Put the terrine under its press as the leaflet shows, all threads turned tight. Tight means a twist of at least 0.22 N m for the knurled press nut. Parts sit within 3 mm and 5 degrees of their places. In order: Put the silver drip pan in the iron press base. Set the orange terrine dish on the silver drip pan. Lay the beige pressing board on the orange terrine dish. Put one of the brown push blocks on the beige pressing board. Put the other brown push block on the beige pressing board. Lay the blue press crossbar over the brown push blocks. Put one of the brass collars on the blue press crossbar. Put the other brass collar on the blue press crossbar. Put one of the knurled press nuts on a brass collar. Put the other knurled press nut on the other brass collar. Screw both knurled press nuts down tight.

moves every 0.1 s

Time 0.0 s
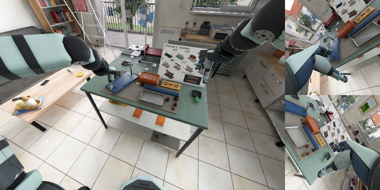C546 R563561342500600501511499599080t513490603i518589604m503590605r489590602e591518259 L464582353500600500489500401080t513510603i518411604m503411605r489410602e417519279

R500500499 L500499499
R497507495500501500500r500497500 L491501500500503500500t500497501i500503501m500504500r500504500
R493520490500503500500t500512503i500493502m500496501 L476504502500509500500t500493501i500507501m500507500r500507500
R489532485500505500500t500501501i500498501m500498500r500499500 L460506504500514500500t500490501i500510501m500510500r500510500
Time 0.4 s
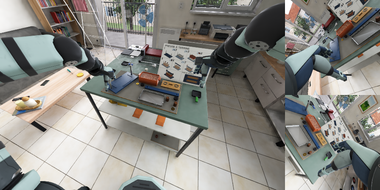C546 R561567340499600501514499599080t513494605i518586605m503588606r490587602e592519258 L457583354500600500480500402077t513506604i518416606m503415605r490415602e412521278

R485541482500507500500t500508502i500495501m500497500r500499500 L449508505500518500500t500489500i500511500m500511500r500511500
R484546480500507500500t500497499i500501499 L445509506500520500500t500495500i500502500m500501500r500506500
R484546480500507499500i500501500 L444509507501521500500t500486501i500507501m500504500r500506500
R488539483499506500500 L444510506501521500500t500498500i500501500m500502500r500501500
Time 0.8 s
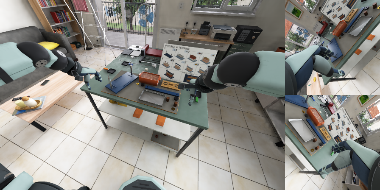C546 R554587332500600500524499597080t513494604i518586605m503586605r490587602e593521261 L434588358500600500452500412058t513494605i518424606m503422605r490424602e397532273

R491529487499504500500 L445510506500521500500t500497500i500503500m500505500r500503500
R495517492500502500500 L446509506500520501500i500501499m500504500r500502500
R499507496 L447509506500520501500t500493500i500502500
L455507505500518500500t501475496i500513499m500507499
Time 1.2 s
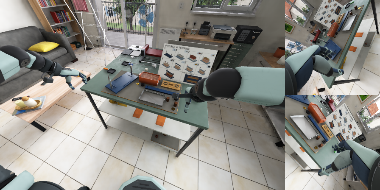C546 R552593329500600500527500596080t513493604i518586605m503586605r490587602e592522264 L411592361501600500428500431052t513491605i518427606m503426605r490426602e394537275

L467505503500513500500t500501500i500501500m500501500
L481503501500508501500
hold
L500499499
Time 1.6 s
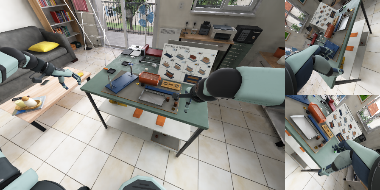C546 R553593329500600500527500596080t513493604i518586605m503586605r490587602e592522264 L403593362500600500421500438052t513493605i518428605m503427605r490426602e397538279

hold
hold
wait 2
R501499498 L502498497
Re501503503
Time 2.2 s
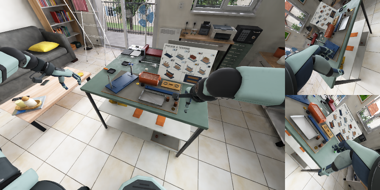C546 R552593329500600500527500596080t513493604i518586605m503586605r490587602e592522264 L403593361500600500421500438054t513494605i518428605m503427605r490426602e397538279

L502498498
hold
hold
hold
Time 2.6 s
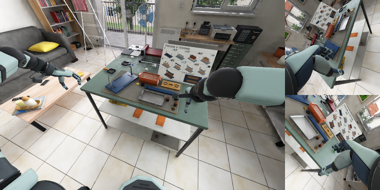C546 R552593329500600500527500596080t513493604i518586605m503586605r490587602e592523265 L404593361500600500422500438054t513494605i518428605m503427605r490426602e396538279

B505504499
B513510497
B522517496
B530524494
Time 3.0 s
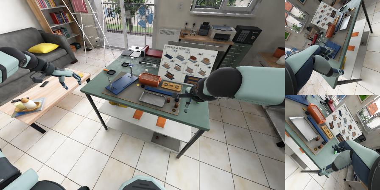C545 R552593330500600501527500596080t513493604i518586605m503586605r490587602e591523267 L403592362500600500422500438054t513494605i518428605m503427605r490426602e396539281

B537529493
B543533492
B547537491
B550539490
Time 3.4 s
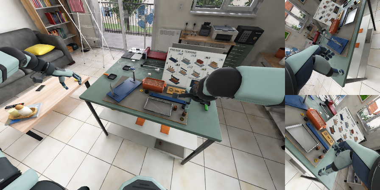C546 R552593329500600500527500596080t513493604i518586605m503586605r490587602e592523265 L404593362500600500422500438054t513494605i518428605m503427605r490426602e397538280

B552541489
B552541489
R501500499 B551540490
B549538491
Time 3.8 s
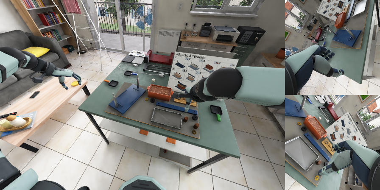C546 R553593329500600500527500596080t513493604i518586605m503586605r490587602e593523264 L404593361500600499422500438054t513494605i518428605m503427605r490426602e397538279

B545535491
B538530492
B532525494
L502497496501500500500 B525520495
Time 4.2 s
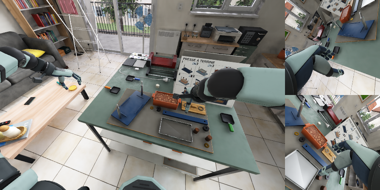C546 R553593328500600500527500596080t513493604i518586605m503586605r490587602e593523263 L404593361500600499421500438054t513494605i518428605m503427605r490426602e397538278

B517513496
B508506498
hold
hold
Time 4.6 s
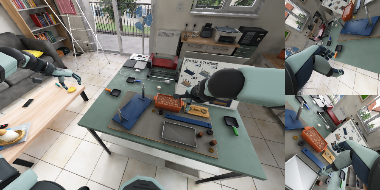C546 R553593328500600500527500596080t513493604i518586605m503586605r490587602e593523263 L404593361500600500421500438054t513494605i518428605m503427605r490426602e397538277

hold
hold
hold
hold
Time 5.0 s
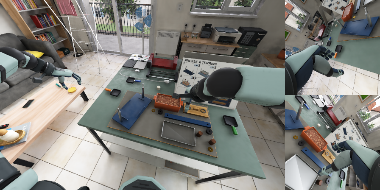C546 R553593329500600500527500596080t513493604i518586605m503586605r490587602e592523265 L403593362500600500422500438054t513494605i518428605m503427605r490426602e396538279

hold
hold
hold
hold
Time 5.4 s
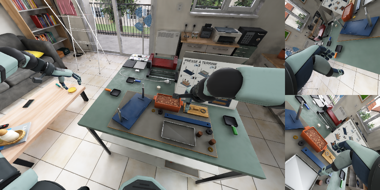C546 R553593329500600500527500596080t513493604i518586605m503586605r490587602e592523265 L404593362500600500421500438054t513494605i518428605m503427605r490426602e396538279

Rt500498500i500503499m500501500
Rt500492497i500510496m500506498r500503499
Rt499484492i500518490m500515493r500511495
Rt500480487i500519488m500517490r500515492
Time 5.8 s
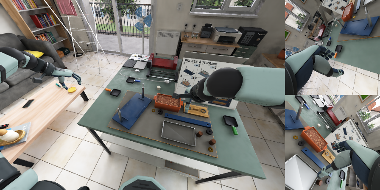C546 R553593329500600500527500596080t512485601i518595602m503592603r489590601e592523265 L404593361500600500421500438054t513494605i518428605m503427605r490426602e396538279

Rt499484488i500515488m500517488r500517490
Ri500509492m500512491r500515489
Rt500496496i500505494
Rt501498498
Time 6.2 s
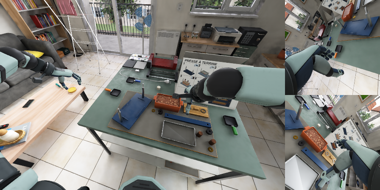C546 R553593329500600500527500596080t512470590i518609591m503609592r489609589e592523265 L404593361500600500421500438054t513494605i518428605m503427605r490426602e396538279

Rt501500500i500497502m500500501r500500501
R501509496t501503503m500496503r500496504
R501521492t500504503m500498501
R501533487t500500499r500499500
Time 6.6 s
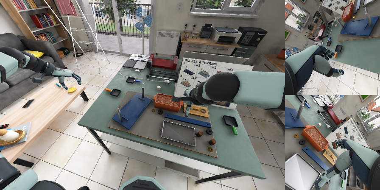C546 R553597328500600500527500596080t513471591i518606593m503608593r489607591e593524266 L404593362500600500421500438054t513494605i518428605m503427605r490426602e396538279

R500542484t500502502m500499502r500499500
R500546484t500508505i500493504m500496502
R500547484500501500500t500520511i500486506m500492503e495519524
R500546483t500499499i500501499m500499500r500500501e493522526
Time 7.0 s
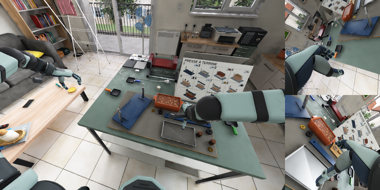C546 R552617321500600500528500596080t513478596i518600597m503604595r489606591e592530274 L404593362500600500421500438054t513494605i518428605m503427605r490426602e396538279

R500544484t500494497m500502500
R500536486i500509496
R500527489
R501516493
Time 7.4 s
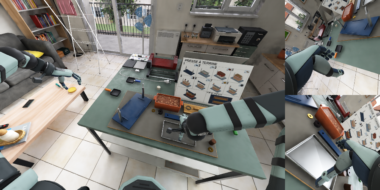C546 R552633316500600500528500596080t513473593i518606593m503606595r490607592e588538283 L404593361500600500421500438054t513494605i518428605m503427605r490426602e396538279

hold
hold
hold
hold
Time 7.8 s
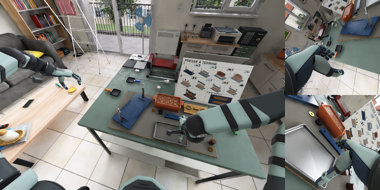C546 R552635315500600500528500596080t513473593i518606594m503606595r490607592e587539284 L404593361500600500421500438054t513494605i518428605m503427605r490426602e396538279

hold
hold
R485500499500499500500
R470500499500498500500
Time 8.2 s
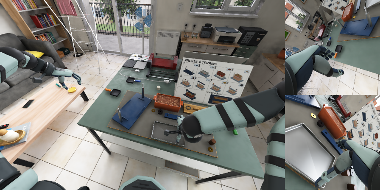C546 R547635315500600500527500596080t513473593i518606594m503606595r489607592e584538285 L403593361500600500421500438054t513494605i518428605m503427605r490426602e396538279

R466500498500498500500
R472499498500498500500e472501511
R485499498
R496500498
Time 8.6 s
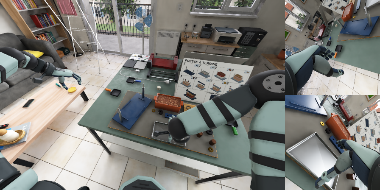C546 R538635315500600500525500597080t513473593i518606594m503606595r489607592e573538290 L404594361500600500421500438054t513494605i518428605m503427605r490426602e397538279

R501500499
hold
hold
hold
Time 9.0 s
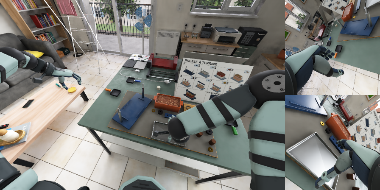C546 R538635315500600500525500597080t513473593i518606594m503606595r489607592e572538290 L404593361500600500421500438054t513494605i518428605m503427605r490426602e396538279

hold
hold
R501510499501500501500
R500520499
R499522499501501501500
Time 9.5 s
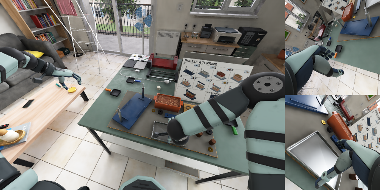C546 R538639315499600500525500597080t513473593i518606594m503606595r489607592e570541292 L404593361500600500421500438054t513494605i518428605m503427605r490426602e396538279

R500518499
R500510499
hold
R501500498
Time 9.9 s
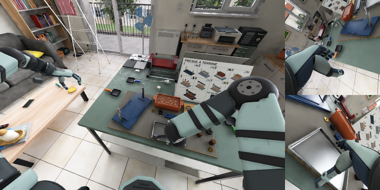C546 R537644315499600501526499597080t513473593i518606594m503606595r489607592e569545295 L404593361500600500421500438054t513494605i518428605m503427605r490426602e396538279

Rt500502501i500497502m500498501r500498502
Rt500505504i500493505m500495504r500494504
Rt500509506i500490507m500491506r500491506
Rt500510507i500494504m500490507r500494504
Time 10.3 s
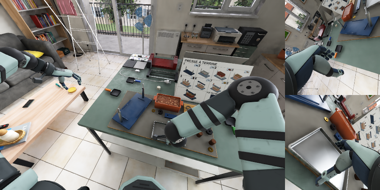C546 R538644315499600501526499597080t513477596i518601598m503602598r490602595e569546295 L404593361500600500421500438054t513494605i518428605m503427605r490426602e396538279

Rt500505503i500498501m500495503r500495503
Rt500497498i500496502m500500499r500494503
Rt500504501i500491504m500498500r500498501
Rt500512504i500487505m500495500r500498501
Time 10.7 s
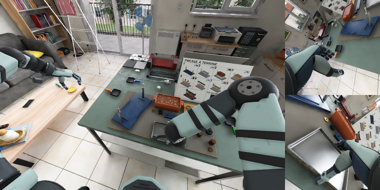C546 R538644315499600501526499597080t513477596i518597600m503598600r490597598e569545295 L404593361500600500421500438054t513494605i518428605m503427605r490426602e396538279

Rt501523508i500485505m500493502r500498501
Ri500485505r500497501
Rt501524508i500482506m500491503
Rt500523507
hold
R500498499500499500500i499482506
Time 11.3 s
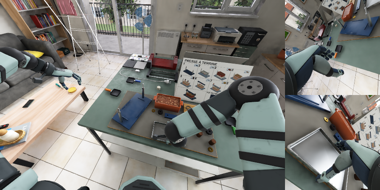C546 R538644315499600501526499597080t513480598i518597600m503597601r490597598e569545295 L404593361500600500421500438054t513494605i518428605m503427605r490426602e396538279

R496487503500496500500
R489474509500492500500
R476472519500484500500
R463477528500476500500e517500495
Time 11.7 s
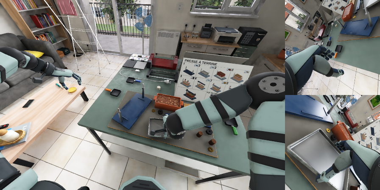C546 R530635322499600501508500600080t513480598i517597600m503596601r489597598e573540291 L404593361500600500421500438054t513494605i518428605m503427605r490426602e396538279

R458481533500472500500e513506499
R458482534500471500500
R457481535500470501500t498523507m501491502
R457480534501470501500
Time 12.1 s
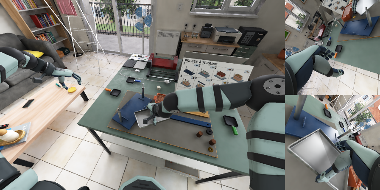C546 R511627337499600500465500594080t513479598i518597600m503596601r489597598e575542291 L404593361500600500421500438054t513494605i518428605m503427605r490426602e396538278

R457480534501471501500
R457481534501471500500
R457483534501470500500
R459488532500471500500i500484505
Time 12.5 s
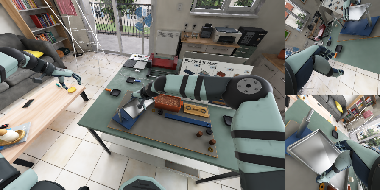C546 R493619352500600500428500570080t512479598i518596600m503596601r490597598e565544295 L404593361500600500422500438054t513494605i518428605m503427605r490426602e396538278

R469510524500478500500
R480531515501486501500
R492537506501494501500
R500530501
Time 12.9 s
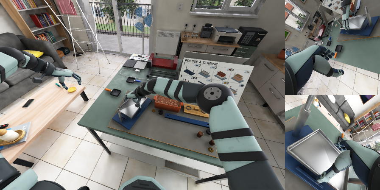C546 R485631358500600500417500555080t512479598i518596600m504596601r490597598e554555299 L404593361500600500421500438054t513494605i518428605m503427605r490426602e397538278

R502516498
R501505498t500524507i499484505
hold
hold
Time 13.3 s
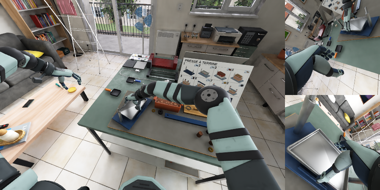C546 R485634358499600501417499556080t512479598i518597600m504596601r490597598e553558300 L404593361500600500421500438054t513494605i518428605m503427605r490426602e397538278

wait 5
R501498498t501524507m500491502
hold
R501498499
hold
hold
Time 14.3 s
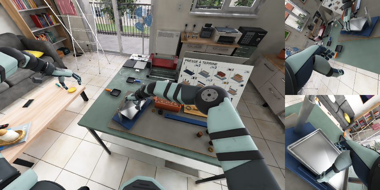C546 R485634358499600501417499556080t513479598i518597600m503596601r490597598e553558300 L404593361500600500421500438054t513494605i518428605m503427605r490426602e396538278

R502503499499499502500
R502507500497499504500
R503507500
R501504499
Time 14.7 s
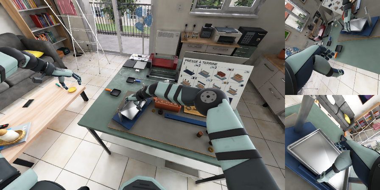C546 R485637358496600498417498555080t513479598i518597600m503596602r490597598e554560300 L404593361500600500421500438054t513494605i518428605m503427605r490426602e396538278

R500503498
R500503498t499525507i499485505r501498501
R501502499
hold
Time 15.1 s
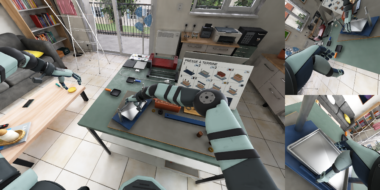C546 R485639358496600498417498555080t513479598i518597600m503596602r490597598e554562301 L404593361500600500421500438054t513494605i518428605m503427605r490426602e397538278

hold
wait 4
Rt498512505i500493503m500495501r500499500
Rt501500500i500500501m500500501r500499500
Rt500499500i500501500m500501500r500501500
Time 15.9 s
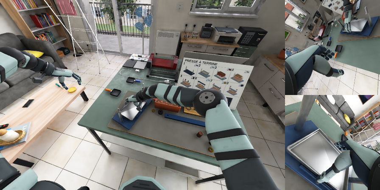C546 R485639358496600498417498555080t512478598i518598600m503597602r490597598e554562301 L404593361500600500421500438054t513494605i518428605m503427605r490426602e396538278

Rt501500499i500500499m500501499r500501499
Rt498499499i500500499r500502499
Rt500499498i500501498m500501498
Rt500495496i500506496m500505496r500505497
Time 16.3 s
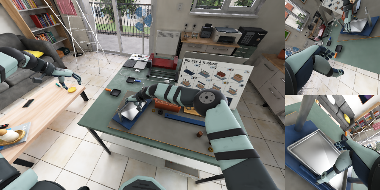C546 R485639359496600498417498555080t512477597i518598599m503598600r490599597e554562301 L404593361500600500421500438054t513494605i518428605m503427605r490426602e397538278

Rt501494495i500509493m500508494r500508494
Ri500507495
R501500498500500501500t500499499i500503497r500504497
hold
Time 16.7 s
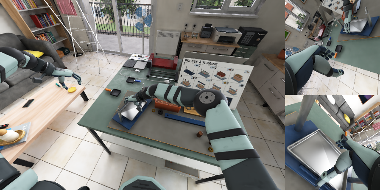C546 R485639358496600498417497555080t513472592i518606593m503606595r490606592e554562301 L404593361500600500421500438054t513494605i518428605m503427605r490426602e397538278

R501499499
R501494499
R500486499e500496499
R501482499e501494499
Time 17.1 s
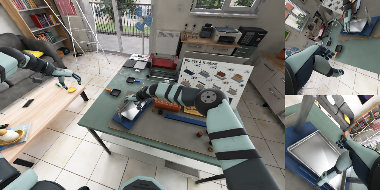C546 R485636359495600498417497555080t513473593i518606593m503606594r490607592e555560301 L404593361500600500421500438054t513494605i518428605m503427605r490426602e397538278

R501483498e499493499
R501488498e499495499
R501494499
hold
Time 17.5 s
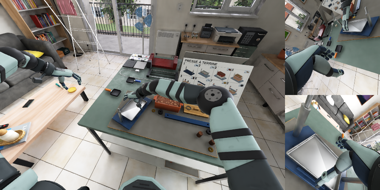C546 R485631359495600498417497555080t513473593i518606593m503606594r490607592e555558300 L404593361500600500421500438054t513494605i518428605m503427605r490426602e396538278

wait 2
Ri500499501
Rt500504503i500496504m500498502r500499501
Rt501509506i500490508m500492506r500495504
Rt501513509i500486510m500489509r500492506
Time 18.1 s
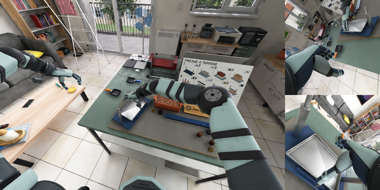C546 R485631359495600498417497555080t513476595i518602597m503604596r490605593e555558300 L404593361500600500421500438054t513494605i518428605m503427605r490426602e396538278

Rt500513508i500487508m500488508r499489507
Rt501509505m500490506r499491506
Rt499505502m500493503r500491505
hold
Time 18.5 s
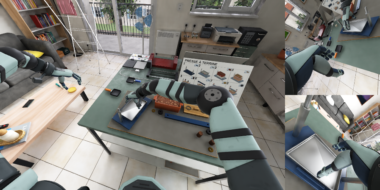C546 R485631359495600498417497555080t514488603i518588605m503591605r489594601e555558300 L404593361500600500421500438054t513494605i518428605m503427605r490426602e396538278

hold
R507485499500503499500t499504501i500497501m500496500r500495500 L517500500500498500500
R515474499500507499500t499507502i500494501m500493500r500492500 L535501502500495501500
R533479500500514499500t500510501i500491500m500490500r500490500 L548502503501492502500
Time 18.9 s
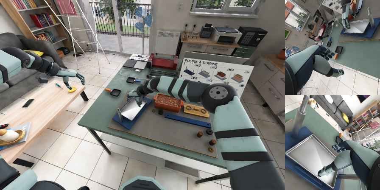C546 R488626359496600498419498559080t513492604i518585606m503587605r490587602e558554299 L411594362500600500424500435054t513494605i518428605m503427605r490426602e397537277

R550492500500521498500t500511501i500491500m500489500r500489500 L555503504501491501500
R558499501500525497500t500511500m500489500r500495500 L558503505500491501500
R558501501500525497500t500503500i500500499m500495500r500495500e530494492 L558504505500492501500
R557501502499525497500t500502500i500498500m500496500r500496500e527496491 L557504505501492501500
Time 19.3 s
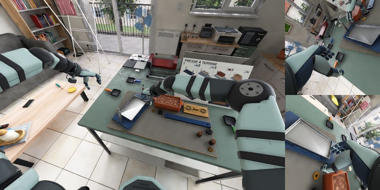C546 R511624359499600499444500583058t513504605i518576606m503574605r490577602e572548295 L434596365497600500433498426054t513494605i518428605m503427605r490426602e400535281

R557500501499526496500t500501500i500500499m500499500e523496491 L557504504501491501500
R557499501500526496500t500511500i500495501m500497500 L557504504501491501500
R557500501500525497500t500500499i500499500m500499500 L557504504501491501500
R557501501500525497500t500501500i500497500m500499500 L558504504500491501500e538496524
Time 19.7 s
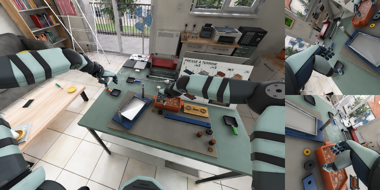C546 R536624360503600498480503598051t513509605i518573606m503572605r490574602e582546290 L459598367495600500444498417054t513494605i518428605m503427605r490426602e412531288

R557500501500525496500t500497500i500500499m500501500 L558504505500491501500
R556500502499525496500t500499500 L557504505500492501500
R554500502500524497500 L557504505501492501500
R543500500500520498500 L556504505501491501500
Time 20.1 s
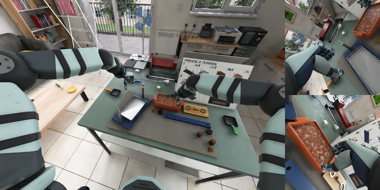C546 R560625361506600495517504598054t513506605i518573605m503573605r490574602e586545287 L484600370493600500455497411054t513494605i518428605m503427605r490426602e432530297

R532499500500514498500 L556504505501491501500
R516499500500507498500 L556504505500491501500
L555506505500491501500
L552513504501492501500
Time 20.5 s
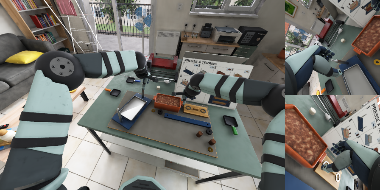C546 R568625361507600494531503595054t513506605i518573605m503573605r490574602e587545287 L508602372492600499468496405054t513494605i518428605m503427605r490426602e458533301

R499499498500500500500 L546522503501493501500
L530536502501495501500
L513546500
L502542500
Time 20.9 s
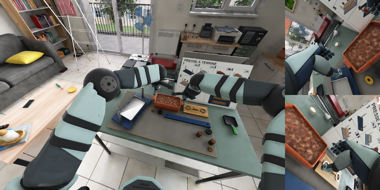C546 R568625361506600494531504595054t513506605i518573605m503573605r490574602e586545287 L522617374490600499475497403054t513494605i518428605m503427605r490426602e474545303

L499531499
L498516498
R499499499 L498505498500500500500
hold
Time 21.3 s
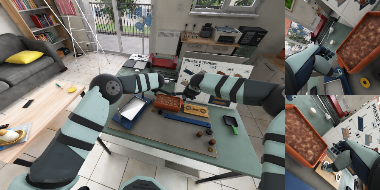C546 R568625361507600494531503595054t513506605i518573605m503573605r490574602e587545287 L522625373491600499475497403054t513494605i518428605m503427605r490426602e474550304

hold
hold
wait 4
R498499499
R497499499 L497499499
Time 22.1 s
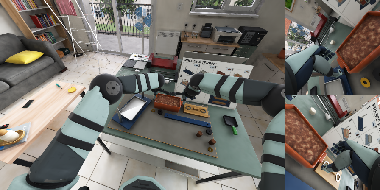C546 R568625361507600494531504595054t513506605i518573605m503573605r490574602e586545287 L522625374490600499475496403054t513494605i518428605m503427605r490426602e475550304

hold
hold
hold
R500508499e500509504 L496508500
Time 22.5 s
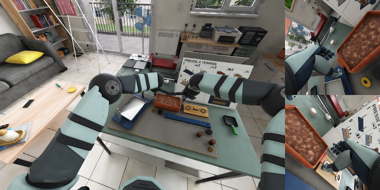C546 R568625361507600494531504595054t513506605i518573605m503573605r490574602e586545287 L522625374491600499475496403054t513494605i518428605m503427605r490426602e474550305

R500517498500500499500e500514507 L494516501501499501500
R500520499 L495519501e501516505
R499516500 L498516500e501516505
R498509499 L499509499500500499500
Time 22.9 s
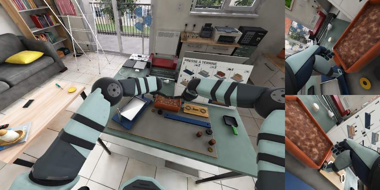C546 R568633361507600494531504595054t513506605i517573605m503573605r490574602e587550289 L520633374489599499476497403054t513494605i518428605m503427605r490426602e474554306

R497502499501501501500 L500502498
L500499497500499499500
R498499499i501499501
hold
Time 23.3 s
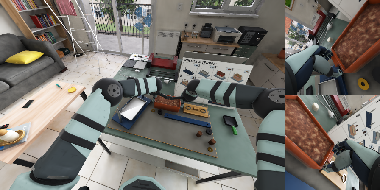C546 R568634361506600495532503595055t513506605i517574605m503573605r490574602e587551289 L521633374491600499477497403054t513494605i518427605m503427605r490426602e474555307

Rt500501500i501497501m500498500r500498500 Lt500499500i500501500m500502500r500502500
Rt500505500i501493500m500495500r500495500 Lt500496500i500505500m500505500r500505500
Rt500508500i501490500m500491500r500491500 Lt500492500i500508500m500509500r500508500
Rt500511500i501490500m500489500r500489500 Lt500489500i500511500m500511500r500510500
Rt500511500i501489500m500489500r500489500 Lt500490500i500511500m500511500r500511500
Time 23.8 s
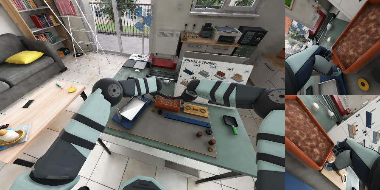C546 R568634361506600495532503595041t513512605i517567606m503565606r490566602e587551289 L521633374491600499476497403040t513487605i517434605m503435605r490434602e474555306

Rt500505500i500495500m500495500r500495500 Lt500495500i500505500m500505500r500505500
Rt500497500i500494500m500496500r500496500 Lt500500499i500502500m500500499r500505500
Rt501509498i500493499m500498499r500496500 Lt501483495i500511497m500503498r500503500
Rt502527492i500483496m500493497 Lt503466487i500521494m500508497
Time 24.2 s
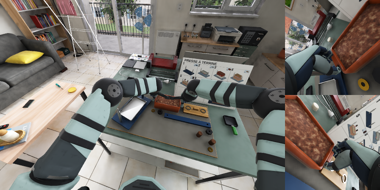C546 R568634361506600495532503595035t513513605i517563606m503559605r490559602e587551289 L521633374491600499477497403034t513485604i517436606m503440604r490441602e474555306

Rt505543481i500476491m500489495r500497500 Lt505456479i499528490m500512496r500502500
Rt505544479i500473490m500489496 L499498500t505459480
R498498500t505543479i500469488m500492498r500499500 Lt505460481i499533489m500507498r500503500
Rt504537482i499464487m500497501r500497500 Lt506462481i501535488r500503500
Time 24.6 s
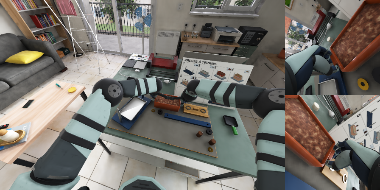C546 R567634361506600494532503595022t513522603i517566606m503548601r490556602e587551289 L521634374491600499477496403023t512478603i517434605m503451601r490443602e474555306

Rt504534485i500469491m500501502 Lt505466484i500530491m500501500
Rt503528489i500473493m500504502 Lt501474490i495526493m500497502
Rt501519494i499478495m500502500 Lt500482494i496522495m500495502
R497495499t500510498i499482497m500503501 L500496498t501490498i497517497m500494503
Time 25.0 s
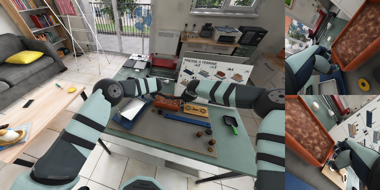C546 R567634361506600494532504595024t513521604i518566606m503550603r490553602e586551289 L520634374491600499477497403023t513478604i519433606m503451602r490446602e474555306

R498493499t500505499i500486498m500504501 L500493498t501495499i498515498m500494502
R498490499t500504499i500488498m500505501 L499490498i499514498
R498485498t499503499i500490499m500504501 L499485498i500512498
R498473498t499505499 L499474498t502489498i500511498
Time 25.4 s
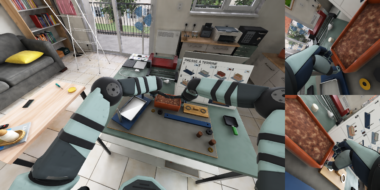C546 R567631360506600494532503595030t513517604i518564606m503555604r490553602e587549288 L520631374491600499477497403030t513483605i517436606m503445604r490446602e473553305

R498459498t500512498i499486498m500499500 L499460497t502482496i500516497m500501500
R496449499500498500500t501523494i499482495m500496498 L497449496t503472491i499521494m500504498
R494445499500497500500t502529491i499479494m501494498 L494445494500498500500t503470489i499523493m500505498
R487450500500493500500t502526492i500480494 L486450489500494500500i500524493m500505498r500501500
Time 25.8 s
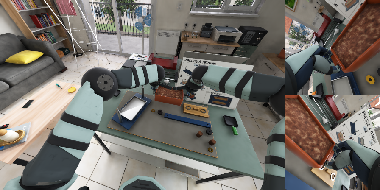C546 R567613361506600494530504595027t513518604i517564606m503552603r490553602e586539284 L520612373491600499478497403026t513481604i517435606m503448603r490446602e472542302

R482459500500489500500t502524493i500480495r500498500 L479459484500490500500t503473491i500523495r500502500
R478471501500487500500t502521494i500481495 L475471480500487500500t503476492i500522495m500501500
R477479501500487500500t501519495i500482496m500499500 L475479479500487500500t503480494i499520495m500499501
R477486501500486500500t500514497i500485497m500501501e495500503 L476486479500487500500t502486497i500517497m500497502
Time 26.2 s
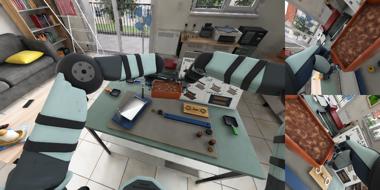C546 R559600362507600495513504599026t513518605i517564606m504551603r490551602e583533281 L510600366491600497495497400025t513480604i517435606m503450602r490448602e465531297

R477489501501486500500t500510498i500487498m500502501 L478489478500487500500t502490498i500514498m500497502
R478493500500486500500t500508499i500489498 L480492478500487500500t501493499i500512498m500496501
R478494500500486500500t500506499i500490499m500502501 L480493478500486500500t501494499i500511498m500497501
R477494500500487500500 L481494479500486500500t501495499i500509499m500497501
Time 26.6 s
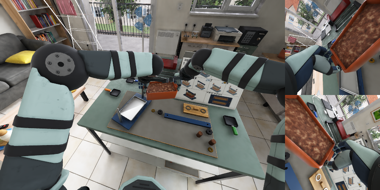C546 R550597363508600497493504600028t513517605i517564606m504552604r490551602e582533282 L502597357492600496515497401029t513483605i517436606m503446604r490448602e461526294

R477495500500487500500 L482495479500487500500e498491492
R478496500500486500500t500506499i500491498 L483495479500487500500t501490498i500511498m501500500e501489489
R478496500501486500500t500505499i500492498m500501500 L484496479500487500500t501484497i500513497m500502499e504488487
R478495500501487501500t500504499 L486496479500487500500t501482496i500514497e506489487
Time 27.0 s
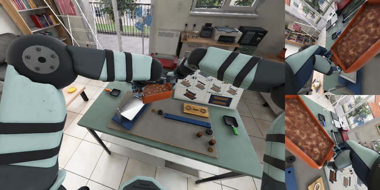C546 R541596364509600499473504596029t513516605i517563606m504553605r490551602e579534283 L495596349493600494534497406030t513484605i517437606m504445605r490448602e460521289

R478495500500487501500t500506499 L487495480500486500500t501480495i500515497m500503499e507490487
R478495500500486500500t501510498i500490498m500499499 L487495481500486501500t501481495e508491487
R478495500500486500500t501517497i500487498m500498499 L488496481500487501500t502483496i500515497m500501500e509492488
R478495500500487500500t502524494i500483496m500496498 L489496481500487500500t502484496i500514497e507494490
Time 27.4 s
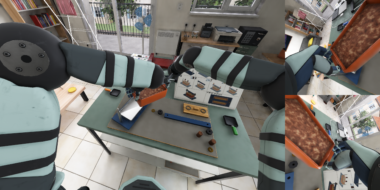C546 R532596365508600500454504589029t513516605i517563606m504553604r490551602e576534286 L489595341494600493552497415028t513482605i517436606m504448604r490448602e462516284

R479496500500487500500t502526493i500481495m500495498 L490495482500486500500t501486497m500499500e507495491
R478496500500487500500t502523494i500481496 L490495484500486500500t500487497i500513497e509496491
R477496501500486500500t501519495i499483496m500499500 L490496485500487500500t500488497e508497492
R475496503501486500500t501515497i499485497m500502502 L489496488500487500500t500487497e507498493
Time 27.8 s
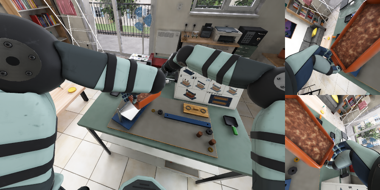C546 R522595366508600501438504578025t513518605i518564606m504549602r490551602e570535288 L486594334496600492568496427028t513483605i517436606m504447604r490448602e464514279

R473496506501487500500t501511498i499487498m500504502 L488497491500487501500t501484496i500515497e508498495
R469497510500487500500t501508498i500489498 L484498496500487501500t501480495i500517496m500501500e504500500
R465500514500488500500t501507498i500490498 L479499502500488500500t501478494i500518496m500502499e499503505
R463503519500490501500t500505499m500502500 L475503509500490500500
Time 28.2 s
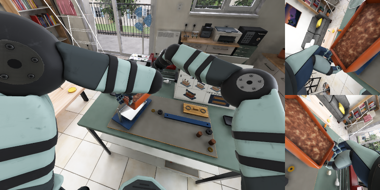C546 R509595372508600503424504565029t513516605i518563606m504553604r490551602e557540293 L479595333497600491581497441028t513482605i517436606m504447604r490448602e464513278

R465508520500493500500i500491498 L475509512501492500500t501479494i500517496
R475519514501495500500t500510498i500490498 L481521510501495500500t501481495
R485530507502497500500t500516497i499487498m500498500 L489532505500497500500
R496537501t501523494i499484496m500496499 L497537501t501483496i500516497m500499501
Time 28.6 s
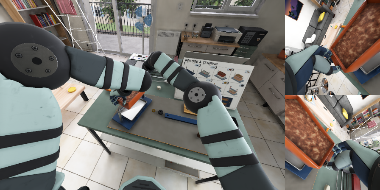C546 R498604379508600504419504558029t513516605i518563606m504554604r490551602e541553297 L472604338499600491586496448027t513482605i518436606m504449603r490448602e463518285

R502539498501500501500t502526493i499481495m500495499 L501538499t501484496
R503534497t502522495i500482496m500497499 L502535498i500515497
R502527497t502518496i500484497m500500499 L501528497t500485497
R501514497t501514497i500486497m500502500 L500514498t500487497i500514497m500499500
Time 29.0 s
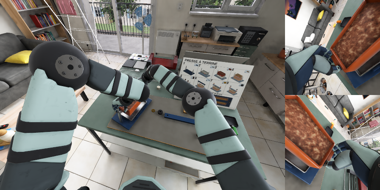C546 R497620379507600504419503558026t513518605i518563606m504550603r490551602e543559299 L471620338498600491586497449028t514482605i518436606m504448604r490448602e464526293

Rt501510498i500488497m500504501 L500502498
Rt500507499i500489498 Lt499488497
R501496497t500506499i500490498 Lt499487497
Rt500508499 Lt500485497i499514497
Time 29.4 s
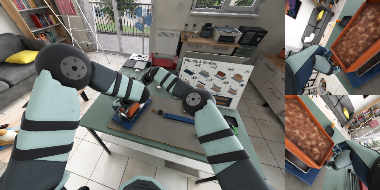C546 R498622379507600504419503558030t513516605i518563606m504554604r490551602e543560299 L471622338498600491586497449028t513483605i518436606m504447604r490448602e464526294

Rt500511498i499489498m500499500 Lt500482496i499516497m500501500
Rt500513498i499488498 Lt500481495i499517496
Rt501514497m500498500 Li500516497
Rm500499500 Lt500483496i500516497
Rt500511498 Lt500485497i500515497
Rt500509498i500489498m500501500 Lt500487497i499514497m500499500
Rt500507499i500490498 Lt499488497
R501497497t500506499i500491498m500502500 L501497498500501500500t499489498i499513498
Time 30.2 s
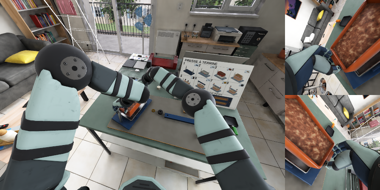C546 R498622379507600504419503558029t513516605i518563606m504553604r490551602e543560299 L471622338498600491586497449028t513482605i518436606m504447604r490448602e464526293

R502496496t500508499 L502497498
Rt500511498i500489498m500500501 Lt500486497i500514497
R502497496t501515497i500487497m500498500
Rt501518496i500486497m500497499 Li500513497
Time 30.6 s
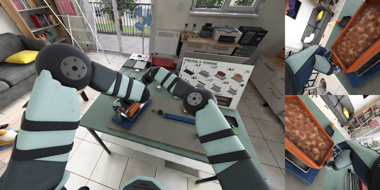C546 R498622379507600504419503558029t513516605i518563606m504553605r490551602e544560299 L471621338498600491585497448029t513483605i518437606m504447604r490447602e464526293

Rt501516497m500498499 Lt500486497
R501499497499500499500t500513498i499488498 L501499498499500499500
R502506499496500495500t500512498m500501501 L500504499496501495500
R503512500493501492500t500511498i499489498 L500509501494501492500t500485497i500513497r500503499
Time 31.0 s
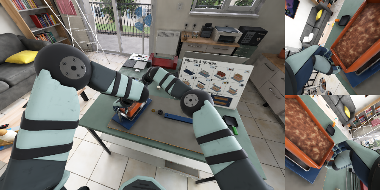C546 R499624379510599501419508558028t513516605i518563606m504552604r490552602e539563299 L471623338501599488585493448029t514483605i518437606m504447604r490447602e462527295

R500507498495501493500t500509499i500490498m500502501 L499508501495501493500
R499500496t500507499i500491498 L499504499
R502499495t500506499 L502501497t499485496i499514497
R503501495t500505499i500492499m500501500e502503501 L502502497500500500500i499515497r500499500
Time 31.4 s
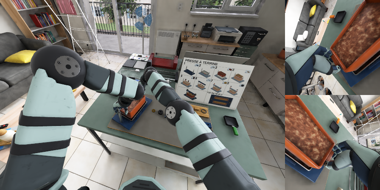C546 R499627379516599496420516558030t513516605i518563606m504553605r490551602e532571298 L472626338507598484584485448028t514482605i518436606m504447604r490449601e459528296

R502502496t500506499e503502501 L501503498t499485496
R501503496t500508499i499491499e503501500 L500504499t499484496i500516497m500501500r500502499
R502503496t500511498i499490498m500499499r500499500e503501501 L501503499t500482496i500517497
R502504496500499500500t500512498e503504501 L501503498
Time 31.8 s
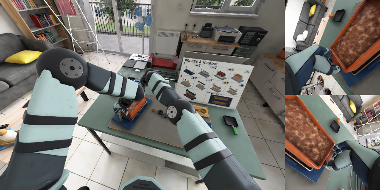C546 R499629379516599497420515559030t513515605i517561606m503554605r490551602e533571298 L472629339508598484584485448027t513482605i518436606m504447604r489449601e459530298

R502504496e502505501 L501502499t499484496i500515497r500501500
Rt500515497i500491498m500499500e501504500 L501501499t499486497i500513497m500499500r500500501
Rt500517497i500489498r500498499 Lt499490498i500511498m500498501r500499501
Rt501518496m500498500 Lt499493499i500509499m500497501r501500500
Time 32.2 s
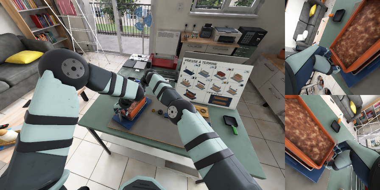C546 R499629380516599497420515558028t513516605i517561606m504552604r490551602e533571299 L472629339508598484584485448028t513482605i518438606m504446604r489448602e460530299

R501504497t500516497i500490498m500499500 L501502499t499494499i500508499r500502499
Rt500507499i500495499r500499500 Lt500497500i500504500m500500499r500501500
R501503497t500499500i500501500m500501500r500501500 Lt500499500i500500499m500502499r499500500
Rm500502500 Lt500500499i500499500m500501500r500499500
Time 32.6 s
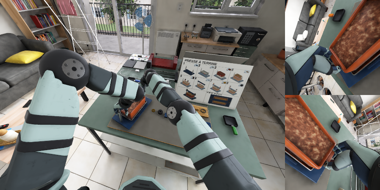C546 R499630380517599497420515558029t513514605i517561606m504552604r490551602e533572299 L472629339508598484584485448029t513483605i518437606m504446604r489448602e460531299

Rt500499500i500501500r500502500 Lt500500499i500499500r500498500
Ri500501500m500503500 Lt500501500i500498500m500498500
Rt500499500i500503500m500503500r500503500 Lt500502500i500498500m500497500r500497500
Rt500495500i500507500m500507501r500506500 Lt500505500i501494500m500493500r500494500
Rm500510501r500510500 Lt500504500i501493500m500491501r500490500
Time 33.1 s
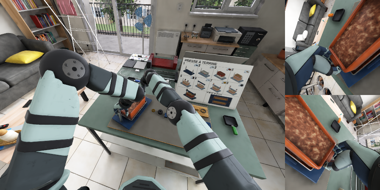C546 R499630380517599497420515558035t513512605i517564606m503556604r490555602e533572299 L472629339508598484584485448034t513486605i517434606m504443604r489444602e460531299

Rt500498500i501505500r500511500 Lt500502500m500492501r500490500
Rt500502499i501503499 Li501496499
R502502496t500504500i501501499m500502500 L501499499t500499500
R503501495m500501500 L502498499m500499500
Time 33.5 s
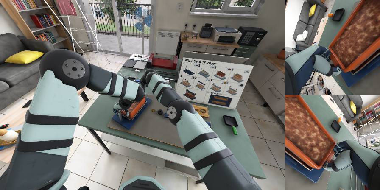C546 R499630380517599497420515558042t513512604i517568605m503565605r489565602e533571299 L472630339508598484584485448042t513488605i518430605m504435605r489434602e460531299

R504500495i501500500 L502498499
R504500495 L502497498i501499500
Ri501499500 L502497498i501500500
R503500496
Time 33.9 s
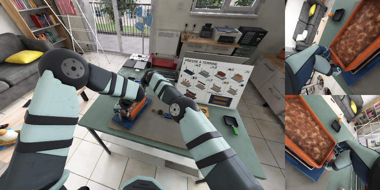C546 R500629379517598497420516558041t513513605i517568605m503565605r489566602e535568299 L473629338508598483584484448042t513487605i518429605m503435605r489434602e460530298

Ri501498500 Li501501501
hold
Li500502501
Ri502498501
Ri502497501 Li500503500
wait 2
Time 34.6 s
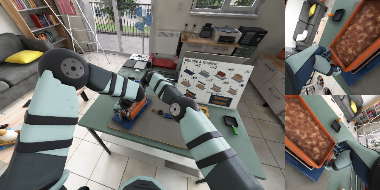C546 R500629379517598497420516558040t513513605i518567606m503565605r489566602e535568299 L473629338508598483584484448041t513487605i517431606m503435605r489434602e460530298

Ri501497500 L503499498
R504501496 Li501502499
Ri501497499 L503499498
hold
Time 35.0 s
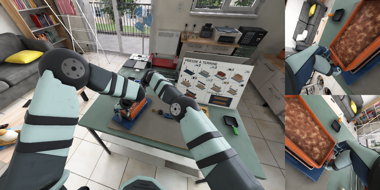C546 R500629379517598497420516558039t513513605i518566605m503565605r489566602e535568299 L473629338508598483584484448041t513487605i518432605m503435605r489434602e460530298

R503501498500500501500i500497499 L501499498500501501500
R502501499501500500500t500498500i500499500m500502500r500502500 L499499499499501501500t500502500i501498500m500497500r500497500
Rt500495500i500504501m500505500r500505500 L499499499t500506500i501494501m500494500r500494500
Rt500493500i500509501m500508500r500508500 Lt500507500i501491501m500493500r500493500
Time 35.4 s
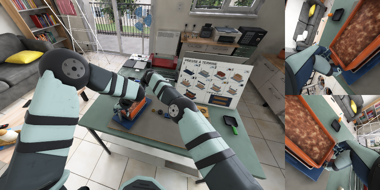C546 R500629380518598498420516558044t513511605i518567605m503568605r489569602e534569299 L472629338507598482584484448048t513490605i518428605m503431605r489430602e460530298

Ri500509500m500506500r500506500 Li500491500
Ri500508500 Lm500497500
Ri500505499 Li500496499
R502498498 L500497499
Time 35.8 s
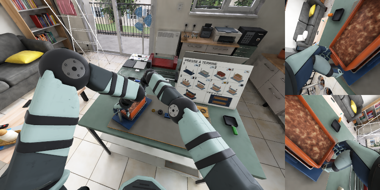C546 R499629380518598498420516558055t513506605i518576605m503573605r489573602e534569299 L472629338507598482584485448057t513494605i518421605m503427605r489427602e460530298

R502485498 L500484499i500499500
R502470497i500499500 L501469499i500501500
R502456496i500497500 L501456498i500504501
R502451496 L501452498i500505500
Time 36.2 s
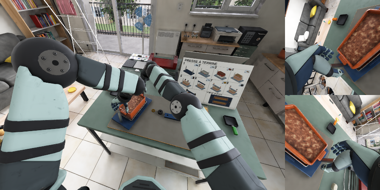C546 R500615380518598498420516558055t513506605i518575605m503573605r489573602e534563298 L472614338507598483584485448057t513494605i518422605m503427605r489427602e458523293

R501458496e498489498 L501458499i500505500
R501470497e500495499 L501470499
R502484498 L500484500
L500495500i500501500
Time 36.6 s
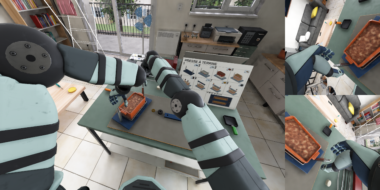C546 R500604380518598498420516558054t513506605i518574605m503573605r489573602e534559298 L472604338507598482584484448055t513494605i518426605m503427605r489427602e458518286

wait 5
R501500497
hold
hold
hold
Rt500499500i500500501
Rt500496500i500504501m500503500r500495499
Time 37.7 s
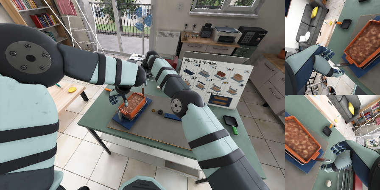C546 R500605380517598498420516558054t513506605i518574605m503573605r489573602e534559297 L472604338507598482584484448054t513494605i518427605m503427605r489427602e458517286

Rt500490500i501508501m501508501r500477492
Rt500486499i502513499m501514500r502462472
Rt500487498i502509499m502514500r502467458
Ri501507498r502483462
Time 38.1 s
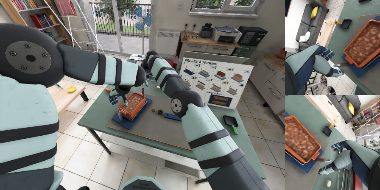C546 R500605380517598498420516558080t513493604i519586605m504585606r491537577e534559297 L472604338507598482584484448054t513494605i518427605m503427605r489427602e458517286

Rr501497479
hold
Ri500501500r500500498
hold
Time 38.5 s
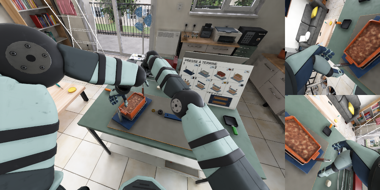C546 R500605380517598498420516558080t513489603i520589604m505589606r492534556e534559297 L472604338507598482584484448054t513494605i518427605m503427605r489427602e458517286

Rt500504501i500498501
R505491496500501500500t500509501i500491501m500496499 L490498503501508500500
R510480495500503501500t500512501i500488501m500493500 L476496509502520499500
R519484493501507501500t500513501i500487501m500490500 L469494511503525498500
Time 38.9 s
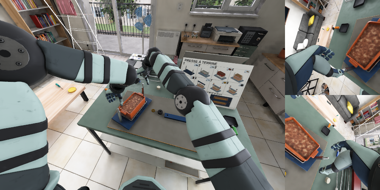C546 R502600379516599497422515561070t513499604i520579605m505584605r492534556e535555297 L465603341505598483572485433054t513494605i518427605m503427605r489427602e452516285

R528499490501511501500t500512500i500489500m500489500e532466495 L470494510503524498500
R535509488501513501500t500512500i500489500m500489500e538473495 L472495510503523499500
R543514488501515502500t500512500i500490500m500489500 L469495513503527499500
R548517487502517502500t500512500i500490500m500489500 L464494515503531498500
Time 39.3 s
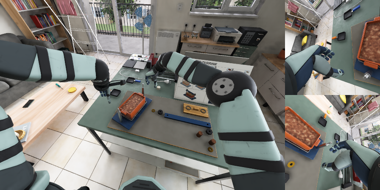C546 R519604375513599496436512576043t513513605i520566606m505571605r492534556e552541294 L452601347501599486540486410054t513494605i518427605m503427605r489427602e435514281

R549518485502518502500t500504500i500495500m500488500 L460493515504532497500e442512486
R549518484502518502500t500503500i500495500m500489500 L458492515504533498500e444517486
R549518485502518502500t500503500i500496500m500495500 L458493515504533498500
R551518486501519502500t500501500i500498500m500499500 L459493516504533498500
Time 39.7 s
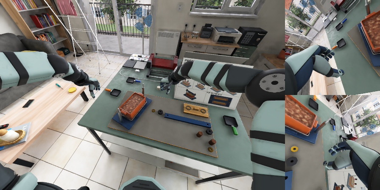C546 R540612369509600496459507591029t513518605i520560606m505560605r492534556e572537289 L434599354499600491492491401054t513494605i518427605m503427605r489427602e411520274

R551518487501519502500t501515497i499491498m500494498r500500499 L460493517504534498500
R551518486502519502500t500501500i500499500m500498500r500501500 L460493516504534499500
R551519486502519502500m500499500r500500501 L459494516504533499500
R551518486502518502500r500500501 L460494515503533498500
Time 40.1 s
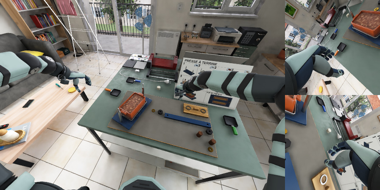C546 R561621363505600497486504599024t513521604i519558605m505558605r492534556e586538284 L416596362499600497445497416054t513494605i518427605m503427605r489427602e400529274

R550518486501518502500 L464494513503530498500
R550518486501519502500e526512489 L470495511503525499500
R550518486502519502500 L482496506502515499500
R548517486502518502500 L495498501
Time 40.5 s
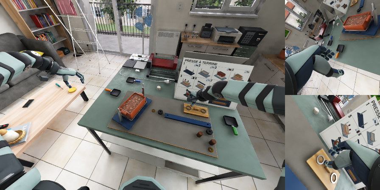C546 R583629357501600498515502599026t513520605i520558606m505559605r492534556e598542277 L405595366501600500422501437054t513494605i518427605m503427605r489427602e400537282

R540514487502515501500
R530510491501511501500 L501499498500500501500
R517506495500506501500
R506502498500502500500 L500500499500500500500
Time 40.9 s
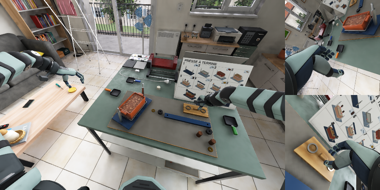C546 R593633354499600499528501596026t513520605i520558606m505559605r492534556e603545275 L405595367500600500422500437054t513494605i518427605m503427605r489427602e400537283

hold
hold
hold
hold
L501499499
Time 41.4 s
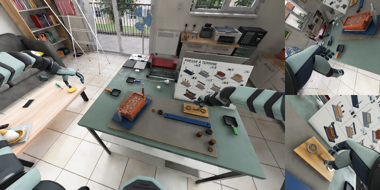C546 R593633354499600500528501596026t513520605i520558606m505559605r492534556e603545274 L405595367500600500422500437054t513494605i518427605m503427605r489427602e400537282

hold
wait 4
R500499500
R499499501
hold
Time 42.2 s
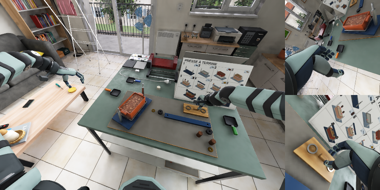C546 R593632355499600499528501596026t513520605i520558606m505559605r492534556e603545275 L405595367500600500422500437054t513494605i518427605m503427605r489427602e400537282

hold
hold
R499507499501500500500
R497514500502501500500
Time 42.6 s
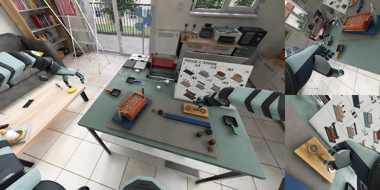C546 R593635355499600500528500596026t513520605i520558606m505559605r492534556e603546275 L405594367500600500422500437054t513494605i518427605m503427605r489427602e400537282

R497517500
R499515500
R500508499
R500502498
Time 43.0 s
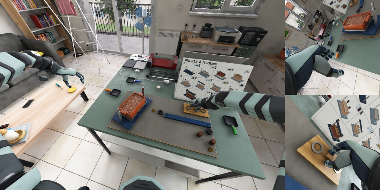C546 R592640355499600501529499596026t513520605i520558606m505559605r492534556e602549277 L405595367500600500422500437054t513494605i518427605m503427605r489427602e400537282

hold
Rt500503500i500497500m500499500
Rt500506500i500494500m500495500
Rm500492500
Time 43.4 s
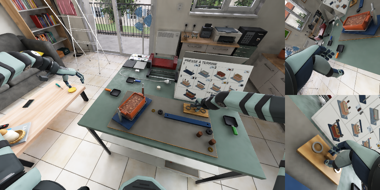C546 R592640355499600501529499596020t513523605i520555606m505556605r492534556e602549277 L405595367500600500422500437054t513494605i518427605m503427605r489427602e400537282

Rt500505500i500494500
Rt500505500i500494500m500495500
Rt500505500m500496500
Rt500502499i500498499m500499499
Rt500506498i500497499m500498499r500500498
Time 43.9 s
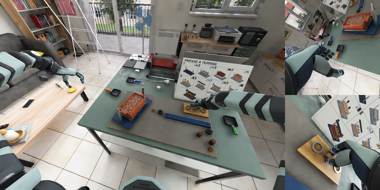C546 R592640355499600501529499596011t513526605i520550606m505551605r492534556e602549277 L405595367500600500422500437054t513494605i518427605m503427605r489427602e400537282

Rt501510497i499495498m500496498
Rt501510497r500500497
Rt501511497i499494498m499495498
Rr500500498
Rr500500498
Rr500500498
hold
R500497499500499500500r500500498
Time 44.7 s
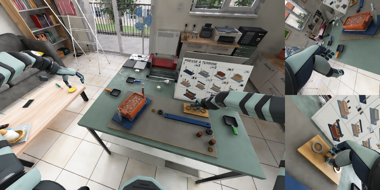C546 R592640355499600501529499596010t513527605i520550606m505550605r492534551e602549277 L405595367500600500422500437054t513494605i518427605m503427605r489427602e400537282

R496485500500498500500
R488473500500496500500
R471471500500490500500r500501498e494486498
R455476500500485500500e490489503
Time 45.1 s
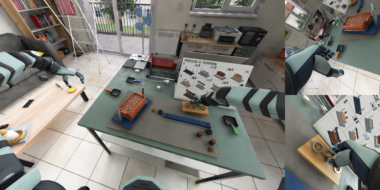C546 R585631356499600501521499598010t513527605i520550606m505550605r492534549e601544276 L405595367500600500422500437054t513494605i518427605m503427605r489427602e400537282

R449479501500483500500
R448480501500482500500
R448479501500482500500i499494498r500501499
R448479500500482500500
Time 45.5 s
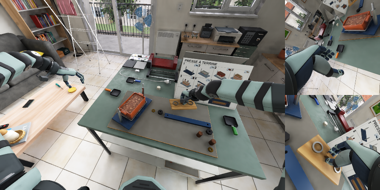C546 R563623356500600501495499600010t513527605i520550606m505550605r492535548e594538278 L405595367500600500422500437054t513494605i518427605m503427605r489427602e400537282

R448480500500482500500
R449480500500482500500
R449480501500482501500
R449480500500482501500
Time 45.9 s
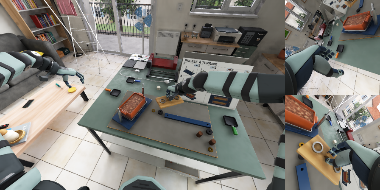C546 R540614357500600500468499595010t513527605i520550606m505550605r492536547e584534282 L405595367500600500422500437054t513494605i518427605m503427605r489427602e400537282

R449480500500482500500e475498510
R449479500500482500500
R449480500500482500500
R449480501500482500500
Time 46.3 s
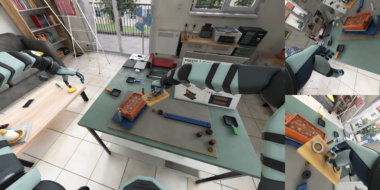C546 R517606358500600500443500582010t513527605i520550606m505550605r492536547e573532285 L405594367500600500422500437054t513494605i518427605m503427605r489427602e400537282

R449480501500483501500
R450481500500483501500
R450488500501482500500
R452499500501483500500
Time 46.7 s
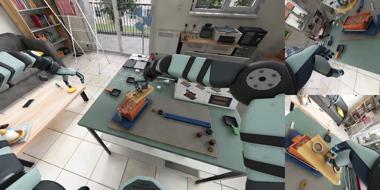C546 R495599359500600500423500564010t513527605i520550606m505550605r492536547e558533289 L405594367500600500422500437054t513494605i518427605m503427605r489427602e401537282

R468522500500489501500
R487540499500495501500
R499541499
R502530499
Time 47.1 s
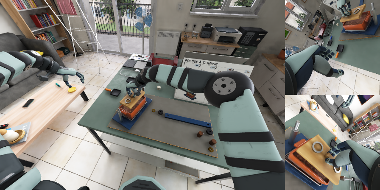C546 R486612359499600500417500556010t513527605i520550606m505550605r492536547e551542294 L406595366500600500422500437054t513494605i518427605m503427605r489427602e401537282

R501515498
hold
hold
hold
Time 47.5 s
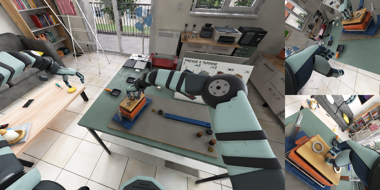C546 R486617359499600500417499556010t513527605i520550606m505550605r492536547e551544295 L405594366500600500422500437054t513494605i518427605m503427605r489427602e401537282

R502499499
hold
hold
hold
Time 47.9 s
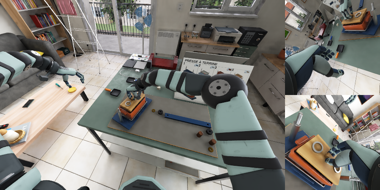C546 R486617359499600500417499556010t513527605i520550606m505550605r492536547e551544295 L405594366500600500422500437054t513494605i518427605m503427605r489427602e401537282

R500503497501500500500
R499506497
R500506498501501500500
R501504498
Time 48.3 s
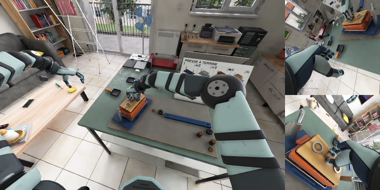C546 R485619359499600501417499556010t513527605i520550606m505550605r492536547e551545295 L405595366500600500422500437054t513494605i518427605m503427605r489427602e401537282

R501504498
R501504499
R501505499
R501505498
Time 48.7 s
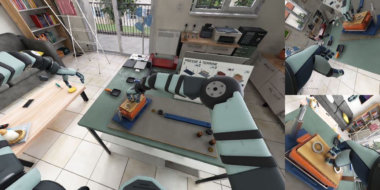C546 R486622359499600501418499557010t513527605i520550606m505550605r492536547e551546296 L405595366500600500422500437054t513494605i518427605m503427605r489427602e401537282

R501503498
hold
hold
Rt500510497i498493498m501495499
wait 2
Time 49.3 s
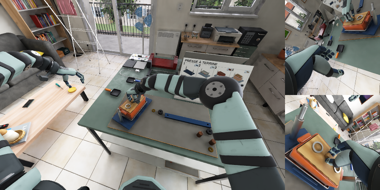C546 R485622359499600501418499557009t513527605i519549606m506550605r492536547e551546296 L405595367500600500422500437054t513494605i518427605m503427605r489427602e401537282

hold
Rt501508497i500495498m499497498
Rt500503499i500498499m500499499
Rt500499500i500501500m500501500
hold
Rt500499500i500501500m500501500
Rt500499500i500501500m500501500
Rt500497500i499503500m500503500
Rt500494500i500508500m500507500r500499502
Rm500507500r500499504
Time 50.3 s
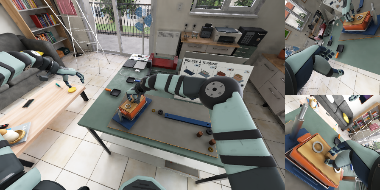C546 R486622359499600501418499557018t513523605i519554606m506554605r492536547e551546296 L405594367500600500422500437054t513494605i518427605m503427605r489427602e401537282

Rm499505500r500499504
Rt500499500r500499505
Rr500499504
R501497499r500499504e501504502
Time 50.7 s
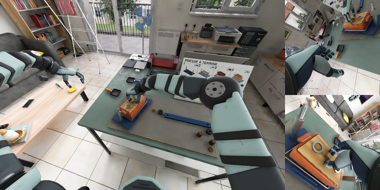C546 R486622359499600501418499557026t512520605i520559606m505559606r492534553e551546296 L405594367500600500422500437054t513494605i518427605m503427605r489427602e401537282

R504483498500499500500t500496500i500503500m500504500
R510472495500498500500t500495500i500505500m500505500
R526479486500494500500
R544494478500491500500
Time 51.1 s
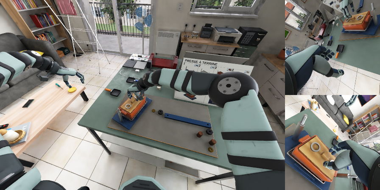C546 R491615356500600502415499553034t512516605i520563606m505563606r492533555e557541294 L406595366501600500422500437054t513494605i518427605m503427605r489427602e401537282

R553504475499490500500
R554508475499489500500
R553509475499489500500
R552509474499489500500e542502485
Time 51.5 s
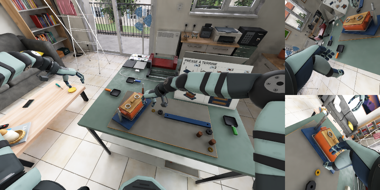C546 R513618346499600501408499539036t512515605i520564606m505564606r492533555e576537288 L405595367500600500422500437054t513494605i518427605m503427605r489427602e400537282

R552509474499489500500
R553509474499489500500
R553509474500489500500
R552509475500489500500
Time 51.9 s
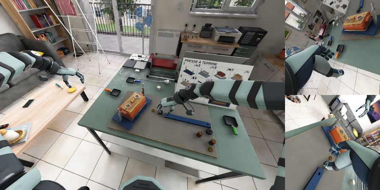C546 R535622335499600501403499523036t512515605i520564606m505564606r492533555e593537279 L405594367500600500422500437054t513494605i518427605m503427605r489427602e400537282

R552509475499489500500
R552509475499489500500
R552509475499489499500
R552509475499489499500
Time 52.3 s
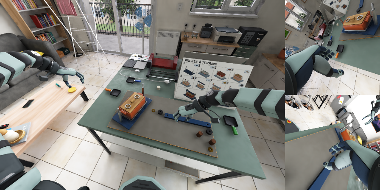C546 R558626324499600501400499507036t512515605i520564606m505564606r492533555e603537270 L405595367500600500422500437054t513494605i518427605m503427605r489427602e400537282

R552509475500489500500e514503485
R550508476500489500500e512503487
R541507480499491499500
R530505486499494499500
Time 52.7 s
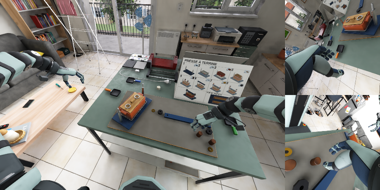C546 R578630314499600500400499491036t512515605i520564606m505564606r492533555e607538263 L405594367500600500422500437054t513494605i518427605m503427605r489427602e400537283

R515502492
hold
hold
hold
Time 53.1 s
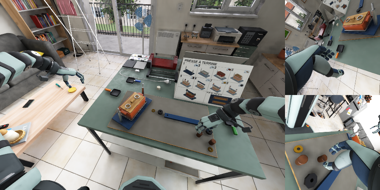C546 R582631312500600500401500489036t512515605i520564606m505564606r492533555e608538263 L405595367500600500422500437054t513494605i518427605m503427605r489427602e400537283

hold
hold
hold
R499510499
R497520499501500500500
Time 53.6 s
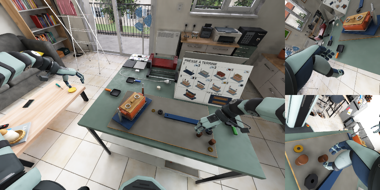C546 R582634313500600500401500489036t512515605i520564606m505564606r492533555e608538264 L405595367500600500422500437054t513494605i518427605m503427605r489427602e400537283

R498522499
R500518499
R500510499
hold
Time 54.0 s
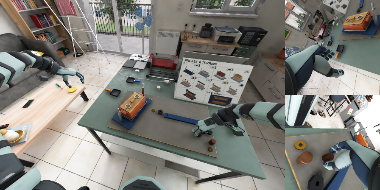C546 R581640313500600500401500489036t512515605i520564606m505564606r492533555e608542267 L405595367500600500422500437054t513494605i518427605m503427605r489427602e400537282

hold
Rt500503500i500497500m500498500
Rt500507500i500493500m500494500
Rt500510500i500490500m500491500
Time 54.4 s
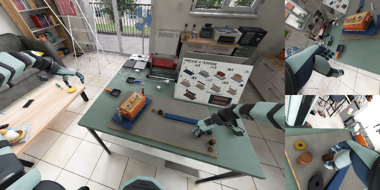C546 R581640313500600500401500489029t512519605i520560606m505560606r492533555e608542267 L405595367500600500422500437054t513494605i518427605m503427605r489427602e400537283

Rt500511500i500491500m500489500
Rt500505500i500493500m500494500
Rt500500499i500497499
Rt501504498i500495498m500499498r500500499
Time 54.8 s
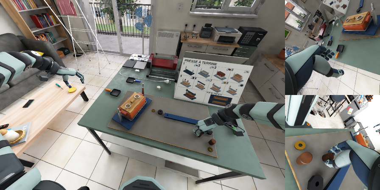C546 R581640313500600500401500489019t512522605i520554606m505554606r492533555e608542267 L405595367500600500422500437054t513494605i518427605m503427605r489427602e400537283

Rt501510497i499495498m500497498r500500498
Rt502512497i499495498m500497498r500500497
hold
Ri499494499r500500498
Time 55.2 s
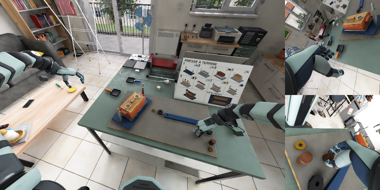C546 R581640313500600500401500489017t512524604i520555605m505553605r492533553e608542267 L405595367500600500422500437054t513494605i518427605m503427605r489427602e400537283

Rr500500498
Rr500500498
R499497499
R494486501500502500500t501509498i499493498r500500498
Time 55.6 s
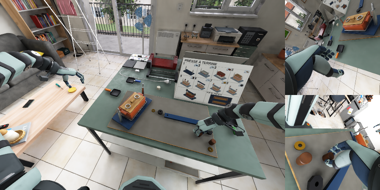C546 R581639313500600500401500489017t513524604i520555606m505554605r492533551e608542266 L405595367500600500422500437054t513494605i518427605m503427605r489427602e400537282

R484475504500503500500
R467476510500506500500
R452483516500509500500r500501498
R446487519500510500500
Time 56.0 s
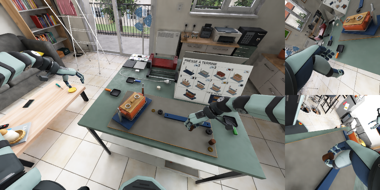C546 R565630319500600500400500500017t512524604i520554606m505553605r492534548e606538267 L405594367500600500422500437054t513494605i518427605m503427605r489427602e400537283

R445488519500510500500e486500517
R445488518501510500500e483500518
R445487517501510500500r500501499e479499520
R446487517501510500500
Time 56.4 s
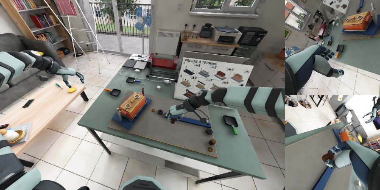C546 R541624327501600500401501515017t512524604i520554606m505553605r492535547e598537274 L405594367500600500422500437054t513494605i518427605m503427605r489427602e400537282

R446487518501510501500
R445488519500510501500
R446487519500510500500
R446487518501510500500
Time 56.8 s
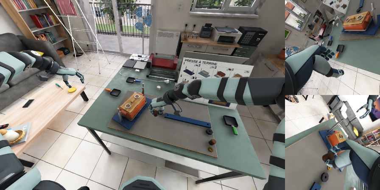C546 R517619336501600500404501529017t512524604i520554606m505553605r492535547e584535283 L405594367500600500422500437054t513494605i518427605m503427605r489427602e400537282

R446487518501510501500
R446488518501510500500
R446487518501510500500
R446487518501510500500
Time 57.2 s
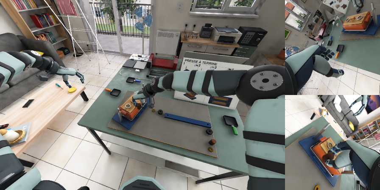C546 R493614344500600500410500543017t512524604i520554606m505553605r492535547e565535290 L405594367500600500422500437054t513494605i518427605m503427605r489427602e401537282

R449489516501509501500e456510510
R463498511501507501500
R479507506501504500500
R492506502
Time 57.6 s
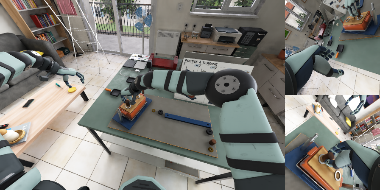C546 R479614349501600500414501551017t512524604i520554606m505553605r492535547e551539293 L406595367500600500422500437054t513494605i518427605m503427605r489427602e401537282

hold
R501499499
R501499499
hold
hold
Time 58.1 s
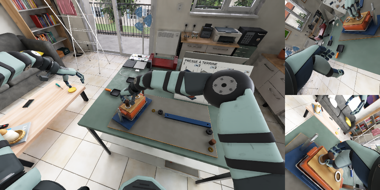C546 R479615349501600501414500551017t512524604i520554606m505553605r492535547e550540293 L405595367500600500422500437054t513494605i518427605m503427605r489427602e401537282

hold
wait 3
R502499499
hold
Rm500498500r500501500
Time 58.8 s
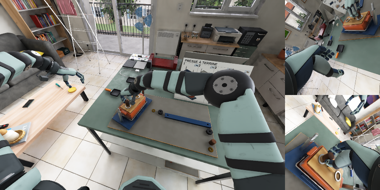C546 R479615349501600501414500551017t512524604i520554606m505553605r492535547e550540293 L405595367500600500422500437054t513494605i518427605m503427605r489427602e401537282

hold
hold
R502503499498500503500
R503506499496500506500
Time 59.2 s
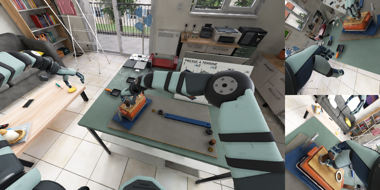C546 R479616349498600499414499551017t512524604i520554606m505554605r492536547e551540294 L405595367500600500422500437054t513494605i518427605m503427605r489427602e401537282

R504506500496500505500
R502504499
R501503499
R500504498
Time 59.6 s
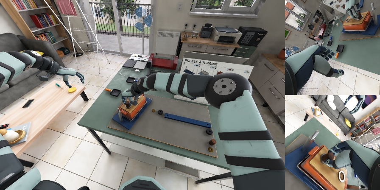C546 R479618349495600496414497551017t512524604i520554606m505554605r492536547e553543295 L405595367500600500422500437054t513494605i518427605m503427605r489427602e401537282

R501504498
R501504498
R501502499
hold
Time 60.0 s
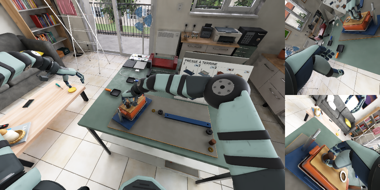C546 R479619349495600496414497551017t512524604i520554606m505554605r492536547e552544295 L405595367500600500422500437054t513494605i518427605m503427605r489427602e401537282

hold
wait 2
Rt503510498i499493498
hold
hold
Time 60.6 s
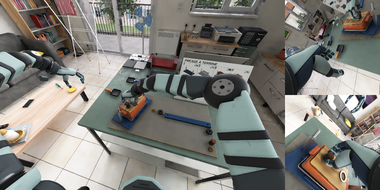C546 R479619349495600496414497551017t513524604i520554606m505554605r492536547e552544295 L405595367500600500422500437054t513494605i518427605m503427605r489427602e401537282

Rt501505499i499496499m500499500
Rt499500500i500499500m500500501
Rt499499500i500501500m500501500
hold
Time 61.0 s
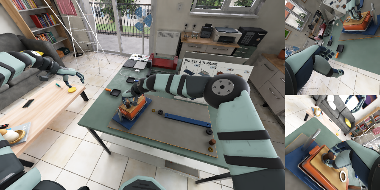C546 R479619349495600496414497551020t512522605i520555606m505554606r492536547e552544295 L405595367500600500422500437054t513494605i518427605m503427605r489427602e401537282

Rt500499500i500501500m500501500
Rt500499500i500501500m500502500
Rt500495500i500506500m500506500
Rt500492499i500509499m500509499r500499504
Rt500493500r500497505
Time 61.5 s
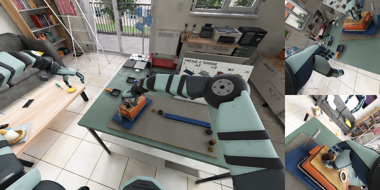C546 R479619349495600496414497551029t512518605i520561606m505560606r492536547e552544295 L405595367500600500422500437054t513494605i518427605m503427605r489427602e401537282

Rt501496500i500504500r500498506
Ri500501500r500499504
Rr500500504
R502491498
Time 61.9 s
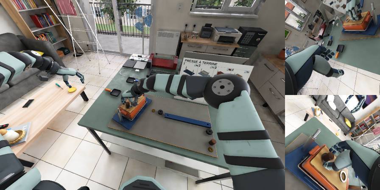C546 R479619349495600496414497551037t513514605i520564605m505564605r492534554e552544295 L405595367500600500422500437054t513494605i518427605m503427605r489427602e401537282

R504476498
R516474493501498500500
R534486485501494500500
R547499479500491500500
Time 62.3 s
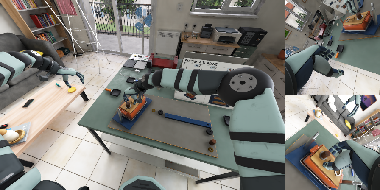C546 R487611346495600497412497547037t513514605i520564605m505564605r492534555e560537292 L406595367501600500422500437054t513494605i518427605m503427605r489427602e401537282

R552505478500490500500e543496490
R552508478500490499500e542499489
R550509478500490499500
R550509478500490499500
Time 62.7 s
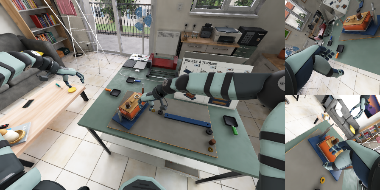C546 R508615337496600497406498534037t513514605i520564605m505564605r492534555e578535286 L405595367500600500422500437054t513494605i518427605m503427605r489427602e400537282

R551509478500490500500
R551508478501490500500
R551508478501490500500
R551509478500490499500
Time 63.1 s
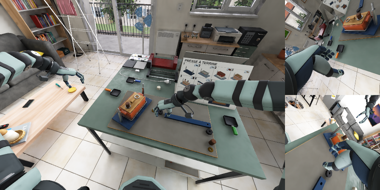C546 R530619328497600498402497519037t513514605i520564605m505564605r492534555e593535277 L405595367500600500422500437054t513494605i518427605m503427605r489427602e400537282

R551509479500490499500e526504480
R551508479500491499500
R551509478500491499500
R551509478500490499500
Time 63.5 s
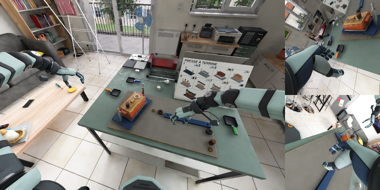C546 R552623319498600499400498505037t513514605i520564605m505564605r492534555e604536267 L405595367500600500422500437054t513494605i518427605m503427605r489427602e400537282

R551509478500490500500
R551509479501490500500
R550508479501490499500
R550508479500491499500
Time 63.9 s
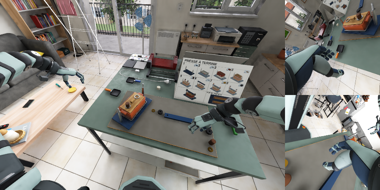C546 R574627310499600500401499490037t513514605i520564605m505564605r492534555e608536259 L405595367500600500422500437054t513494605i518427605m503427605r489427602e400537283

R549508479500491499500
R544508481501491499500e502501497
R533505485501493499500
R521503490500496499500
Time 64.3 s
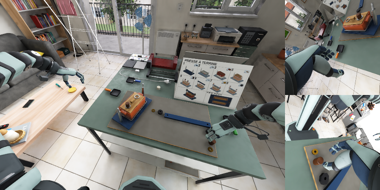C546 R592630302499600501402499478037t513514605i520564605m505564605r492534555e610535257 L405594367500600500422500437054t513494605i518427605m503427605r489427602e400537283

R509501496
hold
hold
hold
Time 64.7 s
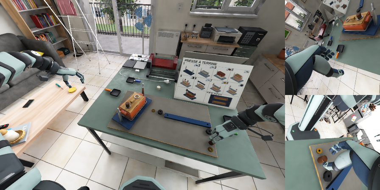C546 R595631301500600500403500476037t513514605i520564605m505564605r492534555e609535257 L405594367500600500422500437054t513494605i518427605m503427605r489427602e400537283

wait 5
R499500499
hold
hold
hold
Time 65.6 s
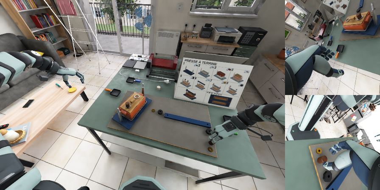C546 R594631301500600500403500476037t513514605i520564605m505564605r492534555e609535257 L405594367500600500422500437054t513494605i518427605m503427605r489427602e400537283

R499510500
R499520501
R499521501
R500517500
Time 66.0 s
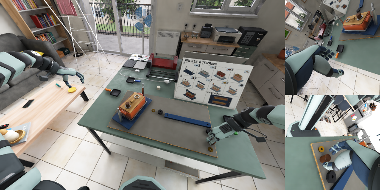C546 R594638301500600500403500477037t513514605i520564605m505564605r492534555e610539260 L405594367500600500422500437054t513494605i518427605m503427605r489427602e400537283

R500510499
hold
hold
Rt500502500i500498500m500499500
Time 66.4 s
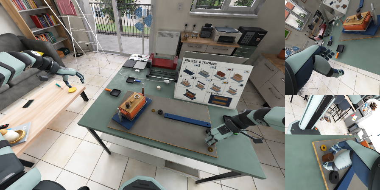C546 R594640302500600500403500477037t513514605i520564605m505564605r492534555e610540262 L405594367500600500422500437054t513494605i518427605m503427605r489427602e400537283

Rt500506500i500495500m500495500
Rt500509500i500491500m500492500
Rt500511500i500489500m500490500
Rt500506500i500494500m500494500
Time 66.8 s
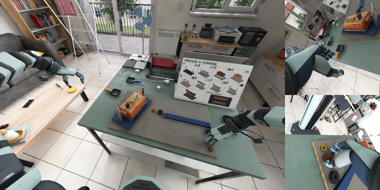C546 R594640302500600500403500477020t513523605i520555606m505556605r492534555e610540261 L405594367500600500422500437054t513494605i518427605m503427605r489427602e400537283

Rt500505499m500498500r500500499
Rt501508498i499497499m500498499r500500497
Rt501509497i499496498
Rt501510497i499493498m500495498
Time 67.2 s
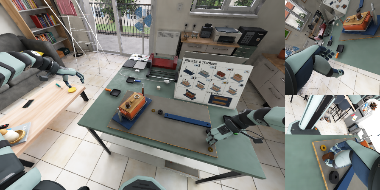C546 R594640302500600500403500477018t513525604i520556605m505555605r492534553e610540261 L405594367500600500422500437054t513494605i518427605m503427605r489427602e400537283

Rr500500498
Rr500500498
Rr500500498
Rr500500498
R499497500
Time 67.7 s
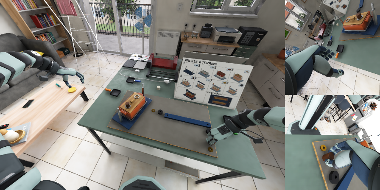C546 R594640302500600500403500477017t513524604i521555605m505554605r492534550e610540261 L405594367500600500422500437054t513494605i518427605m503427605r489427602e400537283

R494486503500502500500r500501498
R486475508500504500500
R470477518500508500500
R457485527500512500500r500501498
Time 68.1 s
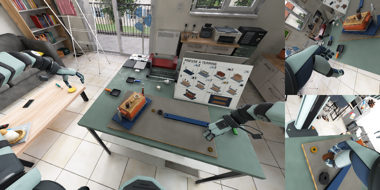C546 R587632306500600500401500483017t513524604i521555605m505554605r492535549e609537260 L405594367500600500422500437054t513494605i518427605m503427605r489427602e400537283

R451489531500514500500
R451489531500515500500
R451488531500515501500e492506517
R451488531501514501500e489505520
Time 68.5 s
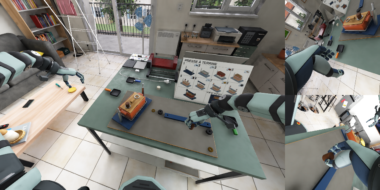C546 R566627320500600499400500505017t513524604i521555605m505554605r492536547e606538266 L405594367500600500422500437054t513494605i518427605m503427605r489427602e400537282

R451489531501514500500e484503523
R451489531501515500500
R451489531501515500500
R451488532501514500500
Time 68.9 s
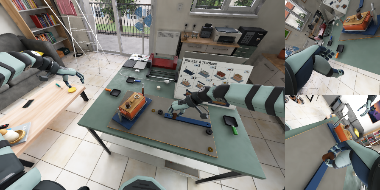C546 R545623334500600500403500526017t513524604i521555605m505554605r492536547e598539276 L405595367500600500422500437054t513494605i518427605m503427605r489427602e400537282

R451488531501514500500
R451488531501514500500
R451489531501515500500
R451489531501515501500
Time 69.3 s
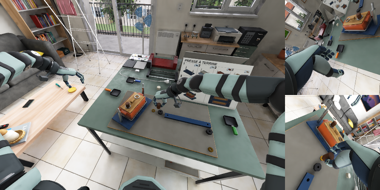C546 R523618348501600500411501546017t513524604i521555605m505554605r492536547e582538286 L405595367500600500422500437054t513494605i518427605m503427605r489427602e400537282

R452488530501514501500
R452488530500514500500
R452488531501514500500
R454490529501514500500
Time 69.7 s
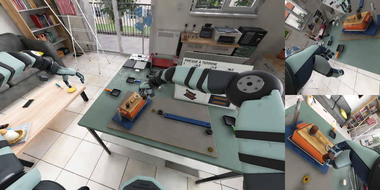C546 R502613362500600499423500564017t513524604i521555605m505554605r492536547e561541293 L405595367500600500422500437054t513494605i518427605m503427605r489427602e400537282

R466498520501510500500
R481507511501506500500
R494507505
hold
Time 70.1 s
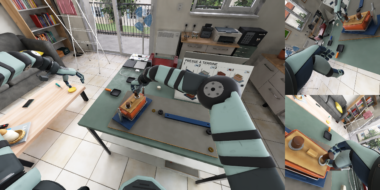C546 R492614369500600500430500572017t513524604i521555605m505554605r492536547e549546296 L406595366500600500422500437054t513494605i518427605m503427605r489427602e401537282

hold
hold
hold
hold
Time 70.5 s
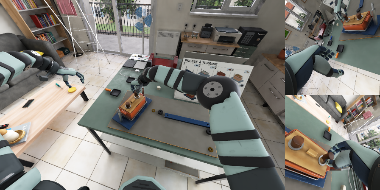C546 R491614369500600500430500572017t513524604i521555605m505554605r492536547e549546296 L405595367500600500422500437054t513494605i518427605m503427605r489427602e401537282

hold
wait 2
R502499498t502509498r500501500
hold
R502499499
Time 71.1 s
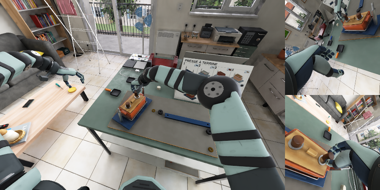C546 R492614369500600500430500572017t513524604i521555605m505554605r492536547e549546296 L405595366500600500422500437054t513494605i518427605m503427605r489427602e401537282

hold
hold
R501499498
R502502498500500501500
R505506498500500503500
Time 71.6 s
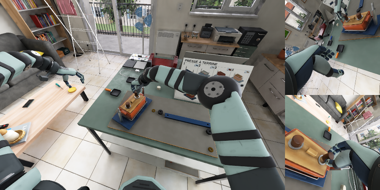C546 R492615369499600500430500572017t513524604i521555605m505554605r492537547e550546296 L405595367500600500422500437054t513494605i518427605m503427605r489427602e401537282

R506508498500500503500
R504505498
R501503498500500501500
R500503498
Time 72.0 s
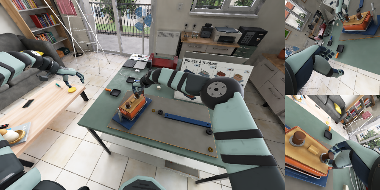C546 R493617369496600500430498572017t513524604i521555605m505554605r492537547e552547297 L405595366500600500422500437054t513494605i518427605m503427605r489427602e400537282

R501503498
R501504499
R501503499
Re500506502
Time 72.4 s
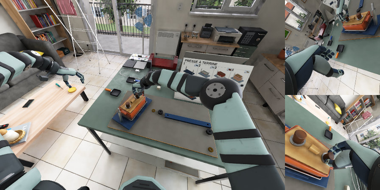C546 R493619369496600500430497572017t513524604i521555605m505554604r492537547e552548297 L405595366500600500422500437054t513494605i518427605m503427605r489427602e401537282

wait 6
Rt501505499i499497499m500498500
Rt499500500i500499500m500499500
Rt500499500i500501500m500501500
hold
Rt500499500i500501500m500502500
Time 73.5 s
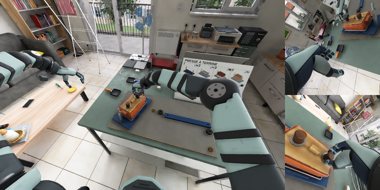C546 R493619369496600500430498572021t513522605i521556606m505555605r492537547e553549297 L405595367500600500422500437054t513494605i518427605m503427605r489427602e401537282

Ri500502500
Rt500495500i500506500m500505500
Rt500492500i500508500m500508500r500499504
Rt500493500
Ri499503500r500499504
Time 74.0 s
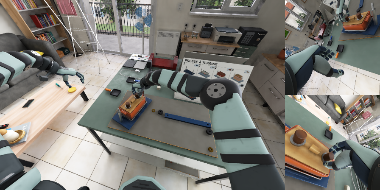C546 R493619369496600500430497572034t513516605i521563606m505562605r492536550e553549297 L405595366500600500422500437054t513494605i518427605m503427605r489427602e401537282

Rr500499504
Rr500499504
R501490499t500498500i500502500m500502500
R502475498t500496500i500503500m500504500r500499502
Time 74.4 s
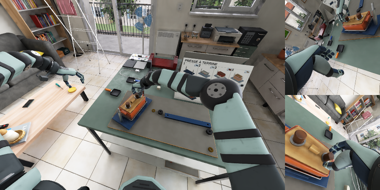C546 R493618369496600500430498572037t513514605i520564606m505564605r492535554e553548297 L405595366500600500422500437054t513494605i518427605m503427605r489427602e401537282

R512471494500505500500i500503500
R529480487500511500500
R543494481500516499500t500499500
R550507479500518499500
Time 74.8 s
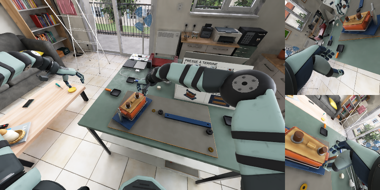C546 R504610364497600500441498581044t513511605i520567606m505568605r492534555e563539292 L405595366500600500422500437054t513494605i518427605m503427605r489427602e401537282

R550515479500519499500
R549518479499519499500e534499490
R550518479499519499500
R550518479500518499500
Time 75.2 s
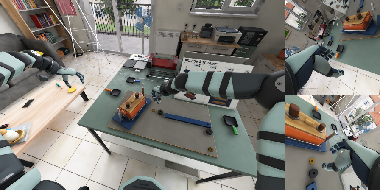C546 R525617356498600500467499594044t513511605i520567606m505568605r492534555e578536287 L405594367500600500422500437054t513494605i518427605m503427605r489427602e400537282

R550517479500518499500
R550518479499519499500
R550517479499519499500
R549517479500519499500
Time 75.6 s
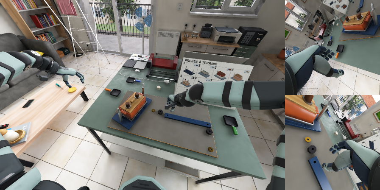C546 R546625347499600500494500600044t513511605i520567606m505568605r492534555e589537281 L405594367500600500422500437054t513494605i518427605m503427605r489427602e400537282

R549518479500518499500e524509489
R549517479500518499500
R543515481500516499500
R533511486500513499500
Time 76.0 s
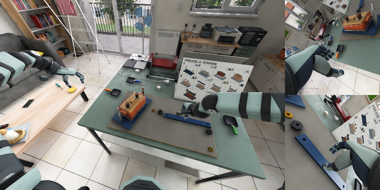C546 R566632338500600501521499598044t513511605i520567606m505568605r492534555e598540276 L405594367500600500422500437054t513494605i518427605m503427605r489427602e400537282

R521507491499508500500
R509503495
R502500498500501500500
hold
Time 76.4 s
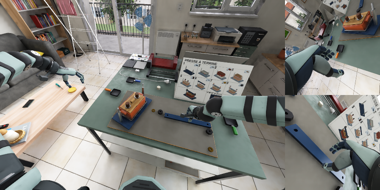C546 R572635336500600500528500596044t513511605i520567606m505568605r492534555e601541274 L405594367500600500422500437054t513494605i518427605m503427605r489427602e400537282

hold
hold
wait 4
R500500500
hold
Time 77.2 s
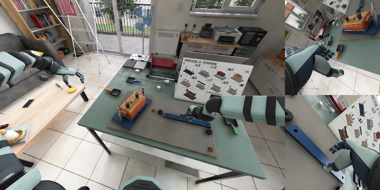C546 R572634336500600500528500596044t513511605i520567606m505568605r492534555e600541275 L405594367500600500422500437054t513494605i518427605m503427605r489427602e400537282

hold
hold
R500509499
R500517499
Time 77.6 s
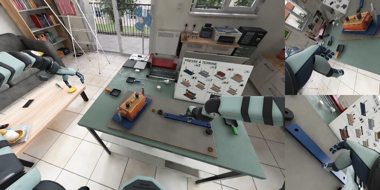C546 R571637336500600500528500596044t513511605i520567606m505568605r492534555e600541276 L405594367500600500422500437054t513494605i518427605m503427605r489427602e400537283

R501519499
R501516499
R500509498
R500503498
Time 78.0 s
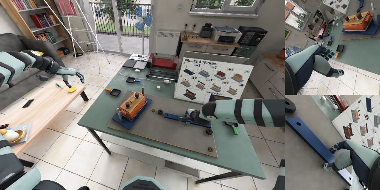C546 R571643336500600500528500596044t513511605i520567606m505568605r492534555e600545278 L405594367500600500422500437054t513494605i518427605m503427605r489427602e400537282

hold
Rt500502500i500498500m500499500
Rt500506500i500495500m500495500
Rt500509500i500491500m500492500
Rt500511500i500489500m500489500
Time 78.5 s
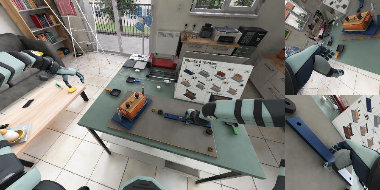C546 R571643336500600500528500596035t513515605i520563606m505564605r492534555e600545278 L405594367500600500422500437054t513494605i518427605m503427605r489427602e400537282

Rt500504500i500494500m500493500
Rt500499500i500498499m499500500
Rt501508498i499495498m500498499
Rt501517496i499492498m500495498r500500498
Rt502522493i499489497m500491496
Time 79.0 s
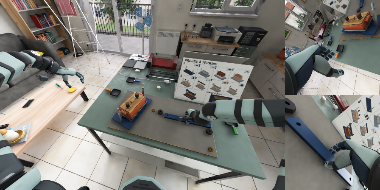C546 R571643336500600500528500596028t513519604i520559605m505560605r492534555e600545278 L405594367500600500422500437054t513494605i518427605m503427605r489427602e400537282

Rm500491497r500500497
Rt502521494i499487497m499490497
Rr500500498
Rr500500498
R500496499i498488497r500500498
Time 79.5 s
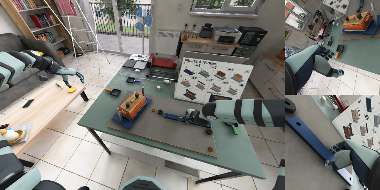C546 R571643336500600500528500596026t513519604i521558605m505559605r492534551e600545278 L405594367500600500422500437054t513494605i518427605m503427605r489427602e400537282

R500483499
R500466500m500491497r500500498e503483487
R501451499e503477481
R500444499
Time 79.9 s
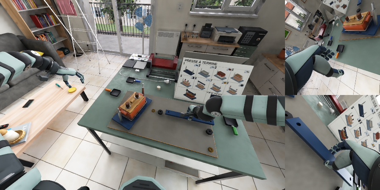C546 R571631336500600500528500596026t513519604i520558605m505559605r492534549e601539273 L405594366500600500422500437054t513494605i518427605m503427605r489427602e400537282

R497442499500499500500r500501499
R492444501500497500500
R479452505499491500500
R464464509499485500500
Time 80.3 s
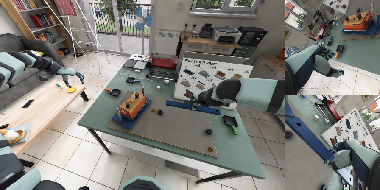C546 R567608337500600500522500598026t513519604i520558605m505559605r492535548e598528265 L405594367500600500422500437054t513494605i518427605m503427605r489427602e400537283

R453478512500480500500r500501499
R447490513501477500500e481499518
R445495513500476500500e480503522
R445496513500476500500
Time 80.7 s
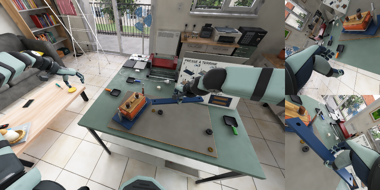C546 R545602343500600499489501599026t513519604i520558605m505559605r492536547e589526271 L405595367500600500422500437054t513494605i518427605m503427605r489427602e400537282

R446496513501477501500
R446496512501477501500
R446496512500476500500
R446496512500476500500
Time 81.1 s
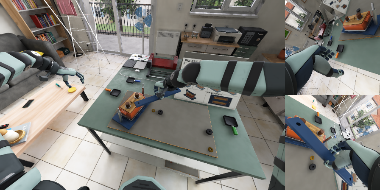C546 R521601349501600500455501589026t513519604i520558605m505559605r492536547e577527280 L405595367500600500422500437054t513494605i518427605m503427605r489427602e400537282

R446496513501477501500
R446496513501477501500
R446496512500477501500
R449496511500478500500
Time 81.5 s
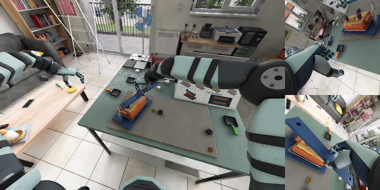C546 R497600356500600500427500568026t513519604i520558605m505559605r492536547e561532288 L405595367500600500422500437054t513494605i518427605m503427605r489427602e400537282

R463503508501484500500
R480510504501491501500
R494508501501496501500
hold
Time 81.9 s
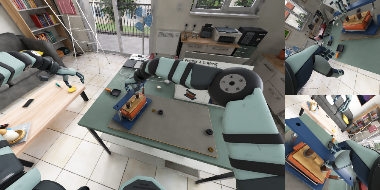C546 R486603358500600501416500555026t513519604i520558605m505559605r492536547e552538292 L406595366500600500422500437054t513494605i518427605m503427605r489427602e401537282

hold
hold
hold
hold
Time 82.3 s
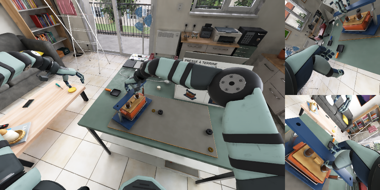C546 R486603359500600501416500555026t513519604i520558605m505559605r492536547e552538292 L405595366500600500422500437054t513494605i518427605m503427605r489427602e401537282

hold
hold
R501498498
hold
R501498498
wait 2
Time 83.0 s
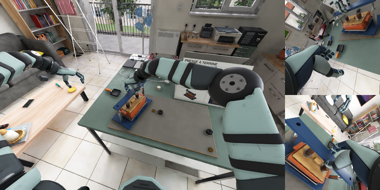C546 R486603358500600501416500555026t513519604i520558605m505559605r492536547e552538292 L405595366500600500422500437054t513494605i518427605m503427605r489427602e401537282

R502501498500501500500
R502504498499501501500
R501505498
R501503499
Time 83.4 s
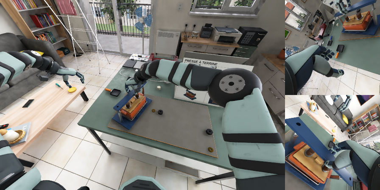C546 R486605358499600500417499556026t513519604i520558605m505559605r492536547e552538292 L405595366500600500422500437054t513494605i518427605m503427605r489427602e401537282

R501502499
R501502498
R501503498
R501503498
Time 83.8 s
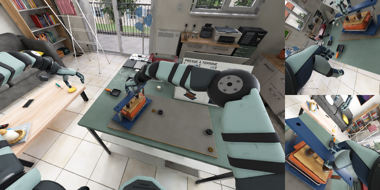C546 R486606358499600500417500556026t513519604i520558605m505559605r492536547e552539293 L405595366500600500422500437054t513494605i518427605m503427605r489427602e401537282

hold
hold
hold
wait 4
R501503498
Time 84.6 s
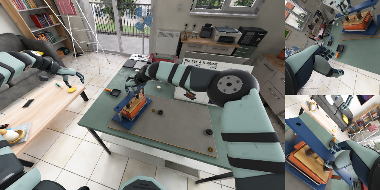C546 R486607358499600500417499556026t513519604i520558605m505559605r492536547e552540293 L405595366500600500422500437054t513494605i518427605m503427605r489427602e401537282

R501507498
R501509499
R501509499
R501509498
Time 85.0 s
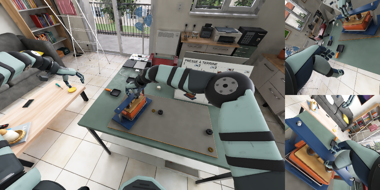C546 R486612358500600500417500556026t513519604i520558605m505559605r492536547e552541294 L405595366500600500422500437054t513494605i518427605m503427605r489427602e401537282

R501509498t501516496i499491498m500493498e500509504
Rt500506499i500497499m500498499e500508503
Rt500499500i500501500m500501500
hold
Rt500499500i500501500m500501500
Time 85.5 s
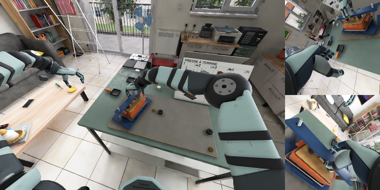C546 R486613358499600500417499556030t513517604i520560606m505560605r492536547e553543295 L405594366500600500422500437054t513494605i518427605m503427605r489427602e401537282

Ri500501500m500501500
Rt500498500i500503500m500503500
Rt500494500i500506500m500506500r500499502
Rt500493500i500507500m500506500r500499504
Rt500495500i500505500r500498505
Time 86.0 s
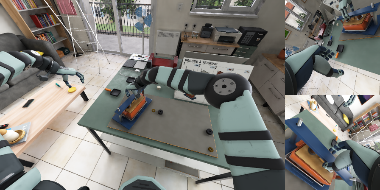C546 R486613358499600500417499556042t512512605i520567606m506566605r492535550e553543295 L405594367500600500422500437054t513494605i518427605m503427605r489427602e401537282

Rt500498500r500499505
Rr500499504
R501499498r500500503
R501491498
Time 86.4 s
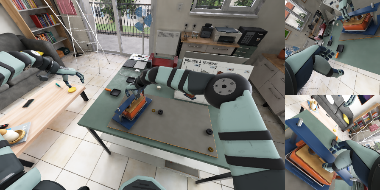C546 R486613358500600500417500556044t512511605i520568606m506567605r492534555e553543295 L405594367500600500422500437054t513494605i518427605m503427605r489427602e401537282

R501483499
R501481499
R501485499
R501491498
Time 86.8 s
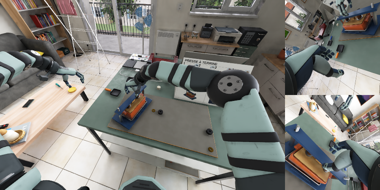C546 R486606358499600500417499556044t512511605i520568606m506567605r492534555e552540293 L405594367500600500422500437054t513494605i518427605m503427605r489427602e401537282

hold
R501499499
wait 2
Rt500498500i499503500m499496499
Rt500492501i497510501m499482490
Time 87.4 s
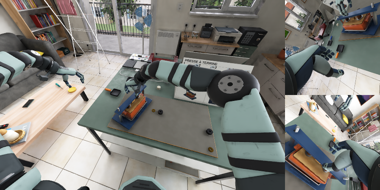C546 R486606358499600500417500556045t512510605i520569606m505565605r492534555e552539293 L405594367500600500422500437054t513494605i518427605m503427605r489427602e401537282

Rt500484500i495517500m499472474
Rt500482499i494517498m500474466
Rt500486498i495511497m501486471
hold
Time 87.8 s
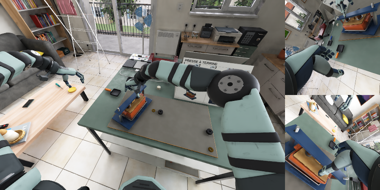C546 R486606358499600500417500556057t512491604i513586605m505537569r492534555e552540293 L405594367500600500422500437054t513494605i518427605m503427605r489427602e401537282

Rm501498493
Rm500500495
R503500498501501500500t501501501i500498501
R513502498501506500500t501505501i500494500
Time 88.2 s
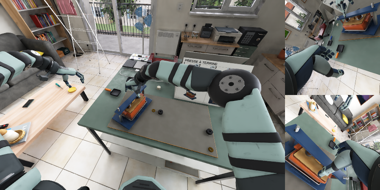C546 R487606358500600501418499557058t513490603i513585605m505536563r492534555e553539293 L405594367500600500422500437054t513494605i518427605m503427605r489427602e401537282

R523505498500511500500t500508501i500491496
R528507497500513500500t500510497i500490491
R529508497500514500500t500510493i500491487
R530507497500514500500t500507494i500491490
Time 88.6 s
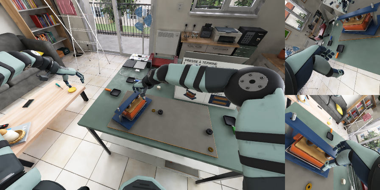C546 R498609358500600501431499572036t512505603i513571595m505537563r492534555e560537291 L405594367500600500422500437054t513494605i518427605m503427605r489427602e401537282

R529507497500514500500i501491494
R529507496500514499500t503496492i500496498e516500498
R529508497500514499500i500497500
R528509497500514500500t499499489i500498500
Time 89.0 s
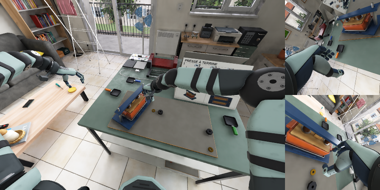C546 R511613357500600500448500585032t513506597i513565592m505537563r492534555e568536290 L405594367500600500422500437054t513494605i518427605m503427605r489427602e400537282

R526512497500513500500t499504493
R523516497500511500500t500508495
R520521498500509500500t500504499i500498499
R513525498500506500500t500503501i501494499m500500498r500500499
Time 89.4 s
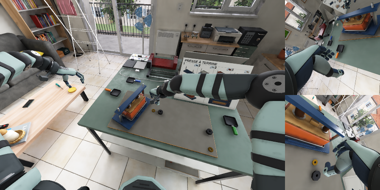C546 R520621356500600500462500592025t513512592i514563591m505537563r492534555e573538290 L405594367500600500422500437054t513494605i518427605m503427605r489427602e400537282

R508527499500504500500t500499499i500499500m500500499r500500501
R504528498t501503498i500501500
R502528498t501504498m500500501r500500501
R501526499
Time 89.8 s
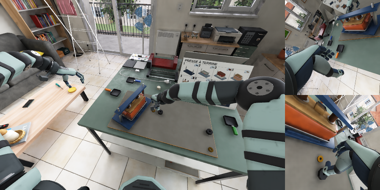C546 R521634356500600500464500593022t514515590i514562591m505537562r492534556e573544293 L405595367500600500422500437054t513494605i518427605m503427605r489427602e400537282

R500522499
R500513499
hold
hold
hold
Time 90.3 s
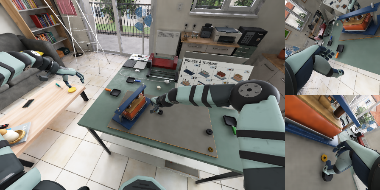C546 R521638356500600500464500593021t514516590i514563591m505537562r492534556e572548295 L405594367500600500422500437054t513494605i518427605m503427605r489427602e400537282

hold
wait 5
R501500500
hold
hold
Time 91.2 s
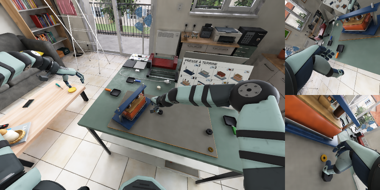C546 R521639356500600500464500593021t514516590i514563591m505537562r492534556e572548295 L405594367500600500422500437054t513494605i518427605m503427605r489427602e400537282

hold
R500509498500500501500
R500518499e503517505
R501521500501500501500e501519506
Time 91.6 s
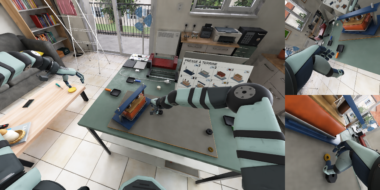C546 R521644356499600500464500593021t514516590i514563591m505537562r492534556e573552296 L405595367500600500422500437054t513494605i518427605m503427605r489427602e401537282

R501517500
R501510498
R500503498
hold
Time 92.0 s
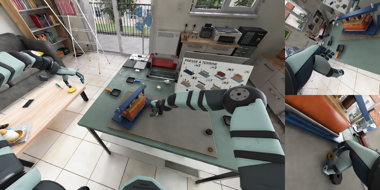C546 R521647357499600501464498593020t514516590i514563591m505537562r492534556e572555297 L405594367500600500422500437054t513494605i518427605m503427605r489427602e400537282

Ri500500501
hold
Rt500499501
Ri500501502
R501500498499500500500
R501498498t500501500i500499501
Rt501505500i501495500
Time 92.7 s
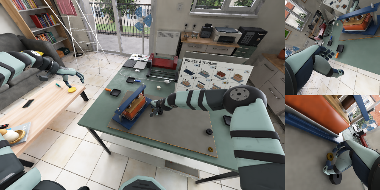C546 R521647357499600501464499593021t514516591i514563592m505537562r492534556e572555297 L405594367500600500422500437054t513494605i518427605m503427605r489427602e400537282

hold
Ri500495500
Rt500503500i500495500
Ri500495500
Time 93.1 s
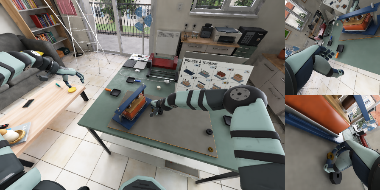C546 R521647356499600500464499593013t514521591i514557592m505537562r492534556e572555297 L405594367500600500422500437054t513494605i518427605m503427605r489427602e400537282

Rt500502500i501495500
Rt500500499i500499500
Rt500501499i500498499m500500499r500500499
Rt500503498i501496497m500500497r500500497
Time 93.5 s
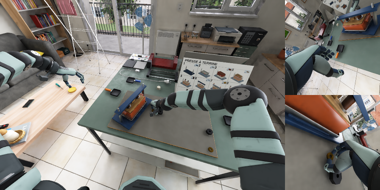C546 R521647356499600500464499593011t514522590i515554592m505537562r492534555e572555297 L405594367500600500422500437054t513494605i518427605m503427605r489427602e400537282

Rt500504498i501495497
Rt501504499i501495498m500500497
Rm500500497r500500498
Ri501494498r500500498
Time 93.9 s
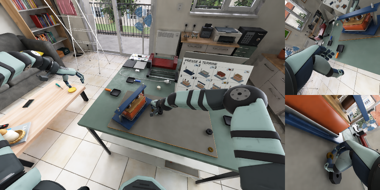C546 R521646356499600500464499593010t515523590i515554591m505537558r492534552e572554297 L405594367500600500422500437054t513494605i518427605m503427605r489427602e400537282

Rm500500497r500500498
hold
R501498499m500500497r500500498
R501495499
R500492499
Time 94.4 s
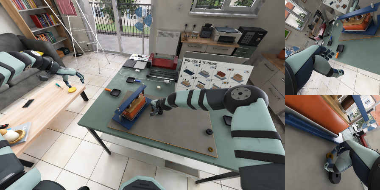C546 R521646356499600500464499593010t515523591i515554592m505537555r492534550e573554297 L405595367500600500422500437054t513494605i518427605m503427605r489427602e400537282

R500488499t499505498i501494498m500501499r500501498
R501476499
R501463499
R501451499
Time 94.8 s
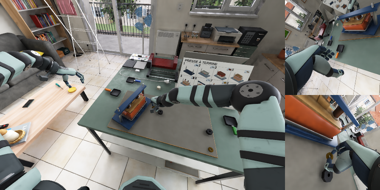C546 R520636356499600500464499593010t514523591i515554592m505538554r492535548e573547294 L405594366500600500422500437054t513494605i518427605m503427605r489427602e400537282

R500445501i501494497m500500499r500501499
R495444508500499500500e495477489
R489448518500497500500
R480460531500495499500
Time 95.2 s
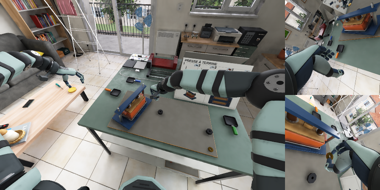C546 R518612361499600501462499592010t514523591i515554592m505538553r492536547e571536289 L405594367500600500422500437054t513494605i518427605m503427605r489427602e400537283

R474473540500494499500
R473483541500494500500
R476487539500495500500e448522513
R480493532501496500500e452525510
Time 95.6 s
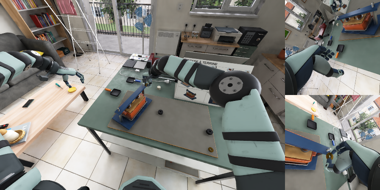C546 R507604378500600499454501589010t514523591i515554592m505538553r492536547e552542294 L405595367500600500422500437054t513494605i518427605m503427605r489427602e401537282

R485501521502497500500
R493506510501498500500
R499504503
hold
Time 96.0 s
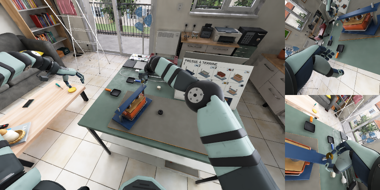C546 R503606385500600500451500587010t514523591i515554592m505538553r492536547e542550297 L405595366500600500422500437054t513494605i518427605m503427605r489427602e401537282

hold
hold
hold
hold
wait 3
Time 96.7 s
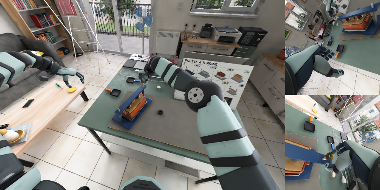C546 R503606385500600500451500587010t514523591i515554592m505538553r492536547e542550297 L405595366500600500422500437054t513494605i518427605m503427605r489427602e401537282

R502499497
hold
hold
hold
R502504498497500501500
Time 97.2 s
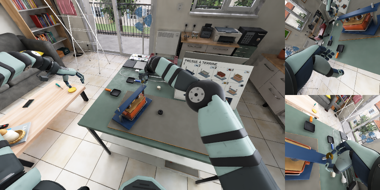C546 R503606384500600500451500587010t514523591i515554592m505538553r492536547e543550297 L405595366500600500422500437054t513494605i518427605m503427605r489427602e401537282

R503507498495500502500
R502506498496500501500
R501504498
R501503497
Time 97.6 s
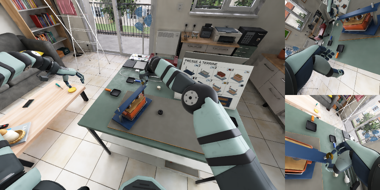C546 R503609384499600495451504587010t514523591i515554592m505538553r492536547e541554297 L405595366500600500422500437054t513494605i518427605m503427605r489427602e401537282

hold
R502501498
R501502498
hold
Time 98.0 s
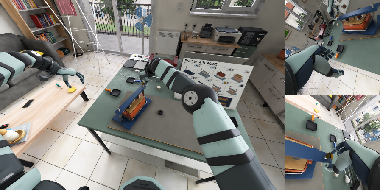C546 R504610385499600495451504587010t514523591i515554592m505538553r492536547e541554298 L405595366500600500422500437054t513494605i518427605m503427605r489427602e401537282

R501501497t501505497
hold
hold
hold
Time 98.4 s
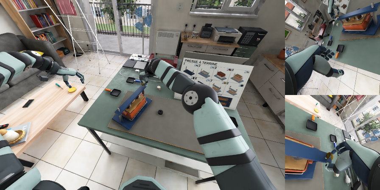C546 R504610384499600495451504587010t515523591i515554592m505538553r492536547e541554298 L405595366500600500422500437054t513494605i518427605m503427605r489427602e401537282

hold
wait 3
R501503498
R501507498
R501509498
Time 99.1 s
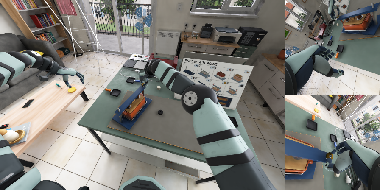C546 R503612384499600495451504587010t515523591i515554592m505538553r492536547e541555298 L405595366500600500422500437054t513494605i518427605m503427605r489427602e401537282

R502507498t500503498i501495498
R502504497t500501499i500498499
R501501497t500499500i500501500
hold
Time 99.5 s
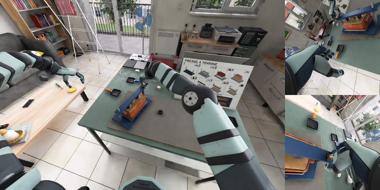C546 R504614384499600495451504587010t515523591i515554592m505538553r492536547e542556298 L405595366500600500422500437054t513494605i518427605m503427605r489427602e401537282

Rt500498500i500501500
Rt499497500i499504500m500499502r500499502
Rt499494500i499507499m500500505r500499504
Rt499494500i499508499m500500505r500498506
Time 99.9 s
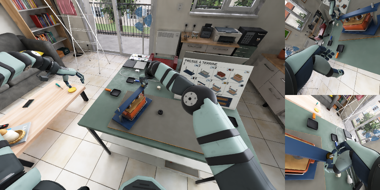C546 R503614384499600495451504587015t515519591i514558592m505537555r492535549e542556298 L405595366500600500422500437054t513494605i518427605m503427605r489427602e401537282

Rt499496500i499505500m500500505r500499505
Rm500500505r500499504
R502497497r500500503
R503484496m500500503
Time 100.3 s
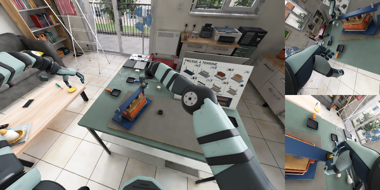C546 R504614384499600495451504587022t514515591i513563592m505537561r492534554e542555298 L405595366500600500422500437054t513494605i518427605m503427605r489427602e401537282

R507473493500498501500
R519481482500493501500
R530497470500489500500
R536507464501486500500e555479490
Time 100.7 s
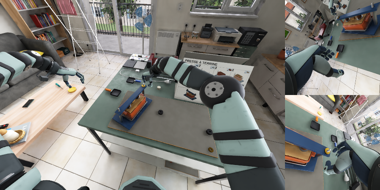C546 R511607378499600495443504582021t514515591i513563592m505537562r492534555e554544295 L406595366501600500422500437054t513494605i518427605m503427605r489427602e401537282

R538512461501484501500
R538515459500483501500
R538516458499483500500
R538515459500484500500
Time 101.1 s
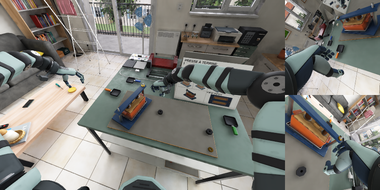C546 R526613361500600496425502566021t514515591i513563592m505537562r492534555e577538288 L405594367500600500422500437054t513494605i518427605m503427605r489427602e400537282

R538515459500484501500
R539515459500483501500
R539515459500483500500
R539515460500484500500e531504480
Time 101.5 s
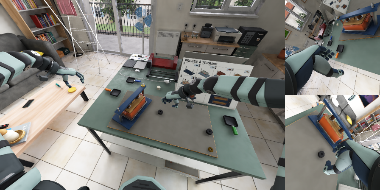C546 R542620343500600498411501546021t514515591i513563592m505537562r492534555e593537279 L405594367500600500422500437054t513494605i518427605m503427605r489427602e400537282

R539515460500484501500
R539515460500484501500
R539514460500484500500
R539514460500483500500
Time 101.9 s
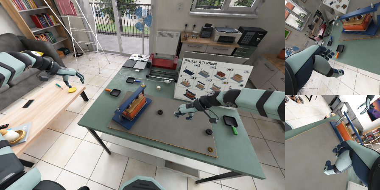C546 R559627326500600499403500523021t514515591i513563592m505537562r492534555e604539268 L405595367500600500422500437054t513494605i518427605m503427605r489427602e400537282

R538515460500483500500
R538515459500484500500
R539514460500484500500
R539514461500484500500e507500487
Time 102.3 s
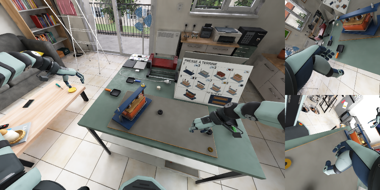C546 R575633309499600500400499499021t514515591i513563592m505537562r492534555e610538260 L405595367500600500422500437054t513494605i518427605m503427605r489427602e400537283

R538514461500484500500
R532512466500486500500
R524509474500489500500
R515506484500493500500
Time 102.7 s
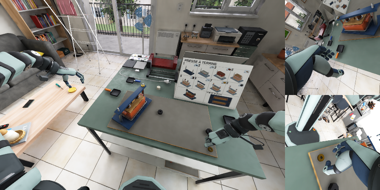C546 R589639295499600500402499478021t514515591i513563592m505537562r492534555e611537257 L405594367500600500422500437054t513494605i518427605m503427605r489427602e400537283

R506502493
hold
hold
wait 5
R500500500
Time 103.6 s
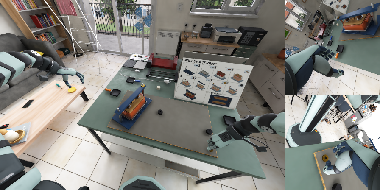C546 R590639293499600500403499476021t514515591i513563592m505537562r492534555e611537257 L405594367500600500422500437054t513494605i518427605m503427605r489427602e400537283

R499500501
hold
hold
R500501499
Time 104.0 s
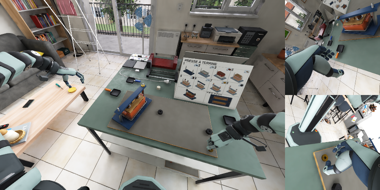C546 R590640294499600500403499476021t514515591i513563592m505537562r492534555e611537257 L405594367500600500422500437054t513494605i518427605m503427605r489427602e400537283

R499509499501500499500
R497517500
R497519500
R499517500
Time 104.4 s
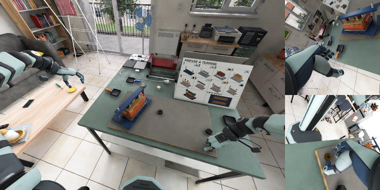C546 R589646294500600500403500476021t514515591i513563592m505537562r492534555e611541260 L405594367500600500422500437054t513494605i518427605m503427605r489427602e400537283

R500509499
R501503499
R501502499
Ri500501501
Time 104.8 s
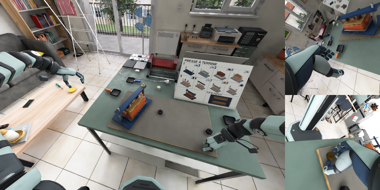C546 R589648295500600501403500476021t514516590i514562591m505537562r492534555e612542262 L405594367500600500422500437054t513494605i518427605m503427605r489427602e400537283

hold
Rt500501500
hold
R501500499
R501499499t500502500i500499501
Rt500505500i500496501
Ri500495500
hold
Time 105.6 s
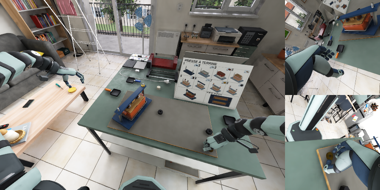C546 R589647294500600501403500476016t514520590i514560592m505537562r492534555e611542261 L405594367500600500422500437054t513494605i518427605m503427605r489427602e400537283

Ri501495500
Rt501501500i501495500
Rt501502500
R500499498t500503500i500495500
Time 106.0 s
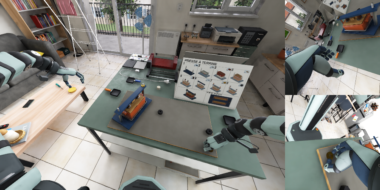C546 R589647294500600501403500476012t514522590i515555591m505537562r492534555e611542261 L405594367500600500422500437054t513494605i518427605m503427605r489427602e400537283

Rt500502500i500497500
Rt500500499i500498499
Rt500503498i501496497m500500497r500500498
hold
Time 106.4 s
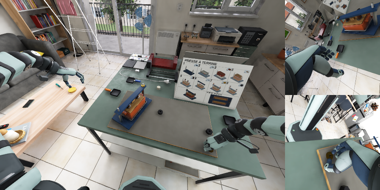C546 R589647294500600501403500476010t514522590i515553591m505537562r492534555e611542261 L405594367500600500422500437054t513494605i518427605m503427605r489427602e400537283

Rt501504499i501496499r500500497
Rm500500497
Rt501504499i501494499r500500498
Rt500505498i501494498m500500497r500500498
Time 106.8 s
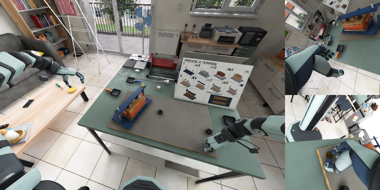C546 R589647294500600501403500476010t515523591i515554592m505537558r492534552e611542261 L405594367500600500422500437054t513494605i518427605m503427605r489427602e400537283

Rm500500497r500500498
Rr500500498
R500498499m500500498r500500498
R500495499
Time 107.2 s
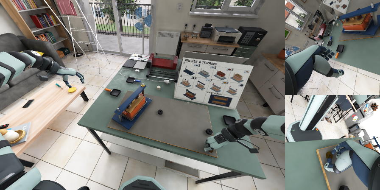C546 R589647294500600501403500476009t515523591i515554592m505537555r492534550e611541261 L405594367500600500422500437054t513494605i518427605m503427605r489427602e400537283

R500493499m500501498r500501498
R499490500
R491484502500502500500
R480479505500504500500
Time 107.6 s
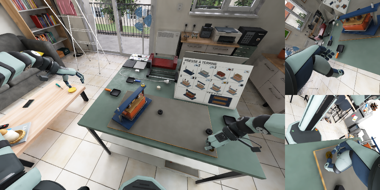C546 R587642295500600501403500477010t515523591i515554592m505538553r492535548e610538259 L405594367500600500422500437054t513494605i518427605m503427605r489427602e400537283

R465479510500505500500r500501499e498493496
R453482514500507500500
R448484516500508500500
R448484516500508500500
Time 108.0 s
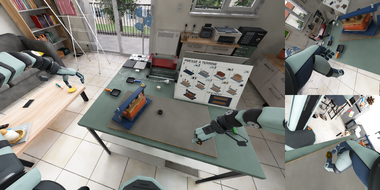C546 R569634301500600500401500487010t515523591i515554592m505538553r492536547e609536259 L405595367500600500422500437054t513494605i518427605m503427605r489427602e400537283

R448484516501508500500
R448484516501508500500
R449484515500508500500
R448483516500508501500
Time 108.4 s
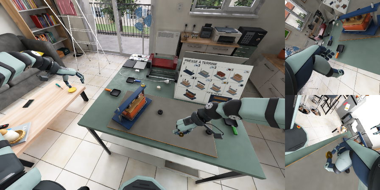C546 R547627308501600500400501499010t515523591i515554592m505538553r492536547e602533267 L405595367500600500422500437054t513494605i518427605m503427605r489427602e400537283

R448484516501508501500
R449484516501508500500e474496521
R449484515500508500500
R449484516500508500500
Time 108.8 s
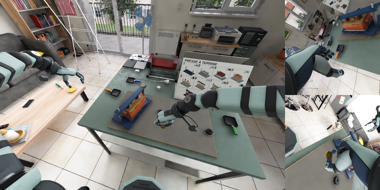C546 R524620316501600500401501511009t515523591i515554592m505538553r492536547e590530276 L405595367500600500422500437054t513494605i518427605m503427605r489427602e400537282

R449484516501508500500
R449484515501508501500
R449483515501509501500
R449483516501509500500
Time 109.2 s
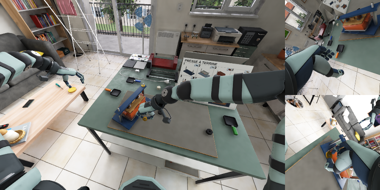C546 R501613323501600500403501523009t515523591i515554592m505538553r492536547e573528282 L405595367500600500422500437054t513494605i518427605m503427605r489427602e400537282

R449483516501508500500
R449484515500508501500
R449484515500508501500
R452486514501507500500
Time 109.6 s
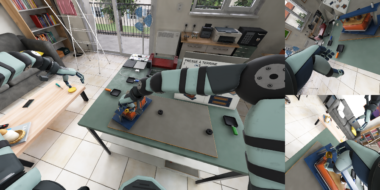C546 R479606331501600500406501535009t515523591i515554592m505538553r492536547e555528286 L405595367500600500422500437054t513494605i518427605m503427605r489427602e401537282

R466495510501505500500
R481505505501503501500
R493506502
hold
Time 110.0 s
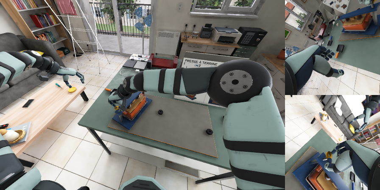C546 R468607334501600500408500539009t515524591i515554592m505538553r492536547e545531287 L406595367500600500422500437054t513494605i518427605m503427605r489427602e401537282

hold
hold
hold
hold
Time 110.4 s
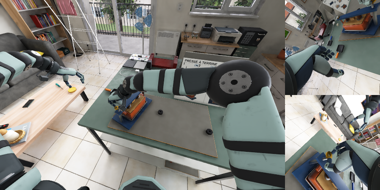C546 R468607334500600500408500539009t515524591i515554592m505538553r492536547e545531287 L405595367500600500422500437054t513494605i518427605m503427605r489427602e401537282

hold
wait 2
R502499498
hold
R502499499
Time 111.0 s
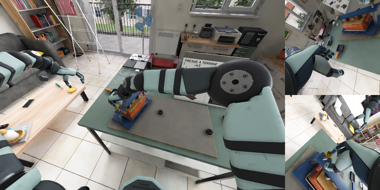C546 R468607334500600500408500539009t515524591i515554592m505538553r492536547e545531287 L405595367500600500422500437054t513494605i518427605m503427605r489427602e401537282

hold
hold
hold
R503501500507501501500e504501501
R505503500512501503500
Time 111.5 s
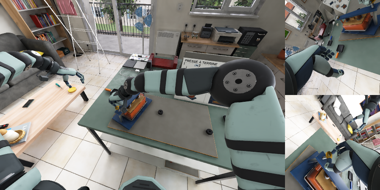C546 R469607334499600507408497540009t515524591i515554592m505538553r492536547e546530287 L405595367500600500422500437054t513494605i518427605m503427605r489427602e401537282

R504503499509500503500
R503502499
R501502499
R500502500
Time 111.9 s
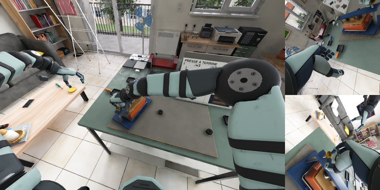C546 R469608335497599512409493540009t515524591i515554592m505538553r492536547e548530287 L405594367500600500422500437054t513494605i518427605m503427605r489427602e401537282

R500502499
R501502498
R502502498
hold
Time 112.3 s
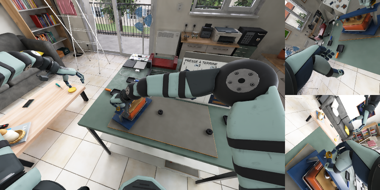C546 R470610335497599512409493540009t515524591i515554592m505538553r492536547e548531287 L405594367500600500422500437054t513494605i518427605m503427605r489427602e401537282

R501500499
hold
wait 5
R501503499
R501506499
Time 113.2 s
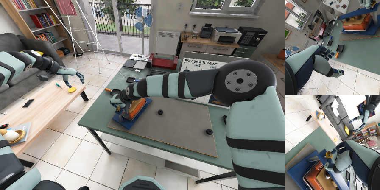C546 R469611335497599512409493540009t515524591i515554592m505538553r492536547e548531288 L405594367500600500422500437054t513494605i518427605m503427605r489427602e401537282

R501508499
R501507499t500503499i500495498
R501504499t500501499i500498499
Rt500499500i500501500
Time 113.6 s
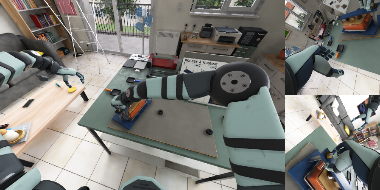C546 R469613335497599512409493540009t515524590i515553592m505538553r492536547e547533289 L405595367500600500422500437054t513494605i518427605m503427605r489427602e401537282

hold
R501499498t500498500i500502500
Rt500496500i500505500m500499503r500499503
Rt499493501i499508500m500500505r500499504
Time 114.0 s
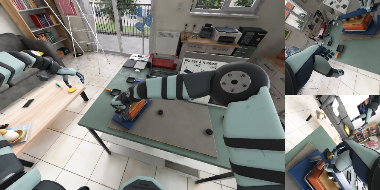C546 R469613335497599512409493540014t514521590i515557592m505537554r492535548e547533289 L405594367500600500422500437054t513494605i518427605m503427605r489427602e401537282

Rm500500505r500500505
Rt499496500i499505500m500500505r500499505
Rm500499504r500499504
R501497499m500499504r500499503
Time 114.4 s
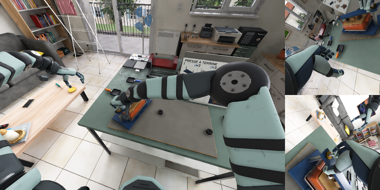C546 R469613335497599512409493540022t513516591i514563592m505537560r492534554e547533289 L405595367500600500422500437054t513494605i518427605m503427605r489427602e401537282

R501488499
R501478499
R501476499
R501480498
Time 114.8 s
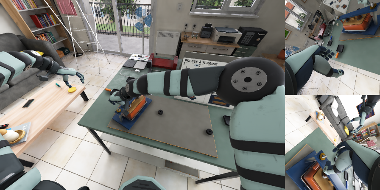C546 R469605335497599512409493540022t513515591i514563592m505537562r492534555e548529286 L405594367500600500422500437054t513494605i518427605m503427605r489427602e401537282

R501488499
hold
hold
hold
hold
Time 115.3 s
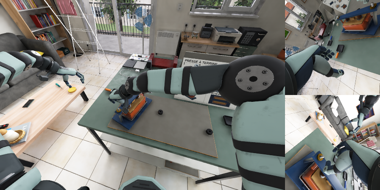C546 R470603335497599512409493540022t513515591i514563592m505537562r492534555e548528285 L405595367500600500422500437054t513494605i518427605m503427605r489427602e401537282

Rt500499503i500503504m500500504
Rt501492510i501511511m499504519
Rt502482513i502520512m499523536
Rt500477510i504521508m500544538
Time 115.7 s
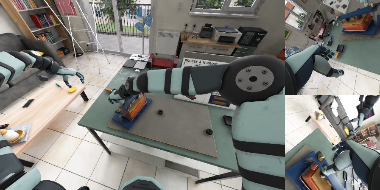C546 R470603335497599512409493540045t515504602i515579604m504546590r492534555e548528285 L405594367500600500422500437054t513494605i518427605m503427605r489427602e401537282

Rt500481504i505512503m501548525
Rt498490499i505505500m501532507
Ri503502500m501517500
hold
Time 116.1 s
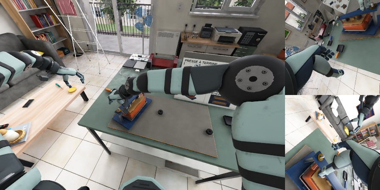C546 R470603335497599512409493540080t513490603i520588605m505588605r492534555e548528285 L405595367500600500422500437054t513494605i518427605m503427605r489427602e401537282

R502498499t499503501i500499500m500497500
R507489500500501500500t500506501i500494501m500491500
R516483502499502500500t500509501i500491501m500488500
R531497506498503500500t500511501i500490500m500489500
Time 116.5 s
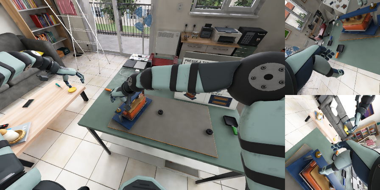C546 R474599336498599511409493542070t513497605i520581606m505579605r492534555e551526284 L406595367500600500422500437054t513494605i518427605m503427605r489427602e401537282

R544517511498505500500t500511500i500489500m500489500
R549528513497506500500t500511500i500489500m500493500
R550530513497506499500t500505500i500495500m500495500
R549529512497505499500t500504500i500496500m500496500
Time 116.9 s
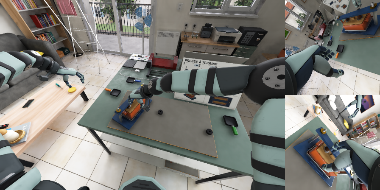C546 R495611341499600507413496549050t513508605i520570606m505570605r492534555e563529286 L405595367500600500422500437054t513494605i518427605m503427605r489427602e400537282

R549528511498505500500i500500499m500499500e530518507
R549528511498505500500t500506500i500498500m500497500r500500499e529520507
R550529512497506500500t500501500i500498500m500499500r500500501
R549529512497506500500t500501500
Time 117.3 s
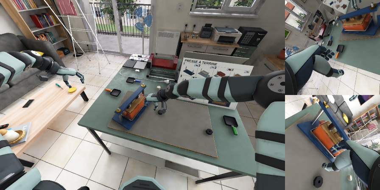C546 R516624347499600503418498557044t513511605i520568605m505568605r492534555e576537288 L405595367500600500422500437054t513494605i518427605m503427605r489427602e400537282

R547528511497505499500r500500501
R538522509498504499500
R527515507499503500500
R515508503
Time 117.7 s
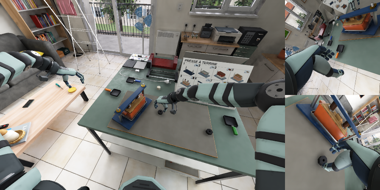C546 R531633351500600500421500561044t513511605i520567605m505568605r492534556e582543289 L405595367500600500422500437054t513494605i518427605m503427605r489427602e400537282

R505502500500501500500
hold
hold
hold
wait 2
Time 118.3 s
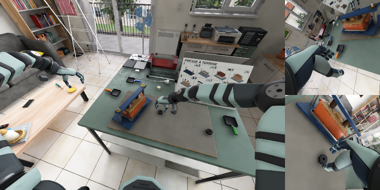C546 R531633351500600500421500561044t513511605i520567605m505568605r492534556e583544289 L405595367500600500422500437054t513494605i518427605m503427605r489427602e400537282

R501509499500501500500
R501518499500502501500
R501521499
R501517499
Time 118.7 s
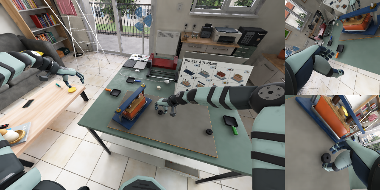C546 R531640351499600500422500563044t513511605i520567605m505568605r492534556e583548291 L405595367500600500422500437054t513494605i518427605m503427605r489427602e400537282

R501509499501500500500
R501502499
hold
Rt500501500i500498500m500498500
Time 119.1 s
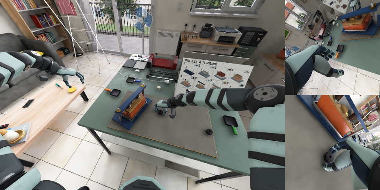C546 R531642351500600501422499563044t513511605i520567605m505568605r492534556e583549291 L405595367500600500422500437054t513494605i518427605m503427605r489427602e400537282

Rt500505500i500495500m500495500
Rt500508500i500492500m500491500
Rt500511500i500490500m500489500
Rt500501500i500499500m500499500
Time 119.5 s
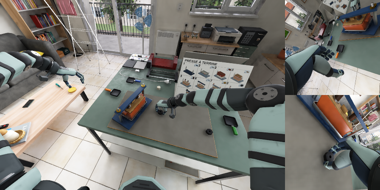C546 R531642351499600501422499563029t513517605i520559606m505559606r492534556e583549291 L405595367500600500422500437054t513494605i518427605m503427605r489427602e400537282

Rt500507499i500497500m500497499r500500499
Rt501513497i499495499m500495498r500500497
Rt501517496i499492498m500492497
Ri499492498
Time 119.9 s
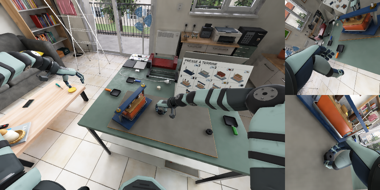C546 R531642351500600501422499563027t513519604i520559605m505560605r492534553e583549291 L405595367500600500422500437054t513494605i518427605m503427605r489427602e400537282

Rt501516496i499490498m500490497r500500498
Rr500500498
Rt501517496r500500498
Rr500500498
R500497499
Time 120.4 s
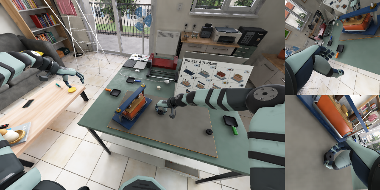C546 R531642351499600501422499563027t513519605i520558606m506559605r492534550e583549291 L405595367500600500422500437054t513494605i518427605m503427605r489427602e400537282

R497485498r500500498
R491473496500499500500
R477469492500497500500
R463470488500495500500r500501498e484485499
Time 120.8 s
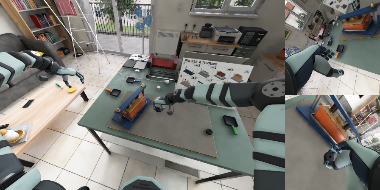C546 R524632349499600501420499560027t513519605i520558606m506559605r492534549e580543289 L405595367500600500422500437054t513494605i518427605m503427605r489427602e400537282

R457471486500494500500
R457472486500494500500
R457472486500495500500
R457472486500495500500t502518495r499501500
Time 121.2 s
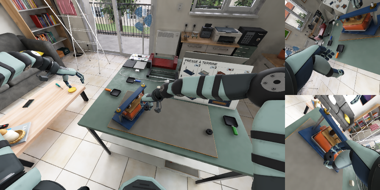C546 R504619343500600501416499554027t513519605i520558606m506559605r492535547e571536289 L405595367500600500422500437054t513494605i518427605m503427605r489427602e400537282

R456472486500494500500
R456472487500494500500
R457472487500495500500
R457472487500495500500t501515496i499493498m499492498
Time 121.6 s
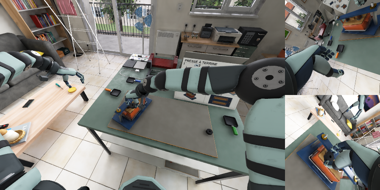C546 R485607338500600500411500546027t513519605i520558606m506559605r491536547e559530287 L405595367500600500422500437054t513494605i518427605m503427605r489427602e401537282

R458473486500495500500t501512497i500494498m499494498
R460475487500495500500
R471488490500496500500
R484501494i499494499
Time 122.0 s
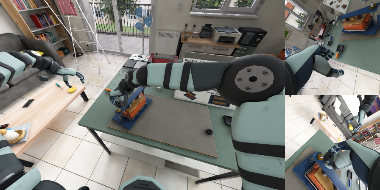C546 R470600334501600500409501540027t513519604i521558605m505559605r491536547e548527285 L405595367500600500422500437054t513494605i518427605m503427605r489427602e401537283

R494505497500499501500
hold
hold
Rt501514497i499493498m500493498
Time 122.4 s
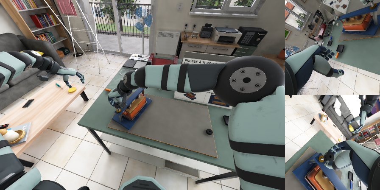C546 R469601333500600500408500540027t513519604i520558605m505559605r491536547e546528285 L405595367500600500422500437054t513494605i518427605m503427605r489427602e401537282

hold
hold
Rt501515497
hold
Rt501516496i499493498
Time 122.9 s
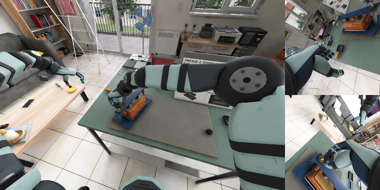C546 R469601334500600500408500540027t513519605i520558605m505559605r491536547e547528285 L405595367500600500422500437054t513494605i518427605m503427605r489427602e401537282

Ri499492498m500492498
R501500499
R501504498t501516496m500492497
R501508498501500500500t501517496
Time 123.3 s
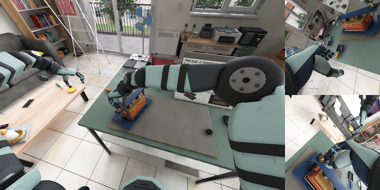C546 R469602334500600500408500540027t513519605i520558605m505559605r491536547e547529286 L405595367500600500422500437054t513494605i518427605m503427605r489427602e401537282

R501507498
R501504498t501517495i498491498
R501504499
R501506499
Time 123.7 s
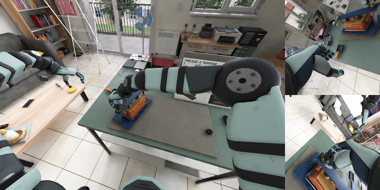C546 R469605333500600501408500540026t513519604i520558605m505559605r491536547e546529286 L405595367500600500422500437054t513494605i518427605m503427605r489427602e401537282

R501507499
R501507499e500507505
hold
hold
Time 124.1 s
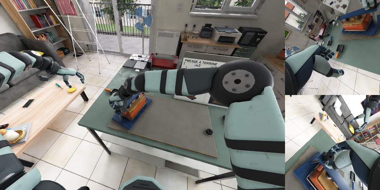C546 R469607333500600501408500540027t513519604i520558605m505558605r491536547e546531288 L405595367500600500422500437054t513494605i518427605m503427605r489427602e401537282

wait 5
Rt500509498i499496499m500496499
Rt499500500i500499500m500499500
Rt500499500i500501500m500501500
hold
Rt500499500i500501500m500501500
Ri500501500m500501500
Rt500495500i500505500m500505500
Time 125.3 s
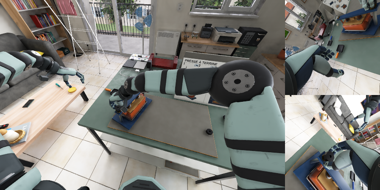C546 R469608334500600501408500540031t513516604i520561605m505560605r491536547e546531288 L405595367500600500422500437054t513494605i518427605m503427605r489427602e401537282

Rt500494500i500509500m500507500r500499504
Rr501498505
Ri500504500r501498506
Rt500499500i499500500r500499504
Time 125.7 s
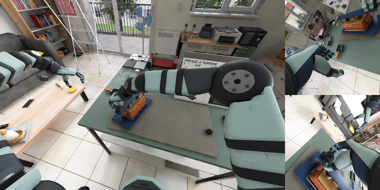C546 R469608333500600501408500540044t513511604i520569605m505567605r492534553e546531287 L405595367500600500422500437054t513494605i518427605m503427605r489427602e401537282

Ri500499500m501501500r500500503
R502491498r500500502
R506476498
R520475496500498500500
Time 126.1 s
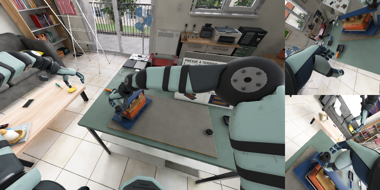C546 R471602333500600501408500540044t513511604i520568605m506568605r492534555e548529286 L405595367500600500422500437054t513494605i518427605m503427605r489427602e401537282

R540490494500496500500
R553506493500495500500
R558513492499495500500
R557515492499495500500e544504495 L501499499
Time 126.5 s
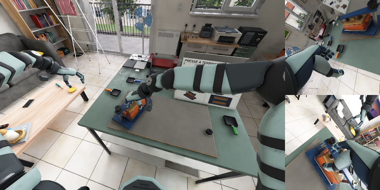C546 R493604330500600501406500533044t513511604i520568605m506568605r492534555e564526283 L405594367500600500422500437054t513494605i518427605m503427605r489427602e400537282

R556515491500495500500e543506494
R556515491500495500500e541507491
R557514491499495500500
R557515492499495500500
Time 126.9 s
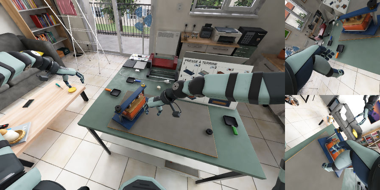C546 R517611327499600500403499526044t513511604i520568605m506568605r492534555e583528278 L405594367500600500422500437054t513494605i518427605m503427605r489427602e400537282

R556514492500495500500
R556514492500495499500
R556514492499495499500
R556515492499495500500
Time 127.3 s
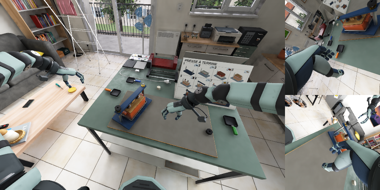C546 R541618324500600500402500518044t513511604i520568605m506568605r492534555e596531271 L405594367500600500422500437054t513494605i518427605m503427605r489427602e400537282

R556515492500495500500e525512486
R557515492500495500500
R557515492500495500500
R556515492500495499500
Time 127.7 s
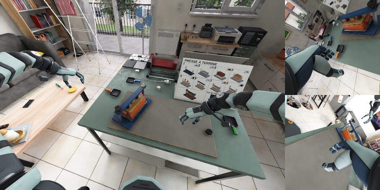C546 R566625320499600500401499511044t513511604i520568605m506568605r492534555e606536264 L405595367500600500422500437054t513494605i518427605m503427605r489427602e400537283

R555514492500495499500
R555514492499495500500
R555514492499495500500
R549513493500496500500
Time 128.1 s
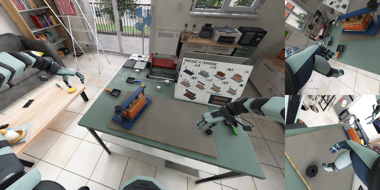C546 R589631317500600500400500504044t513511604i520568605m506568605r492534555e610540262 L405595367500600500422500437054t513494605i518427605m503427605r489427602e400537283

R538510494500497499500
R524506496500498499500
R510502498
hold
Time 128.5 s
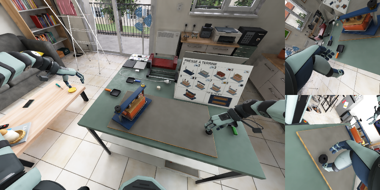C546 R598634316500600500400500501044t513511604i520568605m506568605r492534555e611542263 L405595367500600500422500437054t513494605i518427605m503427605r489427602e400537283

hold
hold
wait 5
R499500499
R498500499
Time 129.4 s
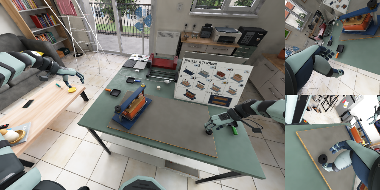C546 R598634316500600500400500501044t513511604i520568605m506568605r492534555e611542263 L405595367500600500422500437054t513494605i518427605m503427605r489427602e400537283

hold
R500499499
hold
R500501499
R500509499500501500500
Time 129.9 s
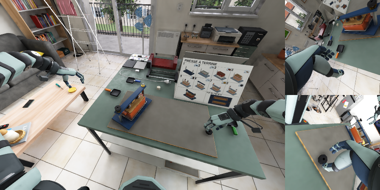C546 R597634316500600500400500501044t513511604i520568605m506568605r492534555e611542263 L405595367500600500422500437054t513494605i518427605m503427605r489427602e400537283

R500518500500502501500
R500521500
R500518499
R500510499
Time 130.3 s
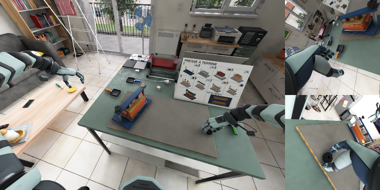C546 R597642316499600499400499503044t513511604i520568605m506568605r492534555e611547265 L405595367500600500422500437054t513494605i518427605m503427605r489427602e400537282

hold
hold
Rt500502500i500498500m500498500
Rt500505500i500495500m500495500
Rt500509500i500492500m500491500
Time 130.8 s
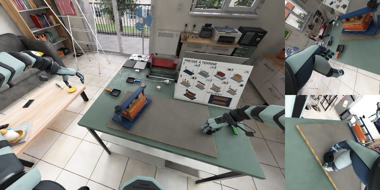C546 R597643317499600500400499503041t513512604i520566605m506566605r492534555e612548266 L405595367500600500422500437054t513494605i518427605m503427605r489427602e400537283

Rt500511500i500489500m500490500
Rt500502500i500499500m500499500
Rt500506499i499497499m500498499r500500499
Rt501513497i499495499m499495498r500500497
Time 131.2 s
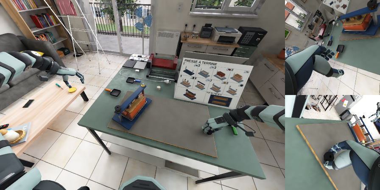C546 R597643317499600500400499503029t513518604i520560605m506561605r492534555e612548266 L405595367500600500422500437054t513494605i518427605m503427605r489427602e400537283

Rt501516496i499492498m499492497
hold
Rt501516496i499490498m500490497r500500498
Ri499491498m500491498r500500498
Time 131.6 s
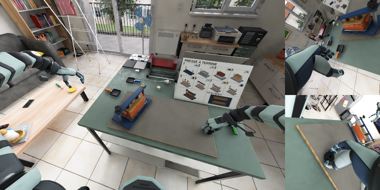C546 R597643317499600500400499503027t513520604i520559605m505559605r492534552e612548266 L405595367500600500422500437054t513494605i518427605m503427605r489427602e400537283

Rr500500498
Rr500500498
R500497499
R500485499r500501498
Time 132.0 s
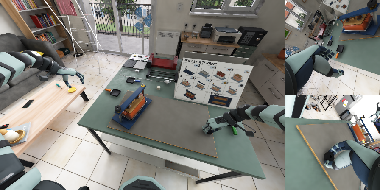C546 R597642316499600500400499503027t513519604i520559605m505559605r492534549e611548266 L405595367500600500422500437054t513494605i518427605m503427605r489427602e400537282

R500472499
R499461498e498481486
R500454499e497479484
R500452499r500501499e495479485
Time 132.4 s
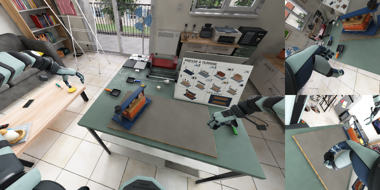C546 R597624317499600500400499503027t513519604i520559605m505559605r492535548e611539260 L405594367500600500422500437054t513494605i518427605m503427605r489427602e400537283

R500452499
R500453499
R500455499
R500463499
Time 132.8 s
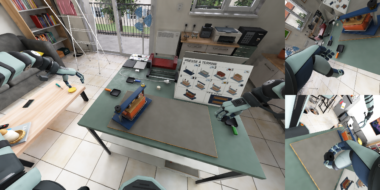C546 R597605316499600500400499503027t513519604i520559605m505559605r492536547e608530253 L405594367500600500422500437054t513494605i518427605m503427605r489427602e400537283

R500473499500501500500
R500486499
hold
hold
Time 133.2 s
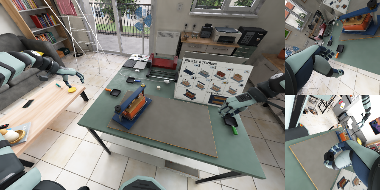C546 R597600317500600500400500504027t513519604i520559605m505559605r492536547e606528251 L405594367500600500422500437054t513494605i518427605m503427605r489427602e400537283

hold
hold
B501500503
B502501514
B505502528
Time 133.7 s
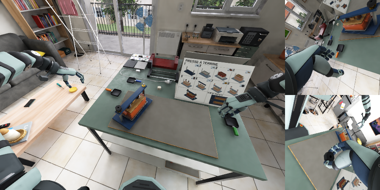C546 R597600317499600500400499504027t513519604i520559605m505559605r492536547e606528252 L405594367500600500422500437054t513494605i518427605m503427605r489427602e400537283

B508503542
B510504554
Rt500516496r500501499 B511504564
B512505570
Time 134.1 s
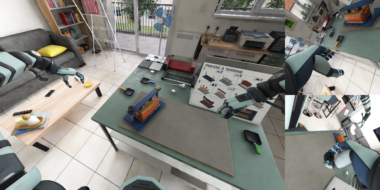C546 R597600317499600500400499504027t513519604i520559605m505559605r492536547e606528251 L405594367500600500422500437054t513494605i518427605m503427605r489427602e400537283

B513505572
B513505571
B512505567
B511504560
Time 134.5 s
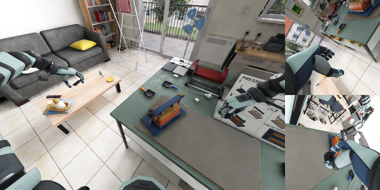C546 R597600316499600500400499503027t512519604i520559605m505559605r492537546e606528251 L405594367500600500422500437054t513494605i518427605m503427605r489427602e400537282

B509503550
B507503538
B504502523
B501501509
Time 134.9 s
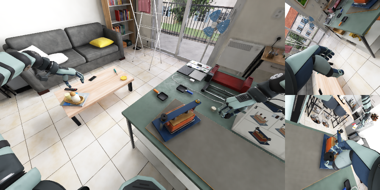C546 R598600316500600500400500503027t512519604i520559605m505559605r492537546e607528251 L405594367501600500422500437054t513494605i518427605m503427605r489427602e400537282

hold
hold
hold
hold
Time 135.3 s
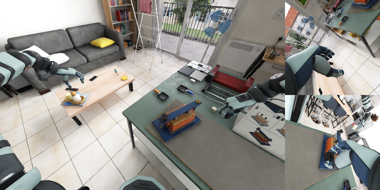C546 R597600317499600500400499504027t512519604i520559605m505559605r492537546e606528252 L405594367500600500422500437054t513494605i518427605m503427605r489427602e400537283

hold
hold
hold
R494500511 L515499492
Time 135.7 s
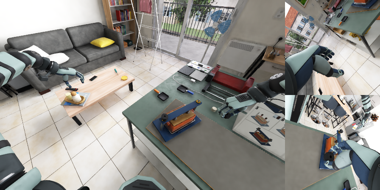C546 R597600316499600500400499504027t512519604i520559605m505559605r492537546e606528251 L405594367500600500422500437054t513494605i518427605m503427605r489427602e400537283

R487501526 L531499485
R483503538 L543499481
R480503544 L550499478
R478503546 L553498477
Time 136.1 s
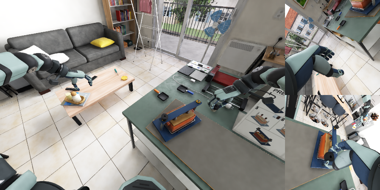C546 R591601332499600499400499504027t512519604i520559605m505559605r492537546e603533265 L422595359500600500422500437054t513494605i518427605m503427605r489427602e400530275

R479502543501500500500 L553498476
R482501534 L552498476
R487501524 L552498476e506492496
R494500512 L553498475
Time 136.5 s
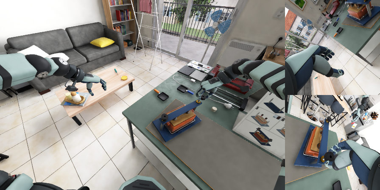C546 R583602347499600500400499504027t512519604i520559605m505559605r492537546e596540278 L445594349500600500422500437054t513494605i518427605m503427605r489427602e402525270

L552499476
L552499476500501500500
R500499498t502517496m500491497 L550499477
L540499482
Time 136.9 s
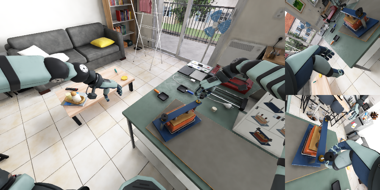C546 R583602348499600500400499504027t512519604i520559605m505559605r492537546e596541279 L467594340499600500422500438054t513494605i518427605m503427605r489427602e409520271

L528499487
L514500493
L504500496
hold
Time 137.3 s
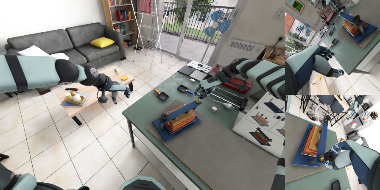C546 R583602348499600500400499504027t512519604i520559605m505559605r492537546e596541279 L475594336500600500422500438054t513494605i518427605m503427605r489427602e412518272

hold
hold
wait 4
L499499500
hold
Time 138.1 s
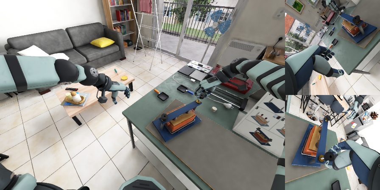C546 R583602348499600500400499504027t512519604i520559605m505559605r492537546e596541279 L475594336500600500422500438054t513494605i518427605m503427605r489427602e412518272

L499500500
L499500499
hold
R500500498
R499504497
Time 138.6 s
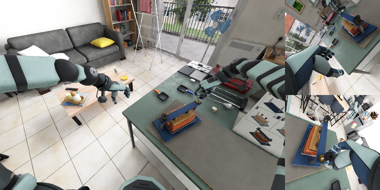C546 R583602348499600500400499504027t512519604i520559605m505559605r492537546e596541279 L475594337500600500422500438054t513494605i518427605m503427605r489427602e412518272

R498508496
R498507497
R499504498
R500505499
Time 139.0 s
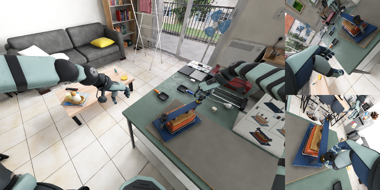C546 R582605348499600500400499504027t512519604i520559605m505559605r492537546e596541278 L475594337500600500422500438054t513494605i518427605m503427605r489427602e412518272

R500506499
R500507499
R499506498
R499504498
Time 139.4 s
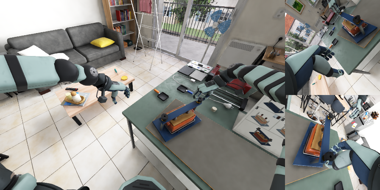C546 R582608348499600500400499504027t512520604i520559605m505559605r492537546e597543279 L475594337500600500422500438054t513494605i518427605m503427605r489427602e412518272

hold
R500500499
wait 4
Lt500501500i500499500
Lt500504500i500495501m500497500r500505499
Lt500510500i501491501m501492501r501523492
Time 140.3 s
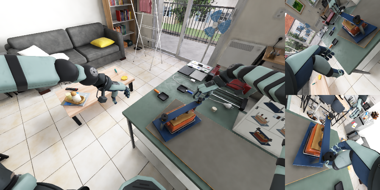C546 R582608348499600500400499504027t512520604i520559605m505559605r492537546e597543279 L475594337500600500422500438056t513495605i518425605m503427605r489428602e412518272

Lt500514499i502487499m501487500r502538472
Lt500513499m502486500r502533458
Li501493498r502517463
Lr501503479
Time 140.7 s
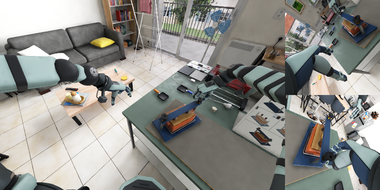C546 R582608348499600500400499504027t512520604i520559605m505559605r492537546e597543279 L475594337500600500422500438080t513509604i520413604m505412606r491467563e412518272

Li500498500
hold
Rt502516496i499493499 Lt500498501i500501501r500500499
Rt501508499i499497500m500496499 L509501496500497500500t500492501i500509501m500504499
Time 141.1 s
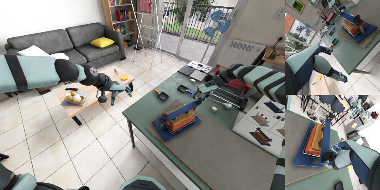C546 R582608348499600500400499504027t512519604i520559605m505559605r492537546e597543279 L475594337500600500422500438080t513510603i520411604m505410606r492466556e412518272

Rt500499500i500500499m500500501 L522503492500491500500t500488501i500512501m500507499
Ri500501500m500501500 L532504489500487500500t500489501i500512501m500510500
L537505488500485500500t500492500i500510500m500511500
Rt500499500i500501500m500501499 L538505488500484500500i500510500m500511500
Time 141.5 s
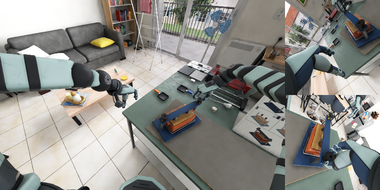C546 R582608348499600500400499504030t512518605i520560605m505561606r492537546e597543279 L487596333500600500434500425062t513497606i520425606m505420605r492466556e423513274

Ri500501500m500502500 L538505487500484499500t500497498i500503500m500511500
Rt500494500i500505500m500505500r500500501 L538505487500485499500t500494499i500503499m500505500e546492505
Rt500493500i500509500m500508500r500499504 L538506487500485500500t500495500i500503500m500505500e549495503
Ri500507500m500506500r500497505 L537505488500484500500t500495500i500503500
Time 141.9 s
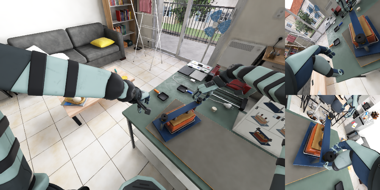C546 R582608348499600500400499504039t512514605i520565605m505565605r492536548e597543279 L504598328500600500453500412050t513493604i520431605m505430605r492466556e443509274

Rt500501500i500499500m500499500r500498506 L537505488500484500500t500493500i500503500m500504500
R499498499501486500500t500501500i500499500m500499500r500499505 L537505488500484500500t501480497i499509499m500510498r500500498
R498498499501465499500t500501500r500500504 L537505487500484500500t500498500i500501500m500501500r500500499e548507496
R497500500500451499500t500499500 L533505489500486499500t500504500i500498500m500498500r500500501e539511502
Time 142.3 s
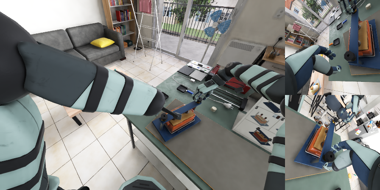C546 R582608348500600501402500480041t512513605i520566605m505566605r492534554e592546285 L520600323499600500476500403030t513480603i519437605m505437604r492466554e465510272

R496500500499447499500 L528505491500488499500m500495501r500500501e531513506
R497499499499461500500 L518503494500491500500e521511506
R498499498500482500500 L507500496
hold
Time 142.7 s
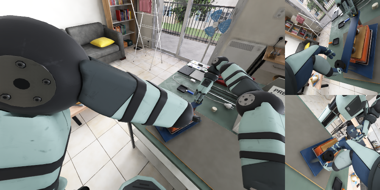C546 R582608348500600501428500431042t512512605i520567605m505567605r492534555e582557294 L529602320500600500489500401044t513489604i520433605m505433605r492466556e474514272

hold
L499499499
hold
hold
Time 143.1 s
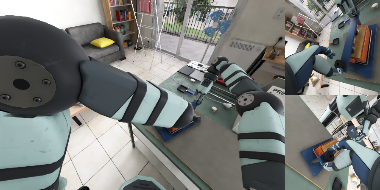C546 R582608348500600501428500431042t512512605i520567605m505567605r492534555e582558294 L529602320500600500488500401044t513489604i520433605m505433605r492466556e474514273

hold
hold
hold
hold
R498499497
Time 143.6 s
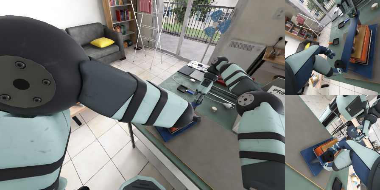C546 R582608348500600501428500431042t512512605i520567605m505567605r492534555e582557294 L529602320500600500488500401044t513489604i520433605m505433605r492466556e474514273

hold
hold
L498501499t500499500
R498499497499500500500 L496507499i500501500m500501500e499505510
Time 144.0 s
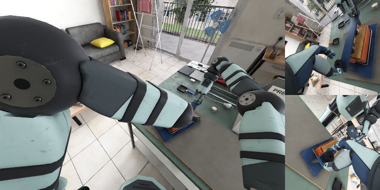C546 R582608348500600501427500431042t512512605i520567605m505567605r492534555e582557294 L529602320500600500488500401044t513489604i520433605m505433605r492466556e474514273

R498499496 L494513498500500499500e497509517
L495513498e500509514
Rt500502500i500498500m500498500 L498510499500499500500t500498500i500501500m500501500e503506508
Rt500505500i500495500m500495500 L499505499t500495500i500505500m500505500
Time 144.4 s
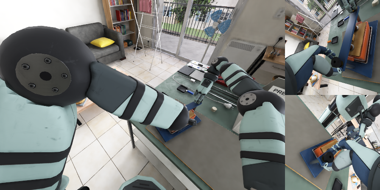C546 R582608347500600500428500431041t512513605i520566605m505566605r492534555e582556294 L527608320500600500489500401041t513488604i520434605m505434605r492466556e474517278

hold
Rt500505500i500495500m500495500 Lt500495500i500505500m500505500
Rt500505500i500495500m500495500 Li500505500m500505500
Rt500502500i500499500m500499500 Lt500497500i500504500m500504500
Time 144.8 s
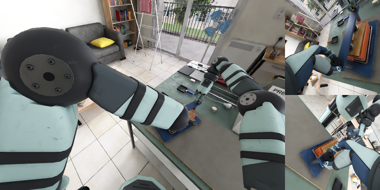C546 R582608347500600500427500431030t512517605i520560605m505560605r492534555e582556294 L527608320500600500489500401030t513483604i520440605m505440605r492466556e474517278

Rt501507498i500498499m500498499r500500499 Lt500497500i500503500
Rt501512497i499496499m500497498r500500497 Li500501500m500501500
Rt501514497i499495499m500495498 Lt500492499i500503500m500503499r500500498
Rt501515497i499494499m500494499 Lt501487497i499505499m500506498
R498499497500504499500r500500498 L499499498500504500500t501487497r500500497
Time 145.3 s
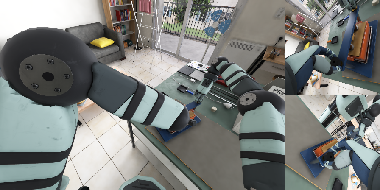C546 R582608347500600500428500431028t512518604i520559605m505559604r492534552e582556294 L527608320500600500489500401028t513482604i520441605m505440605r492466554e474517278

R498499497500523499500r500500498 L499499499500522500500t501486497i499507498m500508498
R499499497500542500500r500500498 L498499499500541499500i500508498r500500498
R498499497501552500500r500500498 L498499499500550499500r500500498
R498500498501554499500 L499499498500551499500t500486497r500500498
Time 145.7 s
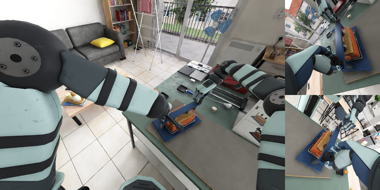C546 R582608347500600500403500476027t511518604i520558605m505558605r492534550e592546284 L527608320500600499442499419027t514481604i520442605m506441605r492466552e460517285

R499500498500554499500t504515497m500495498r500500498 L499498498501551499500
R499500497500554500500e531487461 L499498499501552499500r500500498
R499500497501555500500 L499498499500553499500
R499500497500555499500r500501499 L499498499500552499500
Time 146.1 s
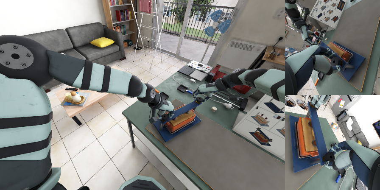C546 R582608347500600500416500554027t511519604i520559605m505559605r492534548e604538267 L527608320500600499402500483027t514481604i520442605m506441605r492466550e446524294

R499500497500554499500 L499499499501552499500r500499498
R499500497500554499500 L499499499501552499500
R499501497500554499500t505513497i499493499m500493498r500501499e494490498 L499499499501552499500
R499501498500554499500 L499499500500552500500
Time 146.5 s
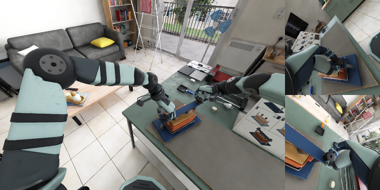C546 R582608347500600499480501598027t511520604i520560605m505560605r492535548e606534260 L527608320501600500418500557027t514481604i520442605m506441605r492465548e453531300

R499500497500555499500 L499499500500551500500r500499499
R499500497501555499500 L499499499501551500500
R499500498501554498500 L499499499501552500500
R499499498500550499500t501508498i499493498m499494498 L499499499500548500500t499490498i499505499m499506498
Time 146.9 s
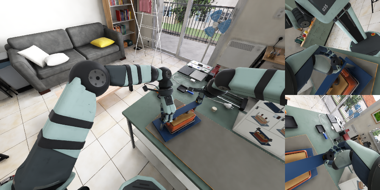C546 R582608347500600500557500582027t515521604i520561606m506560605r492536547e590527271 L527608320501600500482500598027t514481604i520442605m506441606r492464547e471539301

R499500498500532499500t500503500i500498500m500498500 L499499499500530500500t500497499i500502499m500502499
R499500498500512499500t499500500i500501500m500501500 Lt500501500i500499500m501500500
Rt499500500 Lm501500500
Rt499500500i500501500m500502500 Lt500501500m500499500
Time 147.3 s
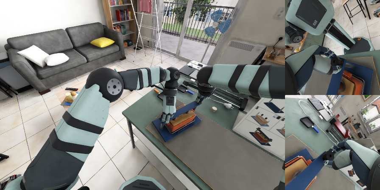C546 R582608347500600500578500563030t514519605i520562606m505561605r492536547e582527277 L527608320501600500508500600030t514482604i521440605m506440606r492464547e477543300

Rt499499500i500501500 Lt500501500i500499500
Rt500497500i500503500m500503500 Lt500503500i500497500m500497500
Rt500493500i500506500m500506500r500499502 Lt499507500i500493500m500494500r500501503
Rt499494500i500504500m500504500r500499504 Lt499505500m500495499r500502505
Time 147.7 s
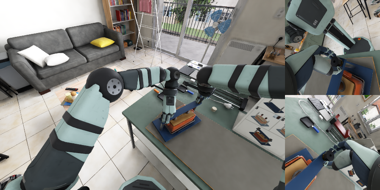C546 R582608347500600500578500563038t514515605i520566606m505565605r492535548e582527277 L527608320500600500508500600038t514486605i521435605m506435606r492465548e477543300

Ri500502500r500499504 Lt499503500r500502505
Rr500499505 Lt499501500i499499500r500501505
Rr500499504 L499500499r500500504
Ri500499500r500499504
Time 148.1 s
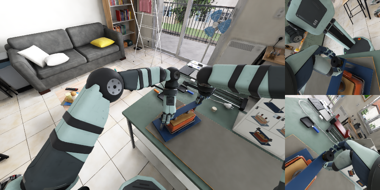C546 R582608347500600500578500563042t513512605i520567606m505566605r492534553e582527277 L528608320500600500508500600042t513488605i520433605m506433605r492466554e477543300

Lr500500502
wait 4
R499499500 L498499498
hold
hold
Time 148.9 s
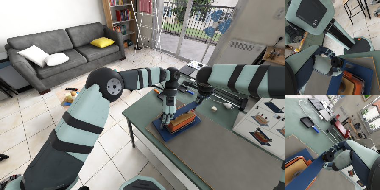C546 R582608347500600500578500563041t513512605i520567606m505566605r492534555e581527277 L527608320500600500508500600042t513488605i520433605m506433605r492466555e477542300

hold
R500499500500479500500e523502488 L499500498500478500500
R499499501500457500500 L499500498500456501500
R499499500500448501500 L499498498500448501500
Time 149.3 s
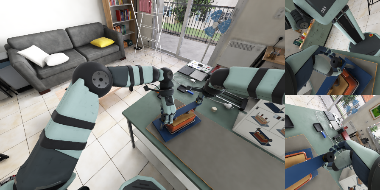C546 R582609348500600499546500589041t513512605i520567606m505566605r492534555e590528271 L527608319499600500467500594042t513488605i520433605m506433605r492466555e470539301

R499499498500448501500 L499498498500447500500
R499499498500448501500 L499498499500447499500e455484497
R498499499500447501500 L498499500500447500500
R498499500500447501500 L498499500500447500500
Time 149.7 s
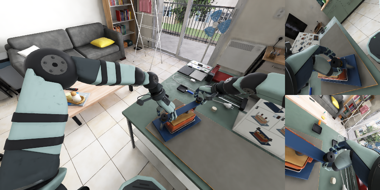C546 R582608348500600499471501596041t513512605i520567606m505566605r492534555e606534261 L527608320499600500409499541042t513488605i520433605m506433605r492466555e452530300

R499498499500448501500 L499499500501447500500
R500499498500448501500 L500499500501447500500e488485488
R500499498501448500500 L500499500500448500500
R499499499500448500500 L499500500500448500500
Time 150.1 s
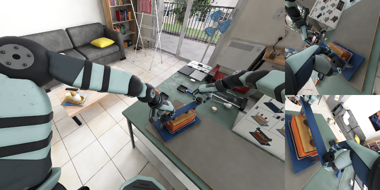C546 R582608348501600501412500547041t513512605i520567606m505566605r492534555e604538268 L527608320499600500407499464042t513488605i520433605m506433605r492466555e446523294

R498499499499448501500 L499500500500447500500
R499499498499448501500 L499500500500447500500
R499499498500448500500 L500500499501447500500
R498499498500449500500 L500500499501447500500
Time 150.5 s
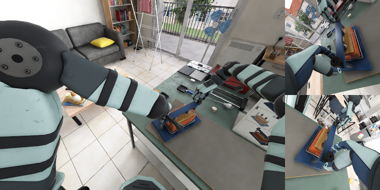C546 R582608348500600501404500471041t513512605i520567606m505566605r492534555e592546284 L527608320500600500460500409042t513488605i520433605m506433605r492466555e463516283

R498499498499452500500t500502500i500498500m500498500 L500499499500450500500t500498500i500502500m500501500
R498499498499470500500t500505500i500495500m500495500 L499499499500469500500t500495500i500505500m500505500
Ri500494500 L499500499500489500500
R498498497500499500500t500505500i500494500m500495500 L499500498500498500500t499495500i500505500m500505500
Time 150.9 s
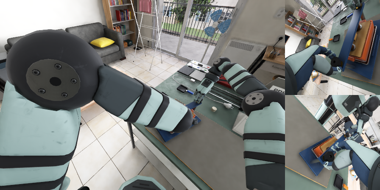C546 R582608348500600500421500439033t513516605i520562606m505562605r492534555e584555292 L527608320500600500497500400034t513485605i520437605m506438605r492466555e476517277

R498498497t500505500i500495500m500495500 Lt499496500i500505500m500505500
Rt499500500i500498500m500498500 L499499499t500496500
Rt500505499i499497499 Lt500500499i500501500m499500500
Rt501511498i499494499m500497499r500500498 Lt501495499i500502499m499502499r500500499
Rt501514497i499492498m500495498 Lt501489498i500505499m499504499r500500498
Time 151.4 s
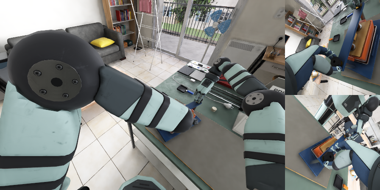C546 R582608348500600500421500439028t513518605i520559606m505559605r492534554e584555292 L527608320500600500497500400030t513482604i520440605m505440605r492466555e477517277

Rr500500497 Lt501485497i499507498m500506498r500500497
R499499498500504499500t501515497i499491498m500493498 L499499499500504500500
R499499498500522499500r500500498 L499499499500522500500t501486497i499507499m500507498r500500498
R499499498501542500500t502515497r500500498 L499499499500542499500r500500498e457498522
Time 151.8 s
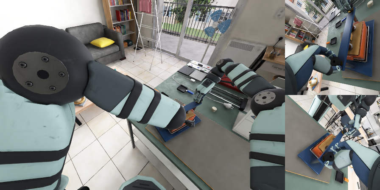C546 R582608348500600500409500458027t511519604i520558605m506559605r492534552e586552290 L527608320499600500474500403027t513481604i520441605m505441605r492466552e473516278

R499499498501552500500i499491498r500500498 L499499498500551499500t500486497r500500498
R499500499500554500500 L499499498500553499500r500500498
R499500499500553500500t505515496r500500498e531483462 L499499498500553499500
R499500499501553499500 L499498499501553499500r500500498
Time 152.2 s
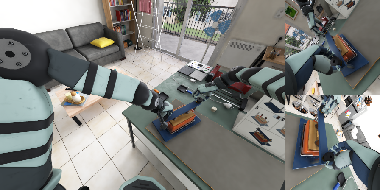C546 R582608348500600500407500536027t512519605i520558605m506558605r492534550e600540274 L527608320500600499414500450027t513481604i520441606m505441605r492466550e451520290

R499500498500553499500 L499498499501554500500
R499500498500553500500r500501498 L499498498501554500500
R500500499500553500500 L499499498500553499500r500499499
R499500499500554499500 L499499498500553499500
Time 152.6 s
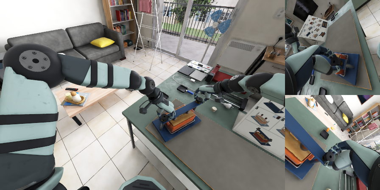C546 R582608348499600500460500592027t512519604i520558605m506558605r492534547e607537261 L527608320500600500404500527027t513481604i520441606m505441605r492466548e447527297

R499500499500554499500e488488504 L499498498500553499500
R499500499501553499500r500501500 L499499498500553500500
R499500499501553499500 L499499498500554500500r500499499
R499499499500553499500 L499499498500553500500
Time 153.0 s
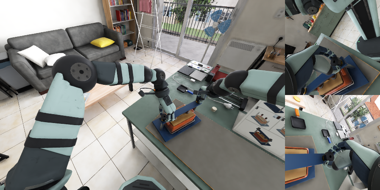C546 R582608348500600500538500593027t513519604i520558606m506558605r492535547e599530266 L527608320500600500453500588027t513481605i520441606m505441605r492465548e461535301

R499499500500554499500 L499499498500553500500
R498499500501550499500t502512498i499494499m499496499 L499499497501549500500t500489498i500505499m500505499
R498498500501532499500t501504500i500498500m500499500 L499499497500531500500t500496500i500502500m500502500
Rt501500500i500501500m500501500 L499499497500511501500t500501500i500499500m500499500
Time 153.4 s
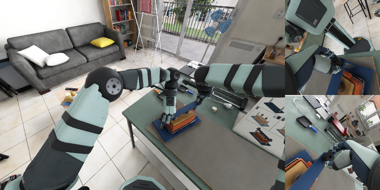C546 R582608348500600500582499557028t512517605i520558606m505558605r492535547e580528278 L527608319500600500508500600028t513482605i520441606m505441605r492464547e477542300

Rt501500500i500501500
R498499499t501500500i500502500m500501500 Li500499500m500499500
Rm500502500 Lt500500499i500498500m500498500
Rt501498500i500503500m500504500 Lt500501500i500496500m500496500
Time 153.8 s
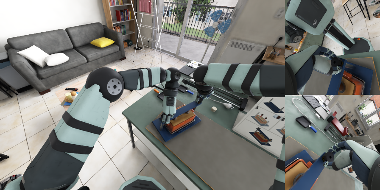C546 R582608348500600500582500557031t512516605i520560606m506560605r492535547e579528279 L527608319500600500508500600032t513484605i520440606m505439605r492464547e477542300

Rt501494500i500508500m500507500r500499502 Lt499505500i500492500m500493500r500501503
Ri500507499r500499504 Lt499506500i500494500m500495500r500501504
Rt500497499r500498505 Lt499503500r500502505
Rr500499505 Lr500501505
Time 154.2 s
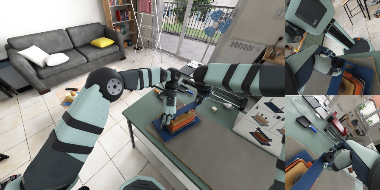C546 R582608348500600500582500557043t513511604i520567605m506566605r492534552e579528279 L527608319500600500508500600043t512489605i520433606m505434605r492466552e477542300

Rt500501500r500500504 Lt500499500
Ri499500500r500500503 Lr500500503
hold
hold
R500500498499478500500e524501487 L499499500500478499500
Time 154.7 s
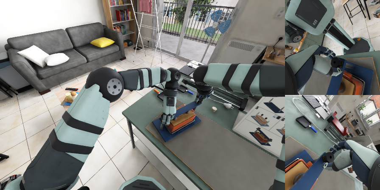C546 R582608348500600500582500557042t513512605i520567605m506567605r492534555e579528279 L527608319500600500508500600042t512488605i520433606m505434605r492466555e477542300

R500500498499456501500 L499499501500456499500
R499499497500448501500 L499498500500448500500
R499499497500447501500 L499498498499447500500
R499499499500446501500 L499499499499447500500e455485499
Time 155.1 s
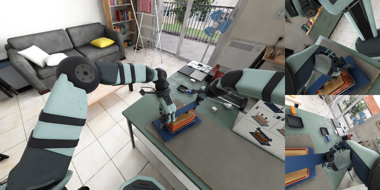C546 R582608347500600499526501597042t513512605i520567605m506567605r492534555e599530266 L527608320500600500441500580042t512488605i520433606m505434605r492466555e460534301

R499499500500446501500 L498499500500447500500
R499499500500446501500 L498499500500447500500
R499499499500447501500 L499499500500447500500
R499499499501447501500 L499499500500447500500
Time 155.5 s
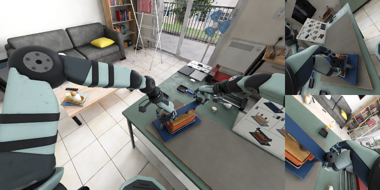C546 R582608348500600499449501586042t513512605i519567605m506567605r492534555e607536262 L527608320500600499401500513042t512488605i520433606m505434605r492466555e446528298

R499499499501447501500 L499499500500447500500e500485486
R499499499500447501500 L500499499500448500500
R499499498499447501500 L500500499501448500500
R499499498499447501500 L500500500501447500500
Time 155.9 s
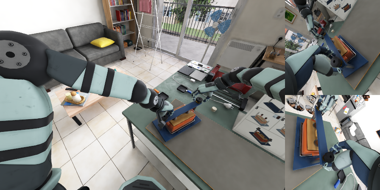C546 R582608348500600500403500523042t513512605i519567605m506567605r492534555e600541275 L527608320500600500421500439042t512488605i520433606m505434605r492466555e451520290

R499499498500447500500 L500500500500447500500
R498499498500447500500 L499499499500447500500
R498499498499451500500t499502500i500499500m500498500 L499499499500450500500t500498500i500502500m500502500
R498499498499470500500t499505500i500495500m500495500 L499500499500468500500t500495500i500505500m500505500
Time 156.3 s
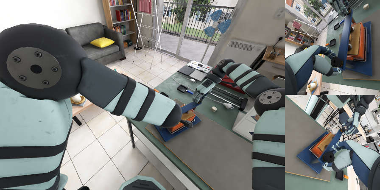C546 R582608348500600500415500448042t513512605i519567605m506566605r492534555e586552291 L527608320500600500486500401042t512488605i520433606m505434605r492466555e473517279

R498499498499489500500i500492500 Lt500495500i500505500
Rt500505500i500496500m500495500 Lt500495500i500506500m500505500
Rt500504500i500496500m500495500 L499499498500500500500t500495500i500506500m500505500
Rt500504500i500496500 Lt500495500
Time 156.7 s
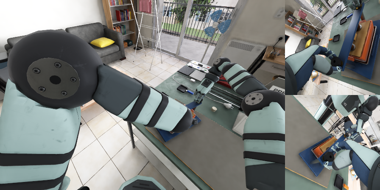C546 R582608348500600499420500440031t512517605i519561605m505560605r492534555e584555293 L527608320501600500496500400030t513483605i520440606m505440605r492466555e476517278

Rt500503499i501500500m499500500 Lt500498499i500502499m500501499
Rt501507499i500499500m500498499r500500499 Lt501492498i499504498m500503498r500500499
Rt501511497i500497499m500496498r500500497 Lt501487497i499507498m500506498r500500497
Rt501512497i499495499m500495498 Lt501486497m500506498
R498499498501504500500t501513497i499493499m500494498 L499499499500504500500t501486497i499507499m500506499
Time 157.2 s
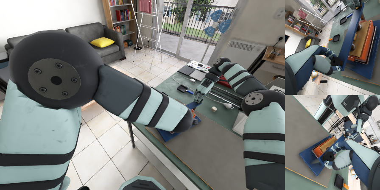C546 R582608347500600499420499440028t512519604i520560605m505559605r492534553e584555292 L527608320500600500496500400027t513481604i520442605m505441605r492466553e476517277

R499499498501522500500r500500498 L499499499500522500500i499507499m500507498r500500498e477499513
R499499498500542499500m500494499r500500498 L499499499500542500500r500500498
R498499498500552499500t502513497m500493498r500500498 L498499499500551499500r500500498
R499499498501553499500t503513497r500500498 L499499498500552499500
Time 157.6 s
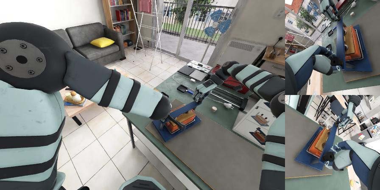C546 R582608348500600499401500488027t511519604i520559605m506559605r492534551e593545283 L527608320500600500447500415027t513481604i519442606m505441605r492466551e461517285

R499499498501553500500t503514497r500500498e532483462 L499498498500553499500m500506498r500500498
R499500498500553500500r500500498 L499498499501554499500
R499499498500553499500 L499498499501554499500
R499499498500553499500 L499498499501553499500t500486497i500508498r500499498
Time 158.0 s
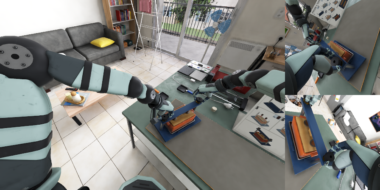C546 R582608348500600499422500562027t511519604i520559605m506559605r492534549e606538266 L527608320500600500402500478027t513481604i519441606m505441605r492466549e445524295

R499500498500553499500t504514497r500501499 L499498499501553499500
R499500498500553499500e500493493 L499498499501553499500
R499499499500554499500 L499498499500554500500
R500499499500554499500 L499498499500554500500t499486497r499499499
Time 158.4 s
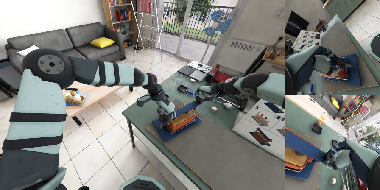C546 R582608348499600499490501600027t512519604i520559605m506559605r492535548e606535261 L527608320500600500416500555027t513481604i520442606m505441605r492465547e452531300

R499499499500553498500i499493498r499501499 L499498498500553499500
R499499499500553498500 L498499498501552499500
R499499499501553499500 L498499499501553500500
R499498499501550499500t501510498i499495499m499496499r500501500 L499498499501549501500t500490498i499506499m500505499r500499500
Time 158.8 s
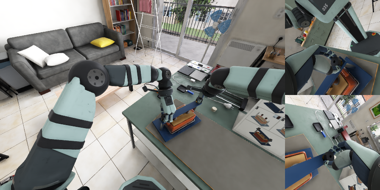C546 R582608347500600499564501577027t513519604i520559605m506558605r491535547e588528274 L527608320501600500481500598027t512481604i520441606m505441605r491464547e471539301

R499498499501532499500t500504500i500498500m500499500r501500500 L499498499500530501500t500497499i500502499m500502499r501500500
Rt500501500i500501500m500501500 L499499498500511500500t501501500i500500499m500501500r500501500
Rt501500500r500499500 Lt500501500i500500499m500500499r500501500
R499499499500500500500t501500500i500502500m500501500 Lt500501500i500499500m500499500
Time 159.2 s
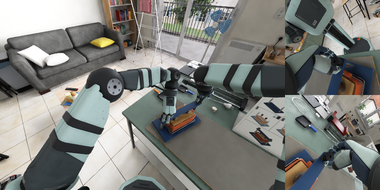C546 R582608347500600500583500556030t513517605i520560605m506559605r492535547e580528279 L528608320501600500509500600030t513483605i521440605m505440605r491465547e477542300

Rm500501500 Lt500501500
Rt500498499i500503500m500503500 Lt500503500i500497501m500497500
Rt500495499i500505500m500506500r500499503 L498499499t500507500i500493500m500494500r500500503
Rt500494499i500505500m500506500r500499504 Lt499505500r500501504
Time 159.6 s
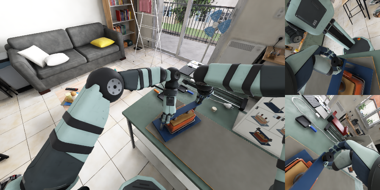C546 R582608348500600500583500556035t513515604i520563605m506562605r491535547e580528279 L527608320501600500509500600036t513486605i521437606m505437605r491465547e477542300

Rt500496500r500499505 Li499496500r500500506
Rt500499500r500499505 Lr500501505
Rr500500504 Lr500501505
Rr500500503
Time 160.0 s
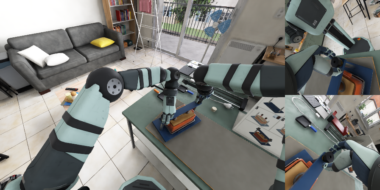C546 R582608348500600500583500556042t513511604i520566605m506566605r491533553e580528279 L527608320500600500509500600043t513489605i520433606m505433605r491466554e477542300

Lt500499500
Rr500500501
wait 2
R499499499499478500500e522501488 L499500499500478500500
R499500498499456500500 L500500498500456501500
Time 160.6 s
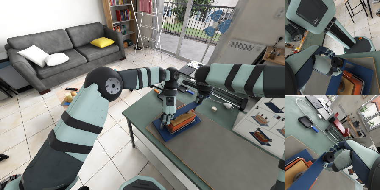C546 R582608348500600499575501566042t513512604i520566605m506566605r491534555e584528277 L527608320500600500496500600042t513488605i520433606m505433605r491467555e474541300

R499499497500448501500 L500498498500448500500
R499498498500447501500 L499498498500447500500
R499499499500447501500 L498499499500447500500e455486500
R498500500500447501500 L499500500500447500500
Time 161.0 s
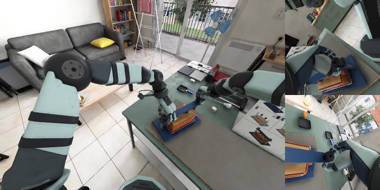C546 R582608348500600499506501600042t513512604i520566605m506566605r491534555e603532264 L527608320499600500426500567042t513488605i520433606m505433605r491467555e455533301

R498499500500447501500 L499499501500448500500
R499499499500447501500 L499499500500448499500
R500499498501447501500 L499499499500448499500
R500499499500447501500 L499499499500447500500
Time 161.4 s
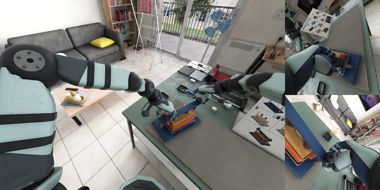C546 R582609348501600500433501575042t513512604i520566605m506566605r491534555e607538264 L528608320500600499400500495042t513488605i520433606m505433605r491467555e445527297

R500499499500448501500 L499499500500447500500
R499499499500448501500 L500500500500448500500
R498499498499447501500 L500500499500448500500
R498499498499447500500 L499500499500447501500
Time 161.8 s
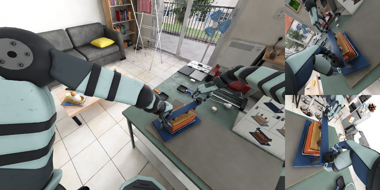C546 R582609348500600500400500505042t513512604i520566605m506566605r491534555e597542279 L527608320500600499433500426042t513488605i520433606m505433605r491467555e456518288

R498499498499448500500 L499500500500447501500e555497477
R498499498499452500500t500502500i500499500m500499500 L500500499501451500500t500498500i500502500m500502500
R498499498499470500500t500505500i500495500m500495500 L500499499501469500500t500495500i500505500m500505500
R498499498500489500500 L499499499500488500500i500505500
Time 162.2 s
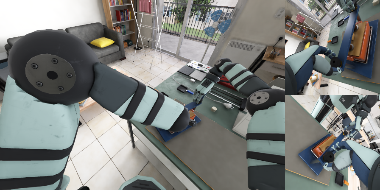C546 R582609347500600500418500443039t513513604i520565605m506565605r491534555e584553292 L527608320500600501493501400039t513487605i520435606m505435605r491467555e475518279

Rt500505500i500495500m500495500 Lt500495500i500506500m500505500
Ri500496500m500496500 Lt500496500i500506500m500505500
Rt499500500i500496500m500496500 Lt500495500
Rt500503500i500499500m500499500 Lt500497499i500502499m500501499
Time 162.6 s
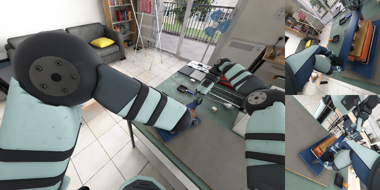C546 R582609348500600500419500442030t513516604i520560605m506559605r491534555e584554292 L527608320500600500494500400029t513483605i520441606m505440606r491467555e475518279

Rt500508499i500498500m500498499r500501498 Lt500491498i500504499m500503499r500499498
Rt501514497i499496499m499496498r500500497 Lt501486496i499507498m500506498r500500497
Ri499495499
R499499498500504500500t501514497i499493498m500494498r500500498 L499499499500503500500t501486497i499508498m500507498r500500498
R498499498500522500500m500494499r500500498 L499499499500522500500r500500498
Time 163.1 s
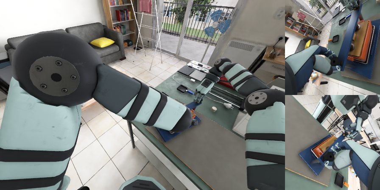C546 R582609347500600500417500444027t512519604i520559605m505559604r491534552e585553291 L527608320500600500493500400027t513481604i520441605m505441605r491466552e475518279

R498499498500541500500r500500498 L499499499500542499500r500500498
R498499498500551499500r500500498 L499499498500551499500r500500498
R499499498500553499500t503513497r500501498 L499499498500552499500
R499499498501553499500e533485461 L499499498500553499500r500499498
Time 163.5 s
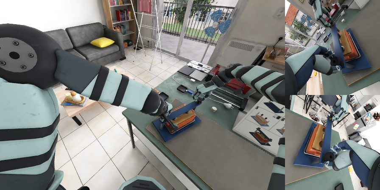C546 R582609347500600499401500510027t511519604i520558605m505558605r491534550e597542278 L527608320500600499431499428027t513481604i520442605m505441605r491466550e455518288

R499499498501552499500r500501498 L499499499501553499500
R499499498500552499500 L499499499501553499500
R499499498500552500500 L499499499501553499500r500499498
R499499498501553499500t504514497r500501499 L500499499501553500500
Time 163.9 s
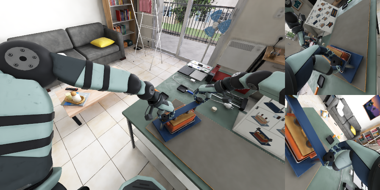C546 R582608348500600499437501577027t511519604i520558605m505558605r491535548e608539263 L527608320500600500400500499027t513481604i520442605m505441605r491465548e445526296

R499500498501553499500 L500499499501553500500
R499499498500553499500 L499500499500553499500
R499499499500553499500 L499500499500553499500
R499499499500553499500 L499500498500552500500
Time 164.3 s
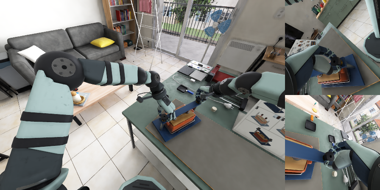C546 R582608348500600499510501599027t513520604i520560605m505559605r491536547e603533263 L527608320501600500429500570027t514481604i520442605m505441605r491465547e456533301

R499499499501553499500 L499500498500552500500
R499499499501553499500 L499500499500553500500
R499498499500549499500t501509498i499494499m500495498 L499500499501550500500t499489498i499505499m500505499r500499500
R498498500500531499500t500503500i500498500m500498500 L499500498501530500500t500496500i500502500m500502500r500499500
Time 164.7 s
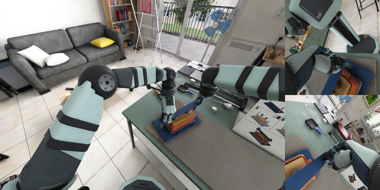C546 R582608347499600499576501565027t514519604i520559605m505558605r491536547e584528277 L528608320501600500499500600027t514481604i520441605m505441605r491464547e475541301

R498498499501512499500t499500500i500501500m500501500 L499500498500510501500t500501500i500501500m500500499r500501500
R499498499 Lt500501500i500499500m500499500r500501500
Rt501500500i500502500m500501500 Lt500501500
Rt501500500m500501500 Lt500501500i500499500m500499500
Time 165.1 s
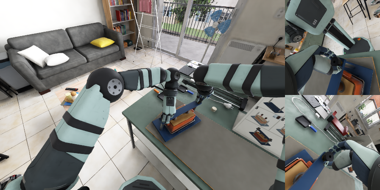C546 R582608348500600500583500556031t513517604i520561605m505560605r491536547e580528279 L527608320500600500508500600031t514483605i520440605m505440605r491465547e477542300

Rt501498500i500503500m500503500 L499500499t500503500i500497500m500497500
Rt500495500i500505500m500506500r500499502 Lt499506500i500494500m500494500r500500502
Rt500494500m500506500r500498505 Lt499505500i500494500r500501504
Rt500496500r500498506 Lt499503500r500501506
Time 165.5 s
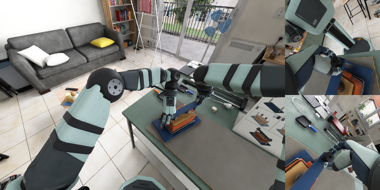C546 R582608348500600500583500556040t513512605i520566605m505566605r491534550e580528279 L527609320500600500508500600041t514488605i520434605m505434605r491466550e477543300

Rr500499505 Lr500501505
Rr500500504 Lr500500504
Lr500500503
hold
hold
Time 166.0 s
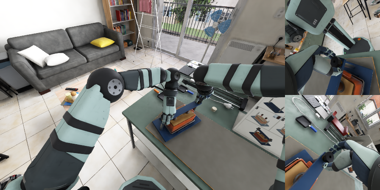C546 R582608348500600500583500556042t513511604i520566605m505567605r491534555e580528279 L527609320500600500507500600042t513489605i520434605m505434605r491466555e477543300

R499500499499478500500 L499499499500478499500
R499500498499456501500 L499499498500456499500
R499499497500448501500t499500500 L498498498500447500500
R499499498500447501500 L499498498500447500500e453483502
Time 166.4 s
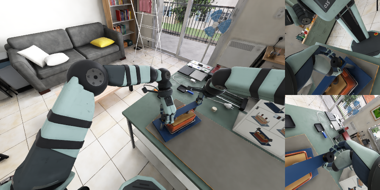C546 R582609347500600499544501590042t513511604i520566605m505567605r491534555e594528269 L528609319500600500457500590042t513489605i520434605m505434605r491466555e465536301

R499499499500447501500 L499498499500447500500
R499499500500447501500 L498499501500447500500
R499500499500447501500 L499499501500447500500
R499499499500447501500 L499499500500447499500
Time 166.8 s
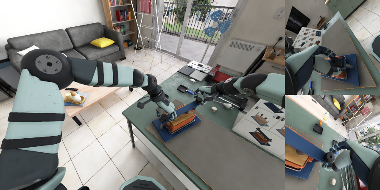C546 R582609347500600499468501595042t512511604i520566605m505567605r491534555e607535261 L527609320499600500405500532042t513489605i520434605m505434605r491466555e448530300

R499499499500447502500 L499499499500447499500
R499499499500447501500 L499499499500447500500e501485486
R499499499500447501500 L499499500500447500500
R499499499500447501500 L500499500500447500500
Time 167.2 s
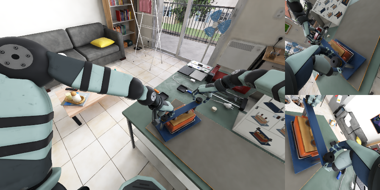C546 R582608348500600499410501543042t512511604i520566605m505567605r491534555e602539271 L527608320500600500411500454042t513489605i520434605m505434605r491466555e447523293

R499499498500448501500 L500499500500447500500
R499499498500448501500 L500499499500447500500
R498499498499447501500 L500500499500446500500
R498499498499451500500t500502500i500499500m500498500 L500500499500450500500t499498500i500502500m500502500
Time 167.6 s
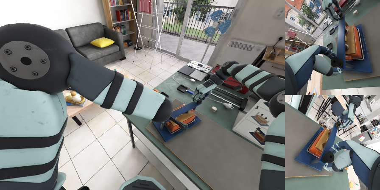C546 R582608348500600500406500466042t512511604i520566605m505567605r491534555e589549287 L527608320500600500471500404042t513489605i520434605m505434605r491466555e468517282

R498500498499470500500t500505500i500495500m500495500 L499500499500468500500t499495500i500505500m500505500
R498499498500490500500m500495500 L499500498500488500500i500505500
Rt500505500i500496500m500495500 L499499498t500495500i500505500m500505500
R498498497t500504500i500496500m500495500 Lt500495500i500505500m500505500
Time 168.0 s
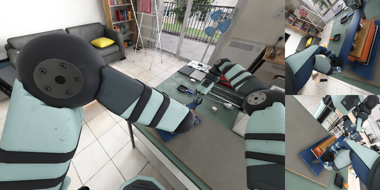C546 R582609347500600500419500442033t512516605i520562605m505562605r491534555e585554292 L527608320501600500499500400033t512484605i520439605m505439605r491466555e477518278

Rt500504500i500496500m500496500 Lt500495500
Rt501503499i499500500m500499499 L499500499t500497499i500502499m500501499
Rt501507499i500499500m500499499r500500499 Lt501492498i500503499m500503498r500500498
Rt501511497i499497499m500496498r500500497 Lt501486496i499506498m500506497
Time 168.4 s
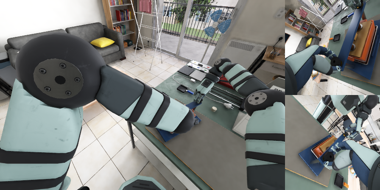C546 R582609347500600500418500442029t512517604i520560605m505559605r491534555e585554292 L527608320500600500499500400028t513481604i520441605m505440605r491466555e477518278

Rt501512498i500496499 Lr500500497
R498499498500503500500i500496499m500495499 L499499499500504500500t501487497i499507499m500507498
R498499498500522499500t501512497i500496499r500500498 L499499499500522500500r500500498e478498513
R499499498500542499500t502514497i499494499m500493498r500500498 L499499499500542499500t501489498m500506499r500500498
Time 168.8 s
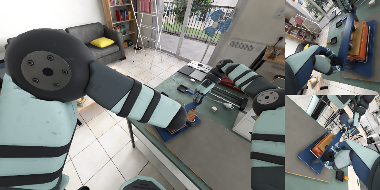C546 R581609347500600500408500462027t511519604i520559605m505558605r491534552e587551290 L527609320500600500476500403027t513481604i520441605m505441605r491466552e472518280

R499499498500551500500r500500498 L499499499500552499500t500491498i500505499m500505499r500500498
R499499498500553500500r500500498 L499499498501553499500r500500498
R499499498500553499500r500501498e531483462 L499499498501553499500r500499498
R499499498500553499500r500501498 L499498498501554500500i499504499r500499498
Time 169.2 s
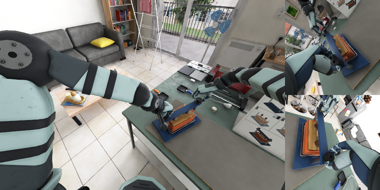C546 R582609348500600499408500538027t511518604i519558605m505558605r491535549e600541274 L527609320500600500414500448027t513481604i520441605m505441605r491466549e451521291

R499499498501553499500 L499498499501554500500
R499499498501552499500t504514497r500501498 L499498499501554499500r500499498
R499499498500553499500 L499498499500554499500
R499500498500553499500 L499498499500554499500t500488498i500506499
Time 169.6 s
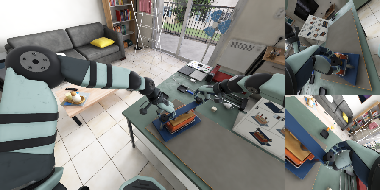C546 R582609348500600499462501592027t511519604i520559605m505558605r491536547e608537261 L527609320500600500404500526028t513481604i520441605m505441605r491464547e446529298

R499499498500553499500 L499498499501554500500t500487497m500506498r500499499
R499499498500553499500 L499499498501553500500t500486497i500507498
R499499498500553499500 L499499498501553500500
R499499499500553498500e456488534 L499499498500554500500t499486497
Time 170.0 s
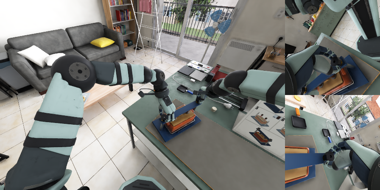C546 R582609347499600499538501593027t513519604i520560605m505559605r491536547e598530266 L527609320501600501452500588027t513481604i520441605m505441605r491463547e460535301

R499498499501554498500 L499499498500554500500
R498498499501550499500t501510498i499494499m500495499 L499499498500550500500t499490498i499505499m500505499
R498498499501531499500t500504500i500498500m500498500 L499499498501531500500t500497500i500502500m500502500
Rt499500500i500501500m500501500 Lt501500500i500499500m500499500
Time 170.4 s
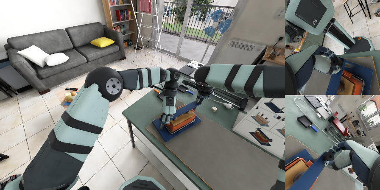C546 R582609347500600500582500557028t512518605i520560605m506559605r491536547e581528278 L527608319501600500508500600028t513482605i520441605m505440606r491463547e477542300

R499498499500502500500t501500500 L499498498500501501500t500501500
Rt501500500i500501500m500501500 L499499498i500499500
Rt501499500i500501500m500501500 Lt500501500i500499500m500499500
Rt501497500i500503500m500503500 Lt500502500i500497500m500497500
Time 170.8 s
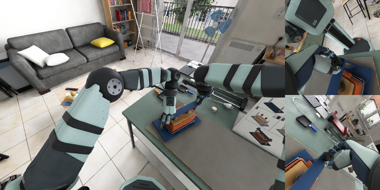C546 R582608347500600500582501557031t513517605i520561605m506560605r491536547e580529279 L527608320500600500508500600031t514484605i521440605m505439605r491463547e477542300

Rt501494500i500506500m500506500r500499502 Lt500506500i500494500m500494500r500501502
Rt500495500i500505500r500499504 Lt499505500r500502505
Rm500504500r500499504 Lr500502506
Rt499499500r500499505 Lt499501500r500502506
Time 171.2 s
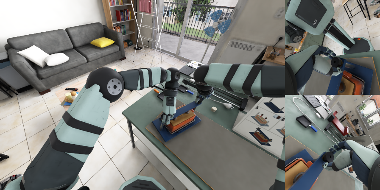C546 R582608348500600500582501557042t513512605i520566605m506566605r491535551e580529279 L527608320500600500508500600042t513488605i521434605m505434605r491466552e477542300

Rr500499504 Li499499500
Rr500499504 Lr500500503
hold
hold
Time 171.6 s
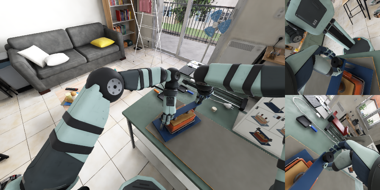C546 R582608348500600500582501557042t512511605i520566605m506566605r491534555e580529279 L527608320500600500508500600042t513488605i520434605m505434605r491466555e477542300

R499500499500478500500 L499499499500478499500
R499500498500456500500 L499499499500456500500
R499499497500447500500 L499498499500447500500
R499499498500447500500e548515469 L499498498500447500500e453485503
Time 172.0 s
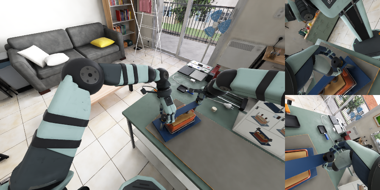C546 R582609347500600499534501594042t512511605i520566605m506566605r491534555e594529269 L528608320500600500448500585042t512488605i520434605m505434605r491466555e465537301

R499499499500447501500 L499499499500447500500
R499499500500447501500 L498500501500448500500
R499499500500446501500 L499499501500448499500
R499499499500447501500 L499499500500447499500
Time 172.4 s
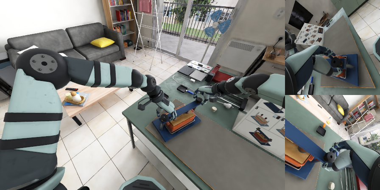C546 R582609348501600499457501590042t512511605i520566605m506567605r491534555e607536261 L527609320500600500403500523042t512488605i520434605m505434605r491466555e447531300

R499499499500447501500 L499499499500447500500
R499499498500447501500 L499499499500447500500
R500499498500447501500 L500499500500447500500
R499499499500447501500 L499500500500448500500e529483483
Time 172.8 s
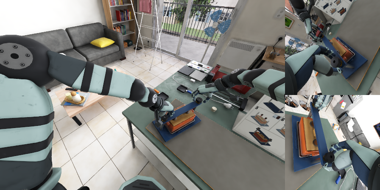C546 R582609348500600500405500533042t512511605i520566605m506567605r491534555e603539271 L527609320500600500416500447042t512488605i520434605m505434605r491466555e447523293

R498499499499447501500 L499500499500448500500
R498499498499448500500 L500500499500447500500
R499499498499448500500 L500500499500447500500
R499499498499451500500t500502500i500498500m500498500 L500499499500450500500t500498500i500501500m501502500
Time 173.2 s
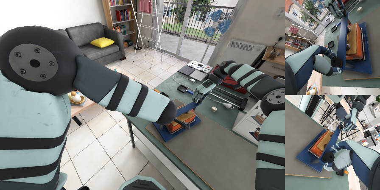C546 R582609348500600500410500456042t512512605i520566605m506566605r491534555e589549287 L527609320500600500477500403042t512488605i520434605m505434605r491466555e467518283

R498499498499469500500t500505500i500495500m500495500 L499499499500468500500t500495500i500505500m501505500
R497499498500489500500t500505500 L499500499500488500500t500495500
Rt500505500i500495500m500495500 Lt500495500i500505500m500505500
Rt500505500i500495500m500495500 Lt500495500i500505500m500505500
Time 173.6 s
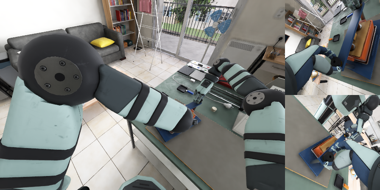C546 R582609347500600500420500440032t512516605i520561605m506561605r491534555e584554292 L527608320501600500497500400032t513483605i520439605m506439605r491466555e476518280

Rt500501500i500498500m500498500 Lt500495500
Rt501505499 Lt500495499i500501500m500502499
R499499498t501509498i500498499m500498499r500500498 Lt501490497i500503499m499504498r500500498
Rt501513497i499495499m500496498 Lt501485496i500505498m499506497
Rr500500497 Lt501486497r500500497
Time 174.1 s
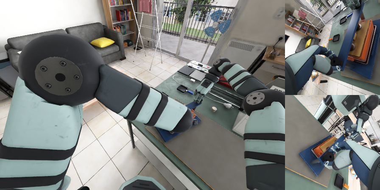C546 R582609347500600500420500440028t512518604i520559605m506559605r491534554e584554292 L527609320500600500496500400028t513481604i520441605m505441605r491466554e476519279

R499499497500504500500t501513497i499495499m499495498 L499499499500504500500t501486497i499506499m500507498
R499499498500522500500r500500498 L499499499500522500500r500500498
R499499498500542499500i500495499r500500498 L499499499500542499500r500500498e456499521
R498499498501552499500t503512498r500500498 L499498499501551499500r500500498
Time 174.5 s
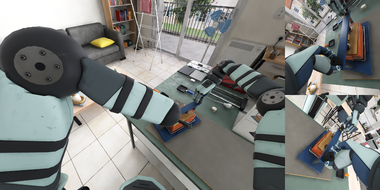C546 R582609348500600500405500469027t511519604i519559605m505559604r491534552e589548287 L527609320500600500465500406027t513481604i519441605m505441605r491466552e466518284

R498499498501553499500r500500498 L499498499501553499500t500490498i500504499m500505499r500500498
R499499498500553500500e532484462 L499498499501553499500r500499498
R499499498500554500500t504512497r500501498 L499498499500553499500r500499498
R499499498501553499500 L500498499500553500500r500499498
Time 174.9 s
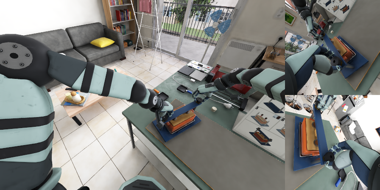C546 R582609347500600499411501546027t511519604i520559605m505559604r491534549e603539270 L527609320500600500409500459028t513481604i520441605m505441605r491465549e446523294

R499499498501553499500 L500498498501554499500t499489497r500499498e491522518
R499499498501554499500 L499498498501554499500t499490498
R499499498500554499500i499494499r500501499e500493492 L499498499501554499500t499488497
R499499498500554499500 L499498499501553500500t499487497i499505499m500506498
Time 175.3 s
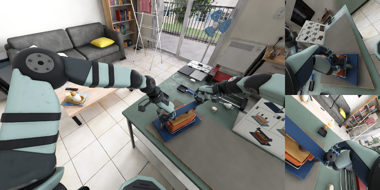C546 R582609347500600499470501595027t511519604i520559605m505559604r491535548e608536261 L527609320500600500407500537028t513481604i520441605m505441605r491464547e448531300

R499499498501554499500 L499498499500553500500t499486497i499506499m500507498
R499498499501553499500 L499498498500553500500
R499498499501553499500 L499498498501553500500
R499498499501554498500 L500499498501553500500
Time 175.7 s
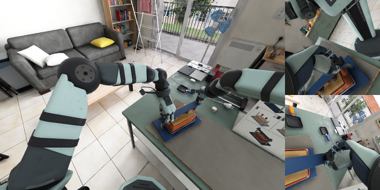C546 R582609347499600499547501588027t513519604i520560605m505559604r491535548e594529269 L527608320501600500462500592027t513481604i520441605m505441605r491464547e465537301

R498498499501550498500t501508499i499495499m500497500r500501499 L500499498500549500500t499490498i500505499m500505498
R498498499501532499500t500503500i500498500m500499500r500500499 L499498498500531500500t500496499i500502499m500502499
Rt500500499i500501500m500501500r500499500 Lt500501500i500499500m500499500
Rt501500500r500499501
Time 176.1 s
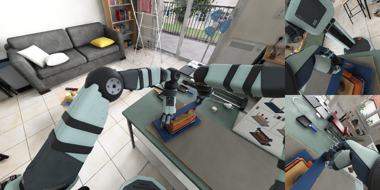C546 R582609347500600500582500557029t512518604i520560605m505559605r491536547e580528279 L527608319501600500508500600029t513482605i520440605m505440606r491464547e477542299

Rt501500500i500501500m500501500r500500501 L499499498501500501500t500501500i500499500m500499500
Rt501499500i500501500m500501500 Li500499500m500499500
Rt501497500i500503500m500503500 L499500499500500500500t500502500i500497500m500497500
Rt501494500i500506500m500506500r500499502 Lt499506500i500494500m500494500r500501502
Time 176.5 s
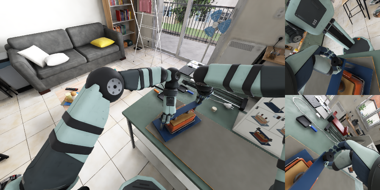C546 R582609347500600500582500557032t513517604i520562605m505561605r491535548e580529279 L527608320500600500508500600032t514483605i520439605m505439606r491464547e477542300

Rt500495500i500505500r500499504 Lr500501504
R499499499r500499505 Lt499504500r500501504
Rr500499505 Lt500501500r500501505
Lr500501504
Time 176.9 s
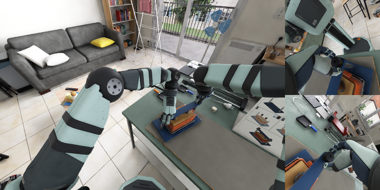C546 R582609347500600500582500557042t513512604i520567605m505566605r491534553e580529279 L528608320500600500508500600042t513489605i520434605m505433606r491465552e477542300

Rm501500500r500500503 Lr500501504
hold
hold
R500499499499478500500 L499499499500478500500
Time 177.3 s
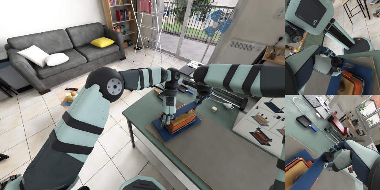C546 R582609347500600500582500557042t513512604i520567605m506566605r491534556e580529279 L527608320500600500508500600042t513488605i520433605m505433606r491466555e477542300

R500500499499456500500 L499499498500455500500
R499499498500448501500 L499498498500447500500
R498499498500447501500 L499498498500447500500
R499499499500447501500 L499499499500447500500e454489501
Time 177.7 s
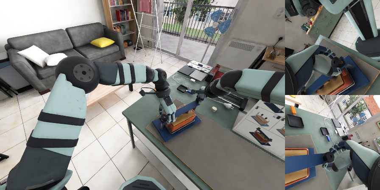C546 R582609348500600499525501597042t513512604i520567605m506566605r491534556e599530266 L528608320500600500440499580042t513488605i520433605m505433606r491466555e460534302

R499499499500447501500 L499499500500447499500
R499499499500446501500 L498499501500447499500
R499499499500446501500 L498499500500447500500
R499499499500447501500 L499499499500447500500
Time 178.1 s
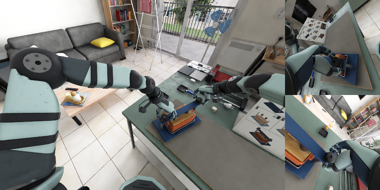C546 R582609348501600499448501586042t513512604i520567605m506566605r491534556e607536262 L527609320499600500401499512042t513488605i520433605m505433606r491466555e445529299

R499499499500447501500 L500499499500447500500
R500499499500447501500 L500500500500447500500
R499499499500447501500 L500500500500447500500
R499499498499447501500 L500500499500447500500e543484481
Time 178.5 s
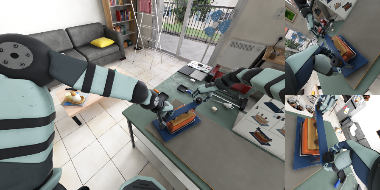C546 R582609348500600500403500523042t513512604i520567605m506566605r491534556e600540275 L527609320499600499422499438042t513488605i520433605m505433606r491466555e451521291

R498499498499448500500 L499500499500447500500
R498499498499448500500 L499500500500447500500
R498499498499451500500t500502500i500498500m500499500 L500499500501450500500t500498500i500501500m500502500
R498499498499469500500t500505500i500495500m500495500 L500499499501468500500t500495500i500505500m500506500
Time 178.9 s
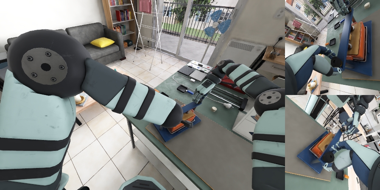C546 R582609348500600500414500448042t513512604i520566605m506566605r491534556e586553291 L527609320500600500488500401042t513488605i520434605m505434606r491466555e473519282

R498499498499489500500i500495500 L499500498500488500500
Rt500505500i500495500m500496500 Lt500495500i500505500m500506500
Rt500504500i500495500m500496500 Lt500495500i500504500m500505500
Rt500504500i500496500m500496500 Lt500495500i500504500
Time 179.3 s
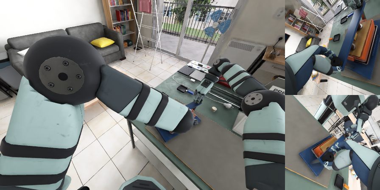C546 R582609348500600499420500440031t513517604i520560605m506561605r491534556e584555293 L527609320500600500498500400031t513483605i520439605m505440606r491466555e476519280

Rt500501500i500499500m499500500 Lt500498499i500501500m500502499
Rt500506499i499497499m500499499r500500498 Lt500493498i500502499m500504498r500500498
Rt501512497i499494498m500496498 Lt501487497i499504499m500507497
Rt501513497i499493498r500500497 Lt501486497i499505499r500500497
R499499498501504500500t501514497i499492498m500494499 L499499499500504500500i499506499m500508498
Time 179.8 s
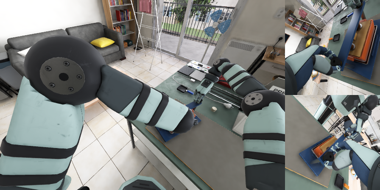C546 R582609348500600499420500440027t513519604i520559605m506559604r491534554e584555292 L527609320500600500498500400028t513481604i520441605m505441605r491466553e476519280

R499499498501522500500r500500498 L499499499500522500500r500500498
R499499498501542499500r500500498 L499499499500542499500r500500498
R499499498500551499500r500500498 L499499498500551499500t500486497r500500498
R499499498500553500500t503513497r500500498 L499499498500553499500t500489498i500504500m500507498r500500498
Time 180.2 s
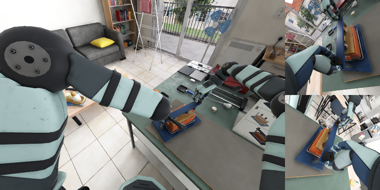C546 R582609348501600500401501488027t511519604i520559605m506559605r491534551e593545283 L527609320500600500449500414027t513481604i519441605m505441606r491466551e461518287

R499499498501554500500e532482461 L500498498501553500500t500491498m500506498r500499498e449519527
R499499498501554499500t504513497r500501498 L499498498501554499500i500504499r500499498
R499499498500553499500 L499499499500554499500r500499498
R499499498500553499500 L499498499501554499500t500491498r500499498
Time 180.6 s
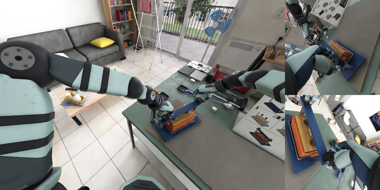C546 R582609348500600499422501563027t512519604i520558605m506558605r491535549e605538266 L527609320500600500403500477027t513481604i520441605m505441606r491465549e444527296

R499500498501553499500r500501498e509495482 L500498499501554500500t500490498
R499500498501553499500 L500498498501553500500t499488497i500505499m500507497r500499499
R499499498500552499500 L499499498500553499500t499490498i500504499m500506498r500499499
R499499498500553499500 L499499499500554499500t499488497
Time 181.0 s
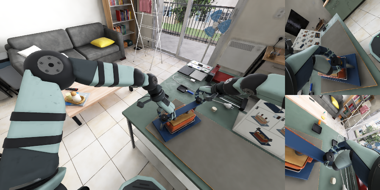C546 R582609348500600499490501599027t512519604i520559605m506559605r491536547e605534261 L527609320500600500416500554027t514482604i520441605m505442605r491464547e451533301

R499499499501554499500 L499499499500554500500t499486497i499505499m501507498
R499499499501554499500 L499499498501553500500
R499498499500553499500 L499499498501553500500
R499498499501549499500t501510498i500494499m499496499e452503537 L499499498500549500500t499490498i500504499m500506498
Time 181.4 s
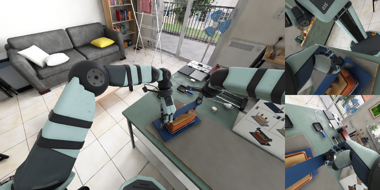C546 R582609347500600499564501577027t514519604i520559605m506558605r491536547e588527274 L528609320501600500480500598027t514481604i520441605m506441606r491464547e470539301

R498498499501532499500t500503500i500498500m500499500 L499499498500531501500t500497500i500501500m500502500
Rt500501500i500501500m500501500 L499499498500511501500t500501500i500499500m499500500
R499498499500502500500t501500500 Lm500499500
Rt501500500i500501500m500501500 Lt500501500i500499500
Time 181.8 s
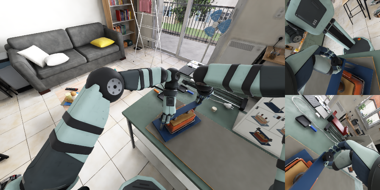C546 R582609347500600500583500556030t513517604i520560605m506559605r491536547e580529279 L527609320500600500508500600030t514483605i520440605m505440606r491464547e477542300

Rt501499500i500501500m500501500 Li500499500m500499500
Rt500497500i500503500m500503500 Lt500502500i500497500m500497500
Rt500495500i500506500m500506500r500499502 Lt499506499i500494500m500493499r500501502
Rt500495500m500506500r500499504 Lr500501504
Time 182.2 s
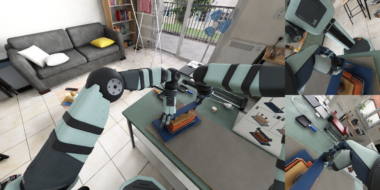C546 R582609348500600500583500556037t513514604i520564605m506564605r491535548e580529280 L528609320500600500508500600038t514487604i520436605m505436605r491464547e477542300

Rt500497500r500499504 Lt499503500r500500505
Rt500499500r500499505 Lr500501505
Rr500499504 Lr500501504
Rr500499504 Lr500501503
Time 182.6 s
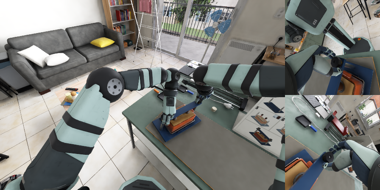C546 R582609348500600500583500556042t513512604i520566605m506566605r491534554e580529280 L528609320500600500508500600042t513488605i520434605m505433605r491466553e477542300

Lr500501503
hold
hold
R499500499500478500500 L499499499501478499500
R499500499500456501500 L499499499501456499500
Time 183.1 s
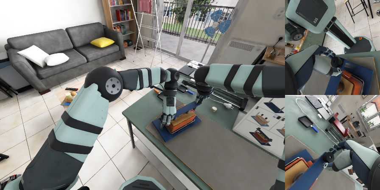C546 R582609348500600499575500566042t513512604i520566605m506566605r491534555e583528277 L528609319500600500495500600042t513488605i520434605m505433605r491466556e474540300

R499499497500448501500 L499498498500447500500
R499499497500446501500 L499498498499447500500
R499500499500446501500 L498499499499447500500e453490502
R499500500500446501500 L499499500500447499500
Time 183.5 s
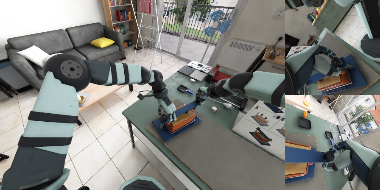C546 R582609348500600499506501600042t513512604i520566605m506566605r491534555e603532263 L527609320500600500425500566042t513488605i520434605m505433605r491466556e454534302

R498499500500446501500 L498499501500447500500
R499499499501447501500e509516504 L499499500500448500500
R500499499501447501500 L499499499500447500500
R500499499500447501500 L499499499500447499500
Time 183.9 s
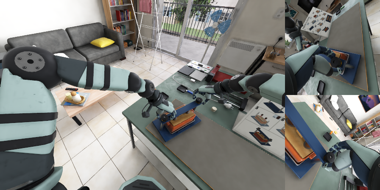C546 R582609348500600500433500574042t513512604i520566605m506566605r491534555e607538264 L527609320499600500400499493042t513488605i520434605m505433605r491466556e443528298

R499499499500447500500 L500499500500447499500
R498500498500447500500 L499500500500447500500
R499499498499447501500 L500500500500447500500e545484480
R499499498499447501500 L500499499500447500500
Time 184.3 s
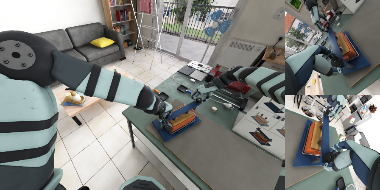C546 R582609348500600500400500503042t513512604i520566605m506566605r491534555e597543279 L527609320500600500435500424042t513488605i520434605m505433605r491466556e455520290

R498499498499447500500 L500499499500447500500
R498499498500451500500t500502500i500498500m500498500 L500500499500450500500t500498500i500501500m500501500
R498499498500470500500t500505500i500495500m500495500 L499500499500468500500t500495500i500505500m500505500
R498499498499489500500t500505500 Lm500508500
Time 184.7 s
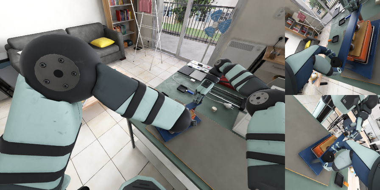C546 R582609347500600501419500441039t513513605i520564605m506565605r491534555e584554292 L527609320501600501496501400040t513487605i520435605m505434605r491466556e475519281

Rt500505500i500495500m500495500 Lt500495500i500504500m500504500
R498499498500501499500t500504500i500495500m500495500 L499499498500500500500t500496500i500504500m500504500
R499499498t500504500 Lt500496500i500504500m500503500
Ri500499500m500499500 L500500499t500499500i500499500m500500501
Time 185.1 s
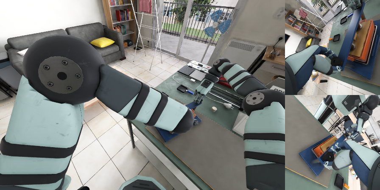C546 R582609348500600500420500440030t513517605i520559605m506559605r491534555e584554292 L527608320501600501498501400030t513482605i520440605m505439605r491466556e476519281

Rt500508498i499497499m500498499r500501498 Lt500494499i499502500m500502500r500500499
Rt501514497i499494499m500495498r500500497 Lt501489497i499504499m500505498r500500497
Lt501486497i499506499m500507498
R499499498500504500500t502514497i499492498m499493498r500500498 L499499499500504500500m500506498
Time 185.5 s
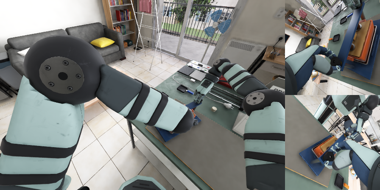C546 R582609348500600500419500441027t512519604i520559605m506559605r491534553e584554292 L527609320500600500497500400028t513481604i519441605m505440605r491466553e476519281

R499499498500522500500t502514497r500500498 L499499499500523500500t501486497i500507499m500508498r500500498
R499499498501543500500r500500498 L499499499500542500500r500500498e455499522
R499499498501552500500m500493498r500500498 L498499499500552499500r500500498
R499499498500554500500 L499499499501554499500r500500498
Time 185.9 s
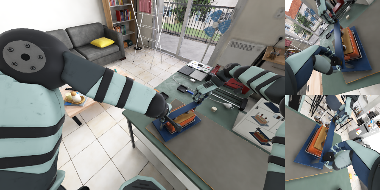C546 R582609348500600500400500499027t512519604i520559605m505558605r491534550e594545282 L527609320500600500439500421027t513481604i520441605m506441605r491466551e460519288

R499499498500555499500r500501498e532484461 L499499499501554499500
R499500498500555499500 L499498499501554500500r500499498
R499499498501554499500 L499498499501554500500
R499499498501554500500r500501498 L500498499501555500500
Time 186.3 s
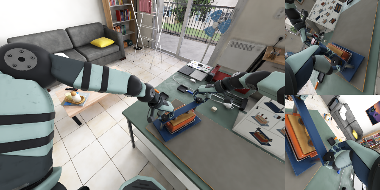C546 R582609348500600500430500572027t511519604i520558605m505558605r491535549e606539265 L527609320500600500401500489027t514481604i520441605m506441605r491465549e444527297

R499500498500555500500 L500498499501555499500r500499498
R499499498500555499500 L499498498501554499500
R499499498500554499500 L499498498500554500500
R499499498501551499500t503511498i500494499m500495499 L499499498500551500500t500489498i499504499m500505498
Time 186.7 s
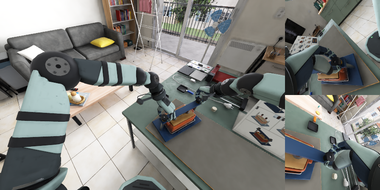C546 R582609347500600499503501600027t512519604i520559605m505558605r491536547e605534261 L527609320500600500424500565027t514481605i520441605m506441605r491465547e451533301

R499499498501532499500t501504500i500498500m500498500 L499499498500532500500t500496499i500501499m500502499
R499499498501512499500t499500500i499500500m500501500 L499498498t500501500i500499500m500499500r500500501
Rt500499500i499501500
L499499498500500500500t500501500i500499500m500499500
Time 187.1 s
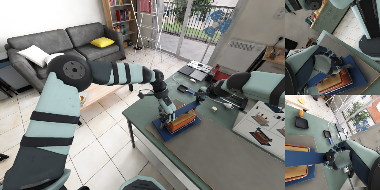C546 R582609347500600501522499597030t511518605i519561605m505560605r491536547e600531265 L527608320500600500437500578030t514483605i520440605m506440605r491465548e458535302

R499499499t500499500i500501500m500501500 Li500499500m500499500
Rt500497500i500502500m500503500 Lt500502500i500497500m500497500
Rt500494500i500506500m500507500r500499503 Lt499506500i500494500m500494500r500501502
Rt501495500m500506500r500499504 Lt498506500i500494500r500501504
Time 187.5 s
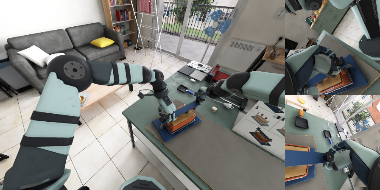C546 R582609348500600500522500597038t511514605i519564605m505565605r491535548e600531265 L527609320500600500437500578038t514486605i520436605m506436606r491465549e458535302

Rr500498505 Lt499504500r500501505
Rm500501500r500499505 Lt499501500r500501505
Rr500500504
Rr500500503
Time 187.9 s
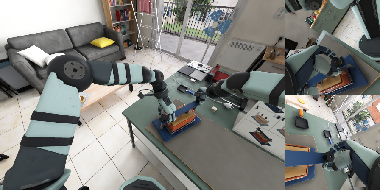C546 R582609348500600500522500597042t512512605i519567605m505567605r491534554e600531265 L527609320500600500437500578043t513489605i520433605m506433606r491466554e458535302

L499499499r500500501
hold
hold
R499499499499478501500 L499500499500477500500
R499499500499455501500e525519487 L499501500500455500500e465493499
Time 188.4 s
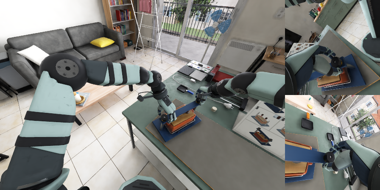C546 R582609347500600499500501600042t512512605i519567605m505567605r491534555e602532263 L528609320500600500421500561043t513489605i520433605m506433606r491466555e455534301

R500499499500447501500 L499500499500447500500
R500499499500446501500 L499499499500446500500
R499499499500446501500 L499500500500445500500
R499499499500446501500 L498500500500445500500
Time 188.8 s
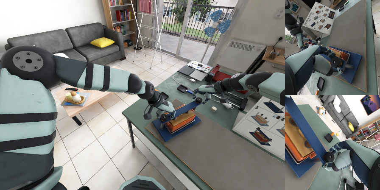C546 R582609348500600499428500570042t512512605i519567605m505567605r491534555e607538264 L527609320500600500401499484043t513489605i520433605m506433606r491466555e444529299

R499499499500445501500 L499499500500446500500e514483487
R499499498500449501500t500502500i500498500m500498500 L499499500500450499500t500498500i500502500m500502500
R498500498500469500500t500505500i500495500m500495500 L500499499500468499500t500495500i500505500m500506500
R498499498500489500500m500495500 L500499499t500495500
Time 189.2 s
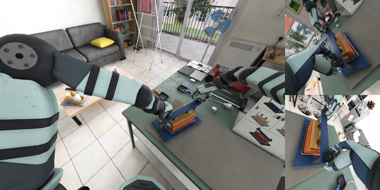C546 R582609348500600500402500518037t512514605i519564605m505564605r491534555e599541276 L527609320500600500426500432037t513486605i520436605m506437606r491466555e451522292

Rt500505500i500495500m500495500 Lt500495500i500505500m500506500
Rt500504500i500495500m500495500 Lt500495500i500505500m500504500
Rt500504500i500495500m500496500 Lt500495500m500503500
Rt500502499i500499499m500499499 Lt500497499i499501500m500502499
Rt501508498i500497499m500497498r500500499 Lt500492498i499502499m499505498r500500499
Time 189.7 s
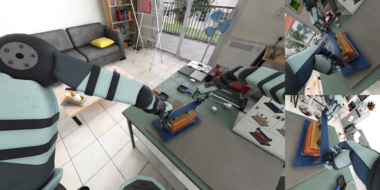C546 R582609348500600500402500518029t512518604i520560605m505560605r491534555e599542276 L527609320500600500426500432029t513483605i520441605m506441605r491466555e452522292

Rt501513497i500495499m500495498r500500497 Lt500486496i499505498m499507497r500500497
Rt501514497i500494499m500494498
R499499499500503500500i499493498m500493498 L499499499501503500500t501485497i500506499m500508498
R499499499500520500500t501513497i499492498r500500498 L499499499500522500500t501486497r500500498
R499499499500538499500r500500498 L499499499500542500500r500500498
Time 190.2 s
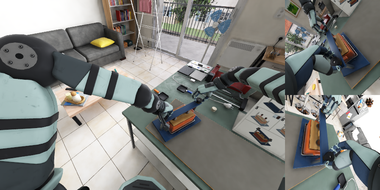C546 R582609348500600499405500530027t512519604i520559605m506559605r492534552e601541274 L527609320500600500418500443027t513481604i520442605m505442605r491466552e449523294

R499499499500546499500t502513497i499493499r500500498 L499500499500552499500t500486497i499505499r500500498
R499499499501547499500e518497474 L499500499501554499500r500499498
R499499499501547499500t503514497r500501498 L499499499501554500500
R499499499500548499500 L499499499501554500500r500499498
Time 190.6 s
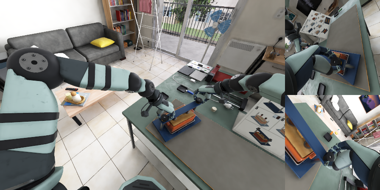C546 R582609348500600499446500584027t511519604i520559605m506559605r492534550e608538262 L528610320500600500402500518027t514482604i520442605m505442605r491466550e445531300

R499499500500548499500 L499499499500555499500
R499499500500548499500r500501498 L499499499500554500500
R499499499501548499500 L499499499501554500500t498486497r500499499
R500498499501545499500t503511498i499495499m499495499e470487523 L499498499500550500500t498490498i500504499m500506498
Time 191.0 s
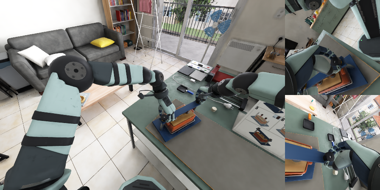C546 R582609348500600499515501599027t511519604i520559605m506559605r491535548e602532264 L527610320501600500446500584027t515481604i520441605m505442605r491465548e461536302

R499498499501528499500t501504500i500498500m500498500r500500501 L499498499500532500500t499497500i500502500m500502500
R499498500500511499500t501500500i500501500m500501500r500499501 Lt499501500i500501500m500499500r500501501
R499498499500502500500t501500500 Li500500499
Rt501500500i500502500 Lt498501500i500500499
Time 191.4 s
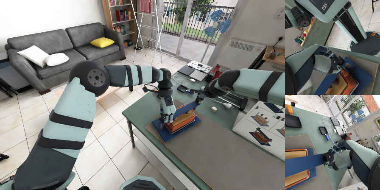C546 R582609348500600500539500592030t510517604i520560605m506560605r491535548e597530268 L527609320501600500471500596030t516483605i520440605m505440606r491465548e468538302

Rt501499500m500501500 Lt498501500i500499500m500499500
Rt501497500i500503500m500503500 Lt499503500i500497501m500497500
Rt502494500i500506500m500506500r500500502 Lt498506500i500493501m500492500r500500502
Rr500499505 Li500494500m500494499r500501504
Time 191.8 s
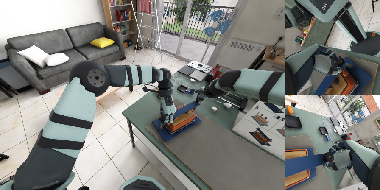C546 R582609348500600500539500592038t512513605i520564605m506564605r491534549e597530268 L527609320500600500471500596039t514487605i520436606m505435606r491465550e468538302

Rt501497500 Lt499503500i500496500r500501505
Rr500500505 Li500499500r500501504
Lr500500503
hold
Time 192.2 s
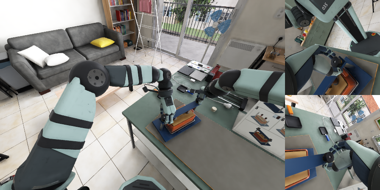C546 R582609348500600500539500592042t512511604i520566605m506566605r491534555e597530268 L527609320500600500471500596043t513489605i520433606m505433605r491466555e468538302

Rr500500501
Lt499499500
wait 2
R498500499500482500500 L499500499500482500500
R498501498500463500500 L499500499500464501500
R498500497500456500500 L499499499500458501500
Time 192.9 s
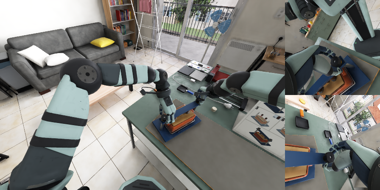C546 R582609347500600499513501599042t512511604i520566605m506566605r492534555e602532264 L528609320500600500447500585042t512488605i520433606m505433605r491466555e462536302

R498500498500456500500 L499499499500457500500e463494501
R498500499500456501500 L499500500500457499500
R499500499500459501500t501502500i500498500m500498500 L498500501500460499500t500498500i500502500m500501501
R499499499500474500500t501505500i500495500m500495500 L499499500500475500500t500495500i500505500m500504501
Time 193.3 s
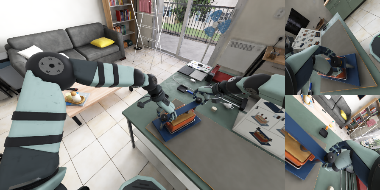C546 R581609348500600500451500587042t512512604i520566605m506566605r492534555e608537261 L527609320500600500407500537041t512488605i520434606m505433605r491466555e447533301

Li500505500m500505500
Rt500505500i500495500m500495500 Lt500495500i500506500m500506500
R500499499t500504500i500495500m500495500 Lt500495500i500506500m500506500
Rt500504500i500495500m500495500 Lt500500499i500506500m500505500
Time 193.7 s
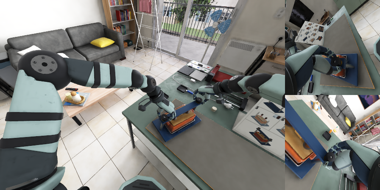C546 R581609347500600500444501583031t513517605i520560605m506561605r492534555e608538262 L528609320499600500405500530030t512483605i520440606m505440606r491466555e446532301

Rt500504500i500495500m499500500 Li500504500m500506500
Rt500501500i500499500m500499500 Lt500498499i500502499m500501499
Rt500511498i499495499m499494498r500500499 Lt501486498i499507498m500505498
Rt501521494i498489497m500488496r500500497 Lt502475494i498511497m500509496r500500498
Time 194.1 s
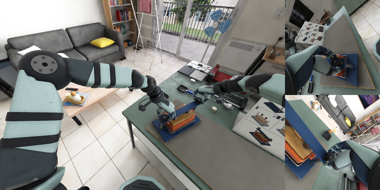C546 R581609347500600500445501583028t513518605i521558606m505560606r492534555e608538262 L528609320500600500405500530028t512483604i520442605m505442605r491466555e446532301

R499499499501502500500 L498499499501502500500t503468489i498516495m500514494
R499499499501511500500t502521494i498488497m500488496 L499499499501511500500t503470489r500500497
R499499499500522500500r500500498 L499499498500521500500t502478493i499514496m500511496
R499499500500527500500t503522493m499487496r500500498e498497501 L499499498500527499500t502477493r500500498
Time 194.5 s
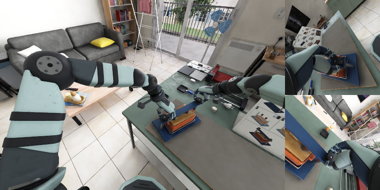C546 R581609347500600500459500591026t511520604i520557605m506559605r492534552e608537261 L528609320499600500411499545026t514481604i520441605m505443605r491466552e449533301

R500499500500528499500t505525491i498488496m499486495r500500498 L499499498500528499500t501474491i498516495m499512495r500500498
R500499499500528499500t506529489i498487495m498484494r500500498 L499499498500527500500t500471489i497517495m499513495r500500498
R501499499501528499500t507530489i498486495r500500498 L498499498500528500500r500499498
R501498499501528499500r500501498 L498498497500528500500t498471489r500499498
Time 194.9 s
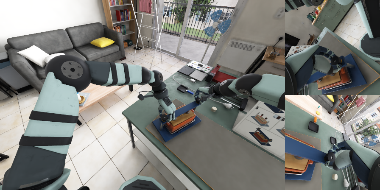C546 R581610347500600500498500600025t509520604i520556605m505560605r492534550e605534262 L528609320500600500436500577025t517480604i519441606m504444605r491466550e458535302

R501498499500529499500r500501498 L498498497500528500500t496472489i499518494r500499498
R501498499500529499500 L498498497500528500500
R501497499500527499500t511529489r500501499 L498498497500526500500
R502497499500517499500 L498498498500516500500t494472490r500499499
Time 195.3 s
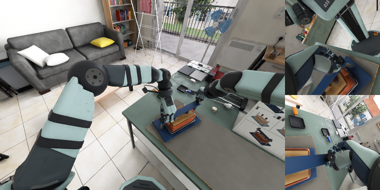C546 R581609347500600500537500593024t506520604i521555605m505559605r492535548e596530268 L528609320500600500470500595024t518480604i520441606m503445605r491465548e468538301

Rt514530489m500483493r500501499
L497498498500502501500t491472489r500499499
R502498498500502500500t515530488
L497498498500501500500
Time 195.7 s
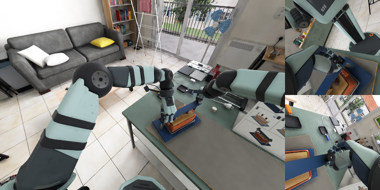C546 R581610348500600500542500591024t506520604i522555605m506559605r491536547e595529269 L528609320500600500475500597024t519480604i520441605m503445605r491464547e470539301

Rt516530488 Lt490472489m502511495
hold
hold
Rt516530488i496486495 Lt489472489
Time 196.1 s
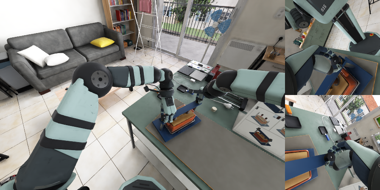C546 R581610348500600500542500591024t508520604i522555605m506559605r491536547e595529269 L528609320500600500475500597024t518480604i521441605m504444605r491464547e470539301

hold
hold
L498498498t489472489i497517495
Rt516531487
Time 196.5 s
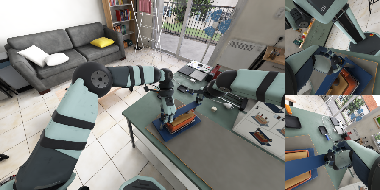C546 R581610348500600500542500591024t509520604i522555605m506559605r491536547e595530269 L528609320500600500475500597025t517480604i521442605m504444605r491464547e470539301

R501498499500500499500 L498498498500499500500t488472488
R500498499500492499500e509506497 L498498498500491500500
R500498498500485500500 L498498498500484500500
R500498499500488500500t516531487i496484494 L499498498501489500500
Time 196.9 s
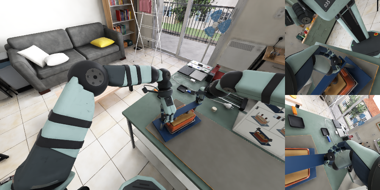C546 R581609347500600500530500595025t513520604i522556605m505559605r491536547e599531267 L528609320499600500462500593025t512481604i520442605m504444605r491464547e466538302

hold
Rt512530487 L499498499500500499500
hold
Rt499525490
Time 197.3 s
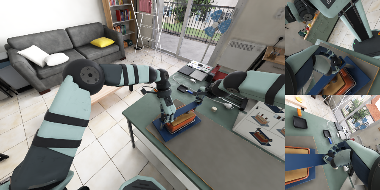C546 R581610348500600500526500597013t529530601i520554604m505557605r491536547e600532266 L528609319500600500458500591025t510480604i520442606m505443605r491464547e465537301

Rt496512496i498489496m500488495 Lt497479493i499512496m500510496
Rt497494503i500498499m500497499 Lt498493499i500504499m500504499
Rt499486506i501503501m500503501 Lt500501500i499500500m500501500
Rt499486505i501504500 Li499500500m501500500
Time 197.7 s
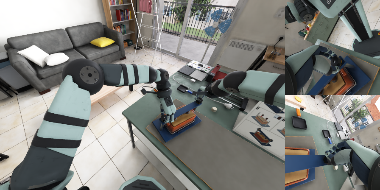C546 R581609348500600500527499596003t529539598i521553604m504556605r491536547e600532266 L528609319500600500459500591027t511481604i521441606m504442606r491464547e465537301

Rt498488504i500503500m500503500 Lt499501500i499500500m500499500
Rt497489503i500502500 Li500499500
Rt497487503i500503500m500503499 Lt499502500i500497500m500497500
Rt493481504i500507501m500507500r500499502 Lt500505499i500494499m500493499r500501502
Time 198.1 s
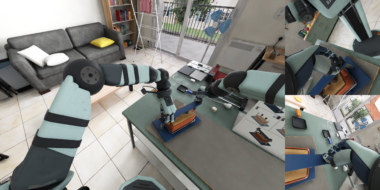C546 R581609348501600500527499596018t530528601i521557605m504560605r491536547e600531266 L528609320500600500459500591031t510484604i520439606m504440606r491464547e465537302

Rt488478503i499511501m501510500r500498505 Lt501508499i500493499m501491499r500502505
Rt484483502i499512500m501506500r500498506 Lt502505500i500495500m501494500r500502506
Rt489494501i499505500m501502500r500499505 Lt502501500m501498500r500501505
R498499499t494501500m500499500r500500504 Lr500500504
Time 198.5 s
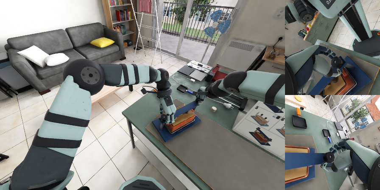C546 R582609348501600500527500596047t515508604i520569605m505568605r492534553e600532267 L528609320500600500459500591044t512490604i520433605m505433605r491466553e465537302

Rt498504500i500498500 Lt501499501i499501500
hold
Rr500500501
Lt500499500
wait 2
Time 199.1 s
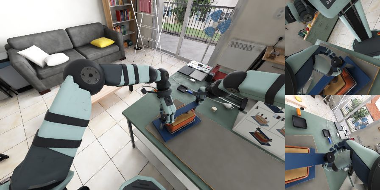C546 R581609348501600500527500596042t513512604i520567605m505567605r492534555e600532266 L528609320500600500459500591042t512488605i520433605m505433605r491466555e465537302

Re490490501
Re479481501
Re474478501
Re472480502
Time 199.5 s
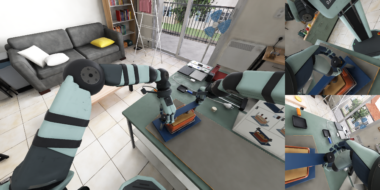C546 R581609348501600500527500596042t513512604i520567605m505567605r492534555e593525266 L528609320500600500459500591042t512488605i520433605m505433605r491466555e465537302

R500499499e470482503
Re468484504
R500498499e466486505
Re465489506
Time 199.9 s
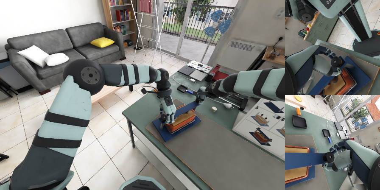C546 R582609348501600500527500596042t513512604i520567605m505567605r492534555e579517267 L528609320500600500459500591042t512488605i520433605m505433605r491466555e465537302

Re465493508
Re465496509
Re464499510
R499499499e464502511
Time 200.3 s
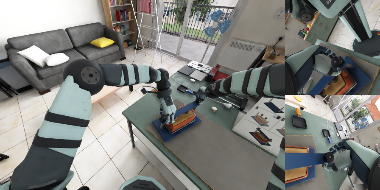C546 R582609348501600500526500596042t513512604i520567605m505567605r492534555e563515270 L528609320500600500459500591042t512488605i520433605m505433605r491466555e465537302

Re465506512
R500498499t500498500i500501500m500501500e467508511 L499499499t500501500i500499500m500499500
R502487494t500495500i500505500m500505500e479501501 L496489500500497500500t500505500i500495500m500496500
R506474488t500491500i500508500m500508500e494490487 L492477502500492500500t500508500i500492500m500492500
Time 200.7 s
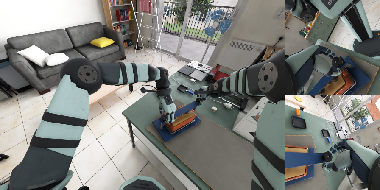C546 R582606346501600499526500596047t513510604i520569605m505570605r492534555e550516272 L527606320500600500456500590046t512490605i520431606m505431605r491466555e464537301

R515471473501499500500t500491500i500508500m500508500e506484477 L483478503500484500500t500509500i500491500m500491500
R524477458500497501500t500494500 L474487506500475500500m500494500
R528481452500497501500 L469493508500471500500
R529482452500497500500 L468494509500470500500e454492494
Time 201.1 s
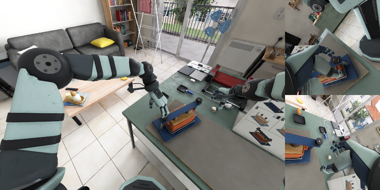C546 R593596329500600501523499597061t513502604i520576605m505576605r492534555e555508260 L516601324500600500426500568061t512497605i520423606m505424605r491466555e449530300

R529483452499496500500e508490476 L468494510500470501500e455494492
R528483453499496501500e497495489 L469494509500470501500
R523485460e494499498 L469494509500470500500
R517488470500498500500e496501502 L469494509500470500500
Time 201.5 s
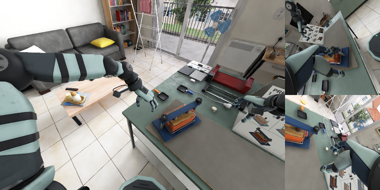C546 R604590311499600500519500598061t513502604i520576605m505576605r492534555e555505253 L503598328500600500404500528061t512498605i520423606m505424605r491466555e429528295

R510493483e499501503 L469494510500470500500
L469494510501470500500
L469494509501470500500
L469494509500470500500
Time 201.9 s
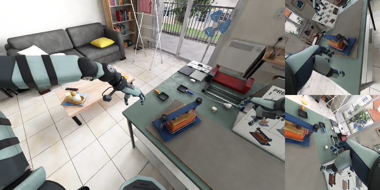C546 R606589309499600500517500598061t513502604i520576605m505576605r492534555e555505253 L489596333500600500402500483061t512498605i520423606m505424605r491466555e415526286

L470494509500470501500
L470494508500470501500
L473495507500474500500
L478495506500479500500
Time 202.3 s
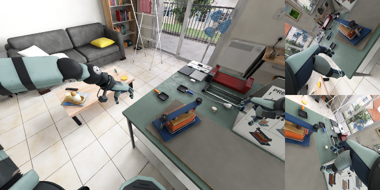C546 R606589309500600500518500598061t513502604i520576605m505576605r492534555e555505254 L477594337500600500417500444061t512498605i520423606m505424605r491466555e407525278

L487497504500487501500
L496499501500495501500
hold
R500500498
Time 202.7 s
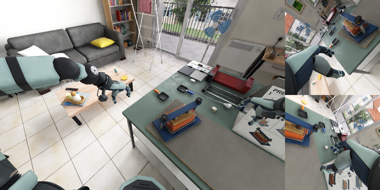C546 R606589309500600500518500598061t513502604i520576605m505576605r492534555e555505253 L475594338500600500422500437061t512498605i520423606m505424605r491466555e406525276

hold
hold
R500499499
L500499499
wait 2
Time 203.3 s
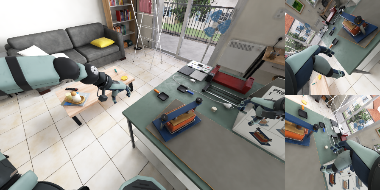C546 R606589309500600500518500598061t513502604i520576605m505576605r492534555e555505253 L475594338499600500422500438061t512498605i520423606m505424605r491466555e407525276

hold
hold
R501500499 L501499499
hold
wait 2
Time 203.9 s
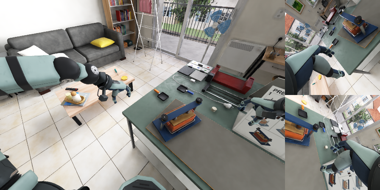C546 R606589309500600500518500598061t513502604i520576605m505576605r492534555e556505253 L475593338499600500422500438061t512498605i520423606m505424605r491466555e407525277

hold
hold
hold
hold
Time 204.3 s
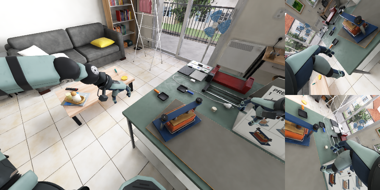C546 R606589309500600500518500598061t513502604i520576605m505576605r492534555e556505254 L475594338500600500422500438061t512498605i520423606m505424605r491466555e407525277

hold
hold
hold
hold
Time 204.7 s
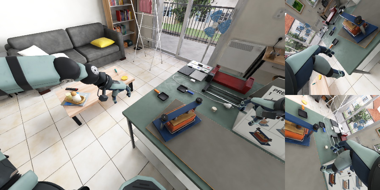C546 R606589309500600500518500598061t513502604i520576605m505576605r492534555e556505253 L475594338499600500422500438061t512498605i520423606m505424605r491466555e407525277

done
